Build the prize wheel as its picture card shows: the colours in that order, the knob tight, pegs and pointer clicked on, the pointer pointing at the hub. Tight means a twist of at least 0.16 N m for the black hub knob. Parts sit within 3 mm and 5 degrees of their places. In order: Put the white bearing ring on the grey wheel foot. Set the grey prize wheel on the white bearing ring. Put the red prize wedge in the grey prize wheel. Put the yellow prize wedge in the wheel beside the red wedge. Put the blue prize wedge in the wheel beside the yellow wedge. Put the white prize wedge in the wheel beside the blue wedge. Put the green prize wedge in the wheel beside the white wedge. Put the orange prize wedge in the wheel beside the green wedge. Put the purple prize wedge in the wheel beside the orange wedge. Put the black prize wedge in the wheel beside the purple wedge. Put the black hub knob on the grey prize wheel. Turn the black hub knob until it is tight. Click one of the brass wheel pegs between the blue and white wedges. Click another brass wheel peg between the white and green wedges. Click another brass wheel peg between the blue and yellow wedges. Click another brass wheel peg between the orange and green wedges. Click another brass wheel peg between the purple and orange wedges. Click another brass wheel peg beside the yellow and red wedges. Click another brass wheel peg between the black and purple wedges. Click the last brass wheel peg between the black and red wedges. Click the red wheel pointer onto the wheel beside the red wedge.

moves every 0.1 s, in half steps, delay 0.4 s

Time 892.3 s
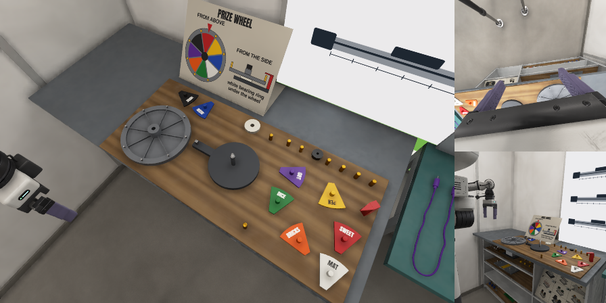C559 R405611292500600500412500548110e327578252

hold
B504499500
B514496500
B527492500
B540488500
B550485499
B557483499
B559483500
B558483500
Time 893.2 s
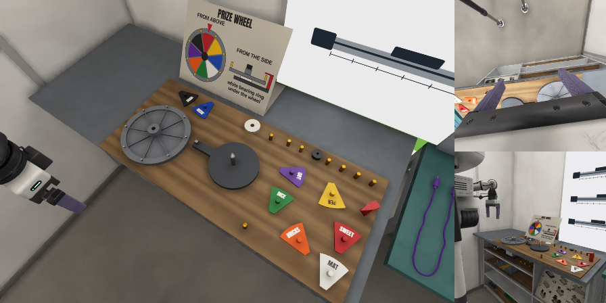C559 R412611299500600500412500548110e334578260

B553484500
B545486499
B534490499
B521494500
hold
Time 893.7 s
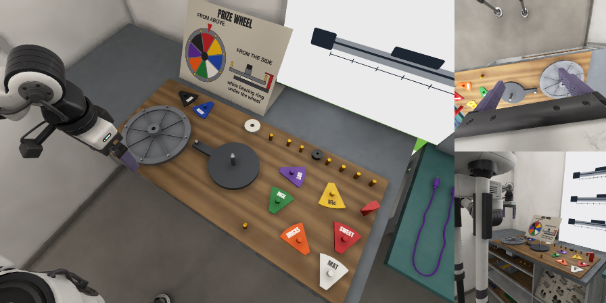C559 R435611322500600500412500548110e357578282

hold
hold
hold
hold
hold
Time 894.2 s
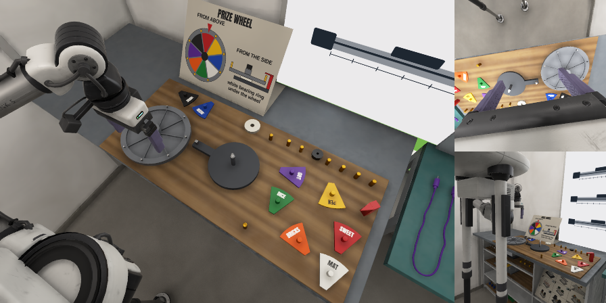C559 R443611329500600500412500548110e365578290

hold
R507498507500502500462e506488503
R519500515e514476511
R535512527500506500500e525482535
R549524541500510500500e536494558
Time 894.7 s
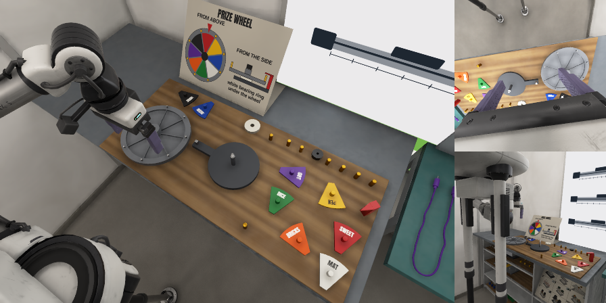C559 R443611329500600500412500548110e364578290

R564536552500512500500e546500574
R571544559500514500500e553504578
R574548559500514500500e559508577
R574550559501514499500e560516573
R571552559501514499500e562520569
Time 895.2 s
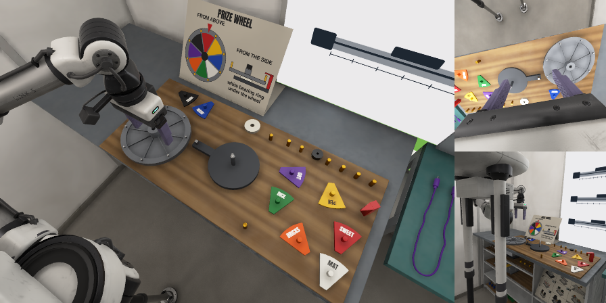C559 R453615338500600500416500554073e372575301

R571552559501512499500
R571552559503512500500
R572554557503514500500
R571556556500514500500e568528550
R568558556500512500500e572528546
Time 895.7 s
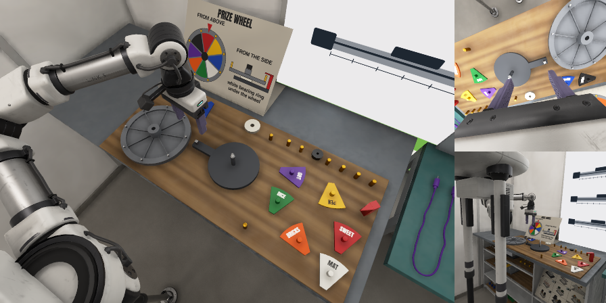C559 R473628354500600499423501564072e389579321

R568558556501512499500e569532540
R568558556501512499500e572538537
R568560556501512499500e572536532
R565564553503512500500
R558564549503512500500
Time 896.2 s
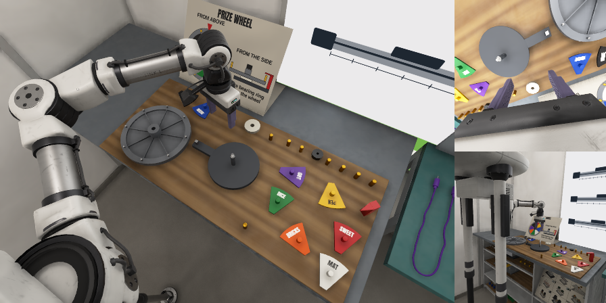C559 R492643369500600499431500573072e408587334

R551560542501510499500
R536548531501506499500
R522536518501504499500
R512522508
R504512504
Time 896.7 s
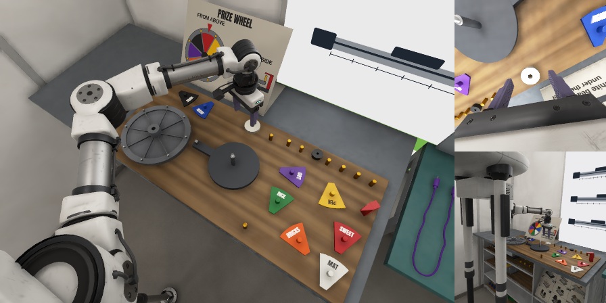C559 R508660382500600499439500579072e427597341

hold
hold
hold
hold
hold
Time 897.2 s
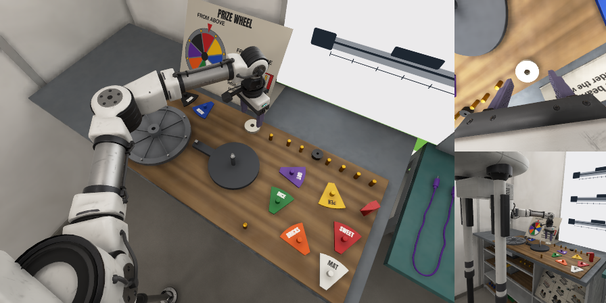C559 R511665385500600500441500581072e431601342

R503506497e503492500
R505516494500500503500e506500500
R508528494e510512501
R508538494500500500500e507516501
R504538496e503518503
R501528499500500500460
R500518500500500500460
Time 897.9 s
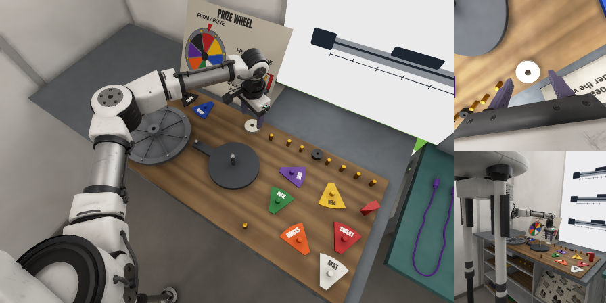C559 R512667384499600500441500581072e432601342

R500512500500500500460
hold
R500500500500500500460
R500498500500500500460
R500500500500500500490
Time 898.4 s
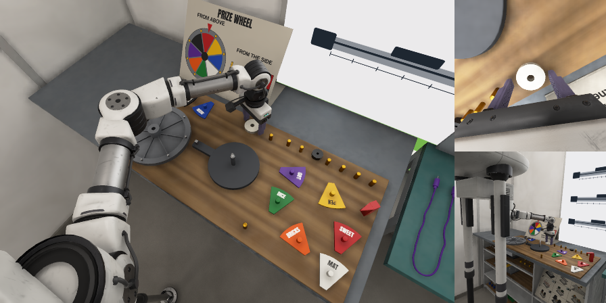C559 R513675383500600500441500581072e433605342

R500500500500500500490
R500496500500500500490
R500486500
R498474496
R489454479
R482436458
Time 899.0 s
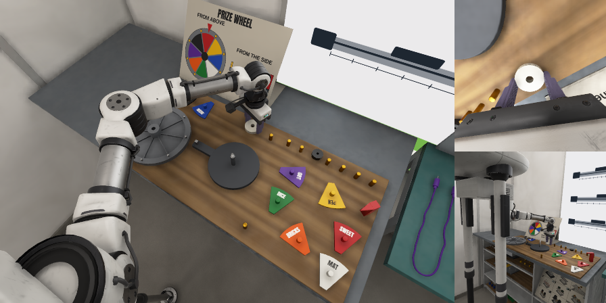C559 R513676383500600500441500581053e433605342

R473430439e447454489
R465438423e440454485
R461444413e436460481
R460450408e440468479
R459458409e441476478
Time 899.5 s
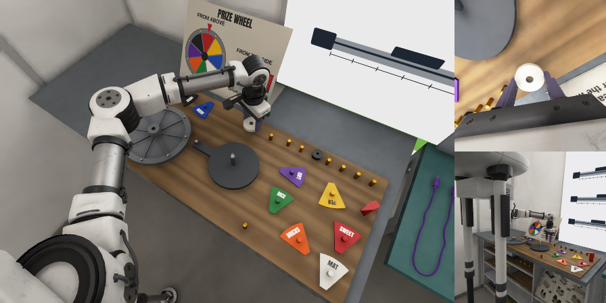C559 R511664377500600501441499581052e425598341

R462468415e447478478
R470482430e457484481
R479494450e473492488
R488504472
R497508489
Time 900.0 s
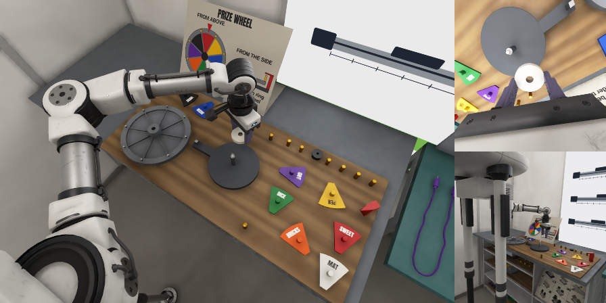C559 R500651354500600501441499581052e410589335

R500506497
hold
hold
hold
hold
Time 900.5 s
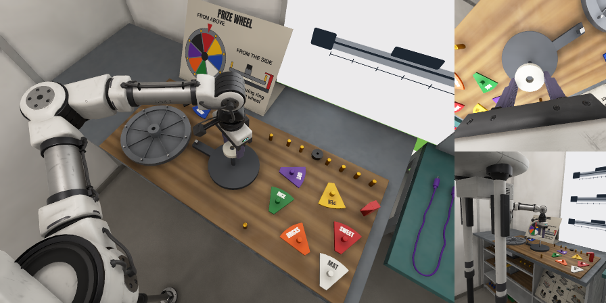C559 R496650345499600500441499581053e406589334

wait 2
R499508499
R497518500
R499522501500500497500
R500520500
R500518500
R500518500
R500518500
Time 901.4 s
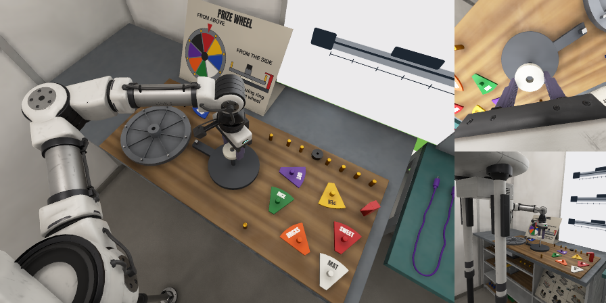C559 R496653345499600500441500581052e405591334

R500516500
R500514500
R500512500
hold
R500502500
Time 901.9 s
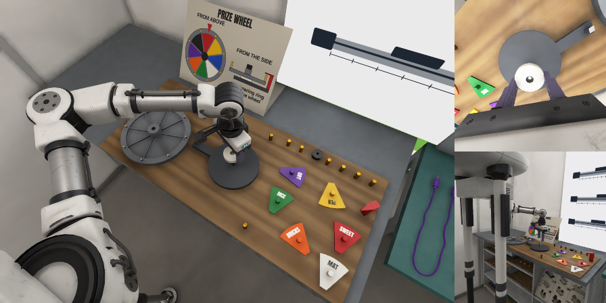C559 R496658345500600500441500581052e405594334

hold
hold
R500508500e503494500
R500518500e504502501
R500530500e503516503
R500538500e503520503
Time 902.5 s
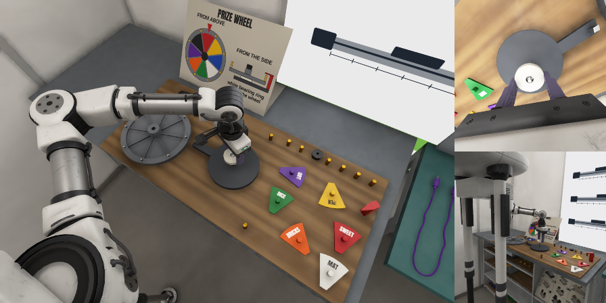C559 R496660345500600500441500581052e405595334

R500540497e506518503
R499536499
R500524500
R500514500
R501506499
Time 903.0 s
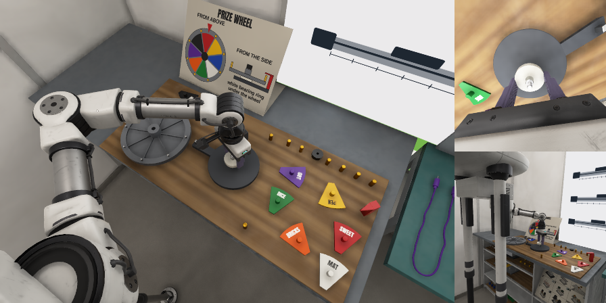C559 R496667345500600500441500581052e406598335

hold
hold
R500500500500500500518
hold
hold
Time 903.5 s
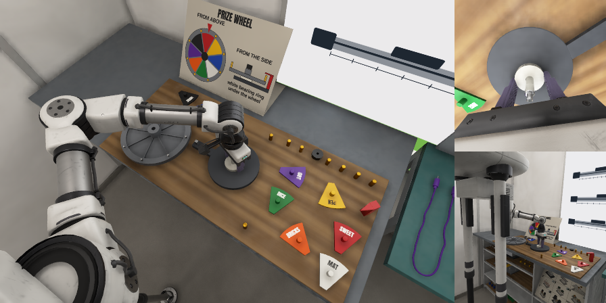C559 R496672345500600500441500581052e406600335

hold
hold
R500498500
R500486500
R500470500
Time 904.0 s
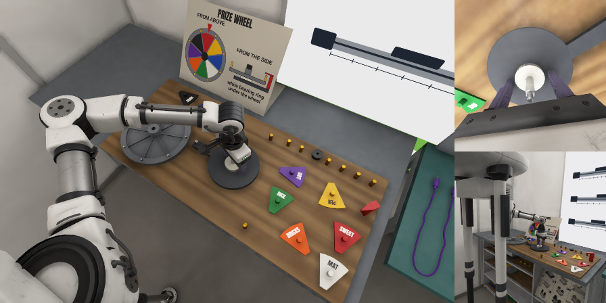C559 R496672345500600500441500581070e406600335

R500448500
R497430503e494464495
R486430506e486460489
R471442514e477468484
R444458527499502501500e454480473
R419470542500502500490e435490461
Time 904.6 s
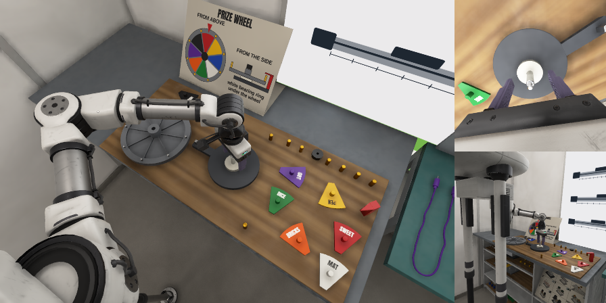C559 R495661345500600500441500581070e405595334

R404484547500502500500e428498454
R401494547e434504454
R401504547500504500500e439508454
R400508548e446510455
R400512548500502500500e451512456
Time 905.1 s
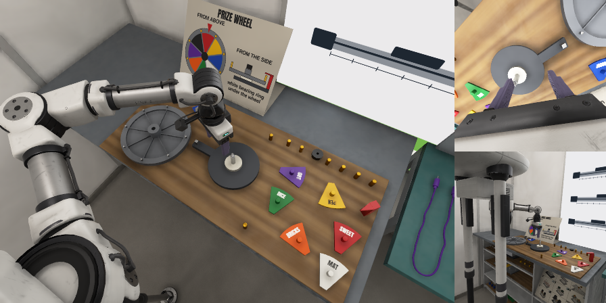C559 R479651353500600500442500581070e392590326

R401514547499502501500e459512462
R402518548e466512466
R404522547501502501500e469518468
R407526544e474520472
R415528541500502500500e481518479
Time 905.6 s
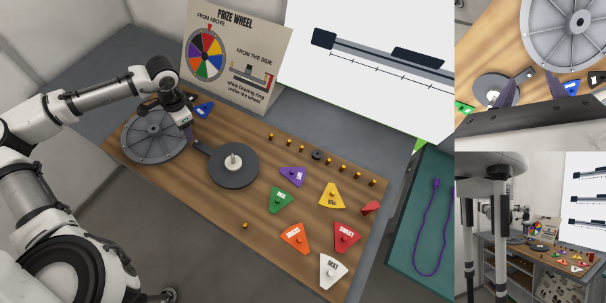C559 R452653366500600500444501583060e377593314

R434526532500502500500e488516486
R455520521501502501500e491510489
R476516511e497508497
R490512505e500502500
hold
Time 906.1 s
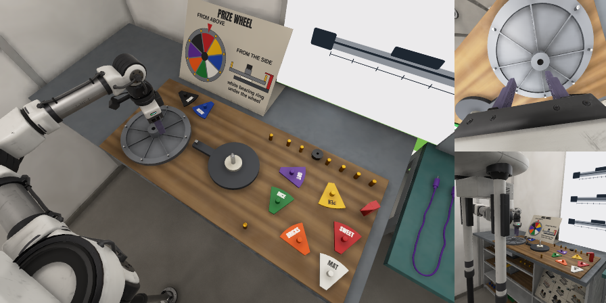C559 R429659377501600499446501584060e371598307

hold
hold
hold
hold
R500508503
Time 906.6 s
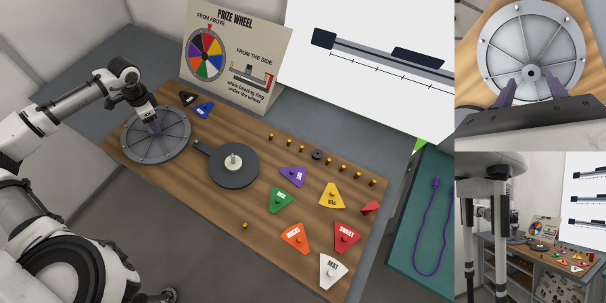C559 R425662379500600500446500584060e370598306

R500516503
R500528500
R500536500500498500500
R500534500
R500526500500500500460
R500518500500500500460
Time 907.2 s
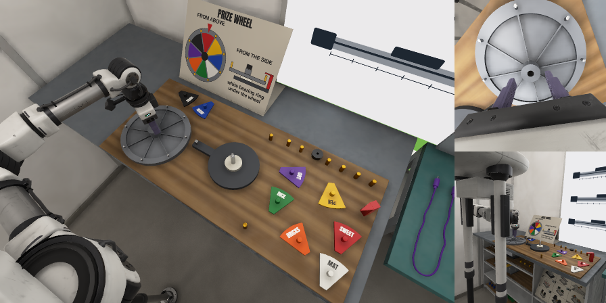C559 R425664379500600500446500584060e370600307

R500510500500500500460
hold
R500500500500500500460
R500500500500500500460
hold
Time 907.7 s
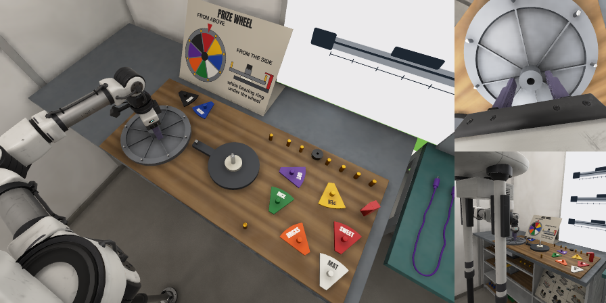C559 R425672379500600500445500584060e371604307

hold
R500498500
R500492500
R501480499
R506460497
R514442494e503468503
R532430486e506462505
R550432476500498500500e509464508
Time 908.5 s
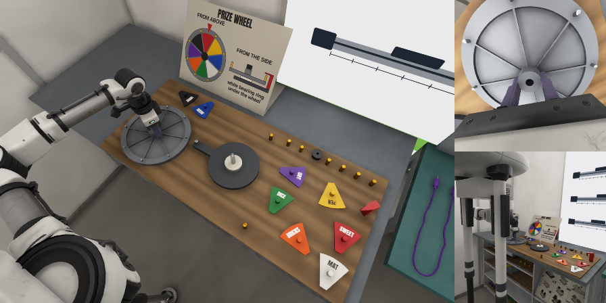C559 R425671379500600500445500584039e371604307

R564444470e512466511
R571454465e517470516
R574462462500500500500e519480521
R577468462e523484525
R578474461500498500500e531480529
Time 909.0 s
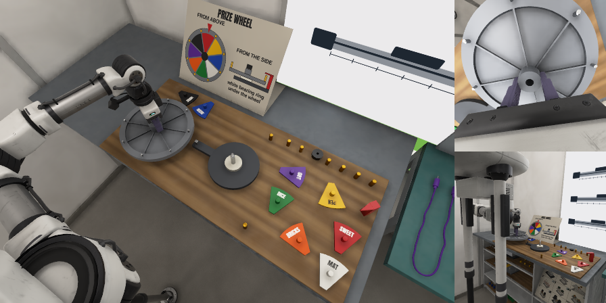C559 R434657375500600500444500583039e372595309

R579480459e532484530
R581482461e533486532
R581484461499500499500e539486534
R581488461499498499500e544486535
R581490461500498500500e548488537
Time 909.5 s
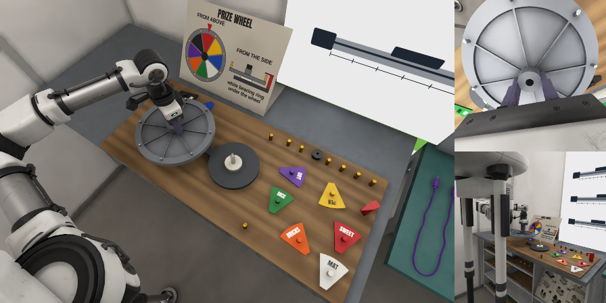C559 R454649365500600500443499582039e379590315

R579492459e551492537
R579494459500500500500e556492536
R577498462500498500500e558494535
R568504465e556494531
R553506473e542498523
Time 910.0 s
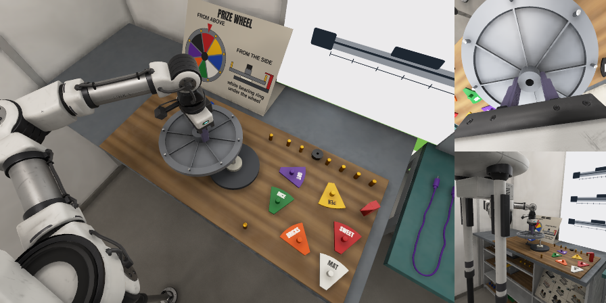C559 R476647354500600500442500581039e392587325

R536506482e529504516
R521506489e519502509
R510504495
hold
hold
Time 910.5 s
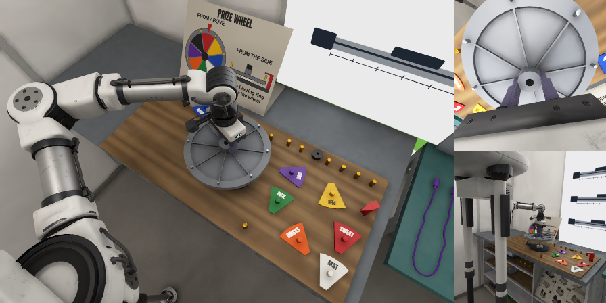C559 R494648345500600500441500581039e405587333

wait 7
R499496499
hold
hold
hold
R500502500
R500508500
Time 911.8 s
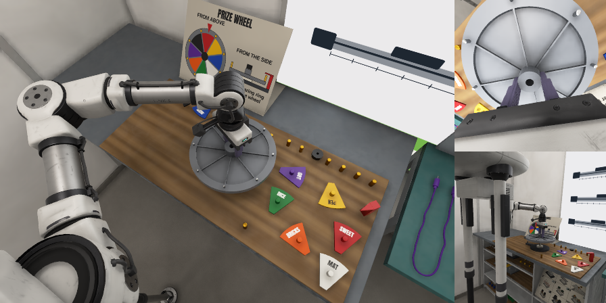C559 R496650344500600500441500581039e406587333

R499512501
R499512501
R500510500
R500510497
R499510499
R500508500
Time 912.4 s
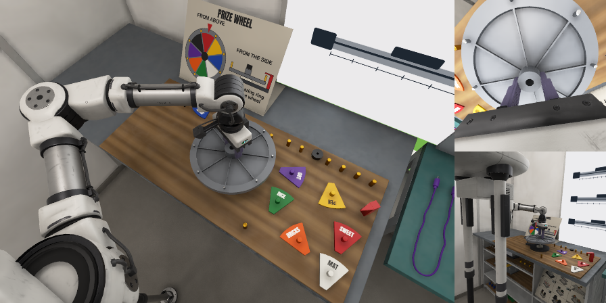C559 R496653345500600500441500581039e405589334

hold
hold
hold
hold
R500504500
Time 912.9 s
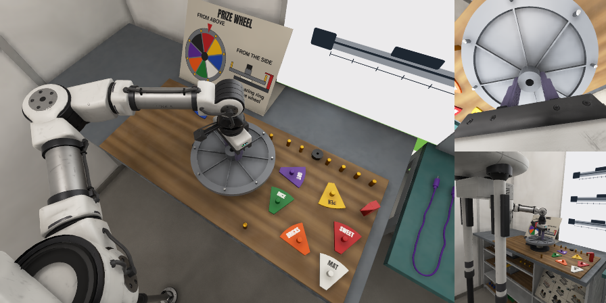C559 R496655345500600500441500581039e406590334

R500502500
hold
R497502500
hold
R500502503
hold
R500500503
hold
R504500501
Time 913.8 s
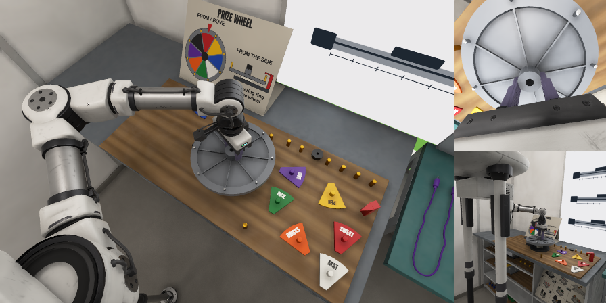C559 R496655345500600500441500581039e406590334

R501496499
R499496499
R499500499
R500504500
R501504499499500499500
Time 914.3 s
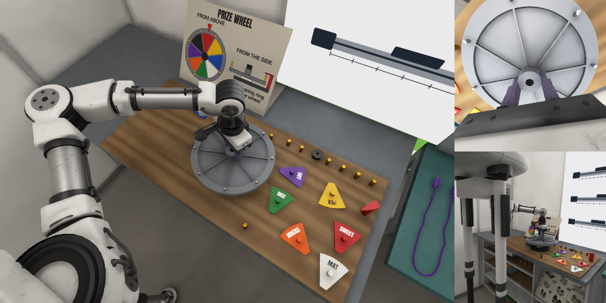C559 R496656345499600500441500581039e406591334

R501504499500500497500
R501504499
R501506499
R500506500
R500506500
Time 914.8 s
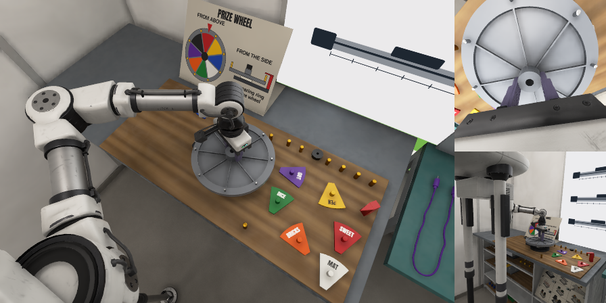C559 R496657345501600500441500581039e405592334

R501504499
R501504499500498497500
R500504500
R500506500
R501504499
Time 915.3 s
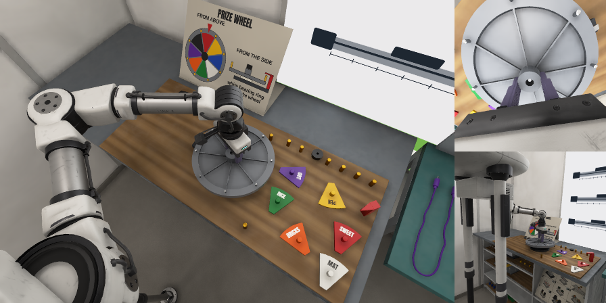C559 R496660345501600500441500581039e405594334

R501504499
R501504499
R500506500
R500506500
R500504500
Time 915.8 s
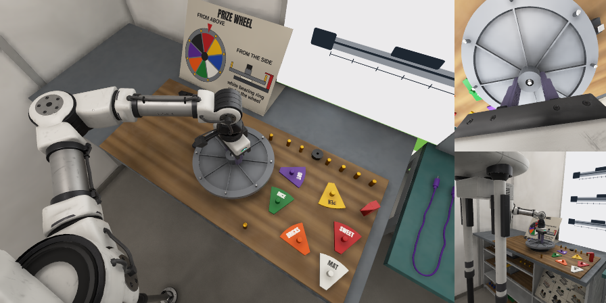C559 R496662345502600500440501580039e405595334

R501504499
hold
R500500500
R500500500
R500502500
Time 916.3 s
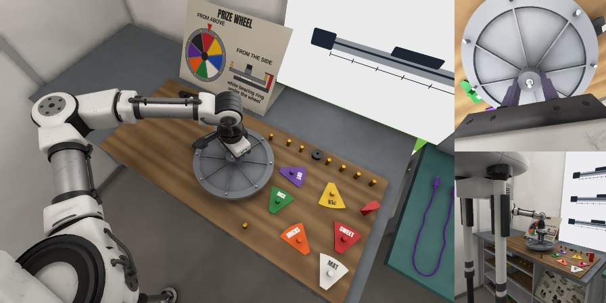C559 R496665345502600500440501580039e405597334

R500504500
R500504500500498500500
R500506500
R499506499500500500500
R499504499499500501500
hold
R499506499
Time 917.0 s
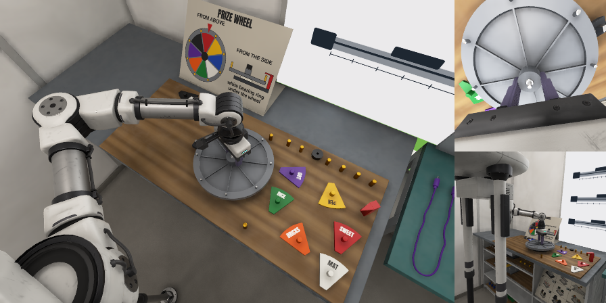C559 R496665345501600500440500580039e405597335

R500496500
hold
R500496500500500500500
hold
hold
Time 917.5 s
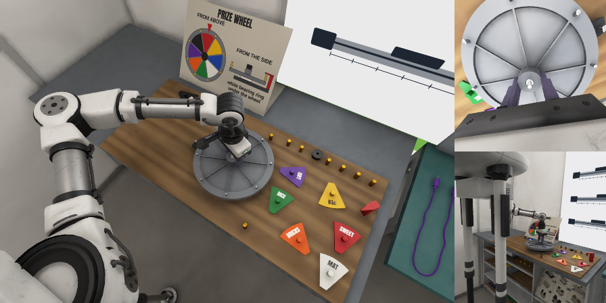C559 R496665345500600500440500580039e406597335

R500500500500500500519
R500498500
hold
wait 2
R500498500
R500488500
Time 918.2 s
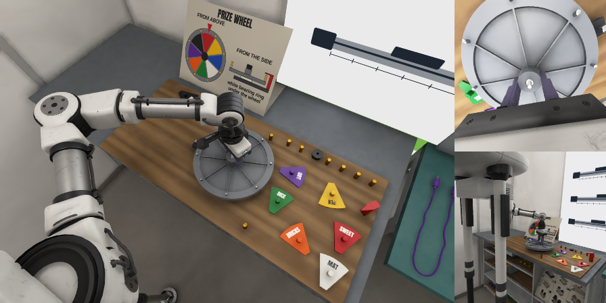C559 R496665345500600500440500580043e406597335

R500474500
R500458500
R503450497
R521456484500502500500e523472505
R541470468500506500500e540478513
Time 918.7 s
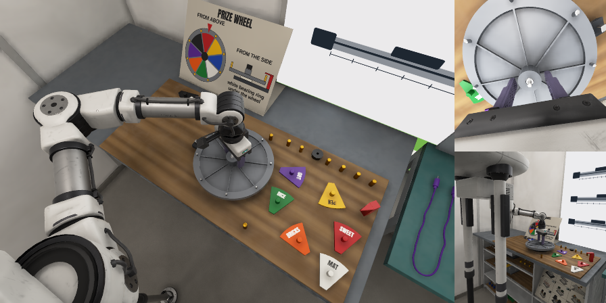C559 R496663345500600500440500580058e406595335

R565484449500510500500e563484521
R580494438500512500472
R587500431500512500500
R588506429500510500500e598500521
R588510429500512500500e604500515
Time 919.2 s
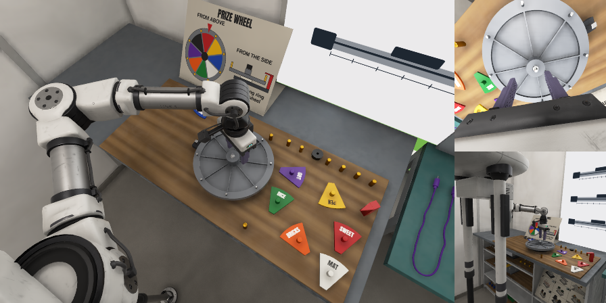C559 R502653340500600500442500582058e413590337

R587512431500512500500e604504510
R587514431500512500500e603508504
R589516432499512499500e609508495
R589518432499512499500
R587520431500512500500
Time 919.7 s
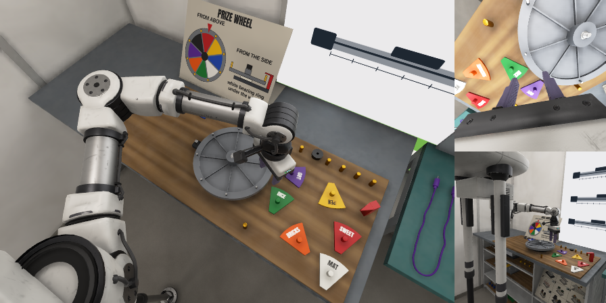C559 R526653321500600500452499588035e440590342

R587522431501512499500e605514476
R586522432501512499500e600514470
R583524435499510499500e598516463
R576528440499510499500e589518461
R559526452501508499500
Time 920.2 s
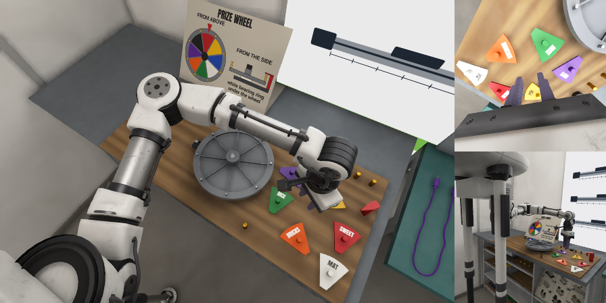C559 R549658303499600500462500592030e469593338

R541520468501506499500
R522514485
R508510494
R503506497
hold
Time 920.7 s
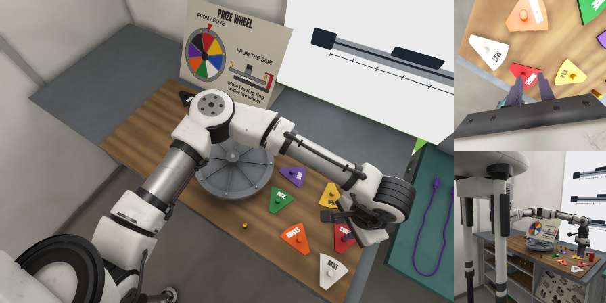C559 R569665287499600500470500595030e490598329

hold
hold
hold
hold
hold
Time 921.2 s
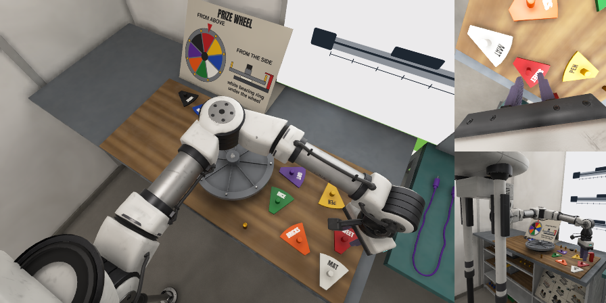C559 R571667285500600500471500596030e491599329

R501500501
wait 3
R498508496
R497518492
R498528493
R500532497500502500470
R500526500
R500516500e500504500
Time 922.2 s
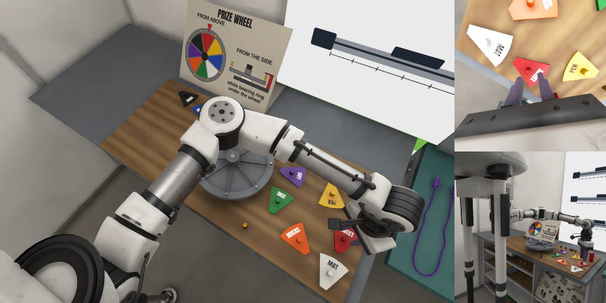C559 R571668285500600500471500596030e492600329

hold
hold
hold
hold
hold
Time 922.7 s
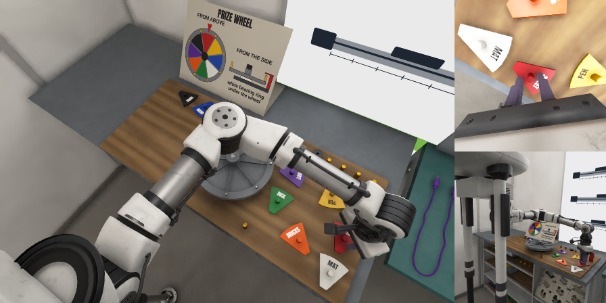C559 R571674284500600500472500596030e492602328

R500496500
R497488503500498500500
R490478507500494500500
R472464521500486500500
R454454534500478500500e450466527
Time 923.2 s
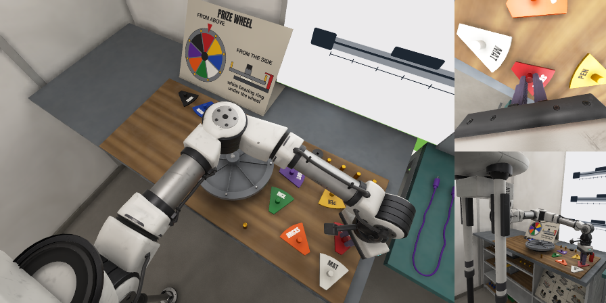C559 R571674284500600500472500596013e492602328

R438452549500468500500e429464535
R428454556500462500500e418468535
R423460562499460501500e408474534
R420466562499460501500e405476528
R420472562499460501500e402478523
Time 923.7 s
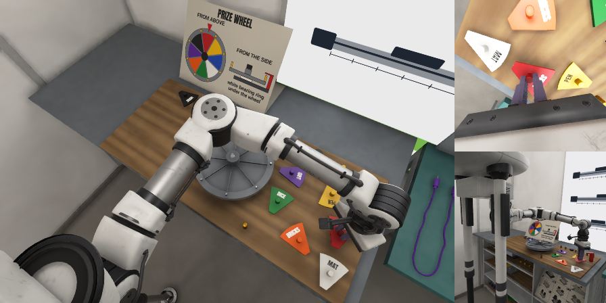C559 R563666290500600500460500591013e481596334

R418474563500458500500e399482517
R418476563500458500500e400482510
R418478563500458503500e400480504
R418480563500458503500e400484499
R417482565500458500500e401486492
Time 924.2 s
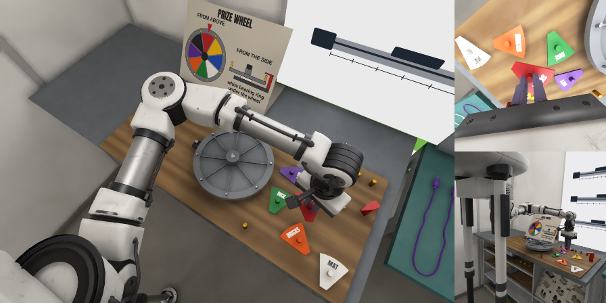C559 R542656307500600500429501570013e455590341

R417486565500458500500e403488486
R417488565500458500500e409488480
R417490565500458500500
R417492565501458501500
R417498565500458503500
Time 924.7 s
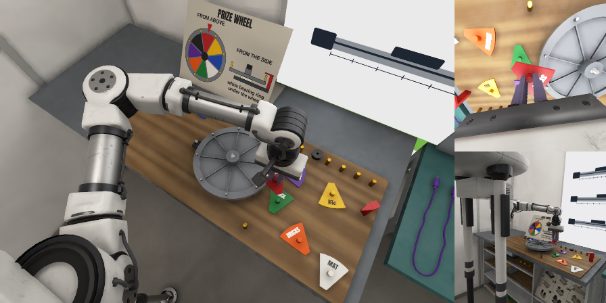C559 R520650324501600500407501537013e428586340

R419502566499456501500e425496468
R418512563500458500500e432498467
R425520559501462501500e444506472
R445530544501472501500e460514481
R467540526500482500500e480520492
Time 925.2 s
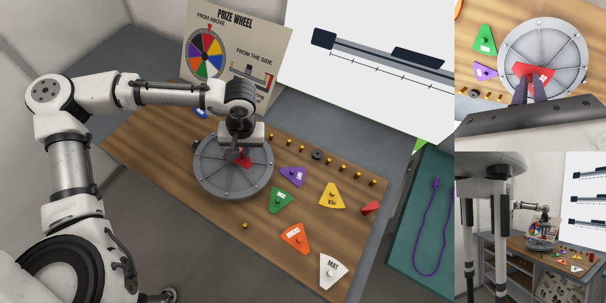C559 R497649342500600500400500498013e405585333

R485542510500492500500e489520498
R494538503e499514501
R500524500e499508501
R500518500e503506503
R501512499e503506503
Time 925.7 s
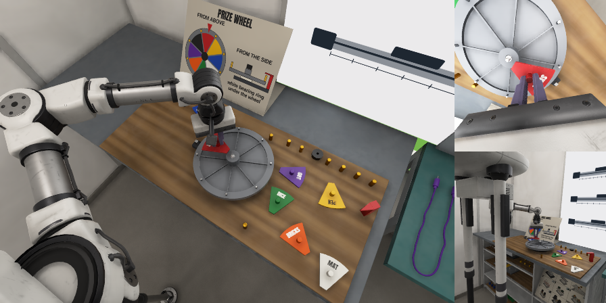C559 R483656354500600500404500471013e395589328

hold
hold
hold
hold
R501508499507504504500
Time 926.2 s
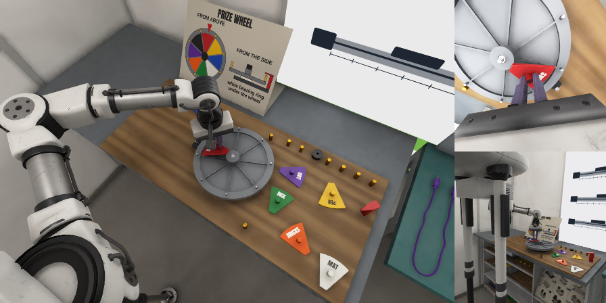C559 R482660354501600500404501471013e395590328

R500510500514508505500
R499512499517510505500
R499514499516510507500
R497514500514510508500
R497516500514510508500
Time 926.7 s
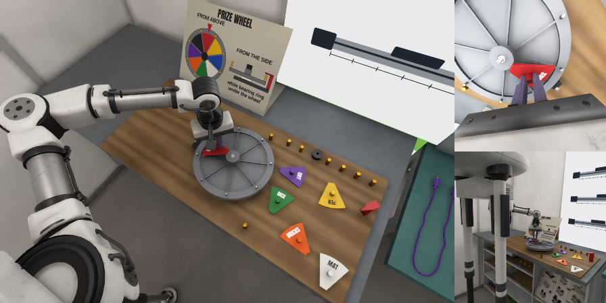C559 R482660354500600503404501472013e395589328

R499516501516510507500
R500512503514510505500
R501512501509506503500
R501514501
R500516500
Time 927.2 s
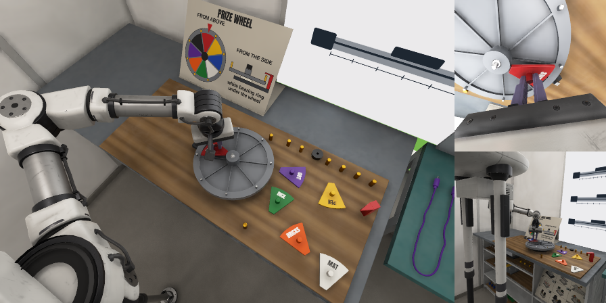C559 R481662354496598519402500480013e396587328

R500514500
R500514500
R500514500
R500516500
Re501500501
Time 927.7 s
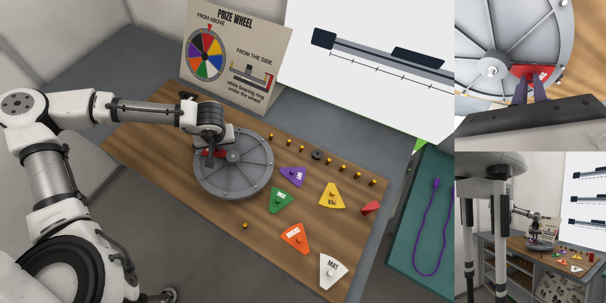C559 R481664355495597525401499484013e396587328

hold
hold
R500508500
R500502500
R500494500
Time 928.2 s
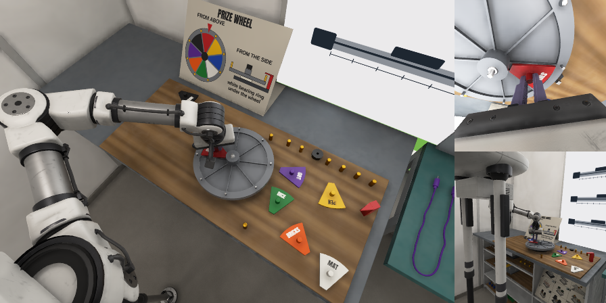C559 R481664355495597525401499484013e397586328

R500488500
R501488499
R501490499
hold
hold
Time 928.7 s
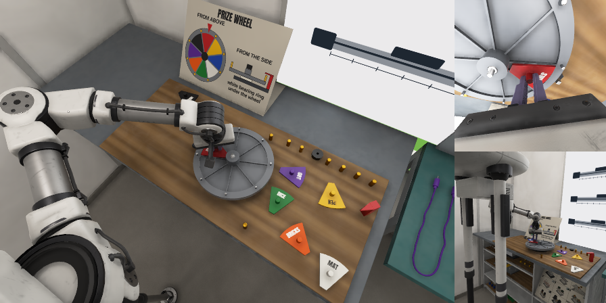C559 R481663355495597524401499484013e396586328

hold
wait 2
R500502500506500503500
R500504500510500504500
R500506500509500503500
R500508500
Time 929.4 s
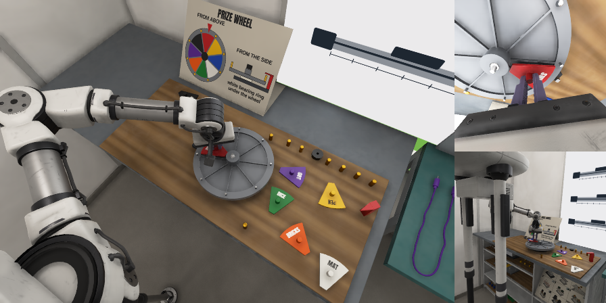C559 R481662355495597524401499484013e396585328

R500510500
R500510500
R500508500
R501506499
R501504499
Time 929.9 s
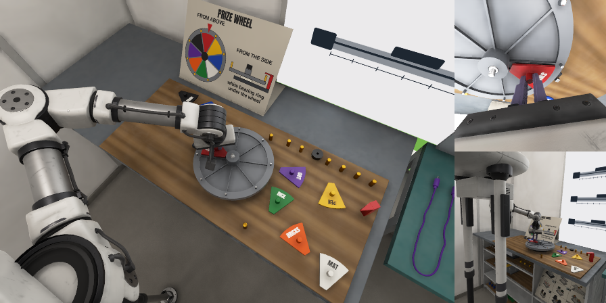C559 R481663355494595529401498484013e397585329

hold
hold
R501502499499500501514
R501500499
hold
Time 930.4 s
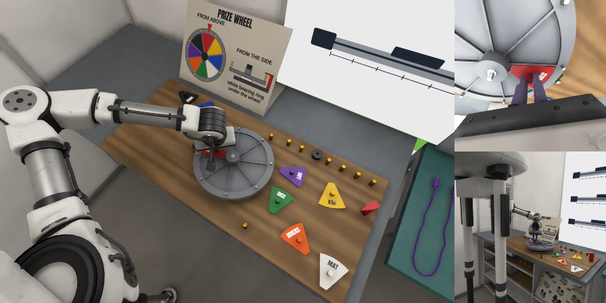C559 R481665355493595530401498484013e398586329

R500500500499500499500
hold
hold
R501488499
R504474498e501480496
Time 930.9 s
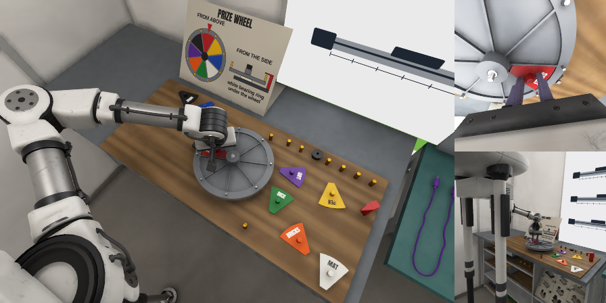C559 R481665355493595529401498484027e398586329

R517454494499500499500e510474498
R535440486497500500500e524470506
R559442476494500500500e549474518
R580454468493500499503e567482528
R592470463491500497500e582494533
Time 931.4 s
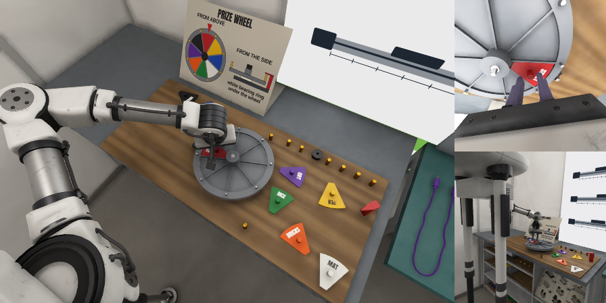C559 R483659354494596529401498484027e398583329

R598482460490500499500e590498533
R598494457490500499500e596504530
R599500459491500497500e594510525
R599508459490500496500e597514520
R598512457490500496500e597518514
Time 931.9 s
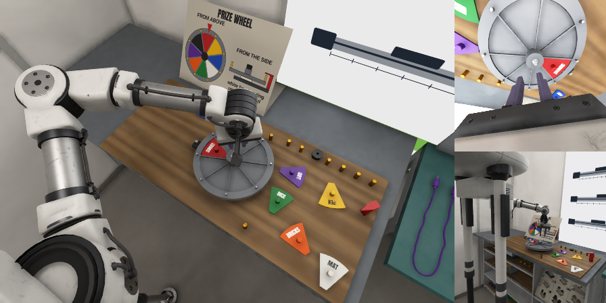C559 R504648345495597522401498484027e417578336

R598516457491500497500e595522510
R598520457491500497500e598526504
R598524460491500497500e595528499
R595526460490500496500e592528493
R594532459490500496500e590532489
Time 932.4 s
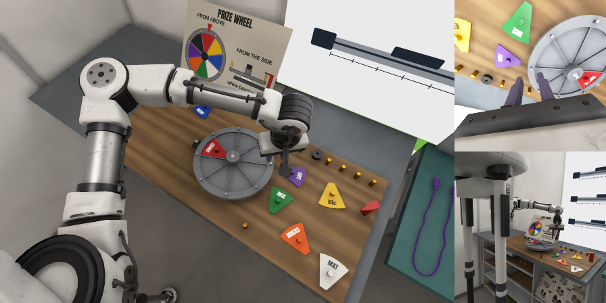C559 R531650333497599513401499484030e443582341

R592534460491500497500e590534483
R587538463493500496500e581536481
R575540469494500497500e569538480
R553536479496500499500e549528483
R532530486497502497500e529520489
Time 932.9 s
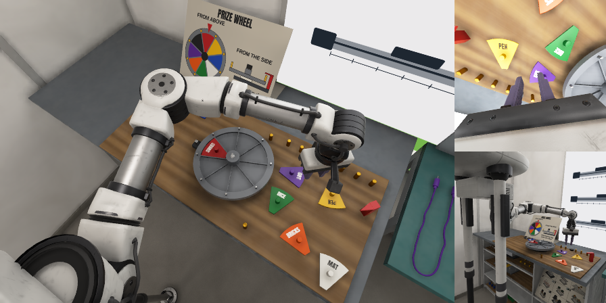C559 R557658322498600504401499484030e469591338

R515520495
R506512497
hold
R500502500
hold
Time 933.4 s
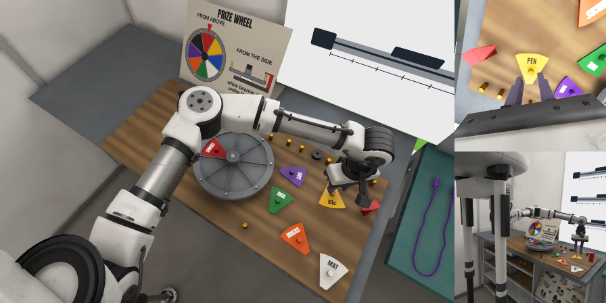C559 R569666317500600500401500484030e481597334

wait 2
R497508503
R492518506
R493528504
R497532503500500500470
R499526501
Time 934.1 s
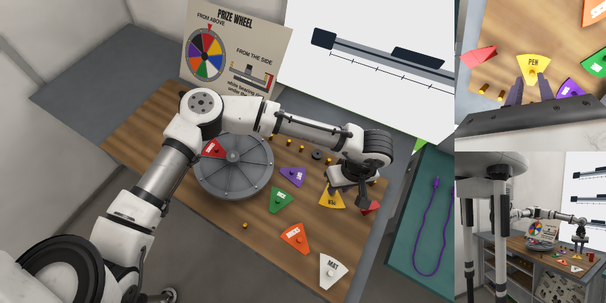C559 R570667317500600500401500484030e481598335

R500514500
R500506500
hold
hold
hold
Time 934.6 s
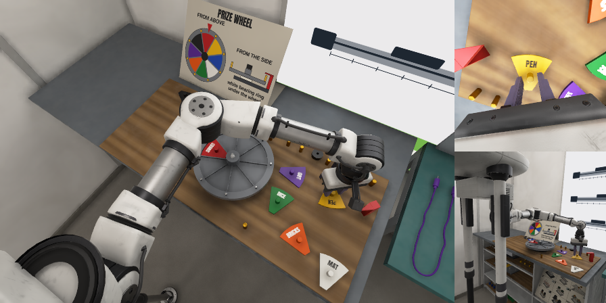C559 R568674318500600500401500484030e480602335

hold
R500498500
R496488502500502500500
R490476505500508500500e487482505
R475460515500526500500e471470511
R457450525499546501500
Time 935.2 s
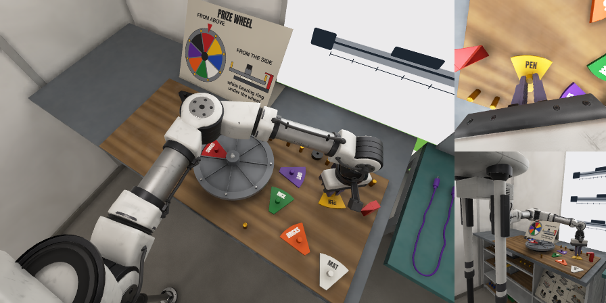C559 R568674318500600500401500484013e480602335

R443452534499558501500
R436460536499564501500
R436466536499568501500e428484518
R435472537499568501500e432482513
R435474537500568500500e430484511
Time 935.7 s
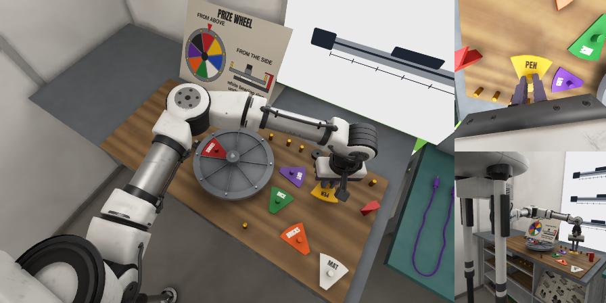C559 R560664323500600500401500515013e470596338

R435478537500568500500
R435480537499568501500
R435482537499568501500
R436484536499568501500e434496501
R436486536500568500500e433496498
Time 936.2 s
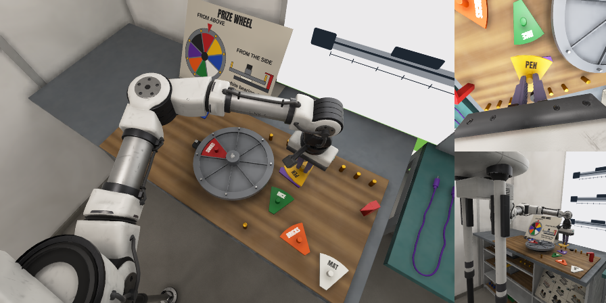C559 R542656333500600500429500571013e451593342

R435488537500568500500e433498495
R435490537500568500500e438504493
R435492537499568501500e442504492
R435494537499568501500e439504489
R435498537500568500500e443508488
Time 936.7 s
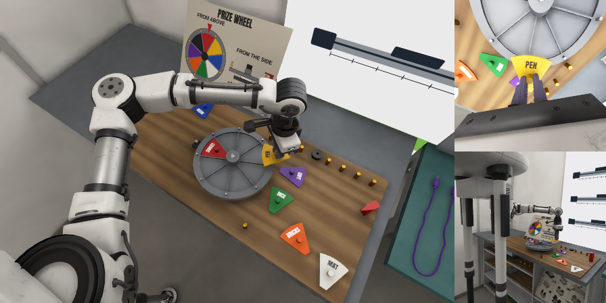C559 R524652343500600500485500599013e433593342

R436500536500568500500e444510486
R436504536500568500500e446512485
R436510536500568500500e447514483
R440520534500562500500e450520483
R447528530500554500500e461522486
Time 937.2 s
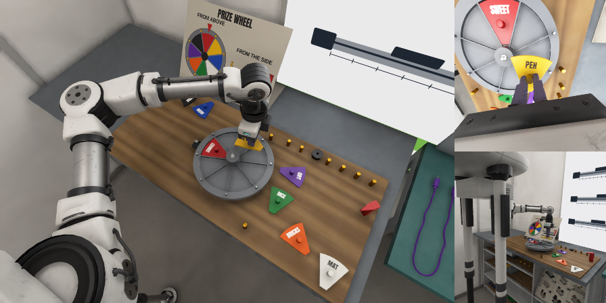C559 R507651353500600500546500589013e417595339

R467534518500536500500e474516489
R485536508500516500500
R496526502
R500514500
R500506500
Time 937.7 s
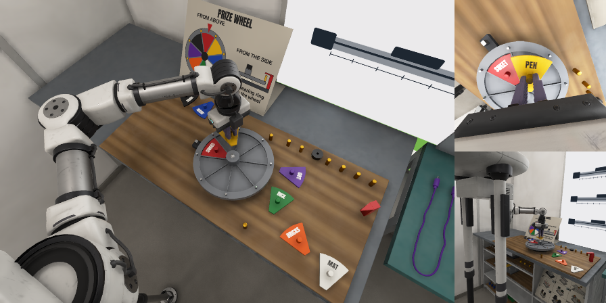C559 R492657361500600500584500554013e405600335

hold
hold
R500500500500502500500
hold
hold
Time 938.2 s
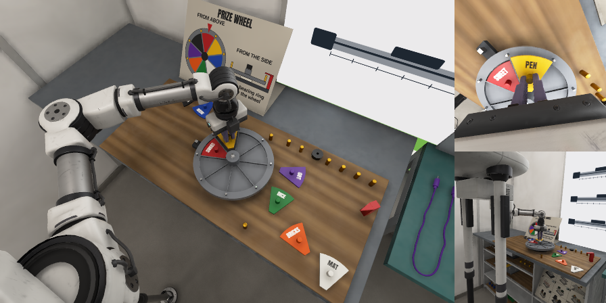C559 R492661362500600500585500553013e405601335

R500502494
R501506487
R500508489
R501508493
R501508496
R501510499
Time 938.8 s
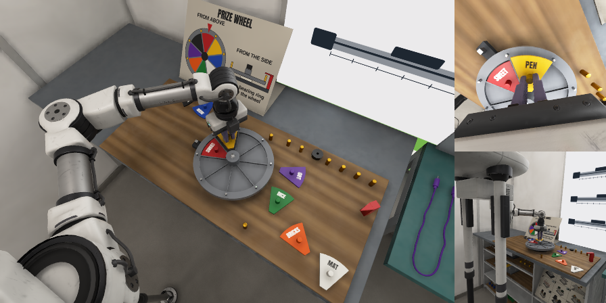C559 R492661361500600500585500552013e405602334

R500510500
R500508500
R500508500
R500506500
hold
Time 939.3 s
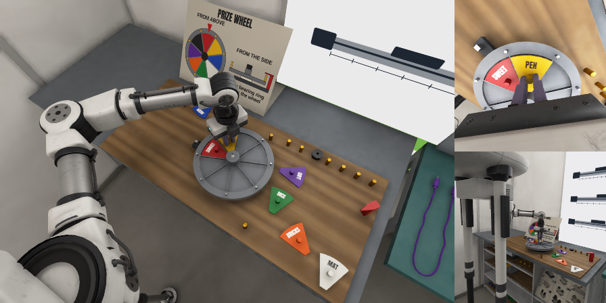C559 R492664359500600500585500552013e404603334

hold
R500502500500500500515
R500500500
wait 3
R500498500
R500488500
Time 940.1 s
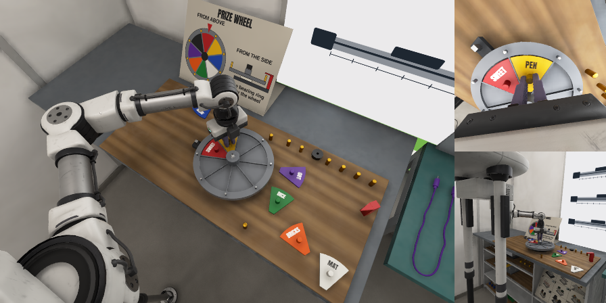C559 R492665359500600500585500552013e404604334

R497478503500498500500
R492470517500488500500
R484468534500472500500
R475476553500456500503e499480499
R468486569500444500500e499482499
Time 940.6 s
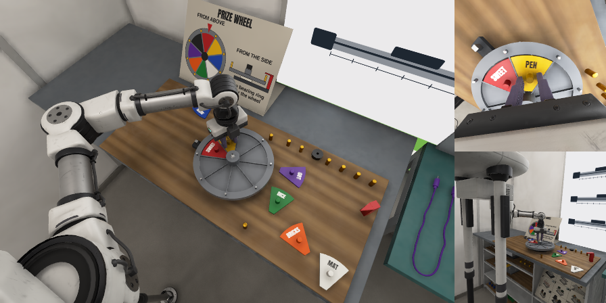C559 R492663359500600500585500552028e404603334

R464496576501436501500
R463504578501434501500
R463506578500436500500
R463510578500436500500e511500505
R463514578501436501500
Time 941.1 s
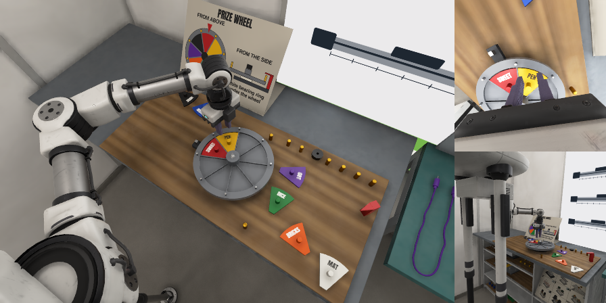C559 R486657372500600500561500579031e403599334

R463518578501436501500
R465520575501440501500
R468522566501446501500
R476524549501458501500e517510508
R484522534503472500500e513504507
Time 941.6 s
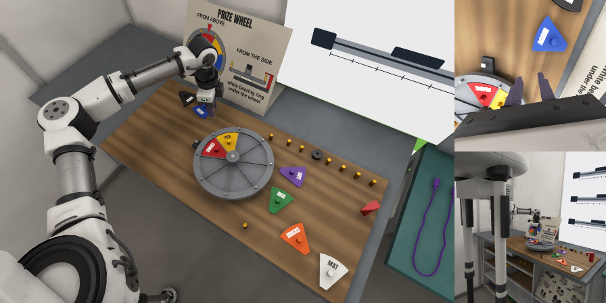C559 R476660393500600499504501600031e407601335

R492516520503484500500
R496512507
R500504503500498500500
hold
R501500499
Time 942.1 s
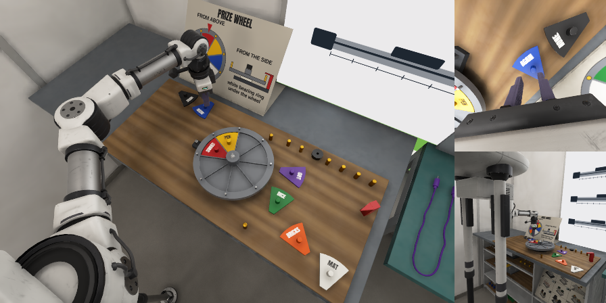C559 R469665407500600500465500594031e411604337

hold
hold
hold
R496508499
R494518497
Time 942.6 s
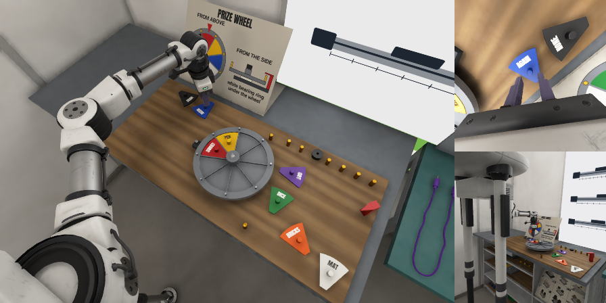C559 R469666408500600500463500593031e412604337

R494530497
R497532500500500500470
R499526501
R500516500
hold
hold
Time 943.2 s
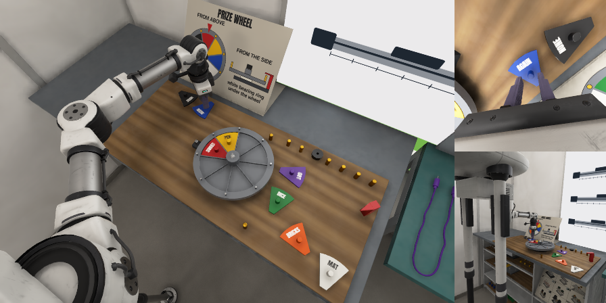C559 R468671407500600500463500593031e411607337

hold
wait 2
R500498500500502500500
R501490496500506500500
R505480491500514500500
R515470481500532500500
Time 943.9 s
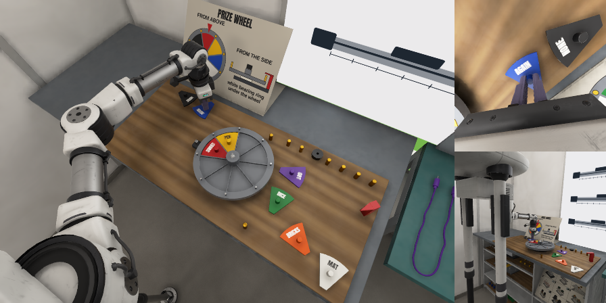C559 R468674407500600500463500593013e411608337

R522464471500550500500
R526466464500560500500e490474499
R529468461499566499500e491478497
R530472459499568499500e494482497
R530476459499568499500
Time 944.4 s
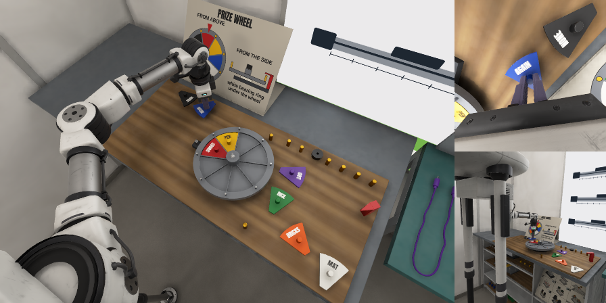C559 R471668403500600500486500599013e409606337

R530480459499568501500
R530480459499568501500
R531482458500568500500e499486499
R528482458499568499500
R528484458499568499500
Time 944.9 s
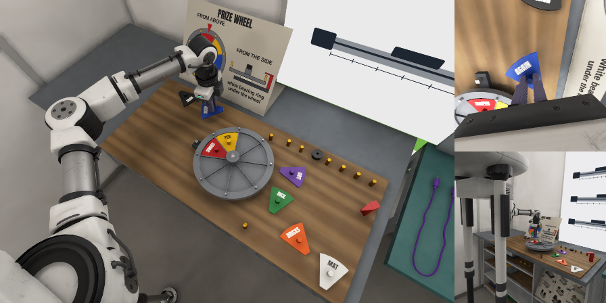C559 R479661393500600500547500588013e408602336

R530486459499568499500
R531488461500568500500e504494501
R530488459500568500500e510490504
R528490458499570501500e510496504
R530492459497570500500e510500504
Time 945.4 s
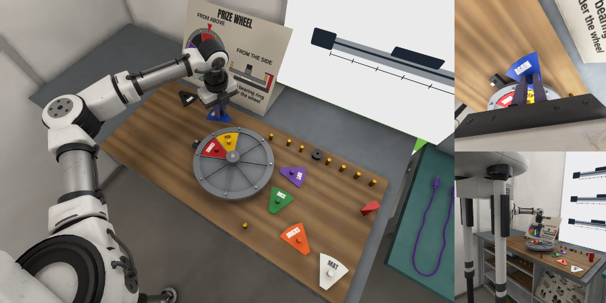C559 R487656381500600500591500542013e408600336

R530496459499568499500e510500504
R530496459499568499500e510502504
R530500459500568500500e510502504
R530504459500568500500e514502505
R529510461500564500500e514506505
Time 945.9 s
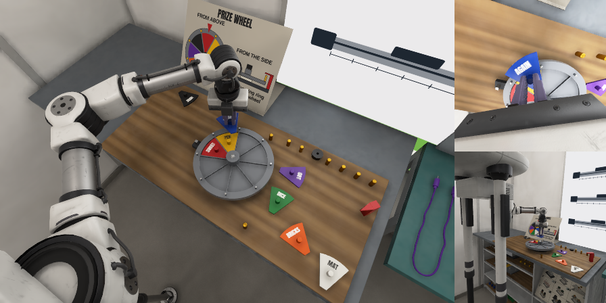C559 R495654370500600500598500479013e410599337

R526516464499558499500e514510505
R519524474499544499500e510514504
R512528484500530500500e506516503
R507522490500516500500
R503512497
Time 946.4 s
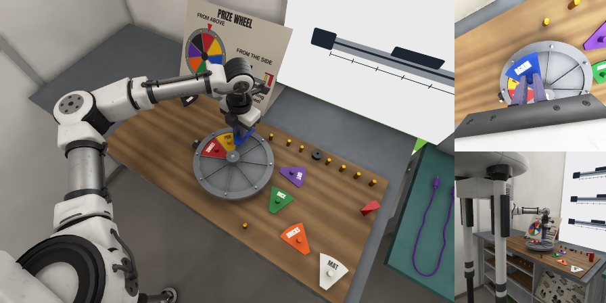C559 R502656360500600500568500427013e414600338

R500506500
R500502500
hold
hold
hold
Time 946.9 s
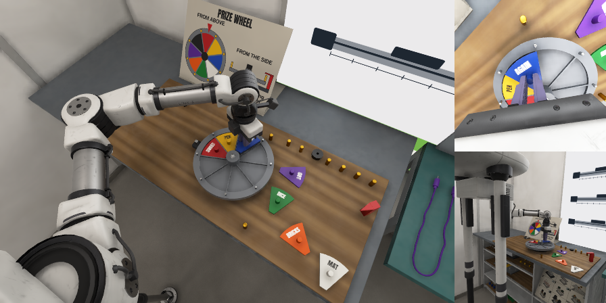C559 R504661357500600500557500418013e415603339

R499504501
R496508502500498500500
R496510502
R499510501
R500510500
R500510500
R500508500
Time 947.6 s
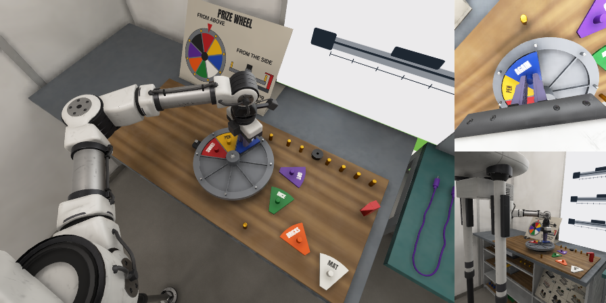C559 R504662358500600500558500418013e414604338

R500506500
hold
hold
R500500500499500501515
hold
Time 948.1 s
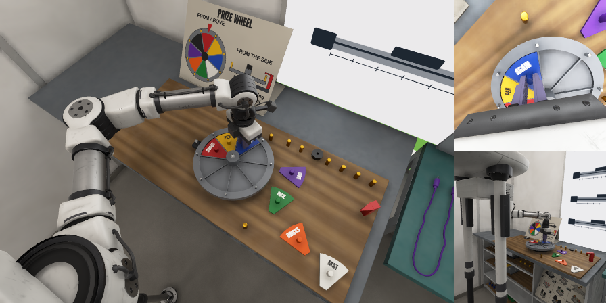C559 R504664358500600500558500418013e414605338

R500500500500500500500
hold
hold
R500498500
R500486500
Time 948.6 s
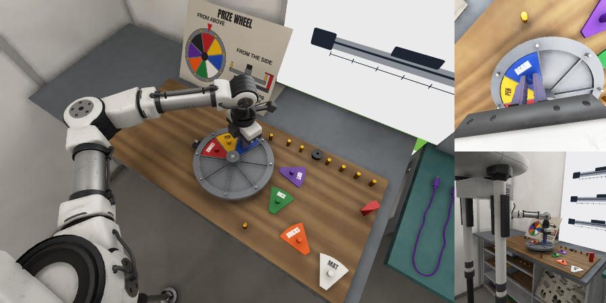C559 R504664358500600500558500419013e415605339

R503472497500498500500
R512464478500494500500
R526460455500488500500
R540468431500482500500e529474508
R550478412500476500503
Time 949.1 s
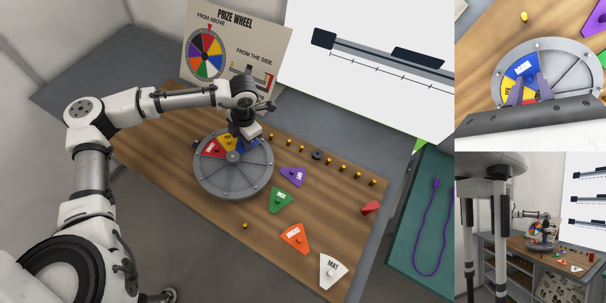C559 R504662358500600500558500419028e415604339

R556488402500474500500
R556494402500474500500e563490512
R556502402499474501500e568492512
R555504401499474501500e577494509
R555508401500474500500e577498506
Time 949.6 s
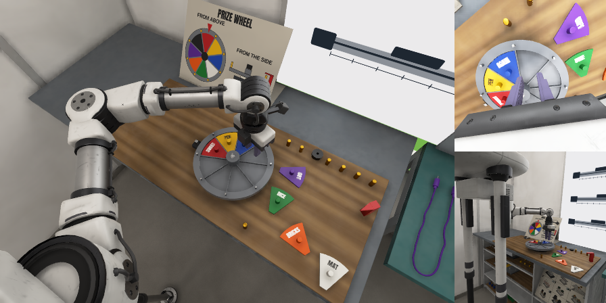C559 R513654341500600500570500429028e424599341

R556510402500474500500e586500502
R556510402499474499500e592498496
R556512402499474499500
R555514404500474500500
R555516404500474500500
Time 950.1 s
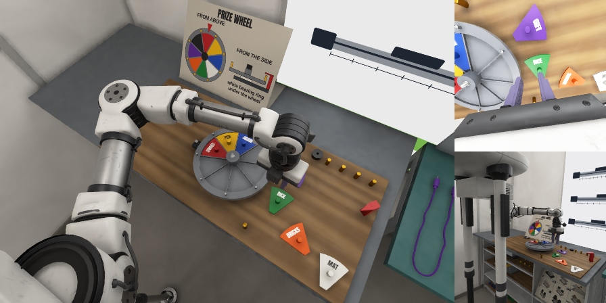C559 R528655314500600500585501448031e445597343

R555518404500474500500e600502473
R555520404500474500500
R552524406501474499500
R550526412500476497500
R539522432499482499500e563508466
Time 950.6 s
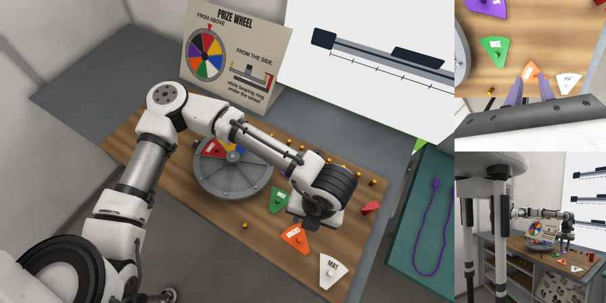C559 R543659288499600500595501470031e471598338

R527518454500488500500e546506475
R515512475500494500500e526510484
R507510487e508504494
hold
hold
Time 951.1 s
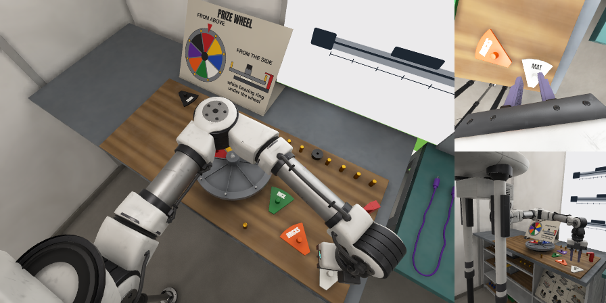C559 R556665266499600500599501490031e492601328

hold
hold
hold
hold
R494510503
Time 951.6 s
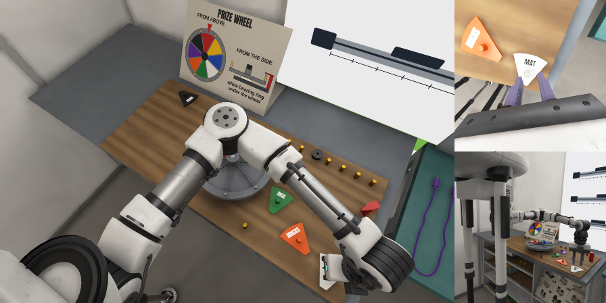C559 R557667263500600500600500492031e493602328

R489518503500498500500
R490528502
R494534500500500500469
R497528500
R500516500
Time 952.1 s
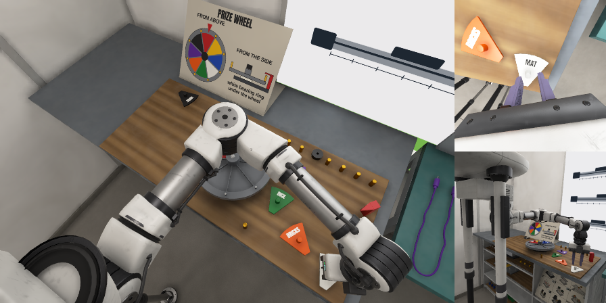C559 R556669264500600500600500492031e492603328

hold
hold
R500500500
hold
hold
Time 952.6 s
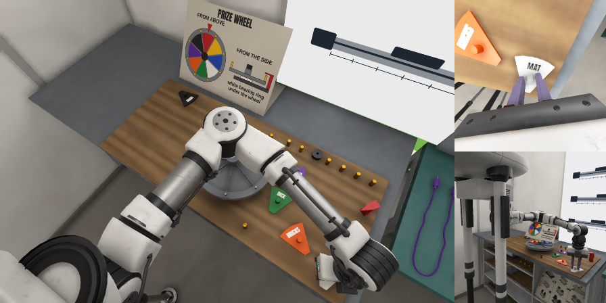C559 R555674264500600500600500492014e492606328

R500498500
R499488504
R496476510500502500500
R485462527500508500500
R473452549500514500500e453468527
R464448570500518500500e430464536
R457454581500522500500e419470536
R455462586500524500500
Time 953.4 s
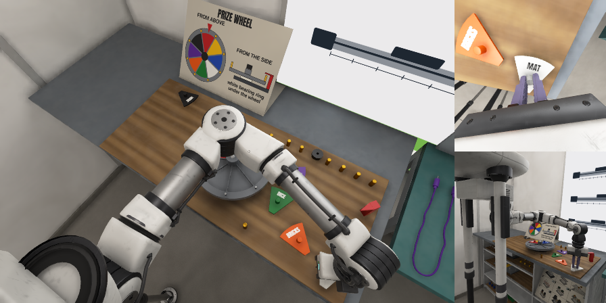C559 R555671265500600500600500491013e489604330

R453466588500524500500
R453470591500524500500
R452474592500524503500
R450478593500524503500e410490514
R450482593500524500500e413492508
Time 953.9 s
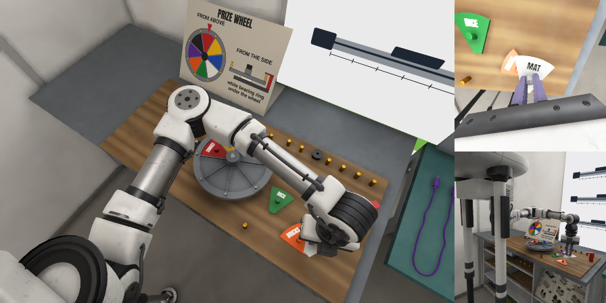C559 R544659285500600500596500472013e467598339

R450484593500524500500e417496504
R452488592500526500500e419502501
R450492593500526500500e429506496
R450496593501524501500e431506495
R450502593501524501500e438510493
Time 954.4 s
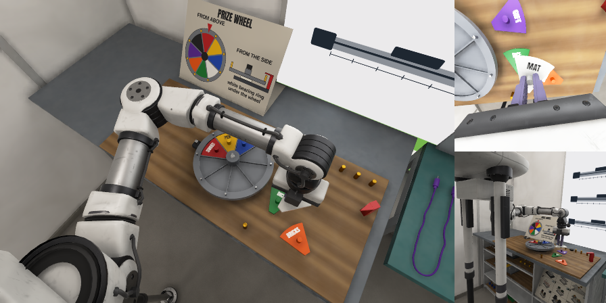C559 R531652310500600500587500451013e443596343

R452508592500526500500e445512492
R457522581500522500500e450516492
R465534566500518500500e467522494
R480536539e481516496
R491534516503504500500
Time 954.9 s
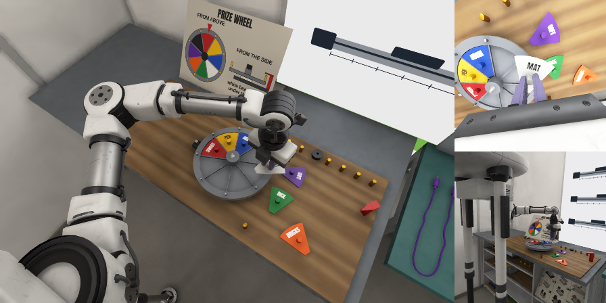C559 R517651336500600500573500432013e425599341

R499524504
R500512500
R501506499
hold
hold
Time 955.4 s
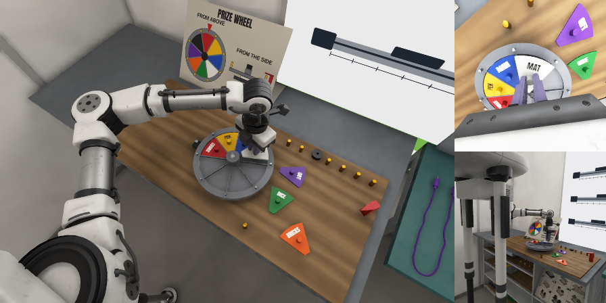C559 R511660348500600500565500424013e420603340

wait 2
R499506499
R497512497
R499512499
R500510500
R500510500
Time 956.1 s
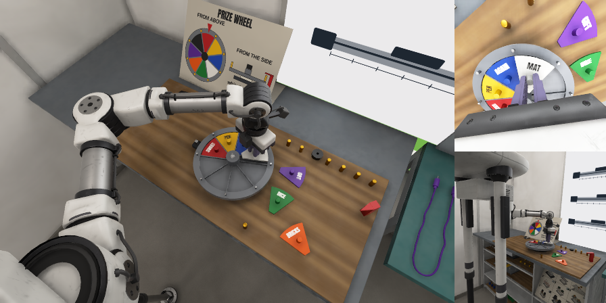C559 R511661348500600501565500424013e420604340

R500510500
R499508499
R499506499
hold
R500502500
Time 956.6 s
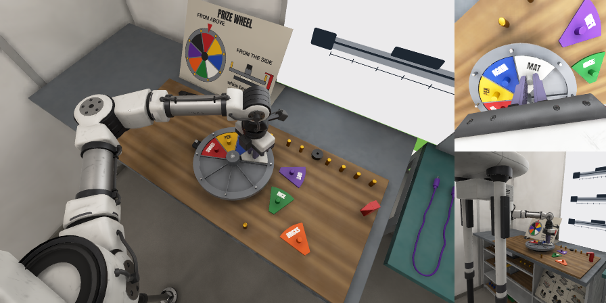C559 R511664348500600501565500424013e420605340

hold
hold
R500500500499500499514
hold
hold
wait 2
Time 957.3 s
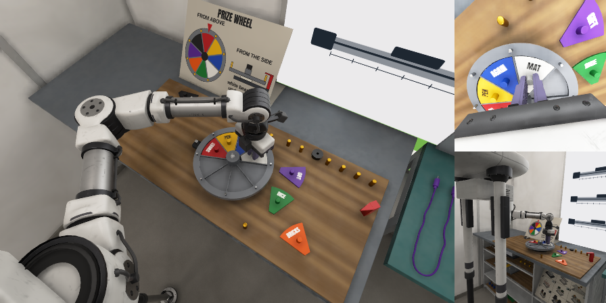C559 R511665347500600501565500424013e420606340

R500498500
R500486500
R500474500
R503468494500496500500
R507468487500488500503
R516478468499470501500e516482504
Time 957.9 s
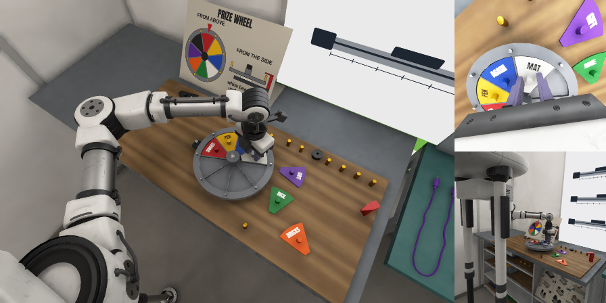C559 R511664347500600500565500424027e420606340

R527490451500452503500e524484506
R535500437501440501500e537490507
R537506428500434500500e540496507
R536512427500430500500
R536518427500430500500
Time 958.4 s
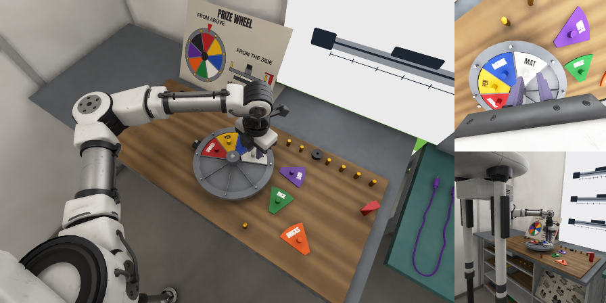C559 R513657343500600500577500436030e423601341

R537522428500432500500
R535526434500438500500
R525526447500450500500e538508503
R517524464500464500500
R511518480500480500500
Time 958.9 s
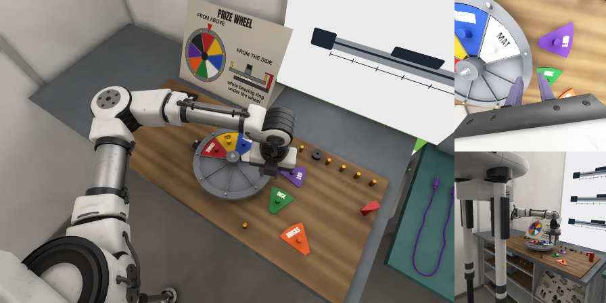C559 R523660323500600500600500492030e436602343

R505514491
R500506497499498499500
hold
hold
hold
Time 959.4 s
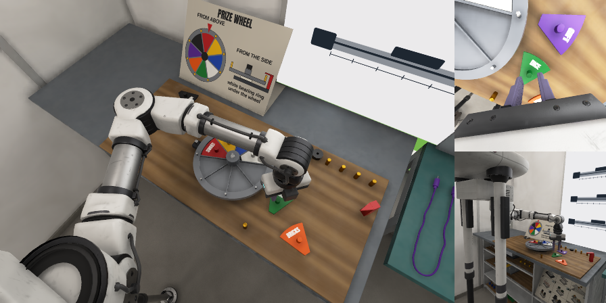C559 R528666313499600500596501527030e443605343

hold
R497510500
R496520499
R496528499
R497530500500500500470
R499524501
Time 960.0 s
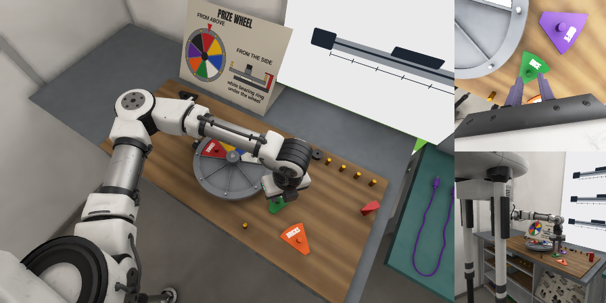C559 R528667313500600500596500527030e442605343

R500514500
R500506500
hold
R500502500
hold
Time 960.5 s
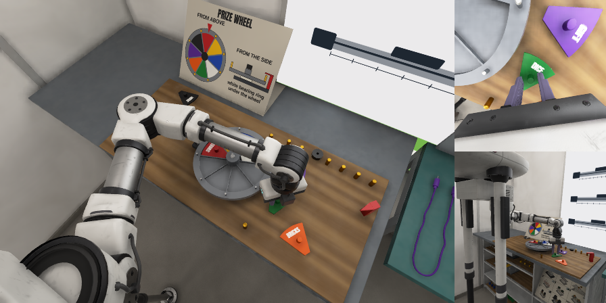C559 R527674313500600499596500527026e442609343

hold
R500498500
R500488500
R499470501500504500500e500478500
R495444509500516500500e490464502
R488426516500530500500
R478432526500548500500
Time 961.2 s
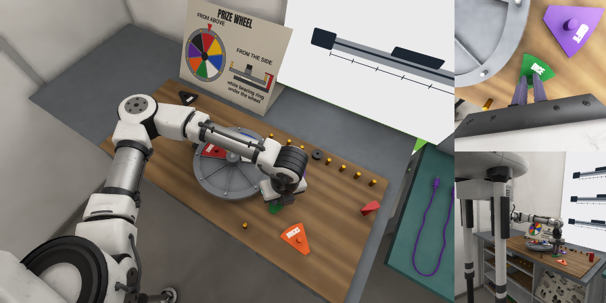C559 R527673313500600499596500527013e442609343

R474450533500564500500
R471468536500570500500e463484495
R471480536500570500500
R471490536500570500500
R471496536500570500500
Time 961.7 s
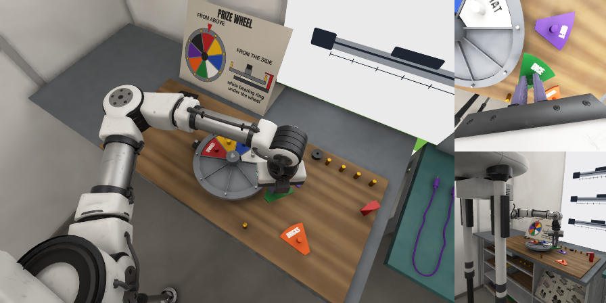C559 R523657318500600500600500492013e436601343

R473502535500570500500e464504494
R471508533500570500500e464506494
R471512533500568500500e466512493
R473516532500564500500e470516494
R480520525500552500500e477518495
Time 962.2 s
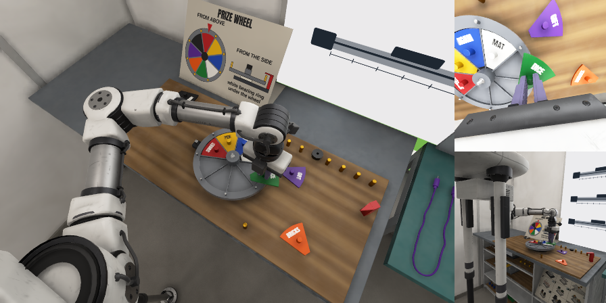C559 R516655327500600500574500433013e426601341

R486518517500536500500e484506496
R492518509500520500500
R497510506500510500500
R499506501
hold
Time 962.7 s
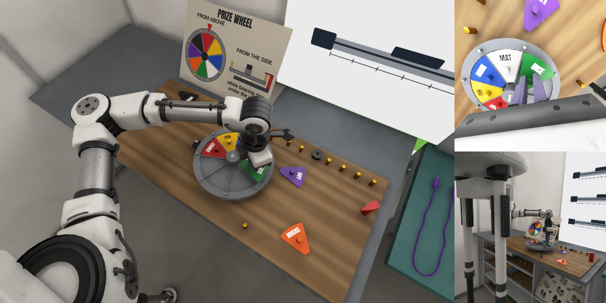C559 R509659335500600500532500405013e418605340

hold
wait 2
R500504500
R497510500
R497512500
R500510500
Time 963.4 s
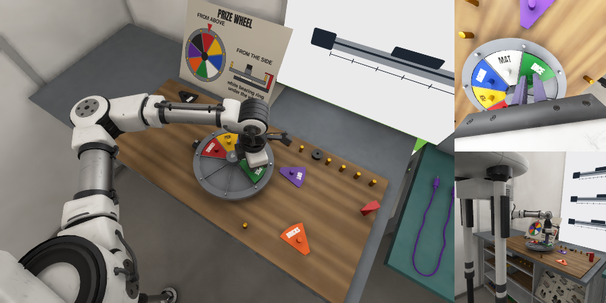C559 R509661335500600500527500404013e418605340

R500508500
R500508500
R500508500
R500506500
hold
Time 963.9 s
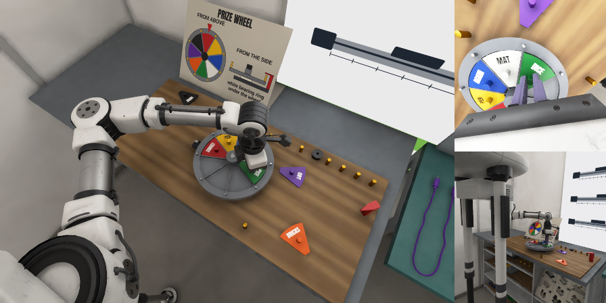C559 R508663335500600500527500404013e418607339

R500502500
hold
hold
R500500500500500500515
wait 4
R500498500
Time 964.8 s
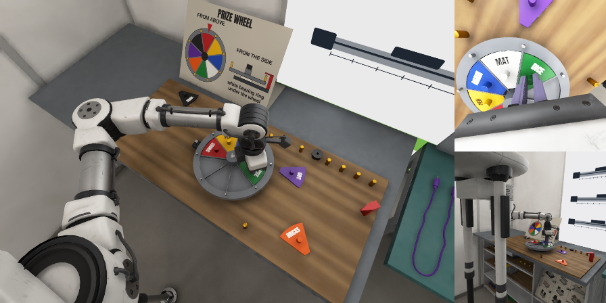C559 R508664336500600500527500404013e418607339

R500490500
R503478497
R508470486500498500500
R517470470500496500503
R532476448500492500500
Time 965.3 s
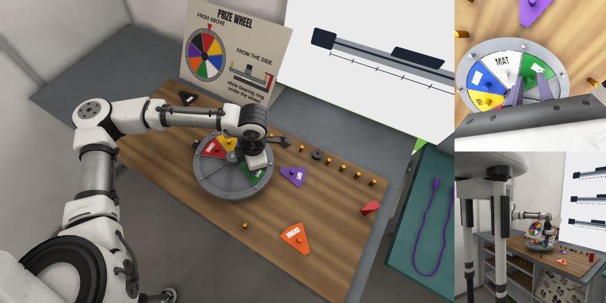C559 R508664335500600500527500404028e418607339

R544484426500488500500
R551496416500488500500e571486512
R553504415500488500500e575488510
R551508414500488500500e581498507
R551512414500486500500e585500503
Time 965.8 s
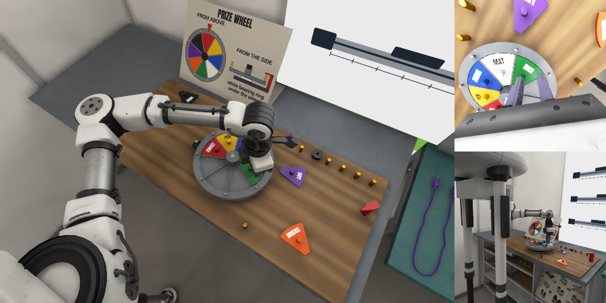C559 R514657327500600500532500405028e426604341

R553516415500486500500
R551520416499488499500
R547522421499490499500
R540524431500490500500
R531522450500492500500e558504488
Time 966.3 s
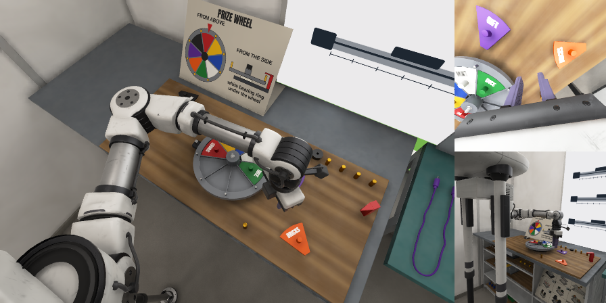C559 R528659304500600501543501410031e449603343

R520520467
R509514484499498499500
R504510493
hold
R500502500
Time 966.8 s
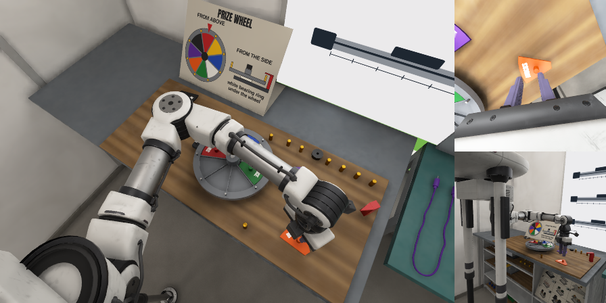C559 R539665286499600500551501414031e466606340

hold
hold
hold
R501510501
R501520501
R500528500
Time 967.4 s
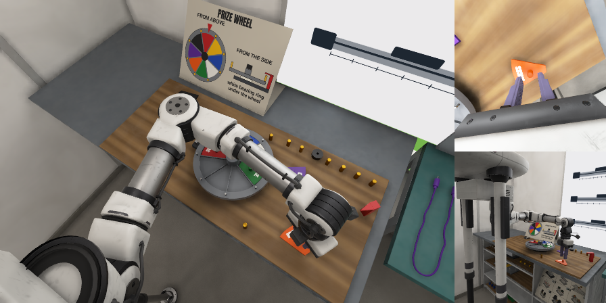C559 R539667284500600500551500414031e467607340

R500532500500500500469
R500526500
R500514500
R500504500
hold
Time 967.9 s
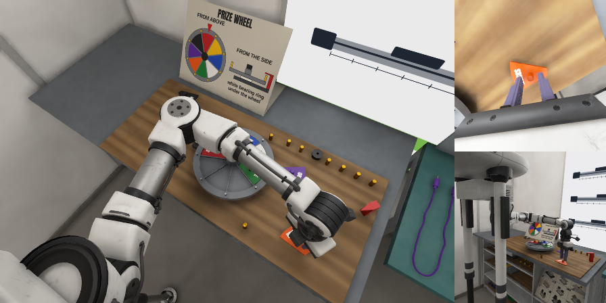C559 R540672285500600500551500414031e467610340

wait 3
R499498501
R496490504500494500500
R493480507500486500500
R485470516500468500500
R475464526501452501500e468478508
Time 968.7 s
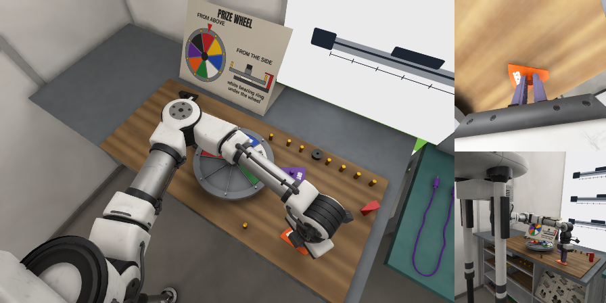C559 R539674285500600500551500414013e467611340

R470466532500442500500e455476510
R468470533500436500500
R467474535500432500500
R466474536501432501500
R466478536501434501500e451486506
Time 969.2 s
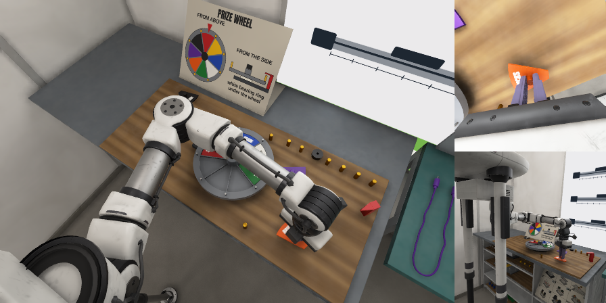C559 R535667289500600500573500432013e459607342

R467480538500434500500
R466482536500432500500
R467484535500432500500e452488499
R467484535500434500500e450484497
R466484536500434500500e449488496
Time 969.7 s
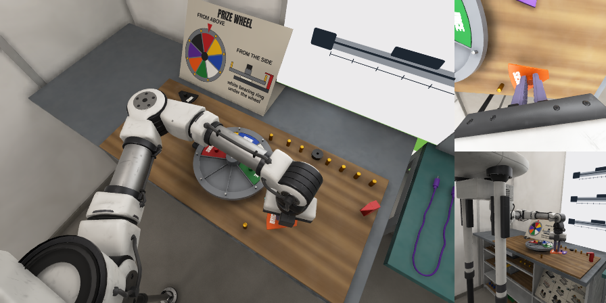C559 R526660299500600500599500487013e445604343

R466486536499432501500e450488494
R467490535499432501500
R467492535501434501500
R466490536501434501500
R466494536500432500500e450490489
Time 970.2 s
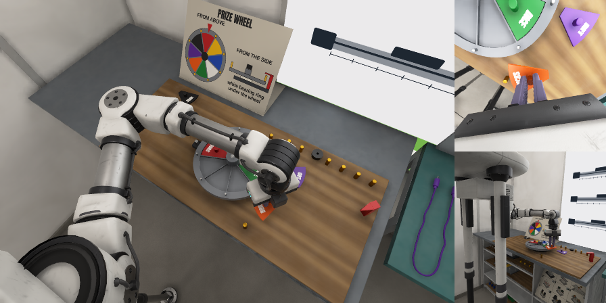C559 R517656308501600500587499549013e431601342

R466498536500432500500e454490487
R466500536501434501500e457490487
R467504535501434501500e460494487
R468510533500436500500e460504487
R471518531500442500500e464508488
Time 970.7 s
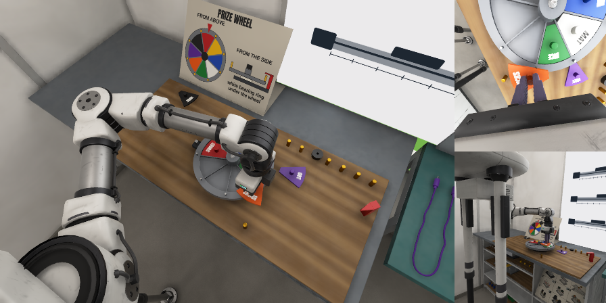C559 R508654318500600500541500591013e418599339

R478524523500458500500e476510491
R486528515500474500500e481508493
R495520506500486500500
R497512503
hold
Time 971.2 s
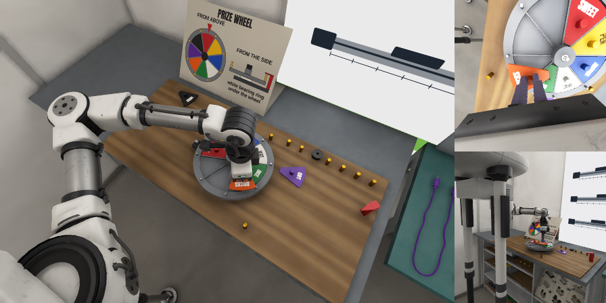C559 R499657327500600500485500599013e409600336

R500502500
hold
hold
hold
R499506499
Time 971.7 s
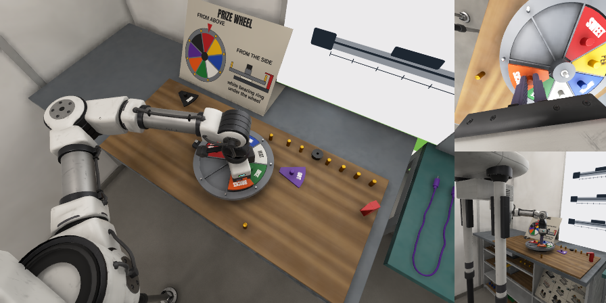C559 R498661328500600500476500597013e408601336

R496510499
R497512500
R500512500
R500510500500502500500
R500508500
R500506500
R500506500
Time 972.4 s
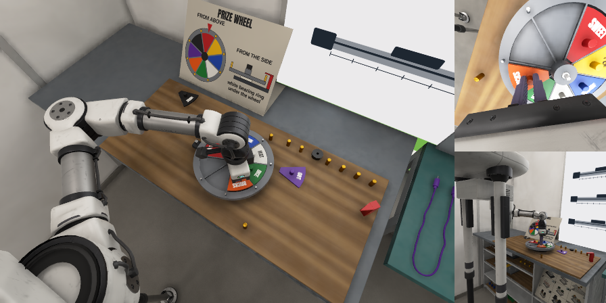C559 R498663328500600500476500597013e407602336

hold
hold
R500502500500500500515
R500500500
hold
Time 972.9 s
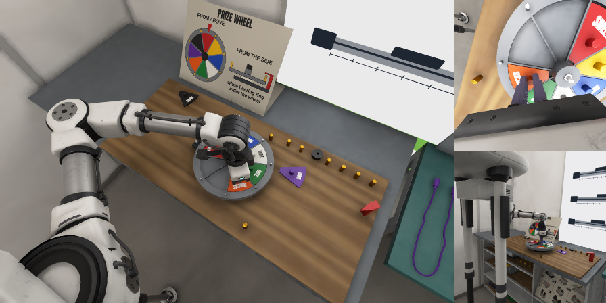C559 R498665328500600500477500597013e407603336

hold
hold
R500498500
R501488501
R507476501
R528464505
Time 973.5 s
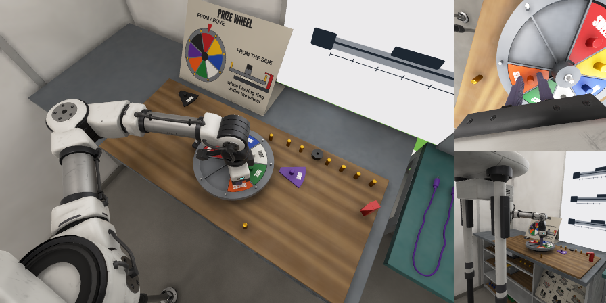C559 R498665328500600500477500597028e407603336

R554462510500500500503
R581474516e583484526
R598492518e600486525
R605508519
R604518518
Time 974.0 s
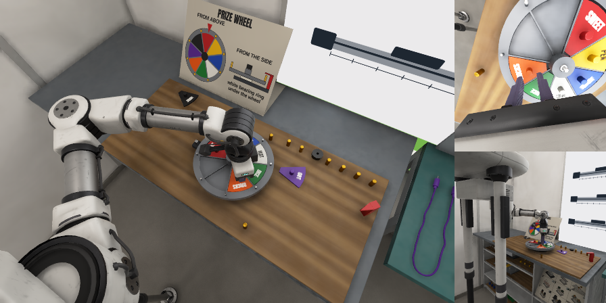C559 R504658329500600500477500597028e413600338

R598528518
R588536517
R565534512e564516499
R541530509e542510499
R520520505
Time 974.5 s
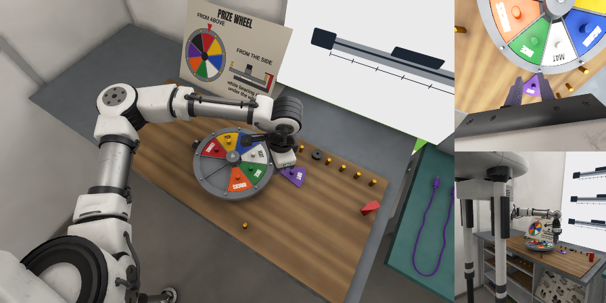C559 R531660334500600500477500597031e440601343

R507514501
R503508500
hold
R500500500
hold
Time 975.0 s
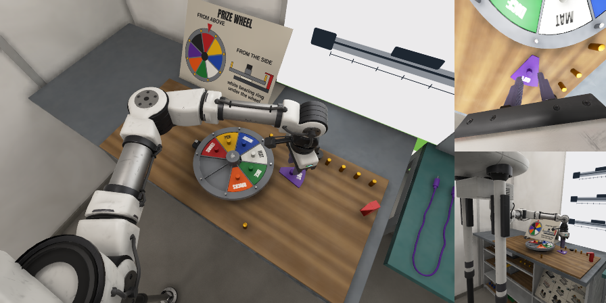C559 R541666336500600500477500597031e450604343

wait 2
R497508497
R496518496
R497528497
R499530499500500500470
R499524499
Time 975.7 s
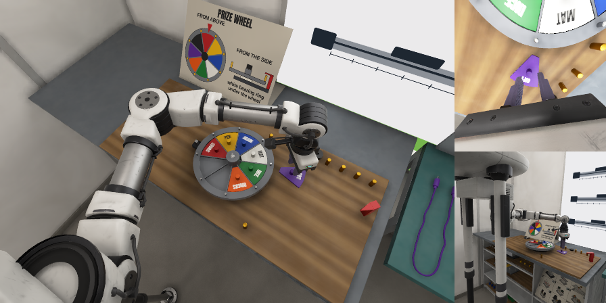C559 R541667336500600500477500597031e450605343

R499516499
hold
hold
hold
hold
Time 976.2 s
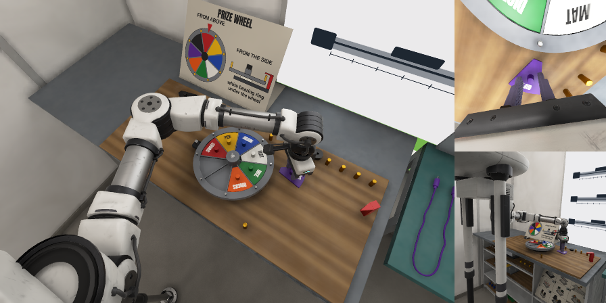C559 R541674335500600500477500597031e450609343

hold
R501496501
R501486501
R499472501
R497450500e496468502
R493432499499506501500
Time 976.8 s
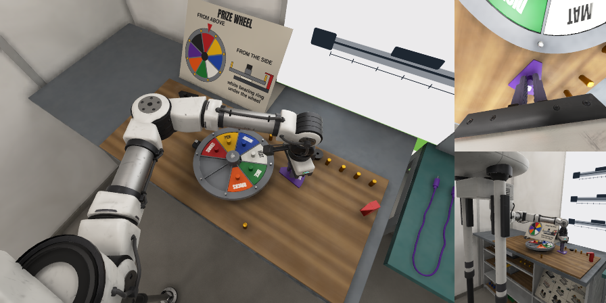C559 R541674336500600500477500597013e450609343

R472426498499526501500
R446434496500548500500
R432448494500562500500e435474499
R428460492499566501500e432480496
R426472494499568501500e429490494
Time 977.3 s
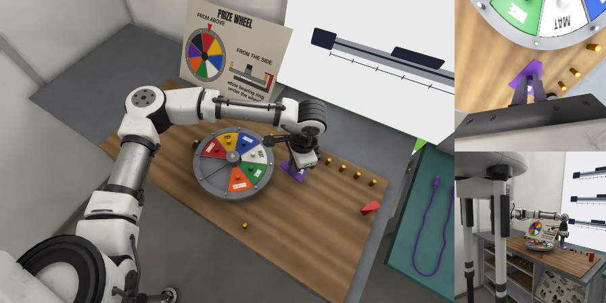C559 R538660335500600500486500599013e447601343

R425480492499568501500e426496491
R425486492500568500500
R425490492500568500500
R426496494499570501500
R426500494499570501500e430510478
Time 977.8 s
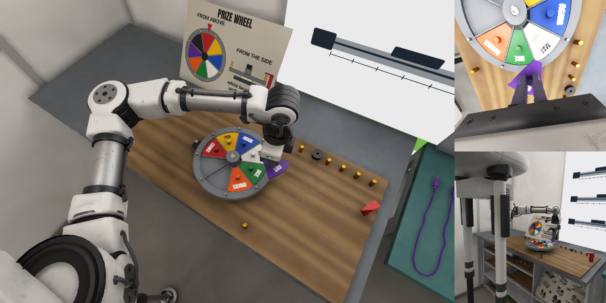C559 R519649334500600500545500589013e428597342

R425508492500568500500e427512472
R426516491500568500500e427522470
R433530492499564501500e433528469
R442542495499554501500
R463544495500534500500
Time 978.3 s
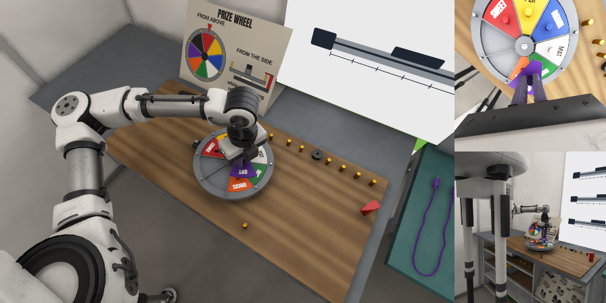C559 R498649332500600500590500545013e408600336

R484538499500516500500
R496528499
R500516500
R500506500
hold
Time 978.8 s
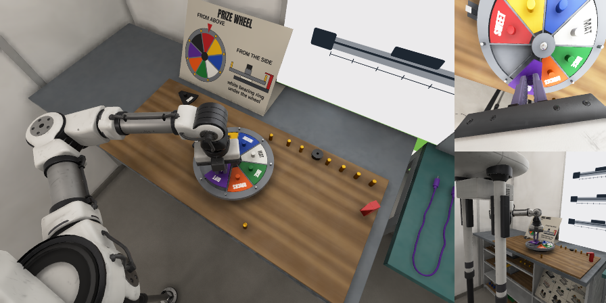C559 R486659330500600500600500506013e395608329

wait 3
R500504503
R499510504
R500512503
R501510501
R500510500
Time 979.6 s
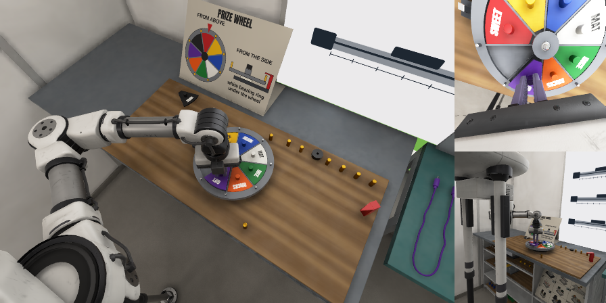C559 R486661331500600500600500505013e395609329

R500510500
R500508500
R500506500
hold
hold
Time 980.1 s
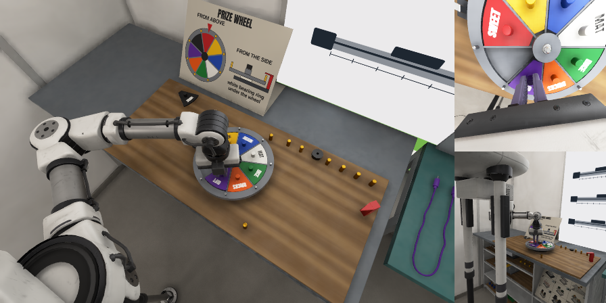C559 R486664331500600500600500505013e395611329

R500500500500502500515
hold
hold
hold
hold
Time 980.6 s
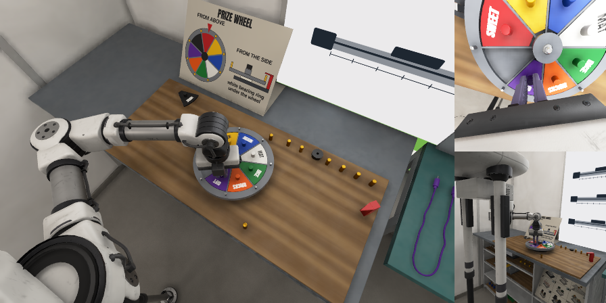C559 R486665331500600500600500505013e395611329

R500498500
R500488500
R497476503500498500500
R491464519500488500500
R484460540500478500500e487474493
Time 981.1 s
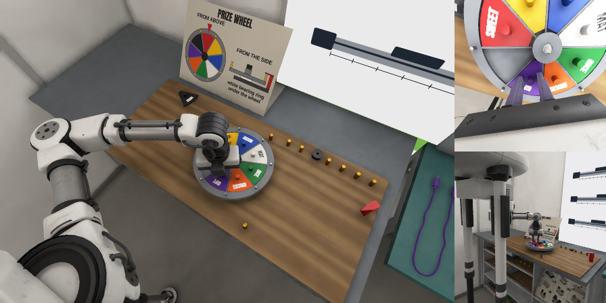C559 R486665331500600500600500505028e395611329

R474468566500466500500e483476489
R464478587500454500503e480486486
R459488596500448500500e481490488
R459494599500446500500
R458498600500446500500
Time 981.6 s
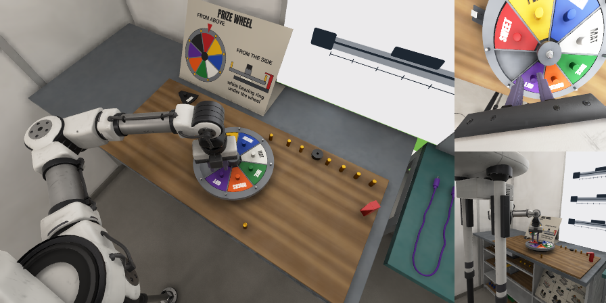C559 R483657337500600501599500516028e392606328

R458502600501446501500
R459508599501446501500e506494505
R459510599501446501500
R459510599501446501500
R459514599501448501500
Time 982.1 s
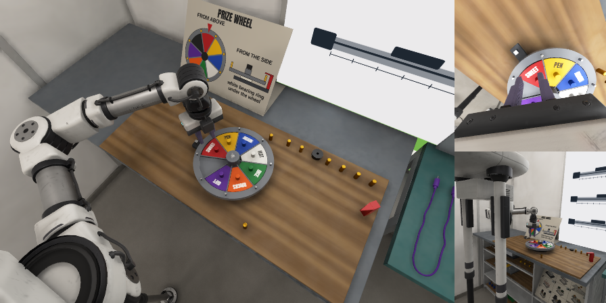C559 R472654363500600499580500561031e390605326

R459516599501448501500e526500516
R459518599503448500500
R459518599503448500500
R460522597501448501500
R463524592501450501500
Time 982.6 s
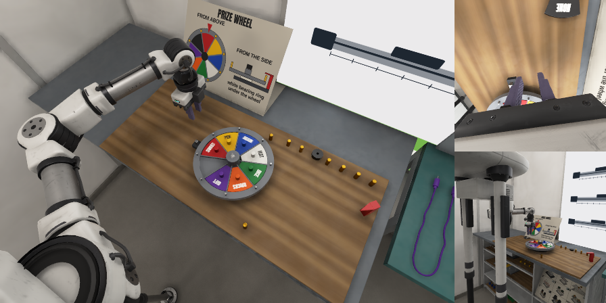C559 R461657390500600499540501591031e395605329

R467524584501454501500e562504525
R475522564503466503500e553500520
R484520543503478503500e540502513
R491516524501488501500
R496510513501494501500
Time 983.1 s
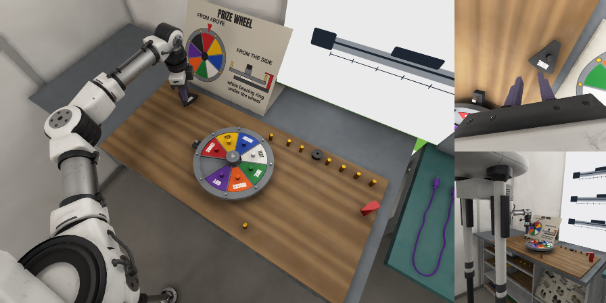C559 R450662415501600499493501600031e409607336

hold
hold
hold
hold
hold
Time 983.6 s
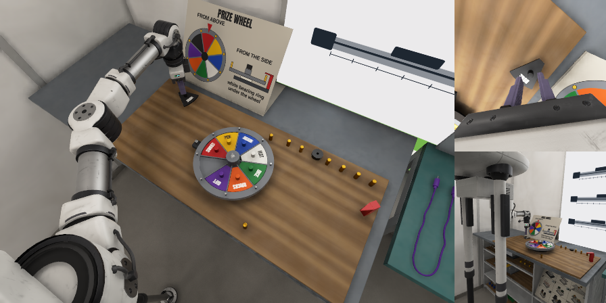C559 R447666424500600500478500597031e416608339

R503510500
R503522500
R503532500
R503534500500500500470
R500526500
R500514500
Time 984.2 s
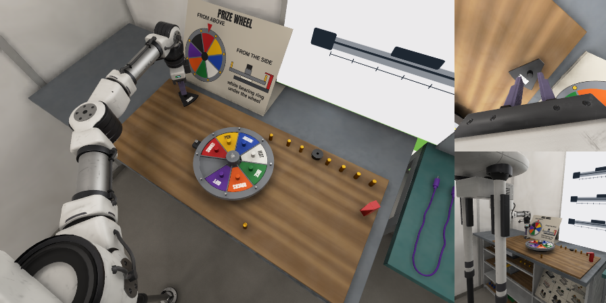C559 R447668424500600500478500597031e416609339

R500506500
hold
hold
hold
R500500500
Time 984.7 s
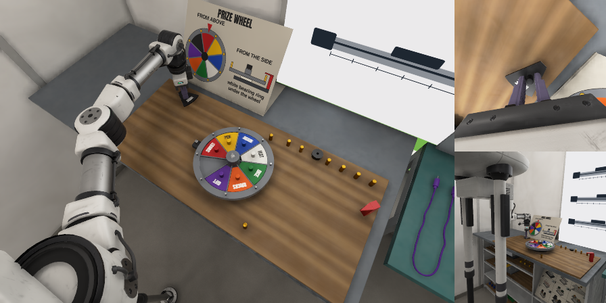C559 R448674424500600500478500597013e416612339

R500498500
R500488497501502499500
R504476490501508499500
R512460470500522500500
R521448448497540500500e450472480
R526448428497554500500e440470476
R531454414499562499500e437476474
R534462408499566499500
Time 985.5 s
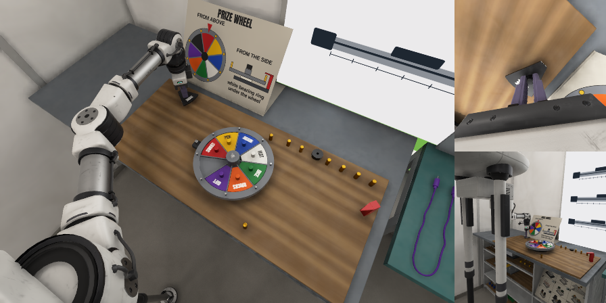C559 R448670422500600501482499598013e412610337

R534464408497568500500
R535470410497568500500
R534476411497568500500
R534480411496568499500e473492482
R535482410497568500500e475492485
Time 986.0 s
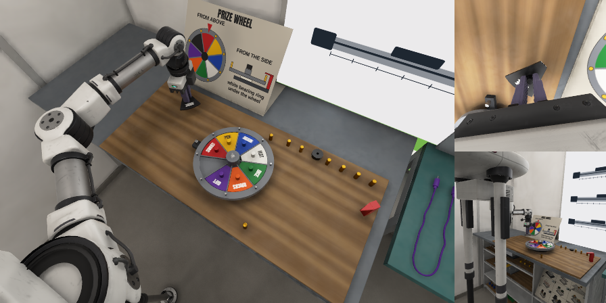C559 R456658402500600501535499594013e397605330

R535486410499568499500e480494489
R535490410499568499500e487502490
R534492411499568499500e490502493
R535496410497568500500e493504496
R533500410497566500500e497504500
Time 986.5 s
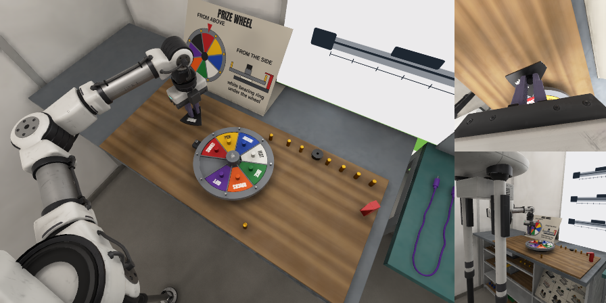C559 R465652377500600501583500555013e390603326

R533508413499566499500e501506501
R530520421499560499500
R526532431500550500500
R516538457500532500500
R508536483499514499500
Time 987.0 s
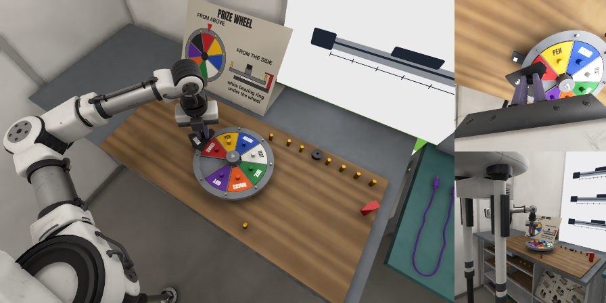C559 R474651353500600500600500496013e388604325

R501524496
R500512500500500500500
R500506500
hold
hold
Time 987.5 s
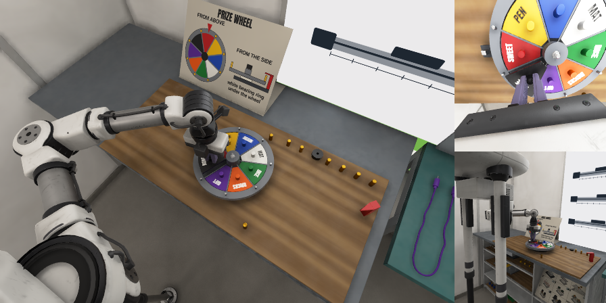C559 R479660341500600500593500464013e389609325

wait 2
R501504499
R501510499
R501512499
R500510500
R499508499
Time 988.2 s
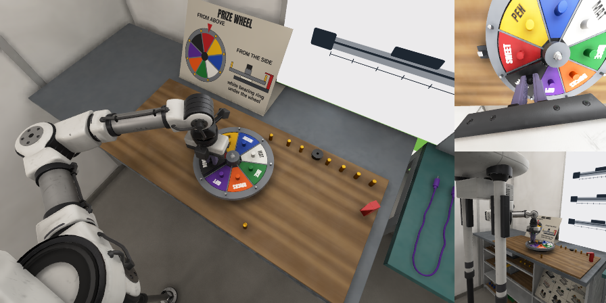C559 R479661341500600500594500465013e389610325

R499508499
R500508500
R500506500
R500504500
R500502500
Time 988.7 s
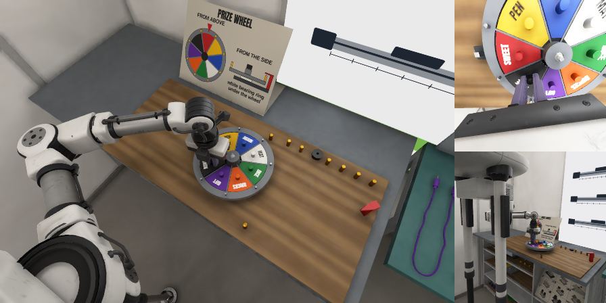C559 R479664341500600500594500465013e389611325

hold
hold
R500500500499500501515
hold
R500500500500500500500
hold
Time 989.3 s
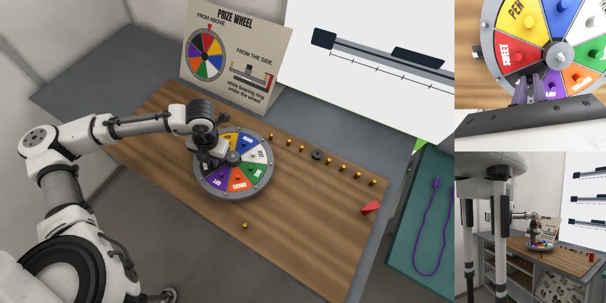C559 R479665341500600500594500465013e389612325

hold
R500498500
R500488500
R503474500500498500500
R517456502500490500500e517474514
R536444506500478500500e536462526
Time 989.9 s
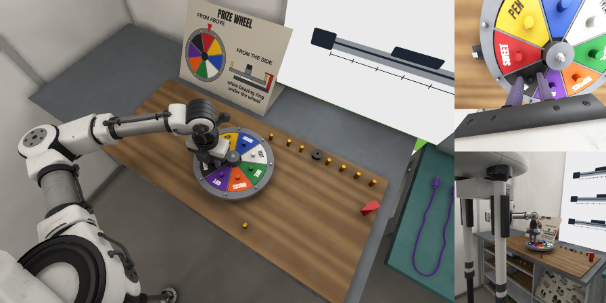C559 R479665341500600500594500465028e389612325

R563450509500462500500e563464541
R588462511500448500523e584474551
R602476514500438500500
R607490515500436500500e603478542
R608502514500434500500
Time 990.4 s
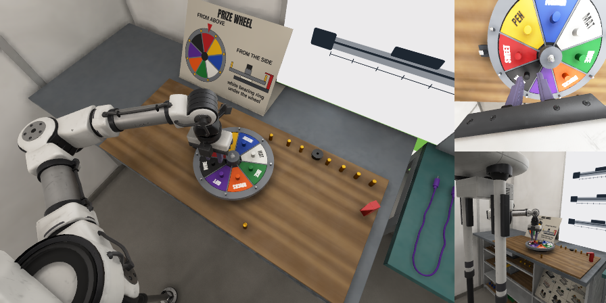C559 R484654342500600500597500476028e396605330

R608506514501434501500
R608510514503436500500
R607516515501436499500e605500514
R605522514501436499500e603502507
R605526514501436499500e599506500
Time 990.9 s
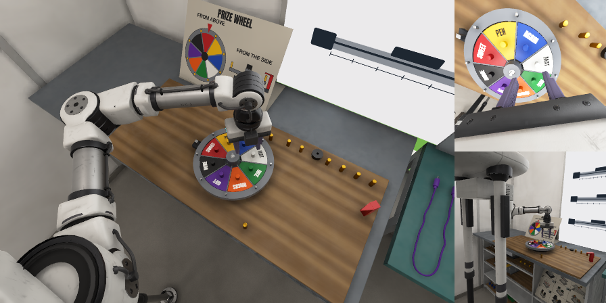C559 R512650345500600499594500533051e425601341

R605530514501436499500e605514494
R601532515503438500500e602516488
R594538514503442500500e596516483
R582544512501450499500e584516480
R560540510501464499500
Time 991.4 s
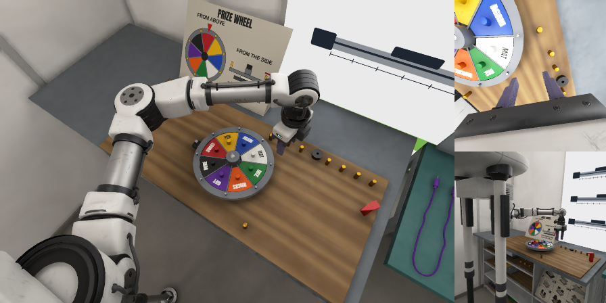C559 R541655349500600499559501581051e453602342

R537530507501476499500
R516522504501488499500
R506514503
hold
R500502500
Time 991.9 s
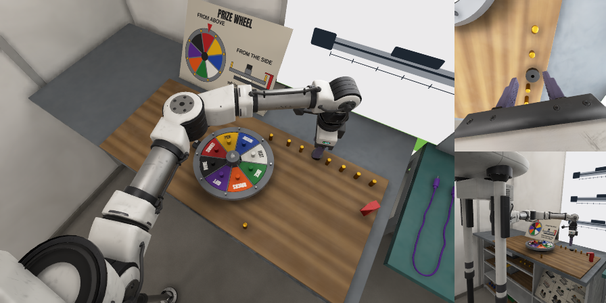C559 R562665351500600499519501598051e473606338

hold
hold
hold
R500510497500498500500
R500522494
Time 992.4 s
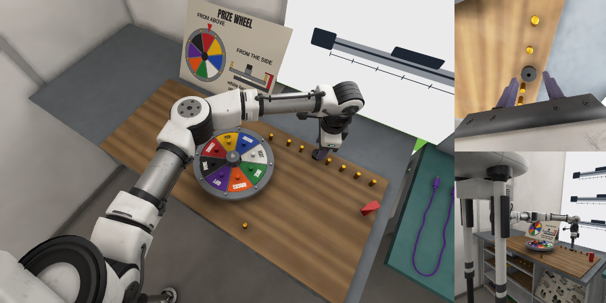C559 R564667351500600500515500599051e474607338

R498532496
R499536499500500500460
R500528500500500500460
R500516500500500500460
R500506500
R500502500500500500460
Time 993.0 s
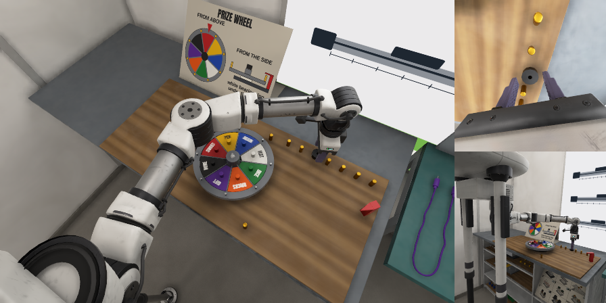C559 R563672351500600500514500599051e473610338

hold
hold
R500500500
R500496500
R500486500
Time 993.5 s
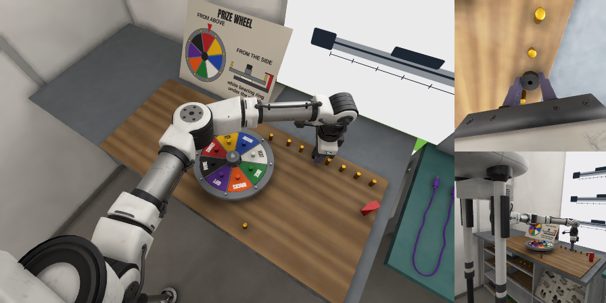C559 R563675351500600500514500599034e474612337

R496472502500496500500
R476454499500482500500e476470511
R455440496500464500500
R432440494500448500500
R416450493500436500500
R408460493499432501500
R408468490497430500500e410484511
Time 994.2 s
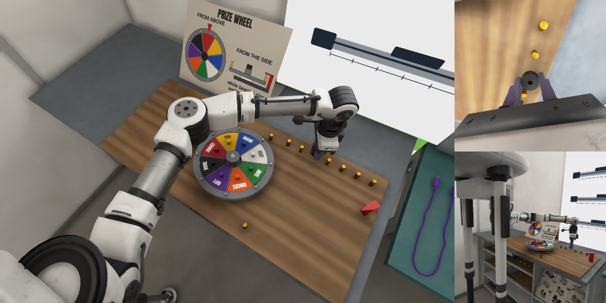C559 R559666350500600500501500600034e468606339

R408474490499430501500e408482504
R409478491500430500500e407486500
R409484491499430501500e411496496
R409482491499430501500e415490491
R408490490499430501500e412492486
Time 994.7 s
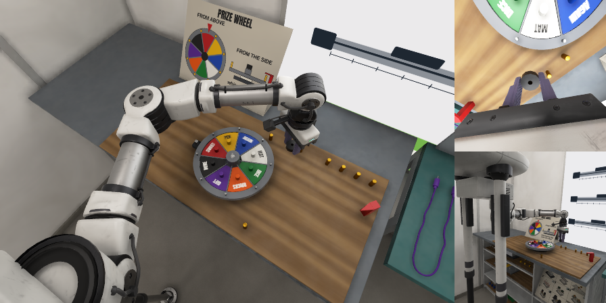C559 R535655348500600501443500582034e444601343

R409490491500430500500e409490480
R412494494499434499500
R418498494499438501500
R435504493499450501500
R456508494500466500500
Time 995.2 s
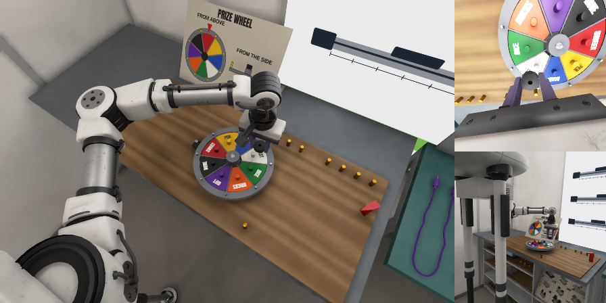C559 R510652346500600501405500530034e419599340

R474508498500480500500
R489508500
R497506500499498501500
hold
hold
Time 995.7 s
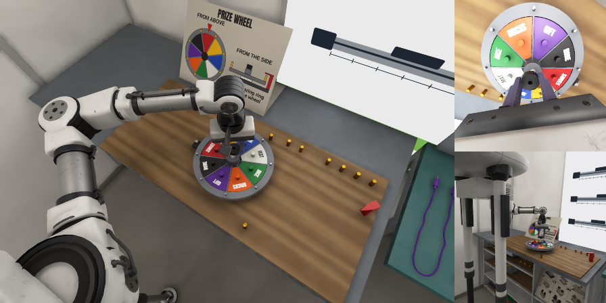C559 R495653345500600500400500490034e405600334

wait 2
R501500499
R500500497
R500504497
R501510499e500496500
R500514500
R500514500
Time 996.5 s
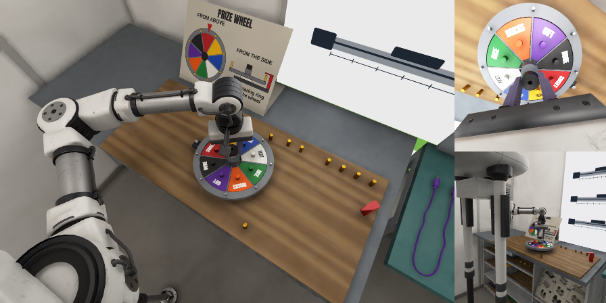C559 R495654345500600500401500489034e405601334

R500512500
R500510500
R500506500501500499500
hold
hold
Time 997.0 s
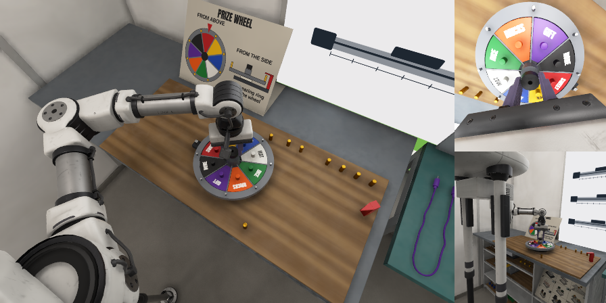C559 R495657344500600500401500489034e405601334

R501504499500522500500
R500504500500550500500
R500504500500578500500
R500504500500598500500e500506500
R500504500499610499500
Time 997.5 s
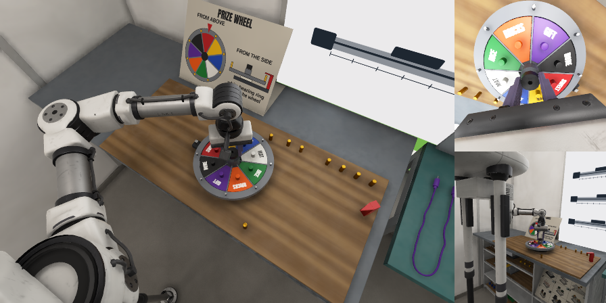C559 R495657344500600500400500491034e404602334

R500504500499612499500e500504500
R501504501500612500500
R501504501500612500500e501502501
R501504501500610500500
R501504501500610500500
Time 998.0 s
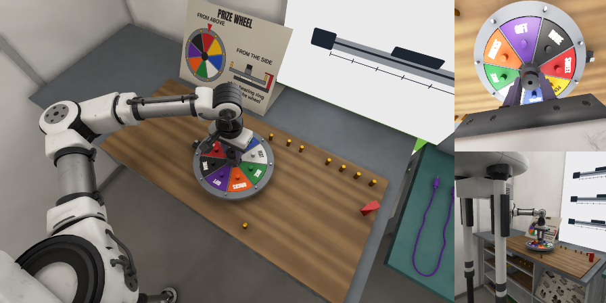C559 R495657344500600500425500567034e404603334

R501504501499612501500e503500503
R501504501499612501500
R501504501500612500500
R501504501500612500500e500504500
R501504501499612501500
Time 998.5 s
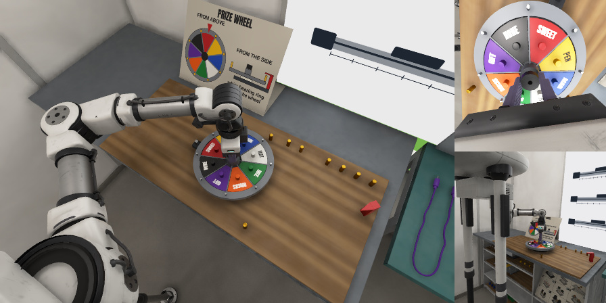C559 R495657344500600500518500598034e404604334

R501504501499612501500e501498501
R501504501500612500500
R501504501500612500500
R501504501500612500500e500504500
R501504501500612500500
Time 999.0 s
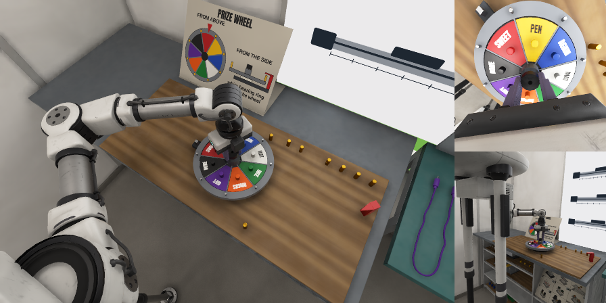C559 R495657344500600500593500536034e404605334

R503504500500610500500e504500501
R503504500500606500500
R503504500500590500500
R503504500499566501514e501502501
R503504500499536501512
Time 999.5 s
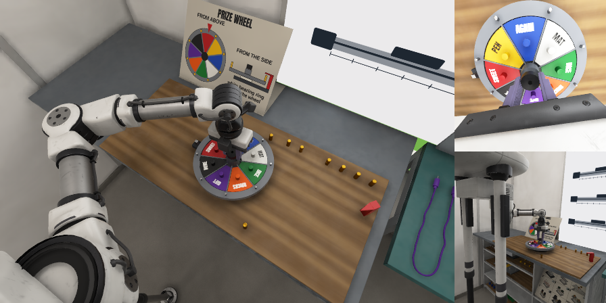C559 R495657344500600500579500439034e404605334

hold
hold
hold
hold
hold
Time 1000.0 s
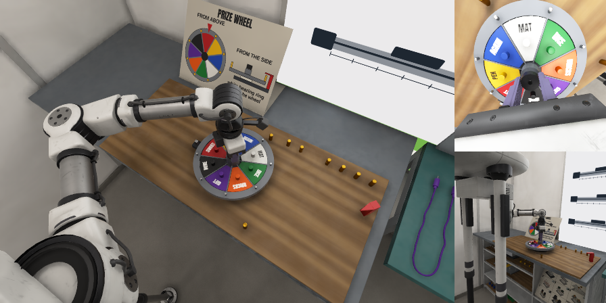C559 R495657344500600500531500405034e405606334

hold
hold
R499500501500476500500
R499500501501448499500e499498499
R500500500501418499500
R500500500500396500500e500496500
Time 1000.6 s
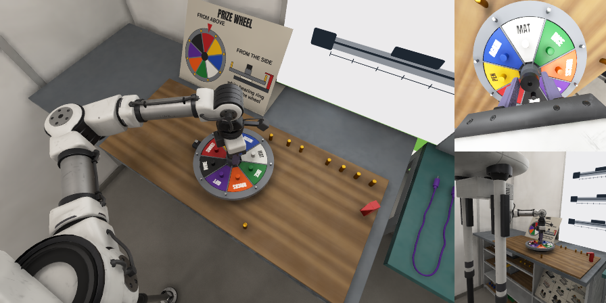C559 R495658344500600500531500405046e405606335

R500500500500386500500
R500500500500384500500e500494500
R500500500500382500500
R500500500500382500500e500496500
R500500500500384500500
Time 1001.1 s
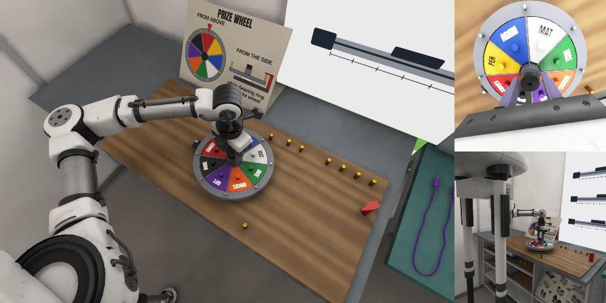C559 R495658345500600500583500445046e404606334

R500500500500384500500e500498500
R500500500500382500500
R500500500499382501500e501492501
R500500500499384501500
R500500500501384501500
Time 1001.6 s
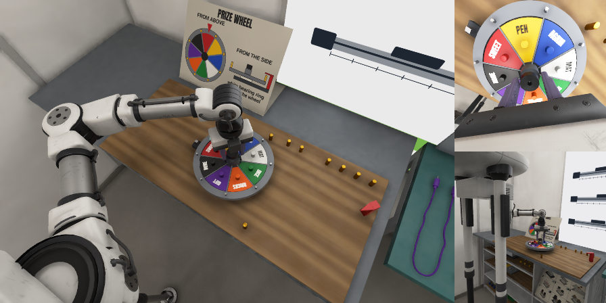C559 R495658344500600500588500548046e404605334

R500500500501382501500e501496501
R500500500500382500500
R500500500500382500500e497496500
R500500500500384500500
R500500500500384500500e497494500
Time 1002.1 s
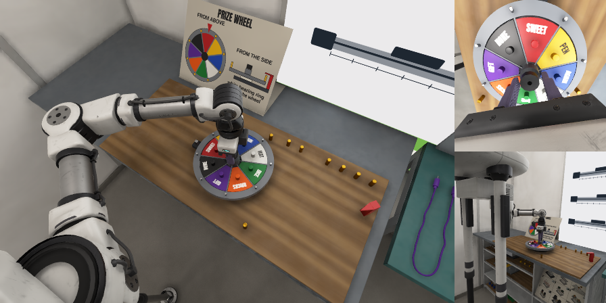C559 R495658344500600500498500600046e405604335

R500500500500382500500
R500500500500382500500
R500500500500384500500
R500500500500384500500
R500500500500386500500
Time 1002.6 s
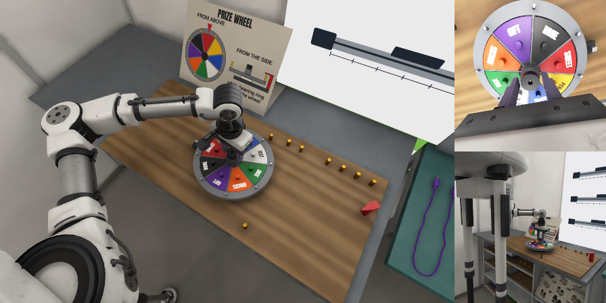C559 R495658345500600500410500544046e404603334

R500500500500406500500
R500500500501432501460
R500500500501464501460
R500500500500488500460
R500500500500500500463
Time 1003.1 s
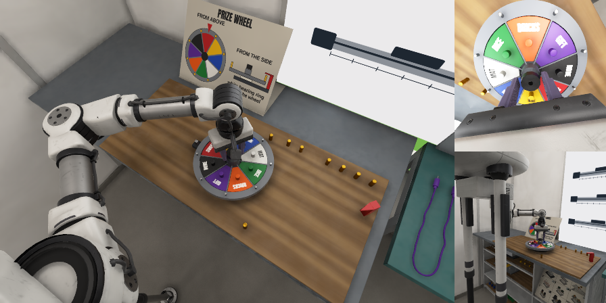C559 R495658344500600500418500443046e404606334

R501500501500504500500
R501500501499524499500
R501500501499552499500
R501500501500582500500
R501500501500606500500
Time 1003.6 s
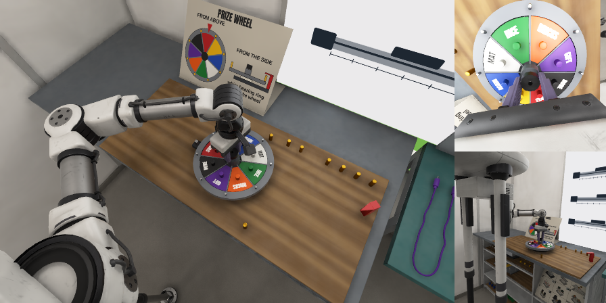C559 R495658344499600500432500426035e405606335

R501500501499618499500
R501500501499620499500
R501500501500618500500
R501500501499618499500
R501500501499620499500e496460502
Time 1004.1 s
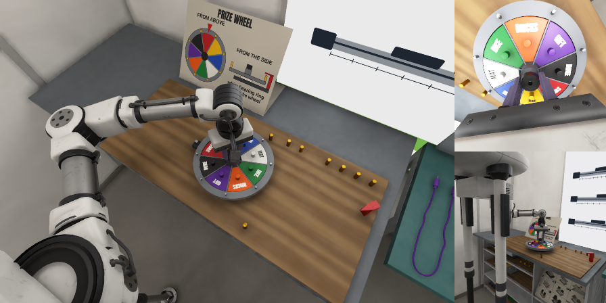C559 R495658344500600500401500484035e405608334

R501500501500620500500
R501500501499620499500e497484500
R501500501499620499500
R501500501499618499500
R503500500499618499500e499500501
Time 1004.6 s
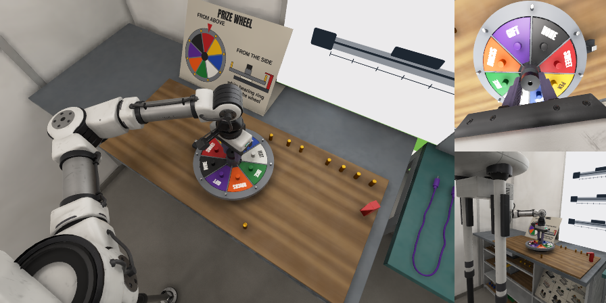C559 R495658344500600500440500580035e404604334

R503500500499620499500
R503500500499620499500
R503500500497618500500e501500501
R501500501499618501500
R501500501500620500500
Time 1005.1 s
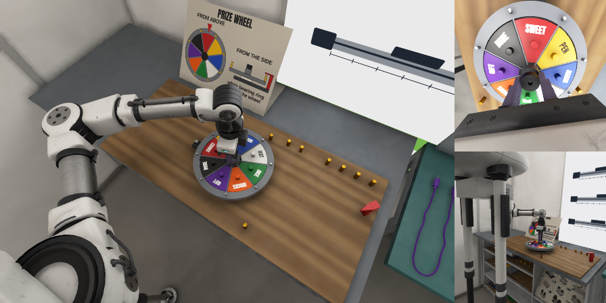C559 R495658344500600501543500590035e404604334

R501500501499620501500e501500501
R503500500499620501500
R503500500500618500500e504500501
R500500500500618500500
R500500500500616500500e500496500
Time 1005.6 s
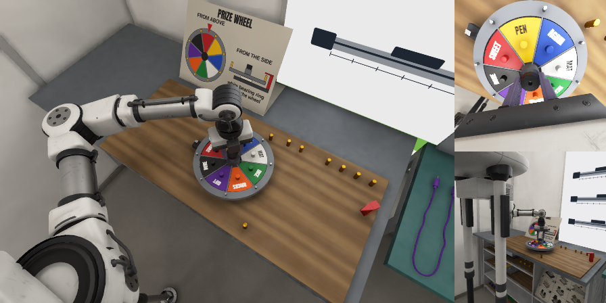C559 R495658344500600500600500503035e404605334

R501500501500596500500
R501500501500568500514
R501500501500536500510
hold
hold
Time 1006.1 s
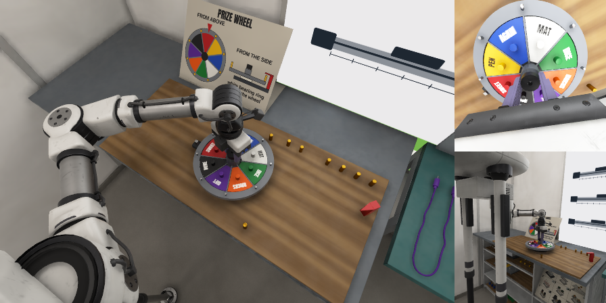C559 R495658344500600500551500414035e404605334

hold
hold
hold
hold
hold
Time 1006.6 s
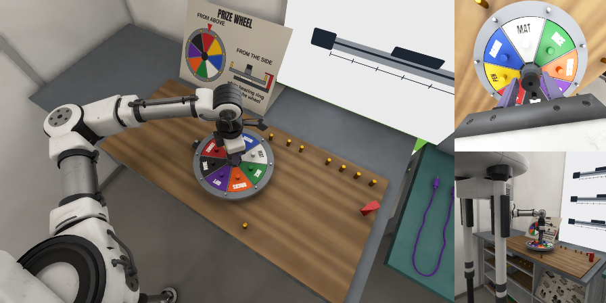C559 R495658345500600500530500405045e404606334

R499500499500476500500
R500500500500448500500
R500500500500418500500e500492500
R501500499500396500500
R500500500500386500500
R500500500500384500500e500498500
R500500500500382500500
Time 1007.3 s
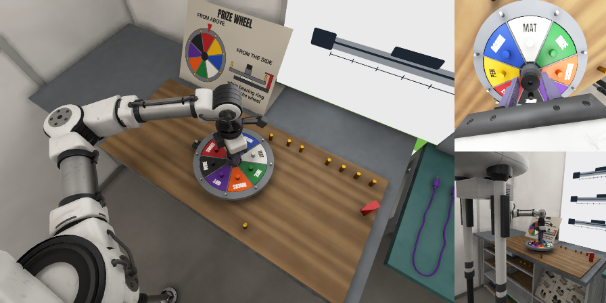C559 R495658345500600500554500416045e404606334

R500500500500382500500e500494500
R500500500500384500500
R500500500499384501500
R500500500499382501500e501494501
R500500500501382501500
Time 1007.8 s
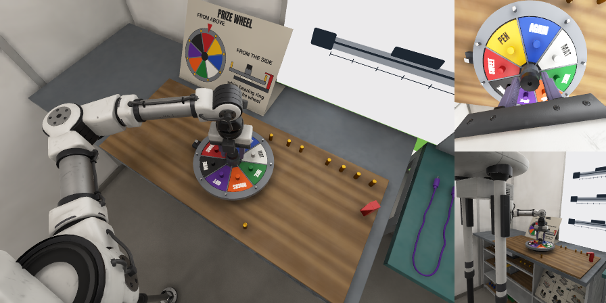C559 R495658344501600500600499506045e404605334

R500500500501382501500
R500500500500384500500e500498500
R500500500500384500500
R500500500500382500500e500494500
R500500500500382500500
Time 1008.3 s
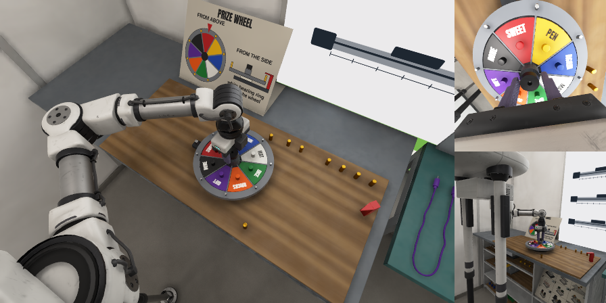C559 R495658344500600500541500591045e404605334

R500500500500384500500e499498501
R500500500500384500500
R500500500500382500500e501492499
R500500500500382500500
R500500500500384500500
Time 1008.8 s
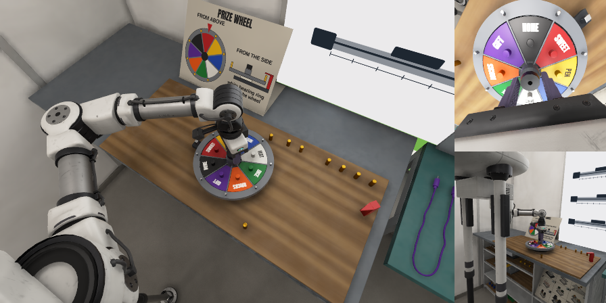C559 R495658344500600500438500578045e404604334

R500500500500384500500e500498500
R500500500500386500500
R500500500500406500500
R500500500500432500460
R500500500500464500460
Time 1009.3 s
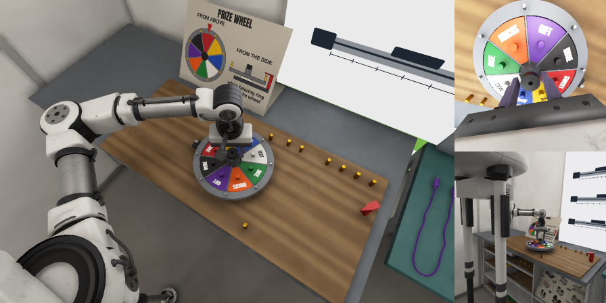C559 R495658344500600500402500481045e404603334

R500500500500488500460
hold
R500498500500500500462
hold
R501500501500506500500
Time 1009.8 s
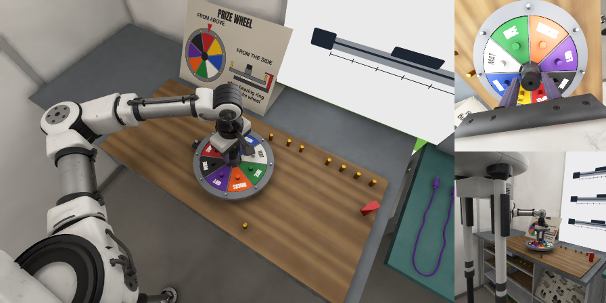C559 R495658344500600500432500426045e404604334

R501500501500526500500
R501500501500550500500
R501500501500580500500
R501500501500606500500
R501500501500616500500
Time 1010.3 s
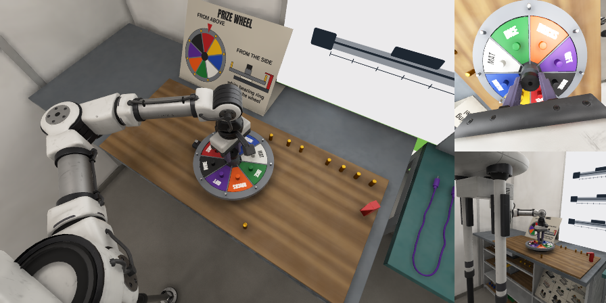C559 R495658344500600500430500429034e404604334

R501500501500618500500e499484501
R501500501500618500500
R501500501500620500500e501494501
R501500501499620499500
R501500501499618499500e500500500
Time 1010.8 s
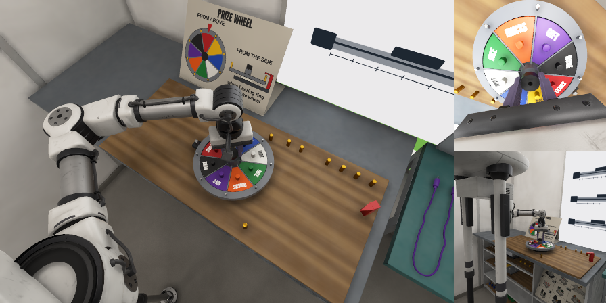C559 R495658344500600500400500506034e404604334

R501500501500618500500
R501500501500618500500
R503500500499618499500e499500501
R503500500499618499500
R501500501499620499500
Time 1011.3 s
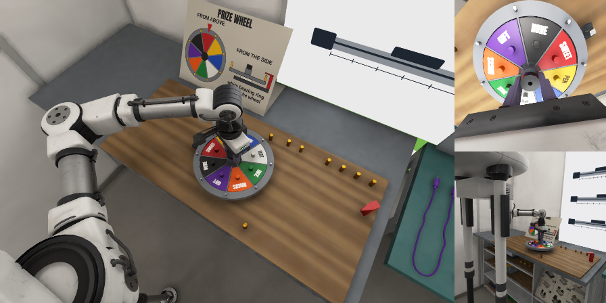C559 R495658344500600500459500591034e404604334

R501500501499620499500e500502500
R503500500499618499500
R503500500500618500500
R503500500500620500500e504500501
R501500501499620501500
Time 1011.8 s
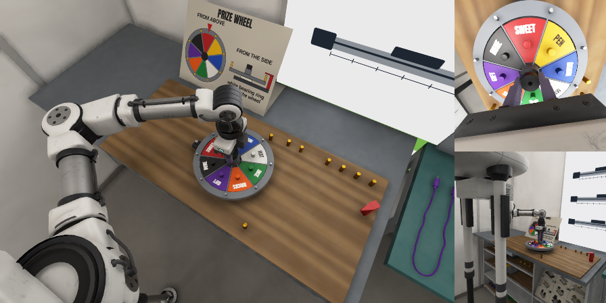C559 R495658344500600500562500578034e404605334

R500500500499618501500
R500500500499618501500e504500501
R500500500500618500500
R503500500500614500500e501494501
R501500501500594500500
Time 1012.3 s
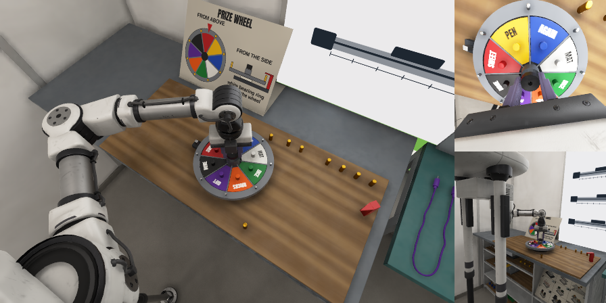C559 R495658344500600500598500481034e404606334

R501500501500568500515
R500500500500536500511
R500500500500512500500
hold
R500500500
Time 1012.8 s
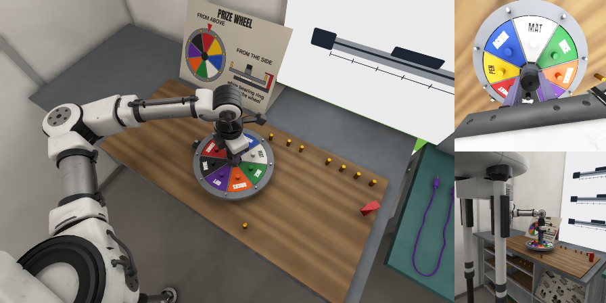C559 R495659344500600500540500408034e404606334

hold
hold
hold
hold
R500500500500476500500
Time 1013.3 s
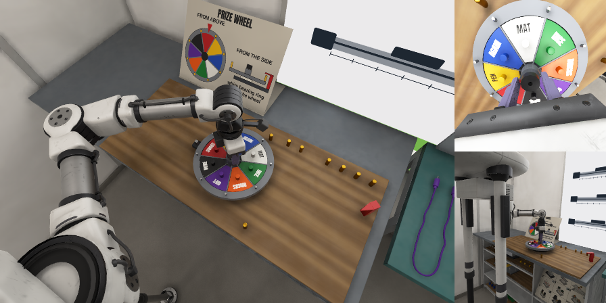C559 R495658344500600500530500405045e404606334

R500500500500448500500
R500500500500418500500e500494500
R500500500500396500500
R500500500500386500500
R500500500500382500500e500496500
R500500500500382500500
R500500500501382501500
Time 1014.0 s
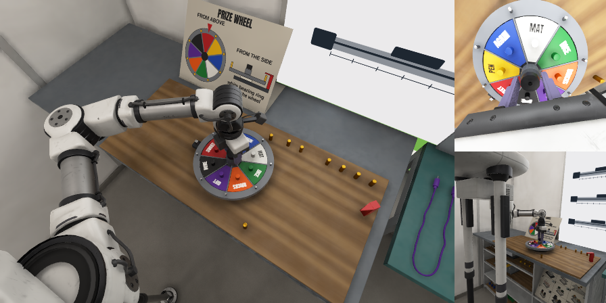C559 R495658344500600500569500428045e404605334

R500500500501384501500e504496501
R500500500500384500500
R500500500500382500500e497494500
R500500500500382500500
R500498500500384500500
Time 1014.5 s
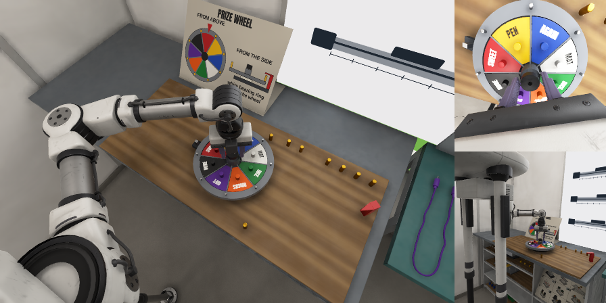C559 R495658344500600500596500528045e404605334

R500500500500384500500e500494500
R500502500500382500500
R500500500500382500500
R501500499500384500500e501496501
R500500500500384500500
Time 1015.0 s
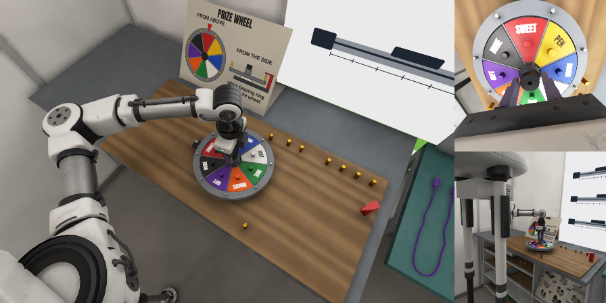C559 R495658344500600500520500598045e404605334

R500500500500382500500e501494501
R500500500500382500500
R500500500500384500500e501498501
R500500500500384500500
R500500500500382500500e501496501
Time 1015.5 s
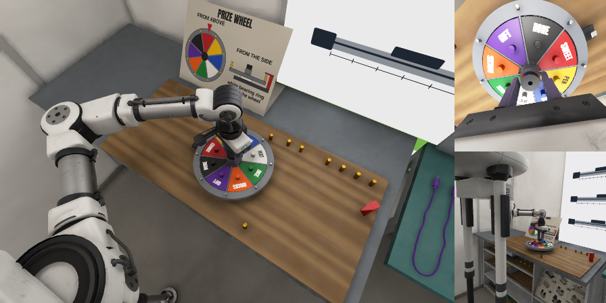C559 R495659344500600500422500563045e404604334

R500500500500386500500
R500500500500408500500
R500500500500432500460
R500500500500464500460
R500498500500488500460
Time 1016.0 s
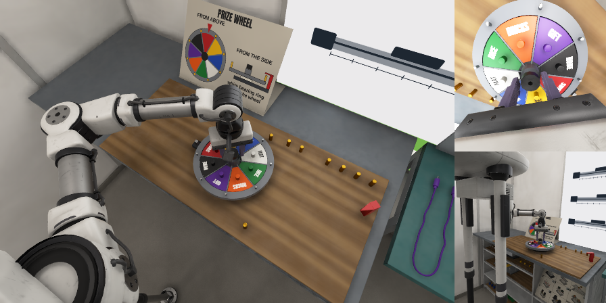C559 R495658344500600500408500460045e404603334

hold
R500500500500500500465
hold
R501500501500504500500
R501500501500524500500
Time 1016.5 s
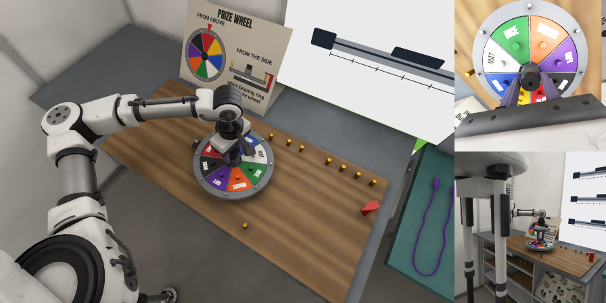C559 R495658344500600500433500426035e404604334

R501500501500550500500
R501500501500582500500
R501500501500606500500e499488501
R501500501500616500500
R501500501500618500500e499498501
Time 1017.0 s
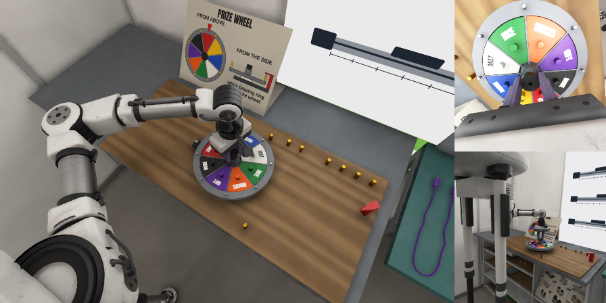C559 R495658344500600500420500439034e404605334

R501500501499618499500
R501500501499620499500e500500500
R501500501500620500500
R501500501500618500500
R501500501499618499500e500500500
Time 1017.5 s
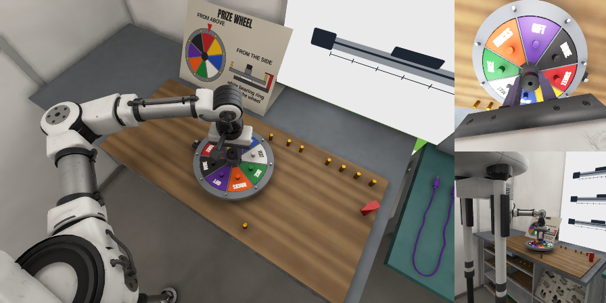C559 R495659344500600500407500537034e404604334

R501500501499620499500
R501500501499620499500
R503500500499618499500e500502500
R503500500500618500500
R503500500500620500500
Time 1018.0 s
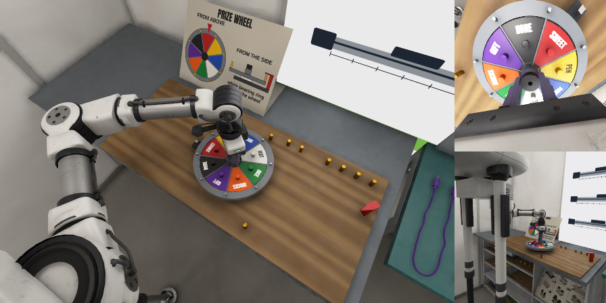C559 R495659344500600500491500600034e404604334

R503500500499620501500e499502501
R503500500499618501500
R501500499499618501500e501496501
R501500499500620500500
R500500500500620500500
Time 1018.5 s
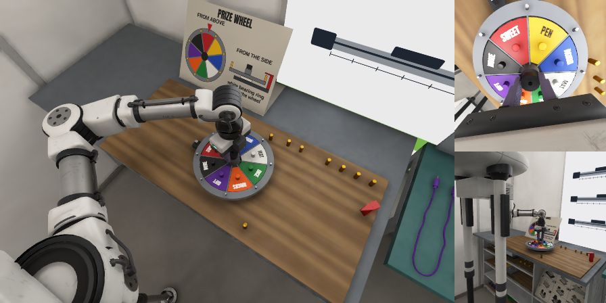C559 R495659344500600500584500554034e404605334

R501500499499618501500e501502501
R501500499500616500500
R501500499500614500500e504496501
R500500500500594500500
R500500500500568500514
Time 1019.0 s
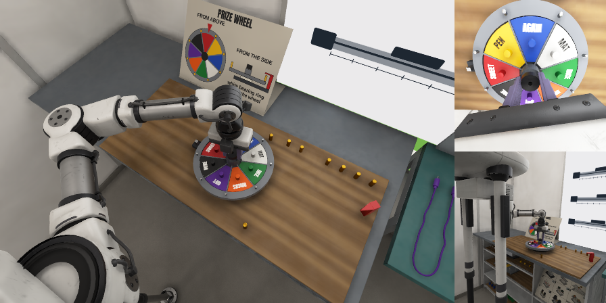C559 R495659344500600500587500450034e404606334

R500500500500536500511
R500500500500512500500
hold
hold
hold
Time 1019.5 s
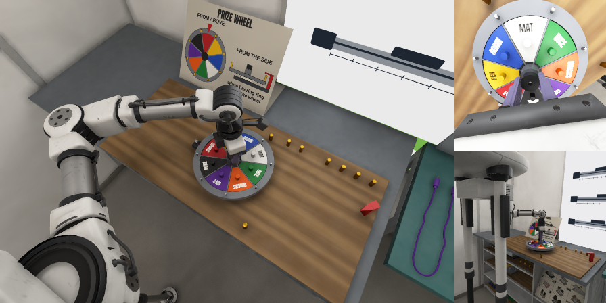C559 R495659344500600500531500405035e404606334

hold
hold
R500500500500476500500
R500500500500448500500e500494500
R500500500500418500500
R500500500500396500500e500496500
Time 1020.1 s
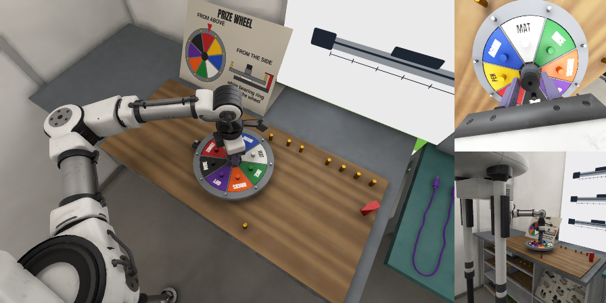C559 R495659344500600500530500405045e404606334

R500500500500384500500
R500500500500382500500e500496500
R500500500500384500500
R500500500500384500500
R500500500500382500500e500494500
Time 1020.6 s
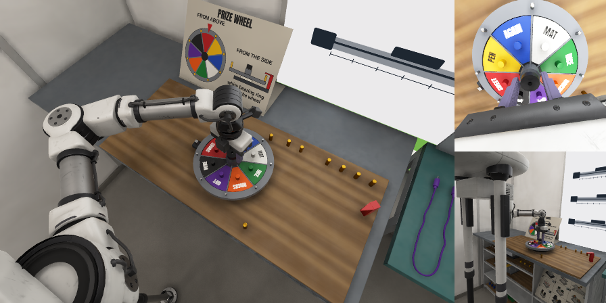C559 R495659344500600500589500454045e404606334

R500500500501382501500
R500500500501384501500
R501500499500384500500e504500501
R500500500500382500500
R500500500500382500500e500496500
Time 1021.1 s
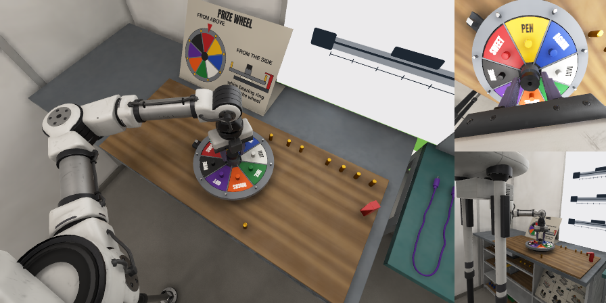C559 R495659344500600500582500557045e404605334

R500500500500382500500
R500500500500384500500e500496500
R500500500500384500500
R500500500500382500500e501492501
R500500500500382500500
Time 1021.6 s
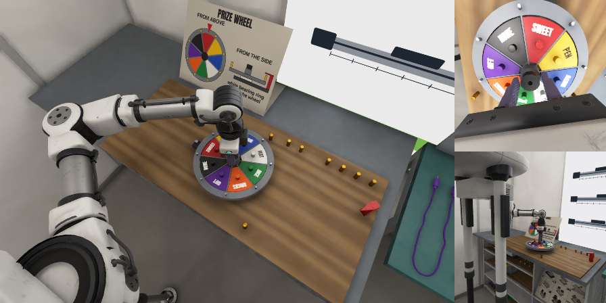C559 R495659344500600500487500599045e404605334

R500500500500384500500
R500500500500384500500e501498501
R500500500500382500500
R500500500500382500500e500494503
R500500500500386500500
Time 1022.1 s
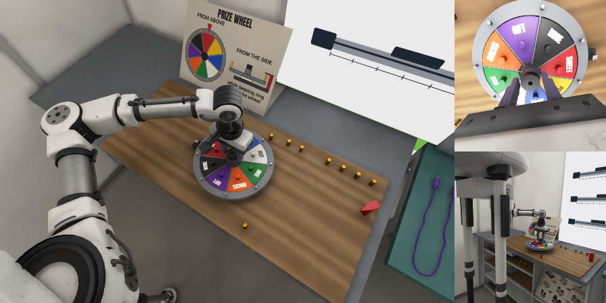C559 R495659344500600500406500535045e404604334

R500500500500408500500
R500500500500434500460e501498501
R500500500500464500460
R500500500500488500460
R500500500500498500463
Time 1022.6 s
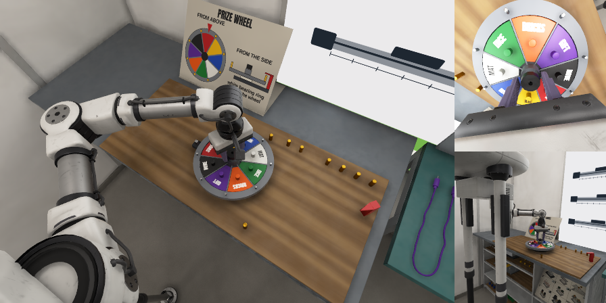C559 R495659344500600500421500438045e404604334

R501500501500504500500
R501500501500524500500
R501500501500550500500
R501500501500580500500e499502501
R501500501500604500500
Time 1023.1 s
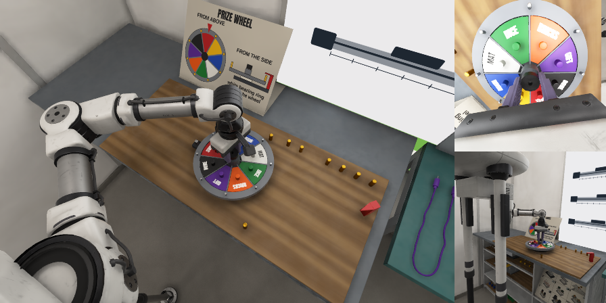C559 R495659344500600500432500427035e404603334

R501500501500614500500e501500501
R501500501499616499500
R501500501499616499500e500500500
R501500501500616500500
R501500501500616500500e499498501
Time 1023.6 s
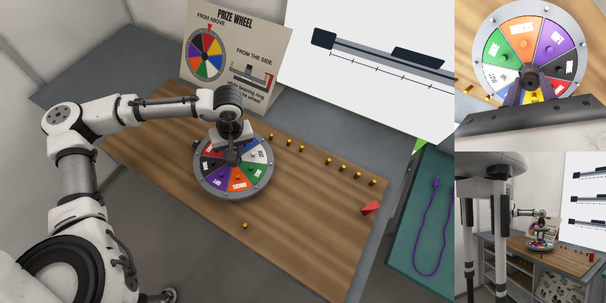C559 R495659344500600500400500493035e404604334

R501500501499616499500
R501500501499616499500
R501500501499616499500e500500500
R503500500499616499500
R503500500499616499500
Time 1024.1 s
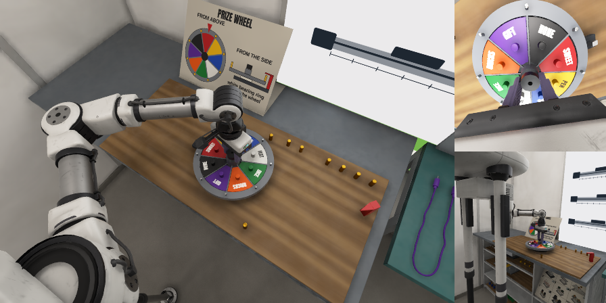C559 R495659344500600500445500584035e404604334

R503500500499618499500e500502500
R501500501497618500500
R501500501499616501500
R503500500499616501500e499500501
R503500500499616501500
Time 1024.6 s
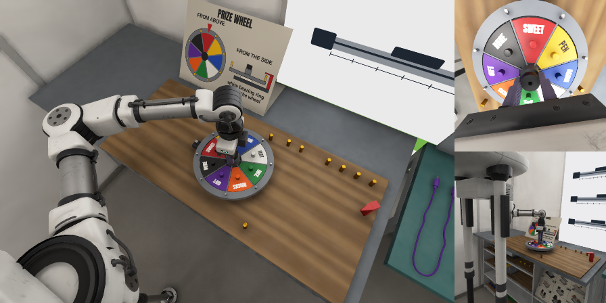C559 R495659344500600501547499588035e404605334

R501500499499616501500e501496501
R500500500499616501500
R500500500499612501500
R500500500499594501500e504500501
R501500499499570501500
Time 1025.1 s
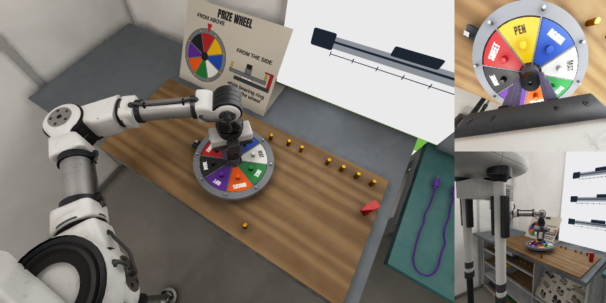C559 R495659344500600500600500502035e404605334

R501500499500550500500
R500500500500534500500
R500500500500522500500
R500500500500514500500
hold
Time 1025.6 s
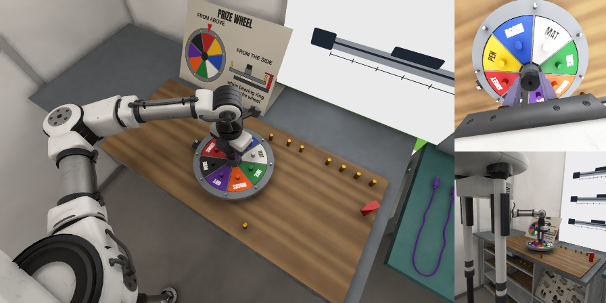C559 R495659344500600500573500432035e404606334

hold
R500500500500502500514
R500498500500502500511
hold
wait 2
R500498500
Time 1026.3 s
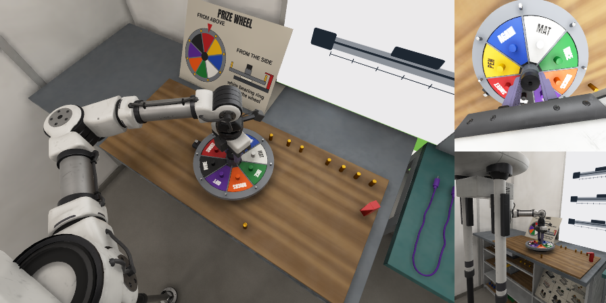C559 R495659344500600500565500424035e404606334

R501488501
R503474503
R514462511500496500500
R530458523500490500482
R554476542499484501500
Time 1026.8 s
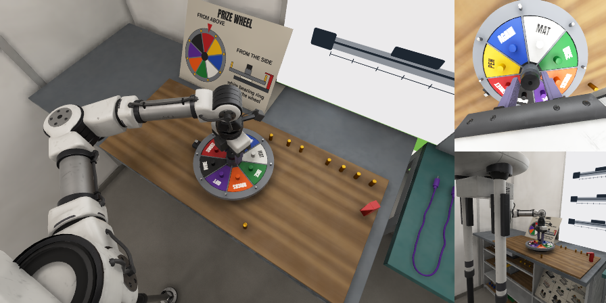C559 R495658345500600500565500424046e404606334

R575500557500478500500e579490527
R584522563501474501500e586498526
R584536565501474501500e590508521
R580548561501476499500
R571554556501478499500
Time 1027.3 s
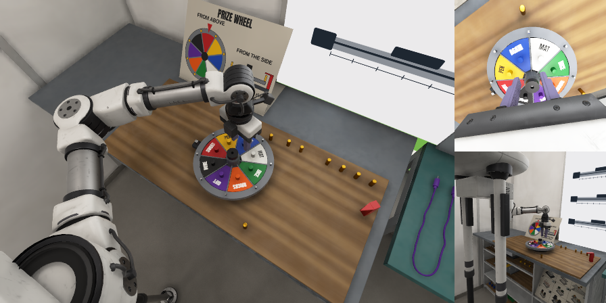C559 R506651353500600499573499432028e416602339

R554548542503484500500
R535540527503490500500
R519528515501494499500
R507516507
R501508501
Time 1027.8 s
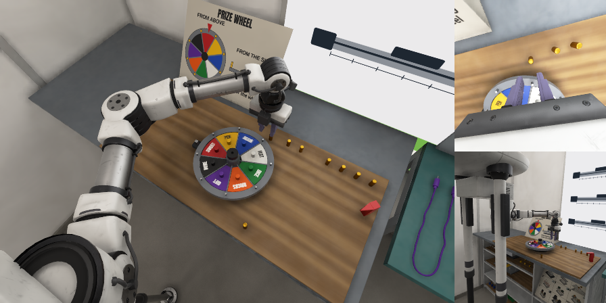C559 R525662368500600499585500448028e438606343

hold
hold
hold
hold
R499508501e500498500
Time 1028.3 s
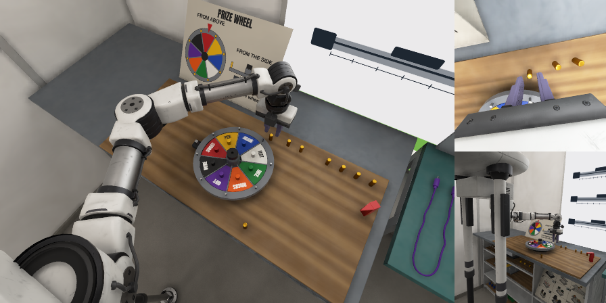C559 R528666369500600500587500450028e441609343

R497520500e497500500
R497530500
R497534500500500500472
R500526500
R500514500
hold
R500502500
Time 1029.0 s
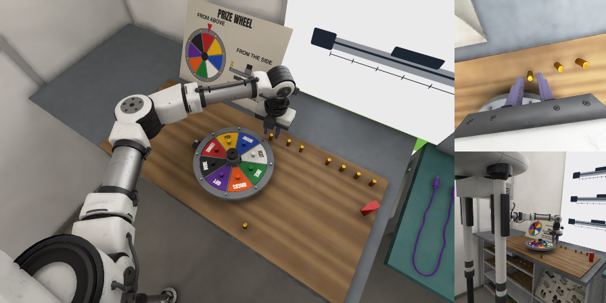C559 R527671370500600500587500450028e440611343

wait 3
R500498500
R500490500
R499478499
R496456496
R491438492
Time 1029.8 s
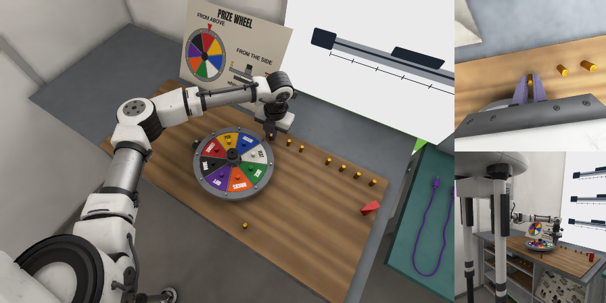C559 R527673370500600500587500450012e440612343

R480436481e477466501
R471446470
R468466470
R474486475
R483498484
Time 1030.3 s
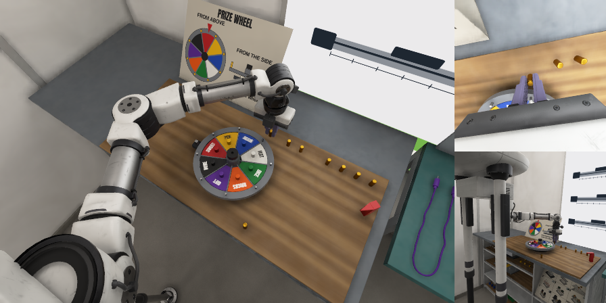C559 R526663368501600500587500450012e437606343

R491502489
hold
R499500499
hold
hold
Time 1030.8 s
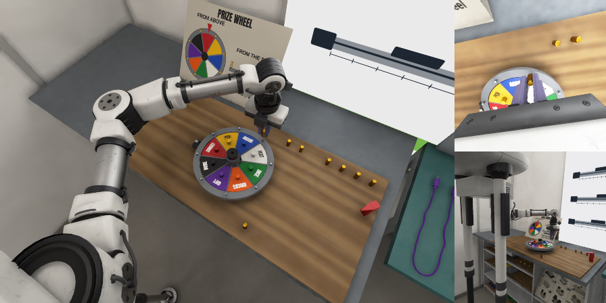C559 R519657362500600500587500450012e430604342

hold
R500508497
R501516496
R500516497
R500512500
R500510500
R500512500e500500500
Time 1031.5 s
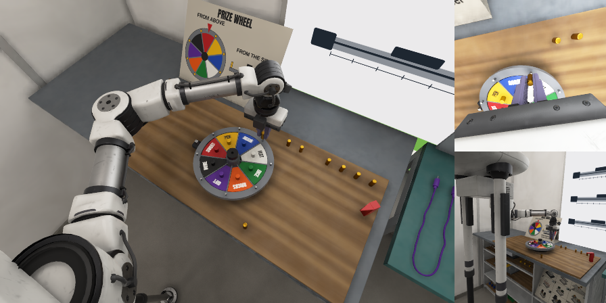C559 R519659361500600500587500450012e430605342

R499514499e500500500
R499514499e500504500
R499518499e500506500
R499520499
hold
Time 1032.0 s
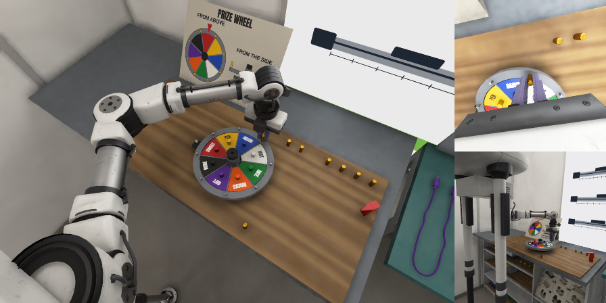C559 R519661361500600500587500450012e430606342

hold
R499504499499500501515
R499498499499500501513
hold
hold
hold
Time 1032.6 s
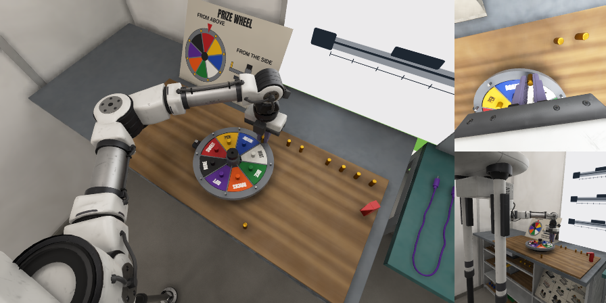C559 R519663361500600500587500450012e430607342

R500498500
R500488500
R501476501
R504468501500494500500
R509464503500488500503
R521472504500474500500
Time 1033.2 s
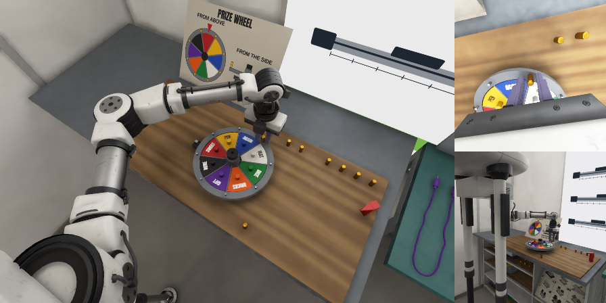C559 R519662361500600500587500450025e430606342

R535484503500458500500e536488506
R545498504501446501500e544488503
R551506507501440501500
R553514505500436500500
R553520505501436499500
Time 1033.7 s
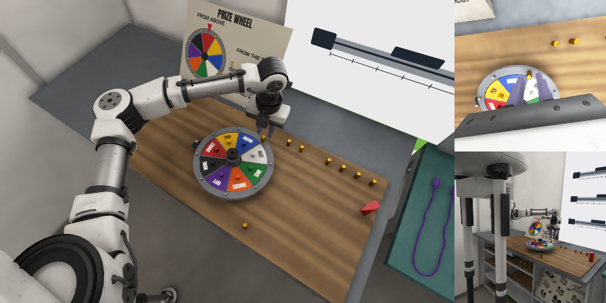C559 R522655361500600500593500463028e435603343

R548530504503440500500e551510498
R544536503501448499500e544514497
R531536502501464499500e532516498
R517534502500478500500e521516498
R507522501500490500500
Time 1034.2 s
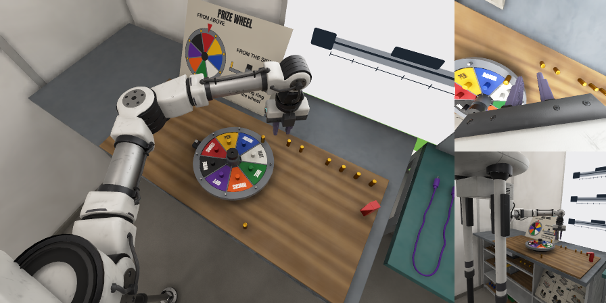C559 R536658363500600500598500519028e449604343

R503512500
hold
hold
hold
hold
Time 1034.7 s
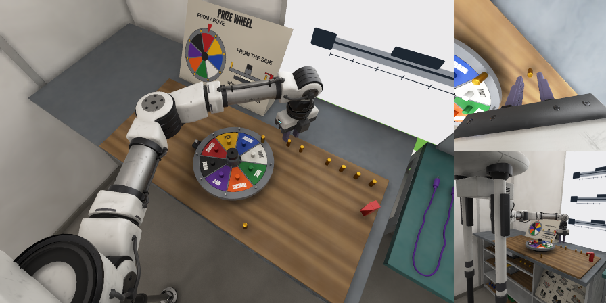C559 R542666363500600500590500543028e453608342

hold
R500510500
R499520501
R497530500
R499534499500500500472
R500526500
R500516500
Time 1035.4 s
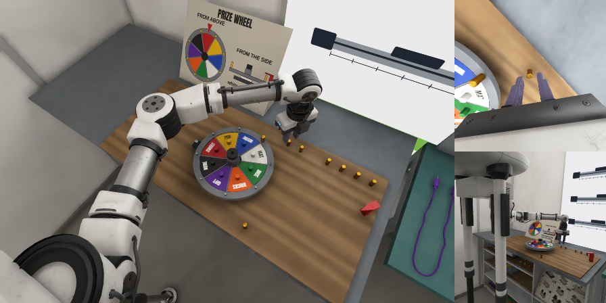C559 R542668363500600500590500543028e453609342

hold
hold
hold
hold
hold
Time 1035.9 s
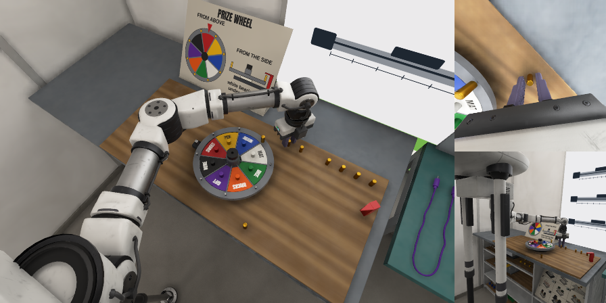C559 R542674363500600500590500543013e453612342

R500496500
R497490497500498500500
R493480490500496500500
R482464475500490500500e475480504
R470452458500482500500e462470505
R459446442500476500500
R451448432499472501500
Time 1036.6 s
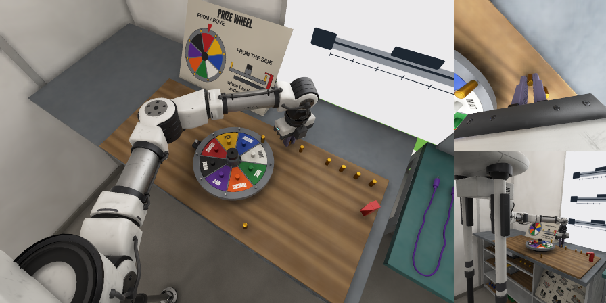C559 R541672363500600500590500543012e452611342

R451454432499472501500
R453466436499474501500e452484499
R463480449497480500500e463488501
R473494464497486500500
R485504481499492501500
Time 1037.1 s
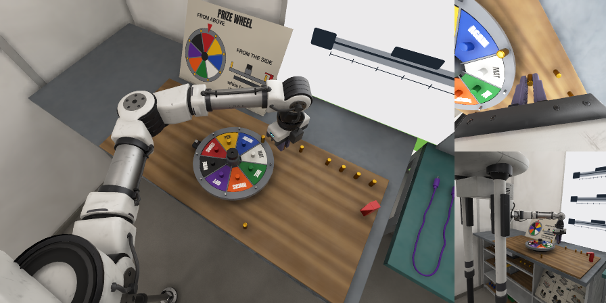C559 R532659349500600501580499560012e439605343

R496508493500496500500
R500506497500498500500
hold
R500500500
hold
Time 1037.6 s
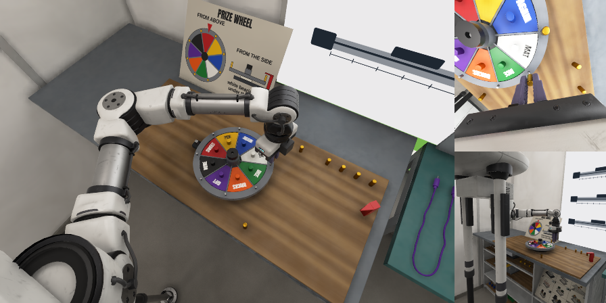C559 R524657339500600500571500571012e433604343

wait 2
R499508499
R496516499
R497516500
R500512500
R500510500
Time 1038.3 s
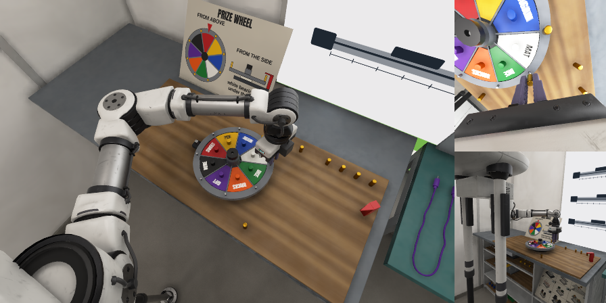C559 R524658339500600500570500571012e433605342

R500512500
R500512500
R500514500
R500516500
R500518500
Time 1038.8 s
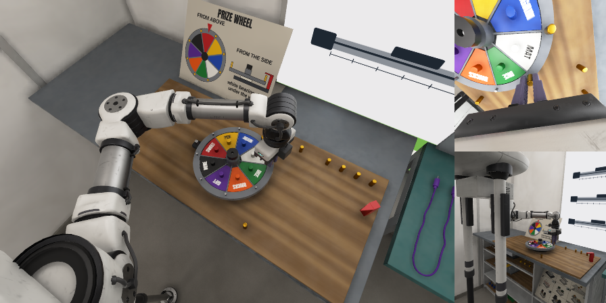C559 R524661339500600500570500571012e433607342

R500516500
hold
hold
R500504500500500500515
R500498500500500500513
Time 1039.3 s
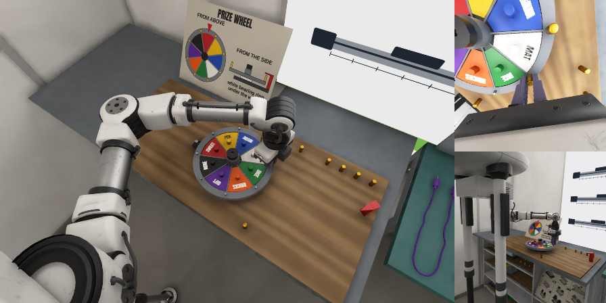C559 R524663339500600500570500571012e433608342

hold
hold
hold
R500498500
R500488500
R500474500
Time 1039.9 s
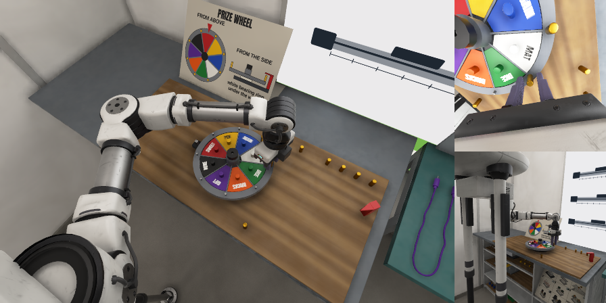C559 R524663339500600500570500571025e433608342

R504466504e504480501
R513466510500500500503e517474502
R536474523
R561486538
R578500551
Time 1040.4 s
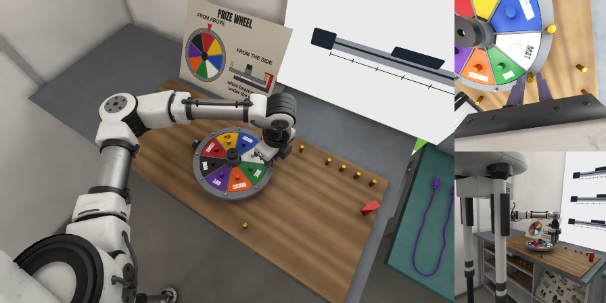C559 R524659339500600500570500571025e433606342

R584516557e585500497
R579530553
R569538546
R548542531
R527538518
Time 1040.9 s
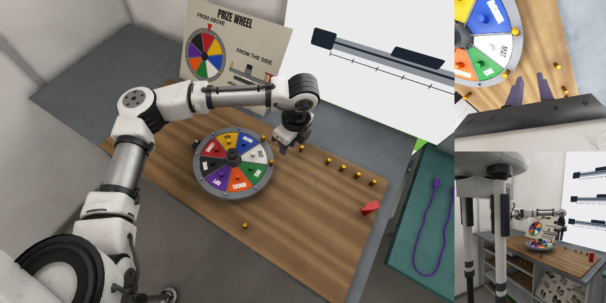C559 R540656349500600499570500571028e449603343

R512526508
R503514503
hold
R500504500
hold
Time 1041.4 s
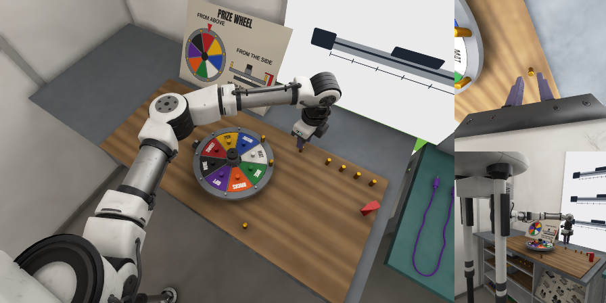C559 R551665357500600500570500571028e462608341

hold
hold
R500508500
R499520501
R499530501
R500532500500500500472e506508500
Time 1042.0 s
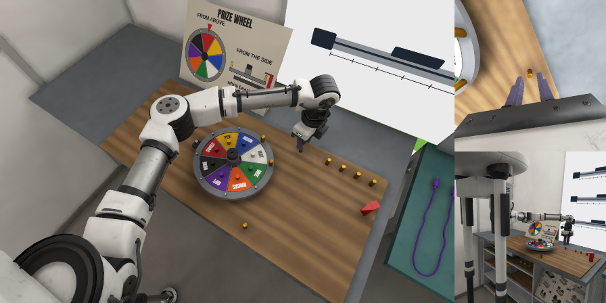C559 R551666357500600500570500571028e462608341

R500526500
R500516500
hold
hold
hold
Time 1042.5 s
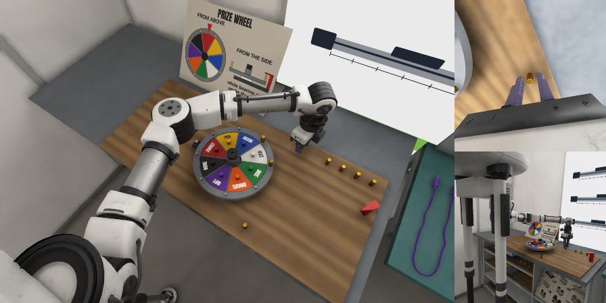C559 R551673357500600500570500571028e462611341

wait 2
R500496500
R497486500
R492472503
R473452508
R452436516
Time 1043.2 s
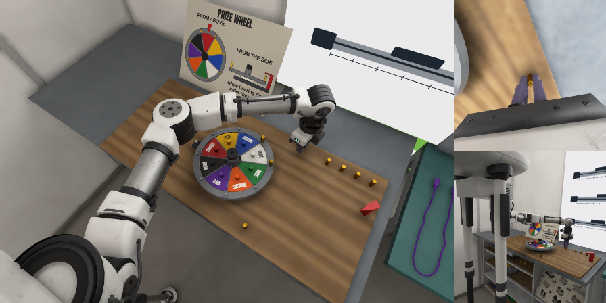C559 R551673357500600500570500571012e462611341

R430432522e435466510
R414438527499500501500e421464508
R403448530e414474504
R399460531
R398470533e412486494
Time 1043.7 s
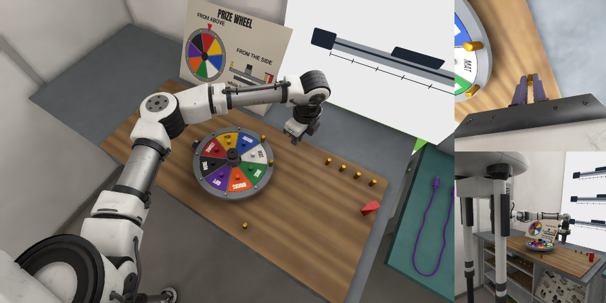C559 R542660360501600501570499571012e452605343

R396480531e409488489
R399498531e413498484
R410514528
R438528519
R466530510
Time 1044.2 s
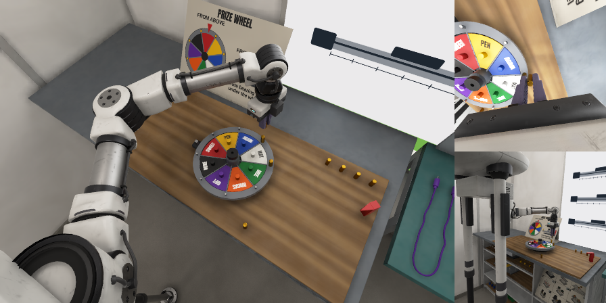C559 R515650368500600500570500571012e428601342

R486526503
R496516502
hold
hold
hold
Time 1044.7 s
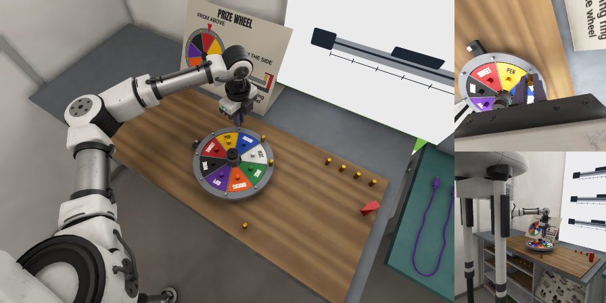C559 R500656373500600500570500571012e416604339

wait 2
R503508503
R503516503
R501518501
R500514500
R500510500
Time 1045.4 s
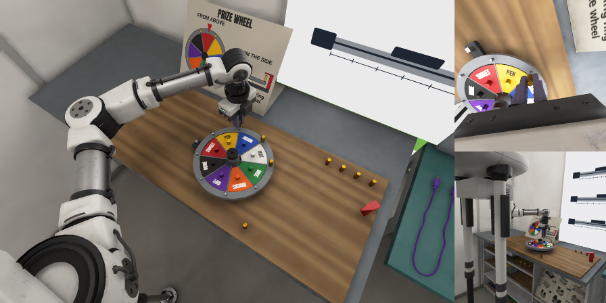C559 R500657373500600500570500571012e416605339

R500510500
R500514500
R500516500
R500516500
R500518500
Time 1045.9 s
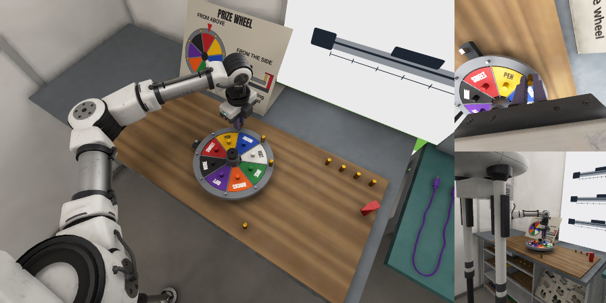C559 R500661373500600500570500571012e416607339

hold
hold
hold
R500504500500500500514
R500498500500500500513
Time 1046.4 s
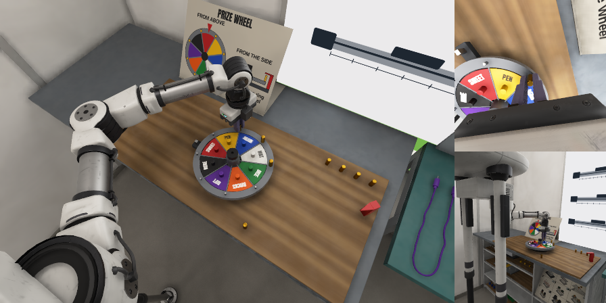C559 R500663373500600500570500571012e416609339

hold
R500498500
hold
R500496500
R500488500
R500478500
R503470500
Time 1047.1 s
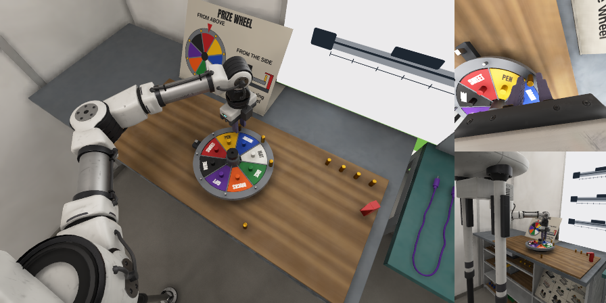C559 R500663373500600500570500571025e416608339

R510470495e510476504
R531476488
R553482479500500500503
R575490469
R589496463e575496516
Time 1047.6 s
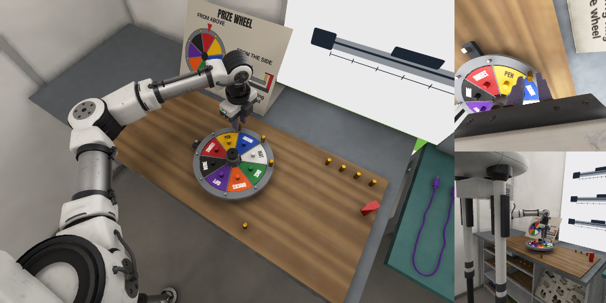C559 R501657373500600500570500571025e417605339

R598500460e582496512
R598502460e585498509
R596506459e586500504
R595508460e588502500
R596510462e588504495
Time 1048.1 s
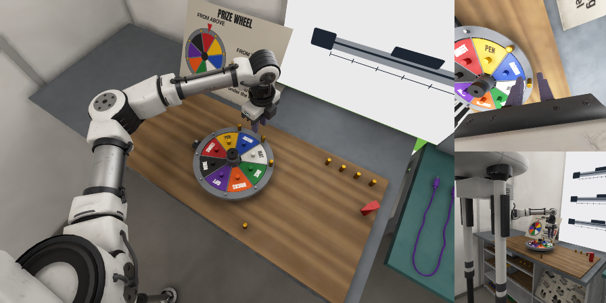C559 R521654365500600500570500571028e433603343

R596512462e592504490
R595516460e591504484
R592520460e590504480
R587524463
R577526468
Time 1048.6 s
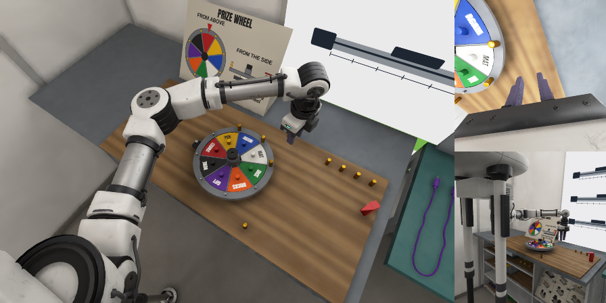C559 R548657354500600500570500571028e458604342

R554528477
R534526488
R515518495
R504512498
hold
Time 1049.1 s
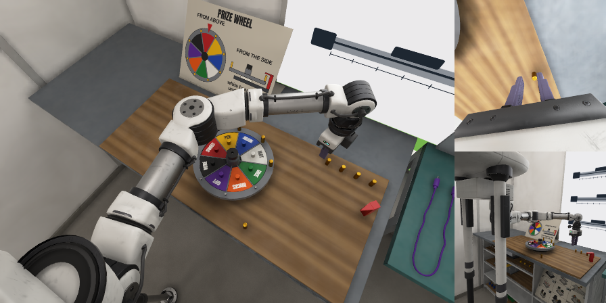C559 R569663345500600500570501571028e478607336

hold
hold
hold
hold
R501510499
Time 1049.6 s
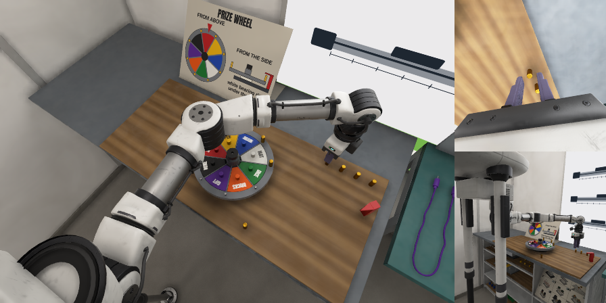C559 R571666344500600500570500571028e480608335

R500520497
R500530497
R500534500500500500472e501510499
R500528500
R500514500
R500506500
hold
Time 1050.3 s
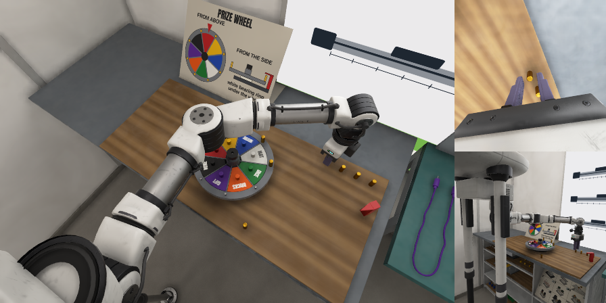C559 R571672344500600500570500571028e480611335

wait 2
R500502500
R500500500
R496492499
R489480495
R470464488
R450456480
R430454472
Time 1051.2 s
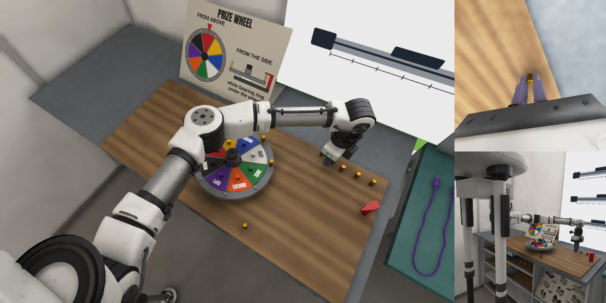C559 R570673344500600500570500571012e480611335

R417456466e419478525
R411460463e413474522
R407464462
R407470462
R407474462
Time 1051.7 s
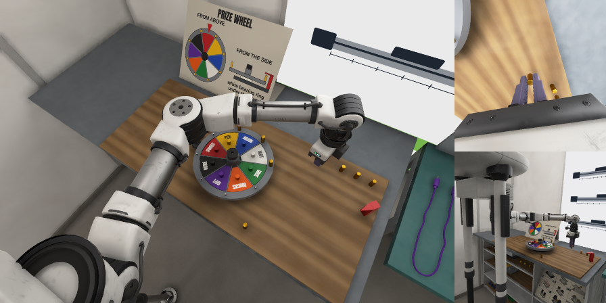C559 R556662338501600501570499571012e464607340

R405478460
R405482460e414492498
R411492463e416498495
R421502467e428504492
R443512476e447512492
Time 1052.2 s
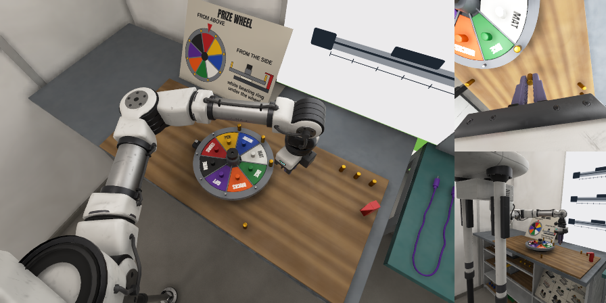C559 R531654328501600501570499571012e441604343

R464516486e470510494
R483516492e483504498
R494512497e493504499
hold
hold
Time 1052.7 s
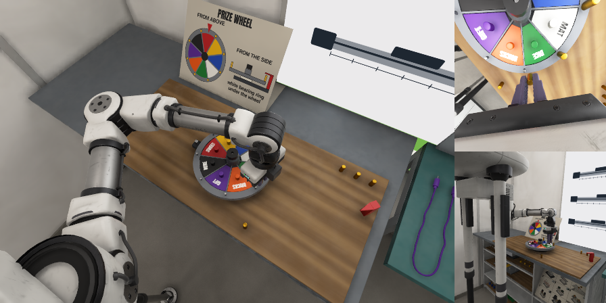C559 R513655320500600500570500571012e425605341

hold
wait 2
R497508497
R494518495
R496518496
R499512499
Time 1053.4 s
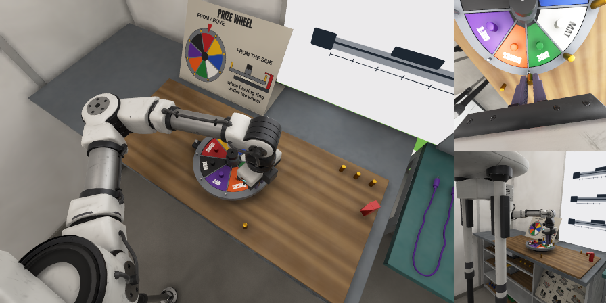C559 R512657320500600500570500571012e424605341

R500510500
R500512500
R501514499499500499500
R501514499
R501516499
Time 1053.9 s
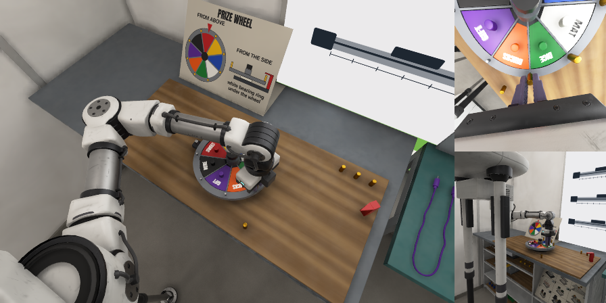C559 R511661320500600501570500571012e423607341

R501518499
R501516499
hold
hold
R500504497500500500514
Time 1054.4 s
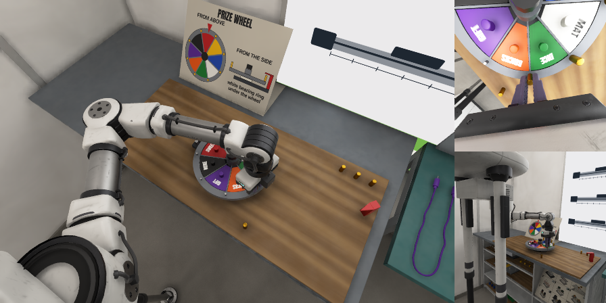C559 R511663320500600500570500571012e423609341

R500498497500500500513
hold
hold
R501500499
R500498500
R500490500
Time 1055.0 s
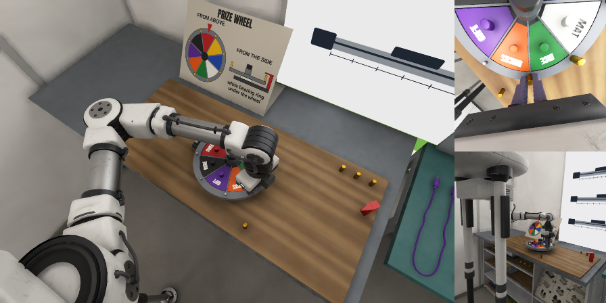C559 R511663320500600501570499571016e423609341

R500478500
R500468497
R497464492500500500503e503476500
R489472471e497478500
R481486447e497488500
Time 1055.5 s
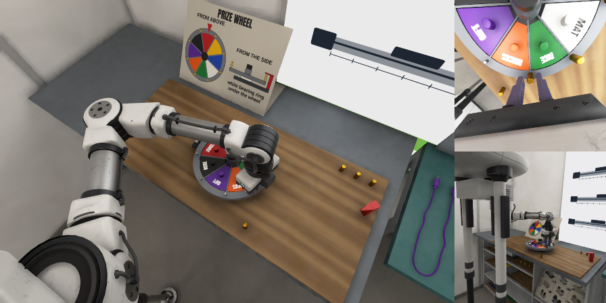C559 R511661319500600501570500571025e423608341

R475504427e500504500
R472518419
R474532423497500500500
R480542437
R487540461
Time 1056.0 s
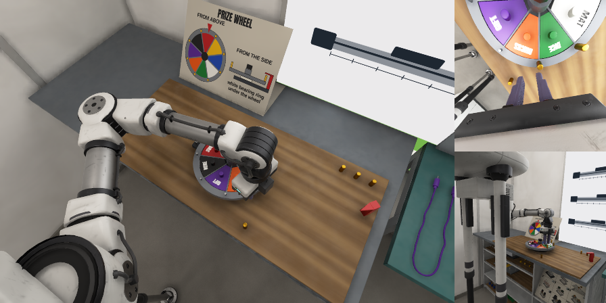C559 R508655309500600501570499571028e423605341

R494532480e503512500
R498520493e504506498
R500512497e500504500
hold
hold
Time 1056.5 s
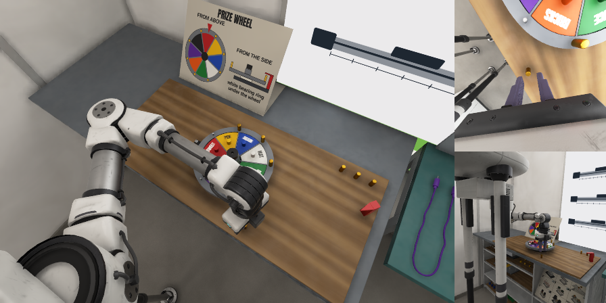C559 R503665295500600500570500571028e425610341

hold
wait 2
R497510500
R497520500
R497530500
R499534501500500500472
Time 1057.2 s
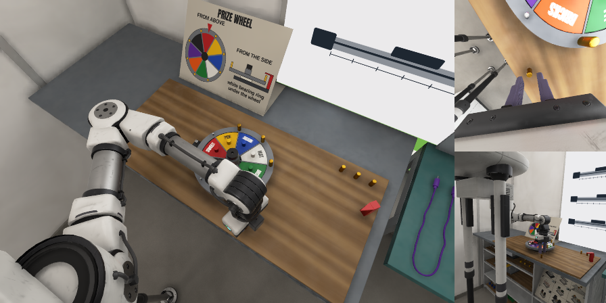C559 R503667295500600500570500571028e425610341

R500526500
R500514500
R500506500
hold
hold
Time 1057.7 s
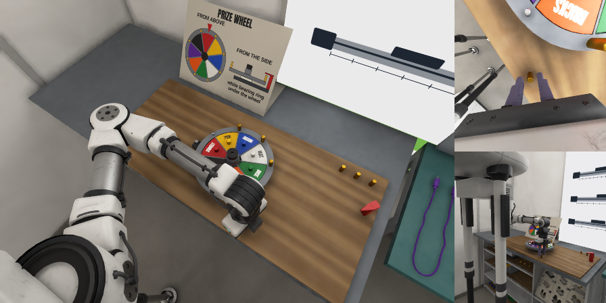C559 R502673295500600500570500571028e424614340

hold
R500500500
R500498500
R499492501
R496482507
R486466520
R477452533
R469446548
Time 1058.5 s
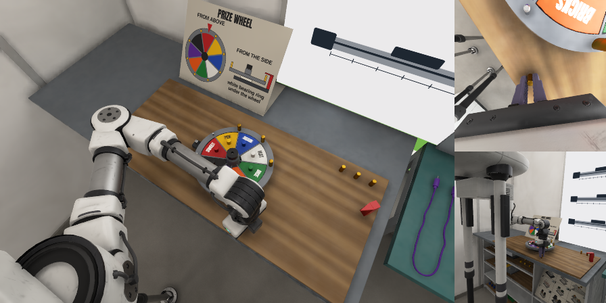C559 R503674295500600500570500571012e424614340

R462446558
R461452559
R465464555e440474476
R473482540e460482481
R482496527e474496487
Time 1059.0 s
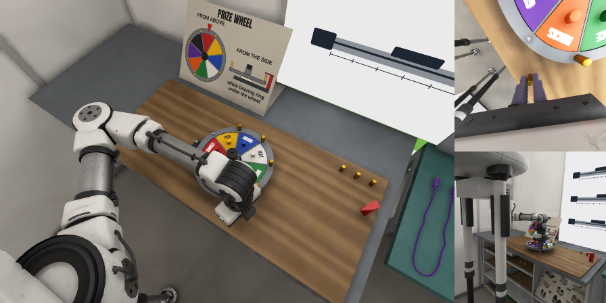C559 R497663303500600500570500571012e411608337

R491504516e487502493
R496506507
R499504501
hold
hold
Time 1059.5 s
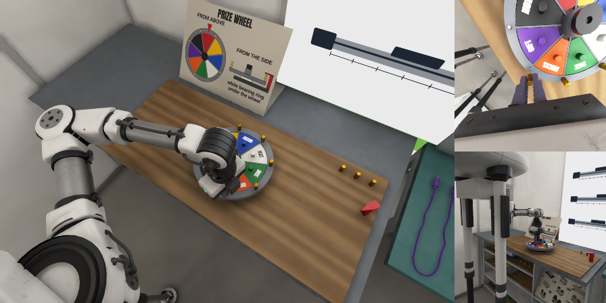C559 R489656315500600500570500571012e400605332

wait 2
R499510501
R499518501
R499518501
R499512501
R500510500
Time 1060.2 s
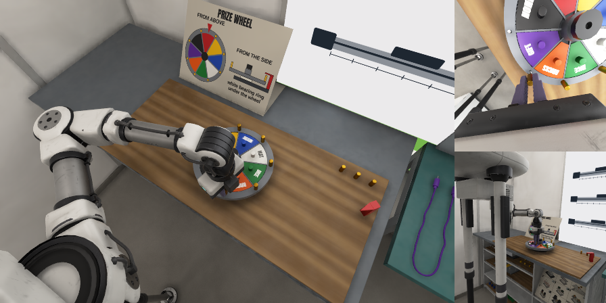C559 R489657315500600500570500571012e400605332

R501512499
R501512499
R500514500
R500516500
R500518500500500500500
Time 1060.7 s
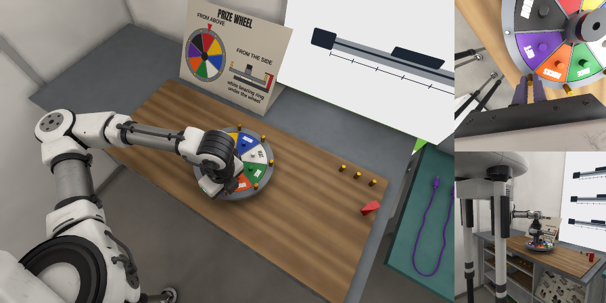C559 R489661316500600500570500571012e400607332

R501514499
hold
hold
R499504499499500501515
R499498499499500501513
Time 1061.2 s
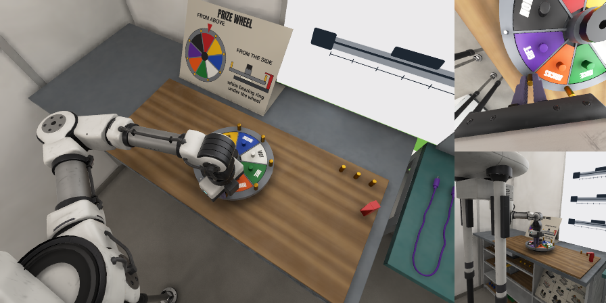C559 R489663316500600500570500571012e400609332

hold
R500498500
hold
R501498501
R500488500
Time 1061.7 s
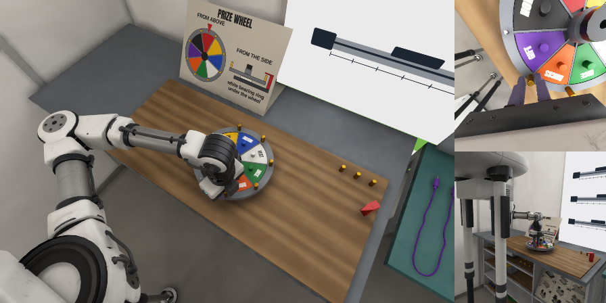C559 R489663315500600500570500571027e400608332

R500476500
R504470501
R513470504
R537478510
R564484516500500500503
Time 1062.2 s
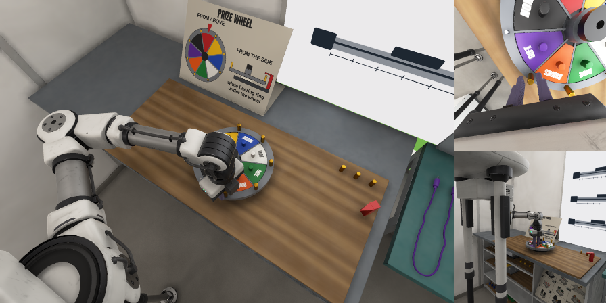C559 R489661315500600500570500571025e400607332

R587492521e585488536
R600496525e600490534
R604498527e604492527
R607502526e605494519
R607504526
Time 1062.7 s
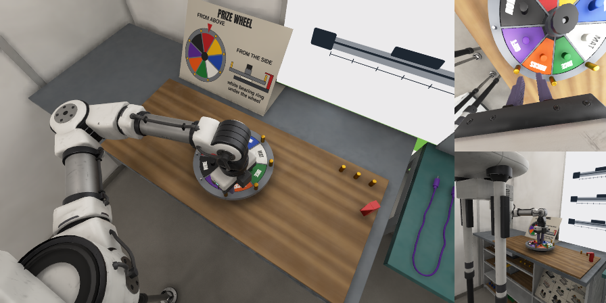C559 R502655319500600500570500571025e413604338

R607504526
R607506526
R607510526e602498494
R607512526e599498489
R606514528e596502483
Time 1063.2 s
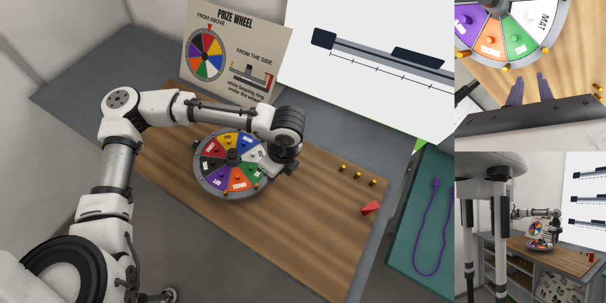C559 R530655325499600499570501571028e441603343

R606518528e598508477
R606518528e597508470
R600522525e594506465
R588528523504500498500
R564528519
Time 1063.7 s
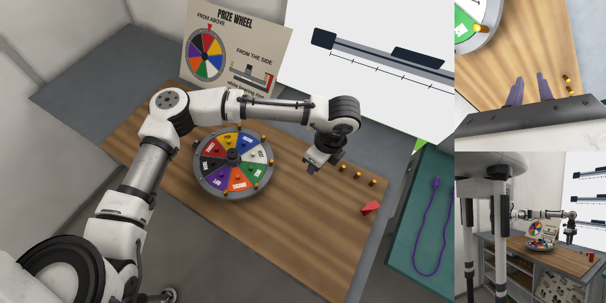C559 R559658332499600499570501571028e469603339

R540526513
R520520508
R509512503
R503506503
hold
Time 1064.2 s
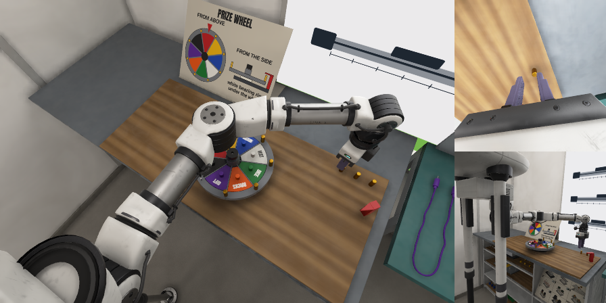C559 R579664337500600500570500571028e489606331

hold
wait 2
R499510499
R498522496
R500532497
R500534500500500500472
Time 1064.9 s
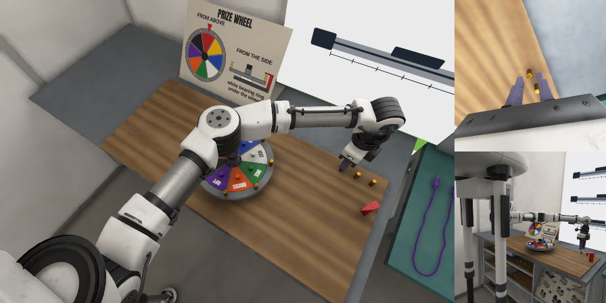C559 R580666338500600500570500571028e490607330

R500526500
R500516500
hold
hold
hold
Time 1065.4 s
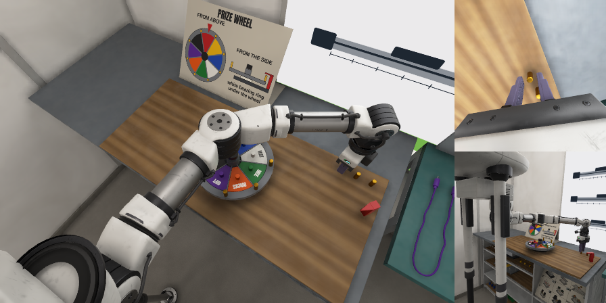C559 R580673337500600500570500571028e490611330

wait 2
R499498501
R496488502
R486474503
R462458511e461472524
R438450519
R416450525497500500500
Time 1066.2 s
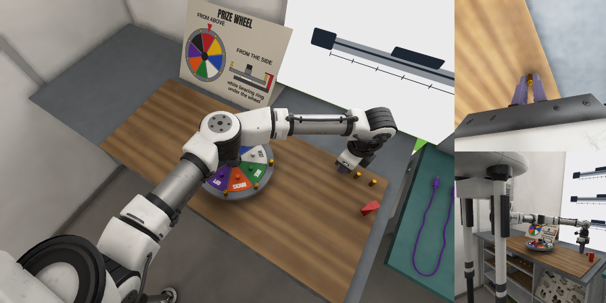C559 R580674337500600501570500571012e489611330

R405456528
R398462533e401480533
R393466532
R393470532
R393476532
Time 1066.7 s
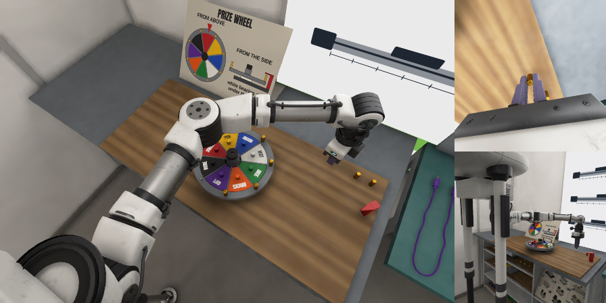C559 R565662342501600500570499571012e471605339

R392478533
R392480533e397482499
R392484533e399480493
R392486533e402490487
R393488532e402500482
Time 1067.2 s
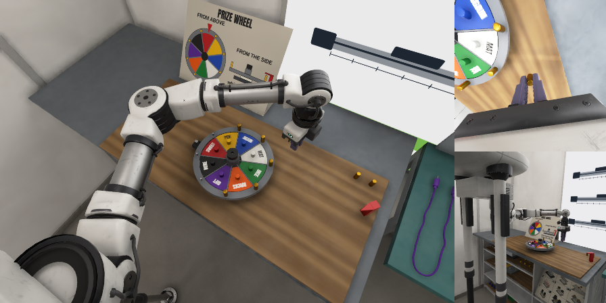C559 R537654351501600500570499571012e443603343

R391494532e409502477
R391498532e409502472
R392502533e413504467
R399512531e424508467
R407522528e432514467
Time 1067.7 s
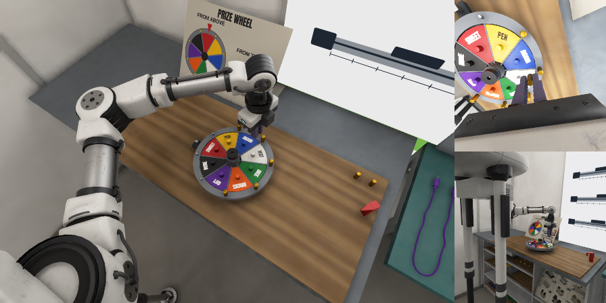C559 R508650359501600500570499571012e416601339

R434526520
R461528513
R482522505
R493514502
hold
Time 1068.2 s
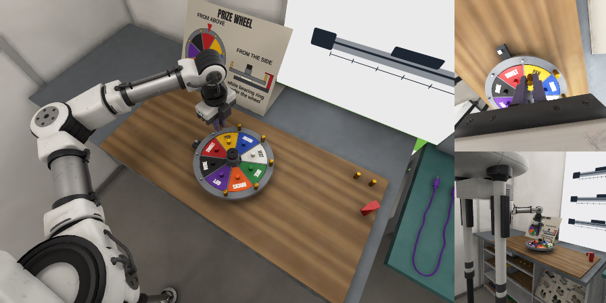C559 R481653368500600500570500571012e397604330

hold
hold
hold
hold
R504508501
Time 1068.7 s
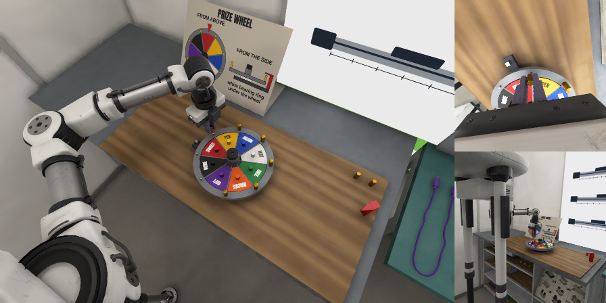C559 R477657369500600500570500571012e395605329

R508514500
R506516500
R503512500
R500510500
R500512500
R500514500
R500514500
R500516500
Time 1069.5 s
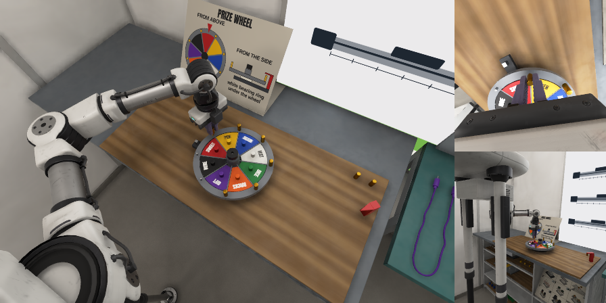C559 R478660369500600500570500571012e396607330

R500518500
hold
hold
hold
R500504500500500500514
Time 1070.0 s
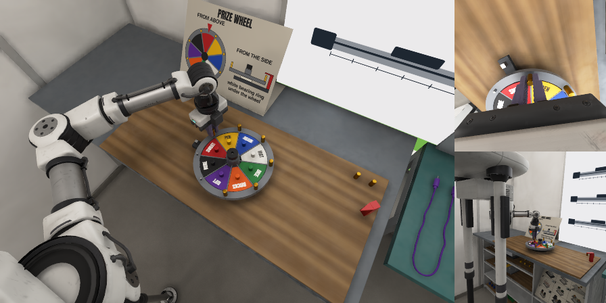C559 R478663369500600500570500571012e396609330

R500498500500500500513
hold
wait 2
R500498500
R500486500
R500474500e501478501
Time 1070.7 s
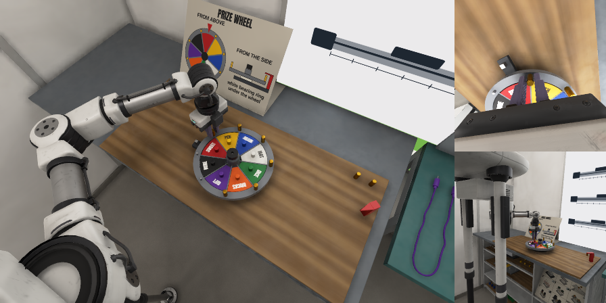C559 R478663369500600500570500571026e396609330

R503470500
R511472497
R535478489
R560484480
R584490472e560494532
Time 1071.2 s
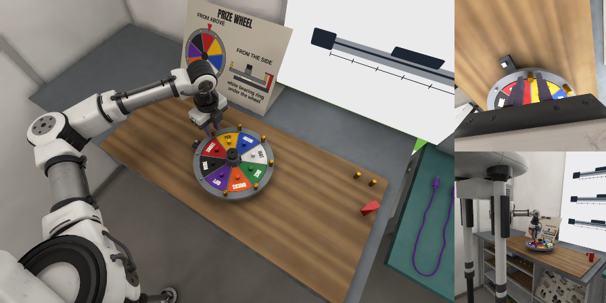C559 R479659369500600501570500571025e396606330

R597494467500500500503e577492534
R604498466e584494533
R605500464e589496528
R604500466e590498524
R604502466e590498519
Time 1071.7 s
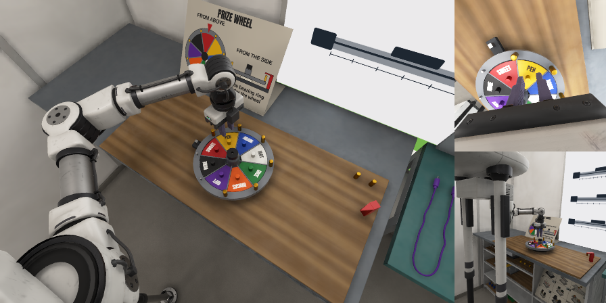C559 R496655363500600500570500571025e409604336

R604504466e597500514
R604504466e596500508
R604504466e599498503
R604506466e602502497
R604508466e602504491
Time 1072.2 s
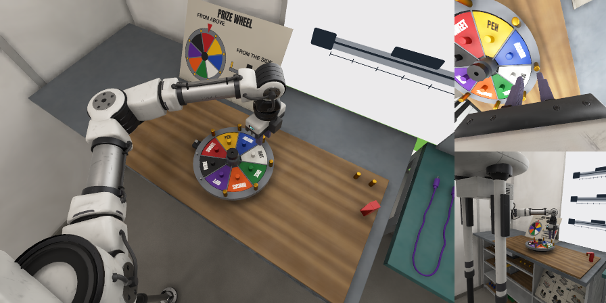C559 R524655353500600500570500571028e434603343

R604510466e600502484
R602512464e603504479
R602512464e604506471
R602514467e602504464
R602516467e602506456
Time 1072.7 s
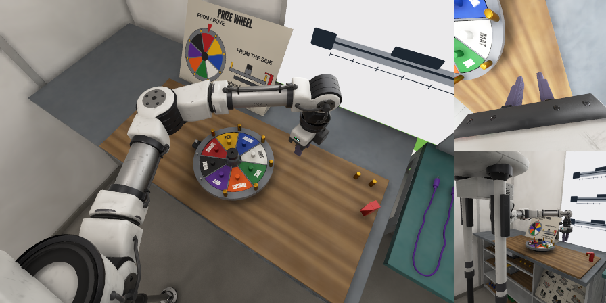C559 R552657344500600500570500571028e462603341

R598520469e599506450
R587524472
R565524481
R541522489
R521516495
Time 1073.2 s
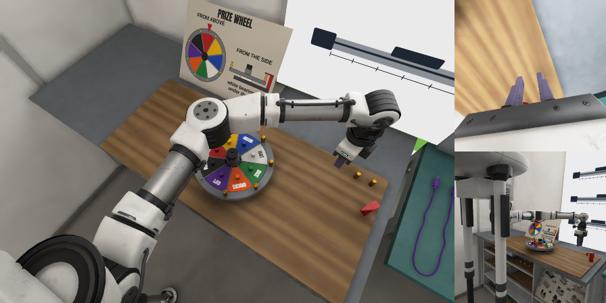C559 R580661334500600499570501571028e489605330

R508512497
hold
R499502501501500501500
hold
hold
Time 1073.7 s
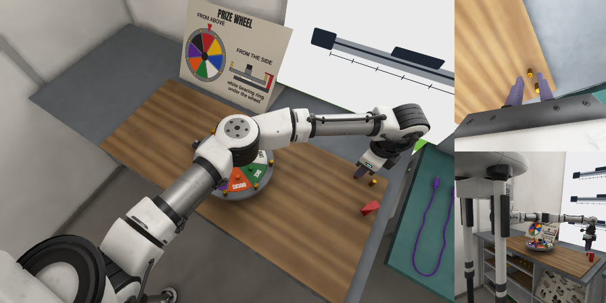C559 R590666331500600499570500571028e499607323

hold
R500508500
R499520499
R499530499
R499532499500500500472
R500526500
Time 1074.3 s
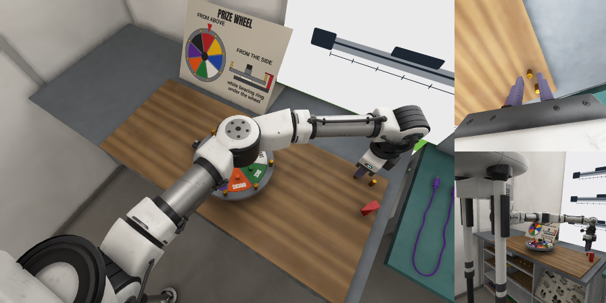C559 R590666331500600500570500571028e500608323

R500516500
R500506500
hold
hold
hold
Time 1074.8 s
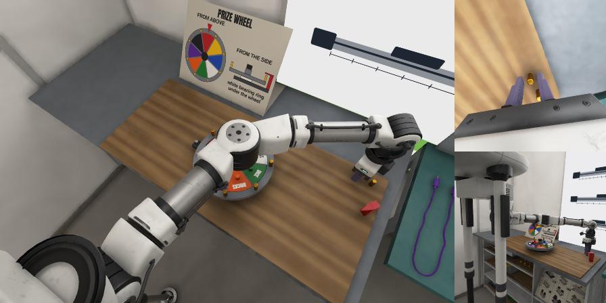C559 R590673331499600500570500571028e500611323

hold
R500496500
R494488500
R486476500e481480515
R462464500
R436456498
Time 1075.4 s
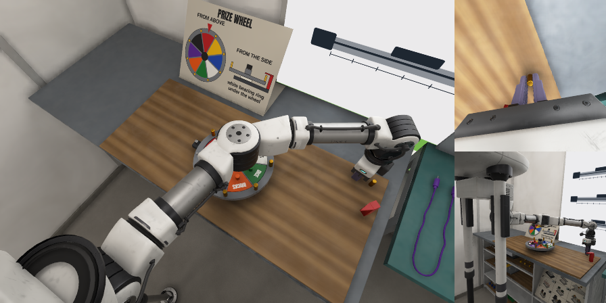C559 R590674331500600500570500571012e499611323

R414456498499500499500
R399462496
R394468496e400486545
R391472496e401482538
R390476498e398488530
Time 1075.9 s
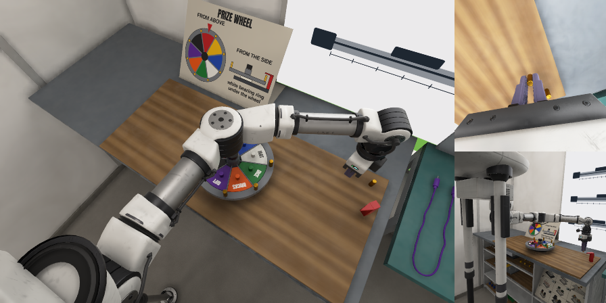C559 R577664331501600501570499571012e486607332

R389480495e396492523
R389482495e396496517
R390482498
R390484498
R388488496
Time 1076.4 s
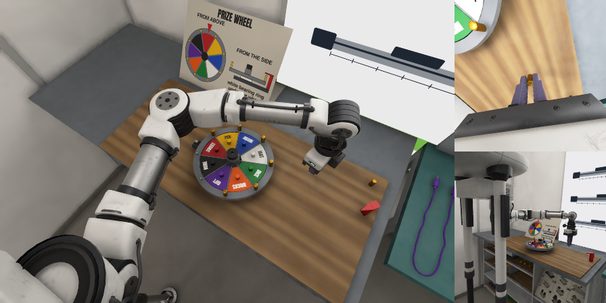C559 R548657330501600501570499571012e457603342

R389490495
R388490496
R390492498
R390494498497500500500e386490464
R388498496e384492454
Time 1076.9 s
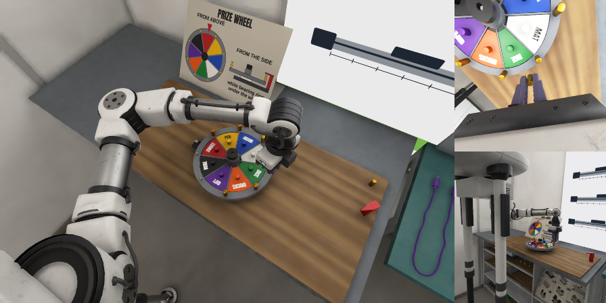C559 R518653329501600501570499571012e428604342

R389502495e389502445
R395506498e398514439
R405510499e406514436
R428514498e432510447
R453516497
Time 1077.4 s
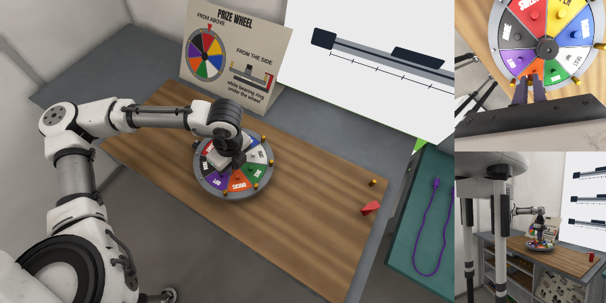C559 R488653328501600500570499571012e398604331

R476516499
R492512500
hold
hold
hold
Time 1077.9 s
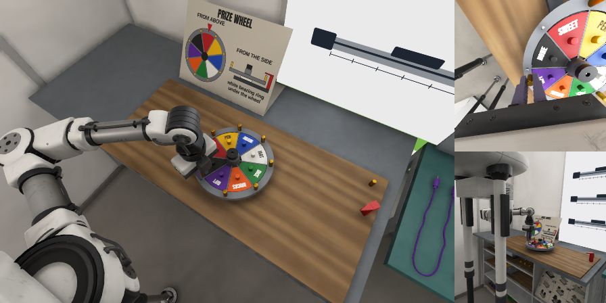C559 R471656328500600500570500571012e381607319

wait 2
R496510502
R492518503
R493518502
R497512500
R500510500
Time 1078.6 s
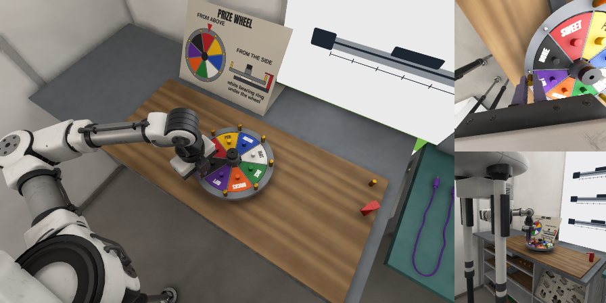C559 R471657328500600500570500571012e381608318

R500512500
R500512500
R500514500
R500516500
R500516500
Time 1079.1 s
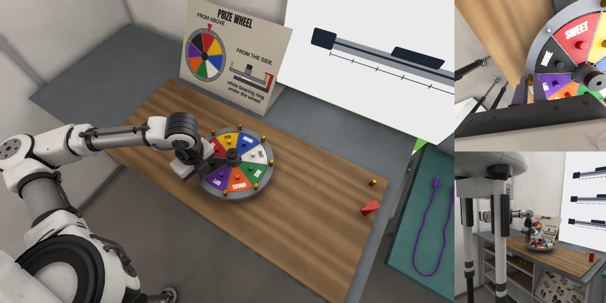C559 R470661328500600500570500571012e380610317

R500514500
hold
hold
R501502501500500500514
R501498501500500500513
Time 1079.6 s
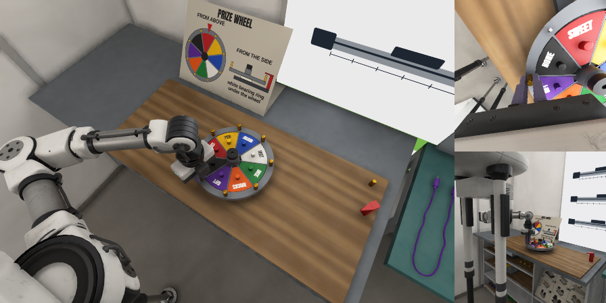C559 R470664328500600500570500571012e380611317

hold
hold
R500500500
R500498500
R500488500
R500476500
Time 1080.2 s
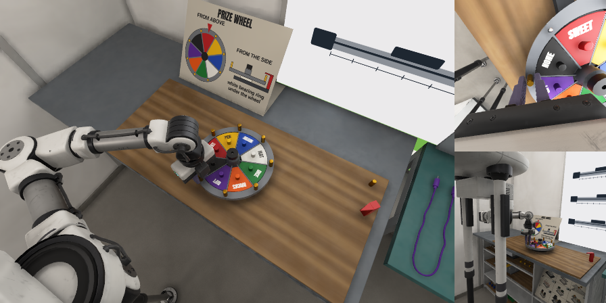C559 R470664328500600500570500571025e380611317

R506466500
R514464500
R541472500499502501500
R569480499e570478557
R592488499500504500500e587480565
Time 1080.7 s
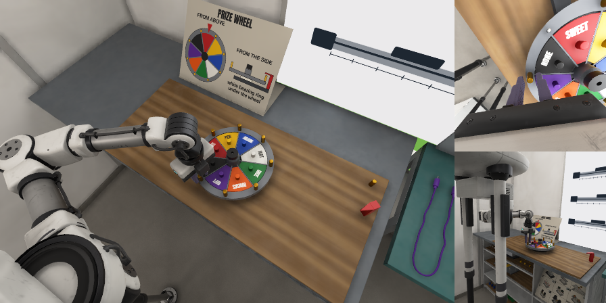C559 R470659328500600500570500571025e380609318

R602494497501504499503e600484566
R607498497500504500500
R607500497500504500500
R609504498500504500500
R608504500501504499500
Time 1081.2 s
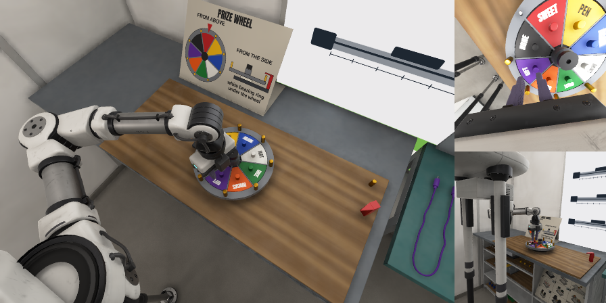C559 R490654328500600500572500569025e399604332

R606506498501504499500e605496522
R606508498501506499500e607496515
R606508498e609496507
R607510497500504500500e603500501
R608510500501504499500e605502494
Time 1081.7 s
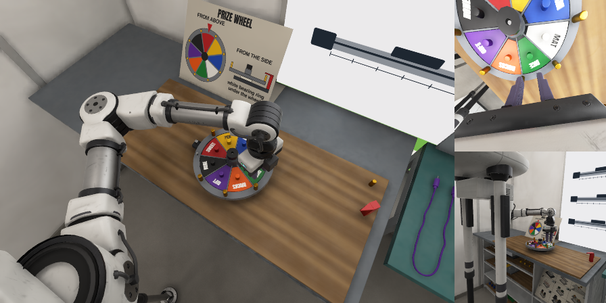C559 R519654327500600500574500567028e430604342

R608510500501504499500e602504488
R606512498501504499500e600504481
R606514498501504499500e600502476
R608514500501504499500e599504467
R608514500501506499500e599502462
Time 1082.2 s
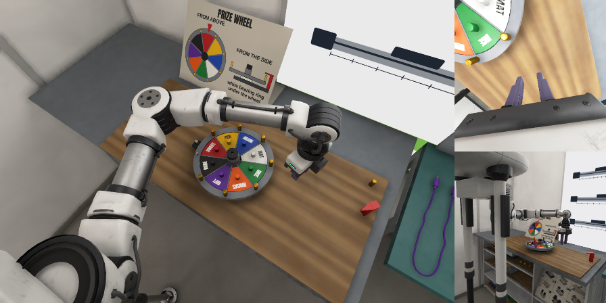C559 R548656326499600500577501564028e459603342

R606516501
R606518501501504499500
R600520501501504499500
R592520501501504499500
R569518502
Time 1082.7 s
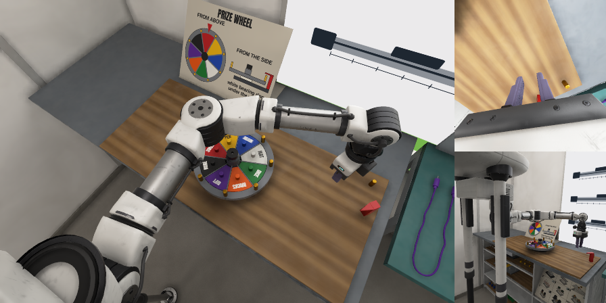C559 R577660325499600500580501560028e487604332

R548516501501502499500
R527512503
R511510502
R503506503
hold
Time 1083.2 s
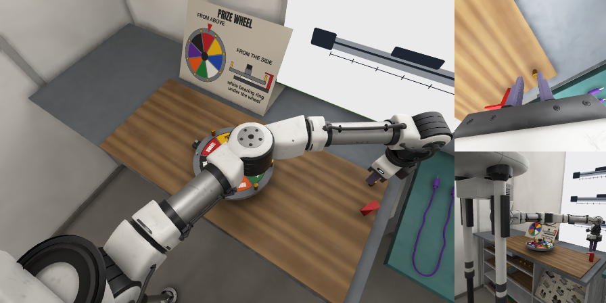C559 R598665324499600500581501558028e508607315

hold
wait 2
R499508499
R497520497
R499530499e500510500
R500534500500500500472e499508499
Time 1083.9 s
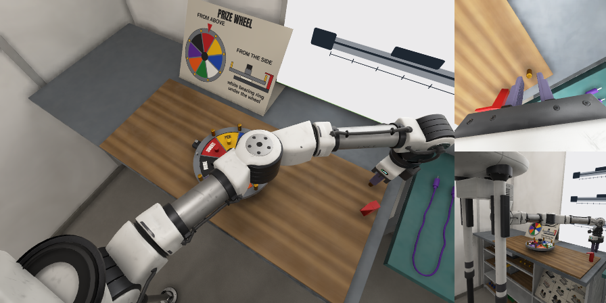C559 R600666325500600500581500558028e510608313

R500526497
R499516499
hold
hold
hold
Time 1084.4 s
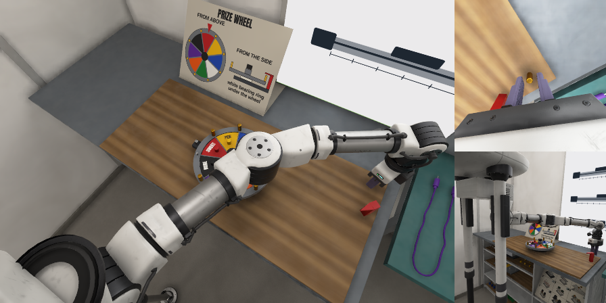C559 R600673324500600500581500558028e509610314

R500500500
hold
R500498500
R496488502
R487476502
R463464507
R438454510
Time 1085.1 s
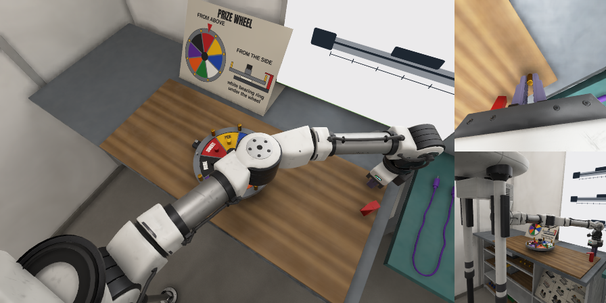C559 R599674324500600500581500558012e509610314

R418452517
R404456517497500500500
R397462519e400480562
R396464520e400476554
R394468519
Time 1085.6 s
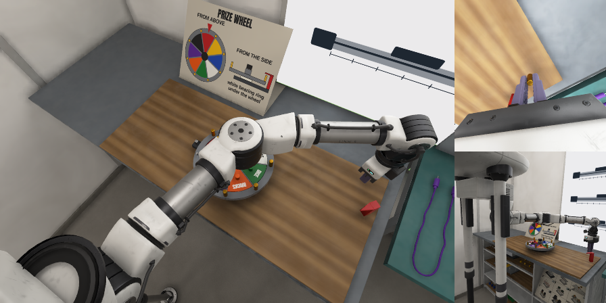C559 R587664327501600501581499558012e496607326

R394472519
R393476520
R393476520
R393478520e394482516
R393480520e396482509
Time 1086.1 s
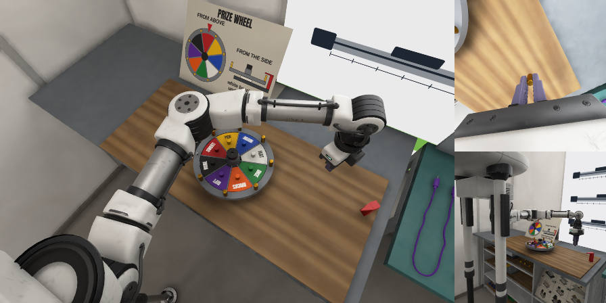C559 R560655332501600501581499558012e469603339

R393482520e394488502
R393484520e394496496
R392484522e392496489
R390488520e398500483
R392492519e396506476
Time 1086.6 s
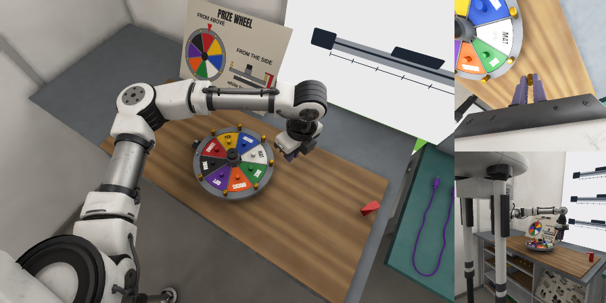C559 R531650337501600501581499558012e440600343

R393492520e397504469
R392498522499500501500e398506462
R393500520
R393506520
R396512520
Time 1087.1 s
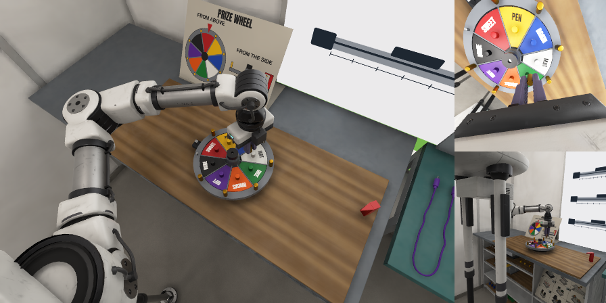C559 R502647343500600501582499558012e412601337

R403524518
R417534515e433516448
R444536510
R470534505
R489526503500500500500
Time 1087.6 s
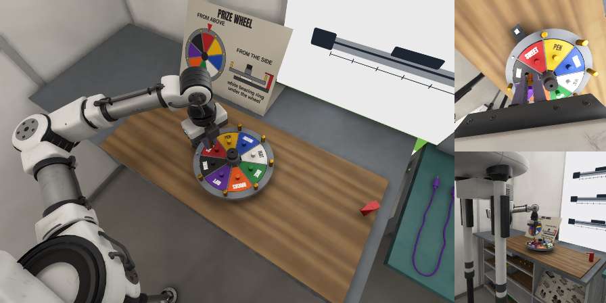C559 R474649349500600500582500558012e387606324

R497514503
hold
hold
hold
hold
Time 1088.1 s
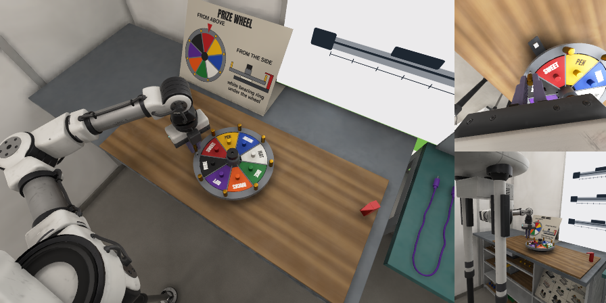C559 R465657351500600500582500558012e381609318

hold
R501508499
R503516497
R501518499
R500512500
R500510500
R500512500
R500512500
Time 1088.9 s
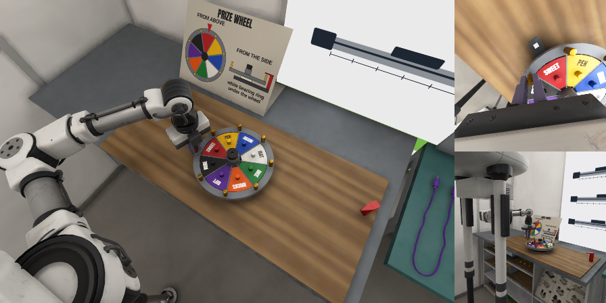C559 R466659350500600500581500558012e381611318

R500514500
R501516499
R501518499
hold
hold
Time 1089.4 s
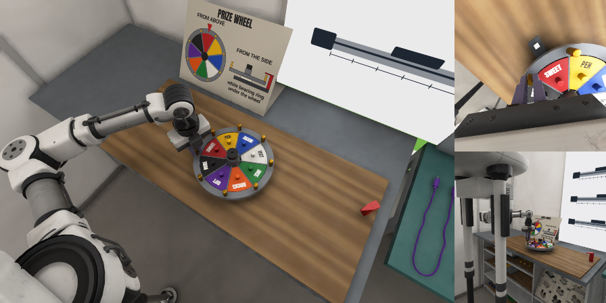C559 R466662350500600500581500558012e381612318

R500504500499500499514
R500498500499500499513
hold
hold
hold
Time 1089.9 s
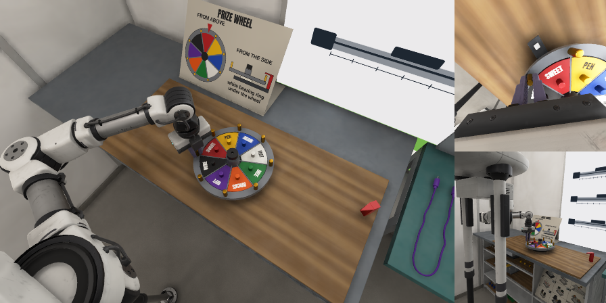C559 R466664350500600501581500558012e381613318

R501498501
R501486501
R500474500
R506462497500504500500
R518454492499508501500e516468518
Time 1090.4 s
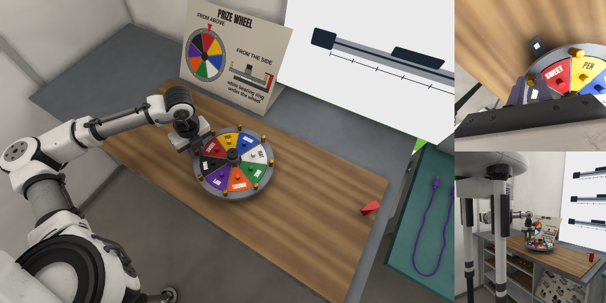C559 R466663350501600500581500558025e381613318

R545456484500518503500e531468532
R573464475500530500500e554478545
R591474468500538500500
R598482463500542500513
R601488463500544500500e586486551
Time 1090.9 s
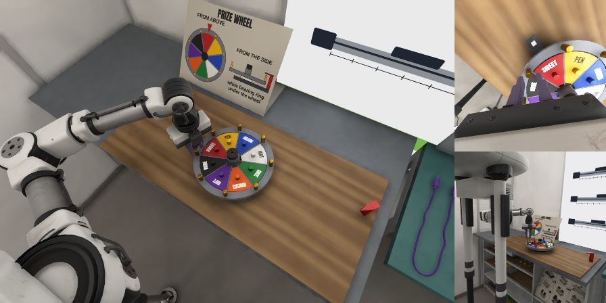C559 R468654349500600500584500554025e384607322

R601492463500544500500e591488547
R601496463500542500500e599490541
R601498463499542499500e597492534
R601500463499544499500
R602500462501544499500
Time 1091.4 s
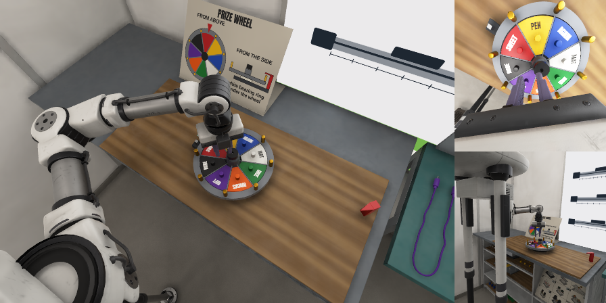C559 R494648340500600500598500520037e407603336

R602502462501544499500
R601504463499542499500e602496508
R601504463499542499500e603496501
R601506463501544499500e605494494
R602508462501544499500
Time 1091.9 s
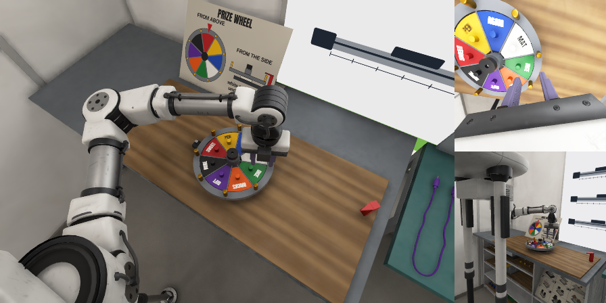C559 R521648329500600500598500479038e435603343

R602506464501542499500
R601508463500542500500e601498474
R601512463500544500500e602498467
R601512463501544499500e596500462
R599514464500542497500e593502456
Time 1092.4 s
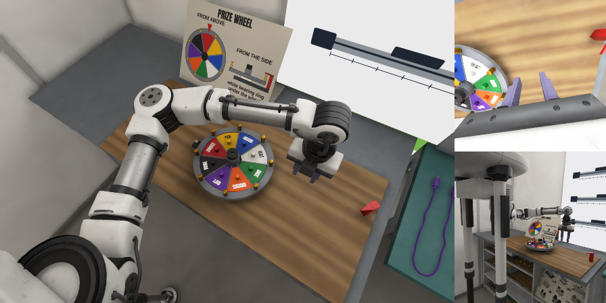C559 R549649319500600500582500442038e464602340

R595516466500540497500
R590516469501538499500
R569516477500528500500
R546514486500518500500
R525512494501510499500
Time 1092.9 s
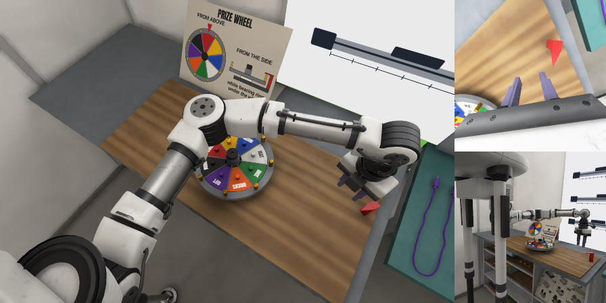C559 R576653309500600500553500415038e490602330

R511508497500506497500
R503504500
hold
hold
hold
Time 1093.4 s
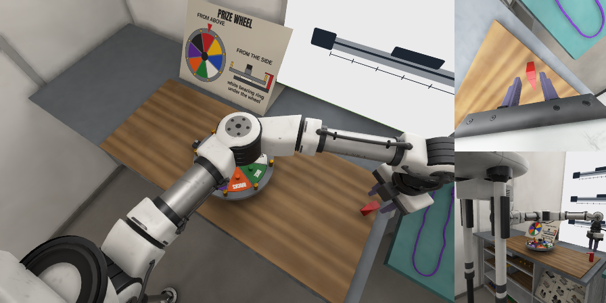C559 R590656304499600500534500406038e501604322

hold
R499508499
R497516497500498500500
R497530497
R497538500
R497538500
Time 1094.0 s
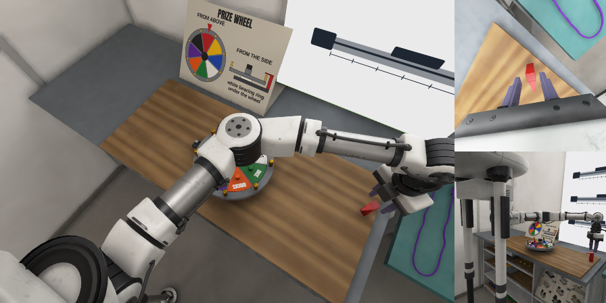C559 R590657304500600500534500406038e501605322

R499530499500500500462
R501518499
R500510500
R500504500
hold
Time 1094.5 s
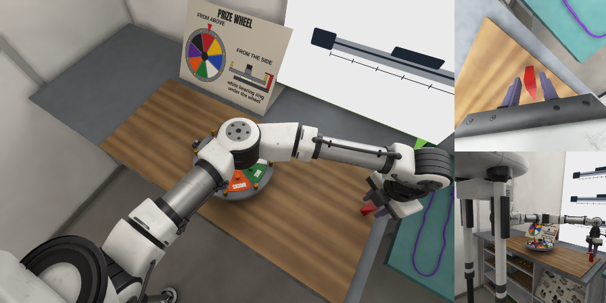C559 R589666303500600500535500406038e500610323

hold
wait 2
R500496500
R497486503
R490474505500496500500
R469456515500484500500
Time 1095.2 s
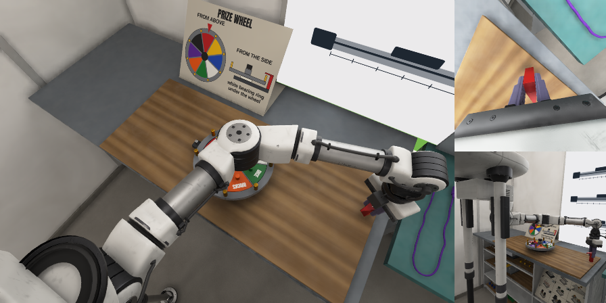C559 R589667303500600500535500406020e500610322

R447444527500472500500
R426444538500462500500
R412452541499456501500
R405458545499452501500
R402464548500450503500
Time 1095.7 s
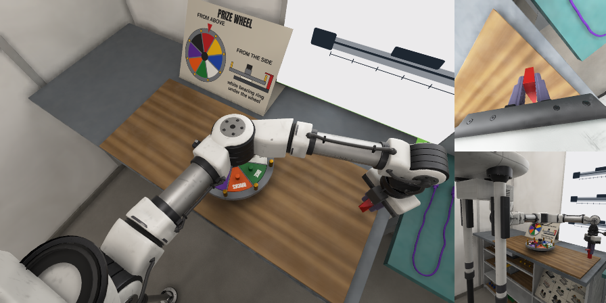C559 R583658307501600500545500411020e494607327

R402470548500450503500
R401474547499450501500
R400478548500450500500
R398480550500448500500
R398484550499448501500
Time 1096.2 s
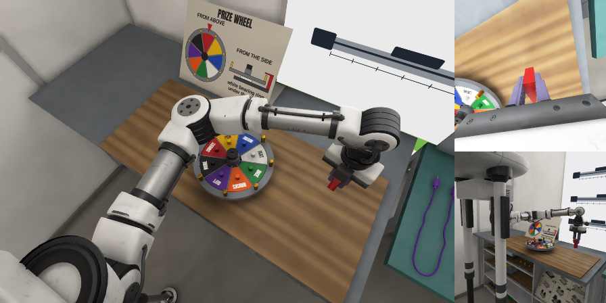C559 R558647319500600500579500438020e471606339

R398486550499448501500
R398490550499448501500
R398490550499448501500e379414488
R398492550499450501500e375394478
R395492550501448501500e389446472
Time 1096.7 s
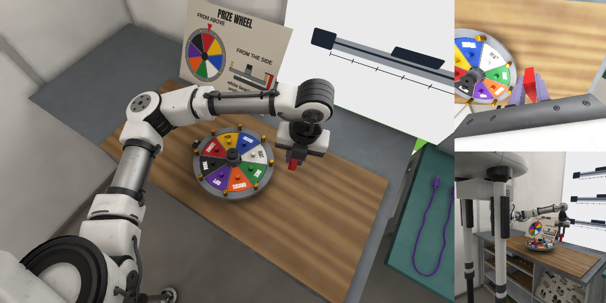C559 R531642332501600500598499481020e443608343

R398500550500448500500e403496472
R400502551499448501500e407498467
R398504550499450501500e413504464
R397506548501450501500e417504460
R400514548501448501500e424506458
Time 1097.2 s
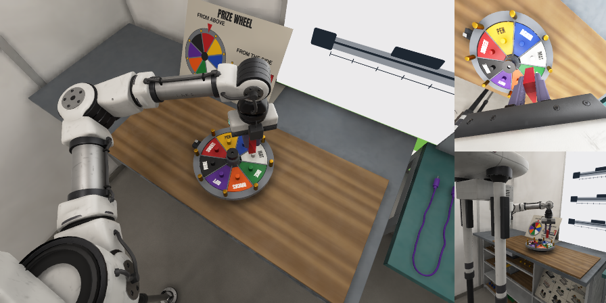C559 R503641346501600500596499529020e413595337

R402522548500450500500e432510458
R409530544500454500500e441518461
R419538539500460500500e451520465
R446542526500472500500e470520477
R471538514501484501500e484516488
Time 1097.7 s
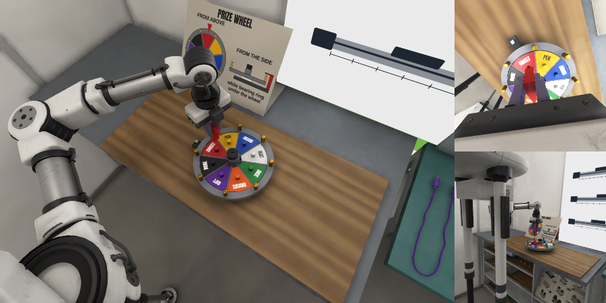C559 R476644359500600500571500570020e392597327

R489526506
R497514503
hold
R500502500
hold
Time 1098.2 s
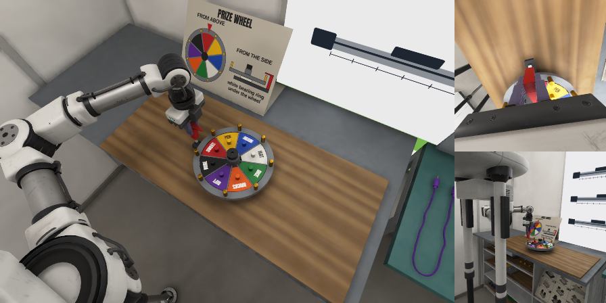C559 R463653365500600500554500584020e384602321

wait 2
R501506499
R501514499
R501518499
R500518500e501502501
R500514500
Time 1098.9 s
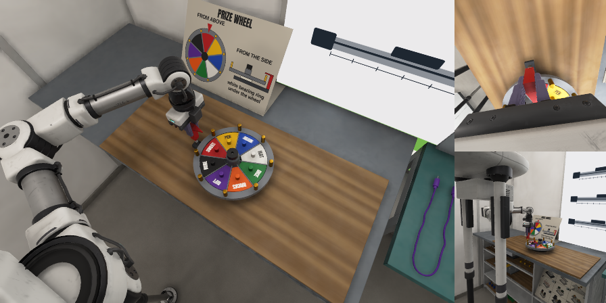C559 R463655365500600501554500584020e384602321

R500512500
R500514500
R500516500
R500516500
R500516500
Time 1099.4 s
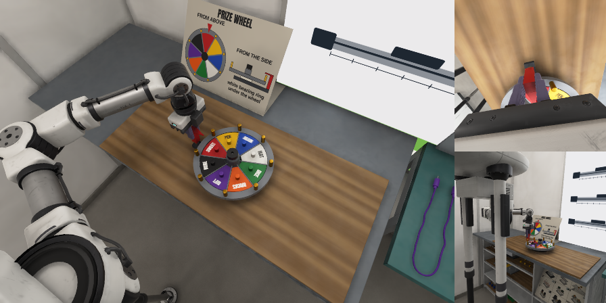C559 R463659365500600500554500584020e384604321

R500516500
R500516500
hold
R501510499
hold
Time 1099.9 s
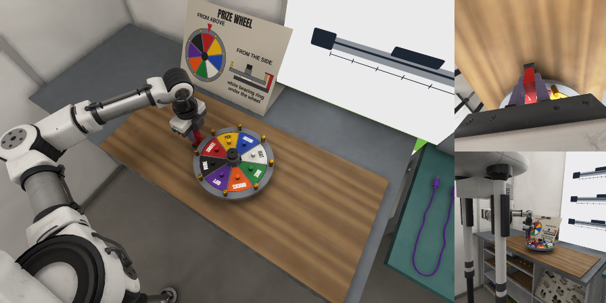C559 R463663365500600501554500584020e384606321

hold
R501506499499500501515
R501502499
hold
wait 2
R500498500
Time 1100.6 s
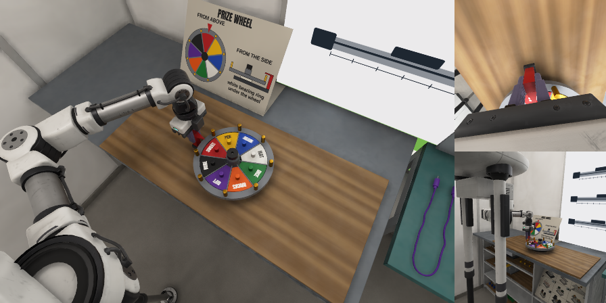C559 R463663365500600500554500584020e384607321

R499486501
R499472501
R500456500e499474501
R496446499
R477440489
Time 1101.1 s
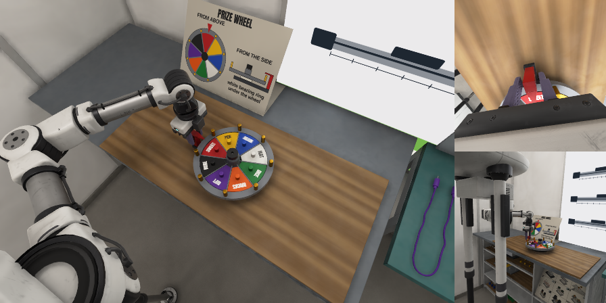C559 R463663365500600500554500584035e384606321

R455442477
R437440468e452468449
R422442460e441472434
R417448457e440484427
R419456457e447482425
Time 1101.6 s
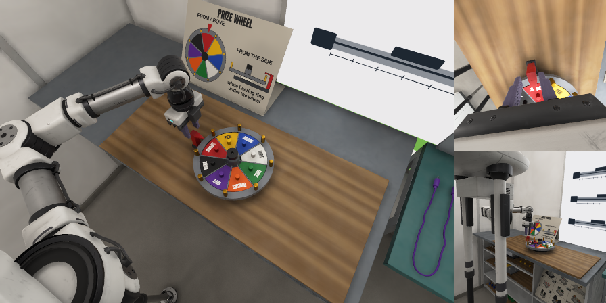C559 R460650363500600500554500584035e380599318

R434474465e457474432
R453490475e470466444
R473502485e485476467
R489508495
hold
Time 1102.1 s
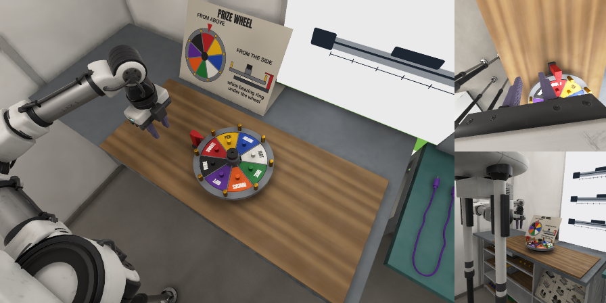C559 R440637353500600500554500584035e366593299

hold
hold
hold
hold
hold
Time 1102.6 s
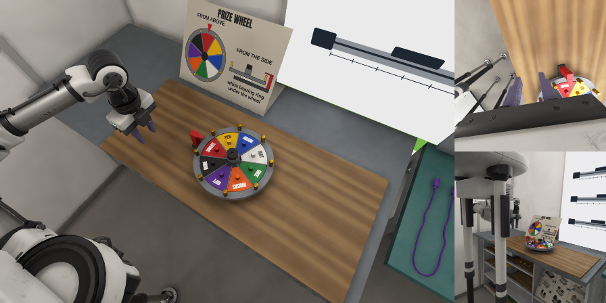C559 R435637350500600500554500584035e364590294

hold
hold
hold
hold
R499500499
hold
R500500500
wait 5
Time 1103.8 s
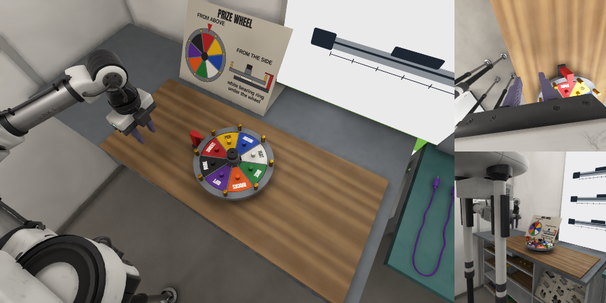C559 R435637350500600500554500584035e364590294

hold
hold
hold
hold
hold
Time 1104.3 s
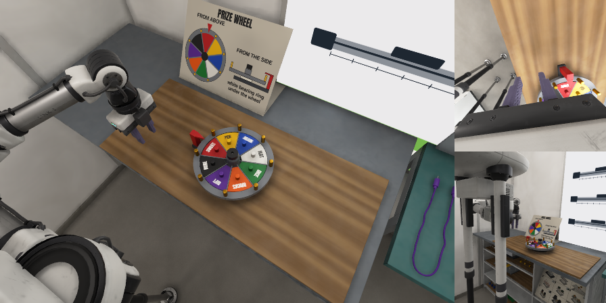C559 R435637350500600500554500584035e364590294

done
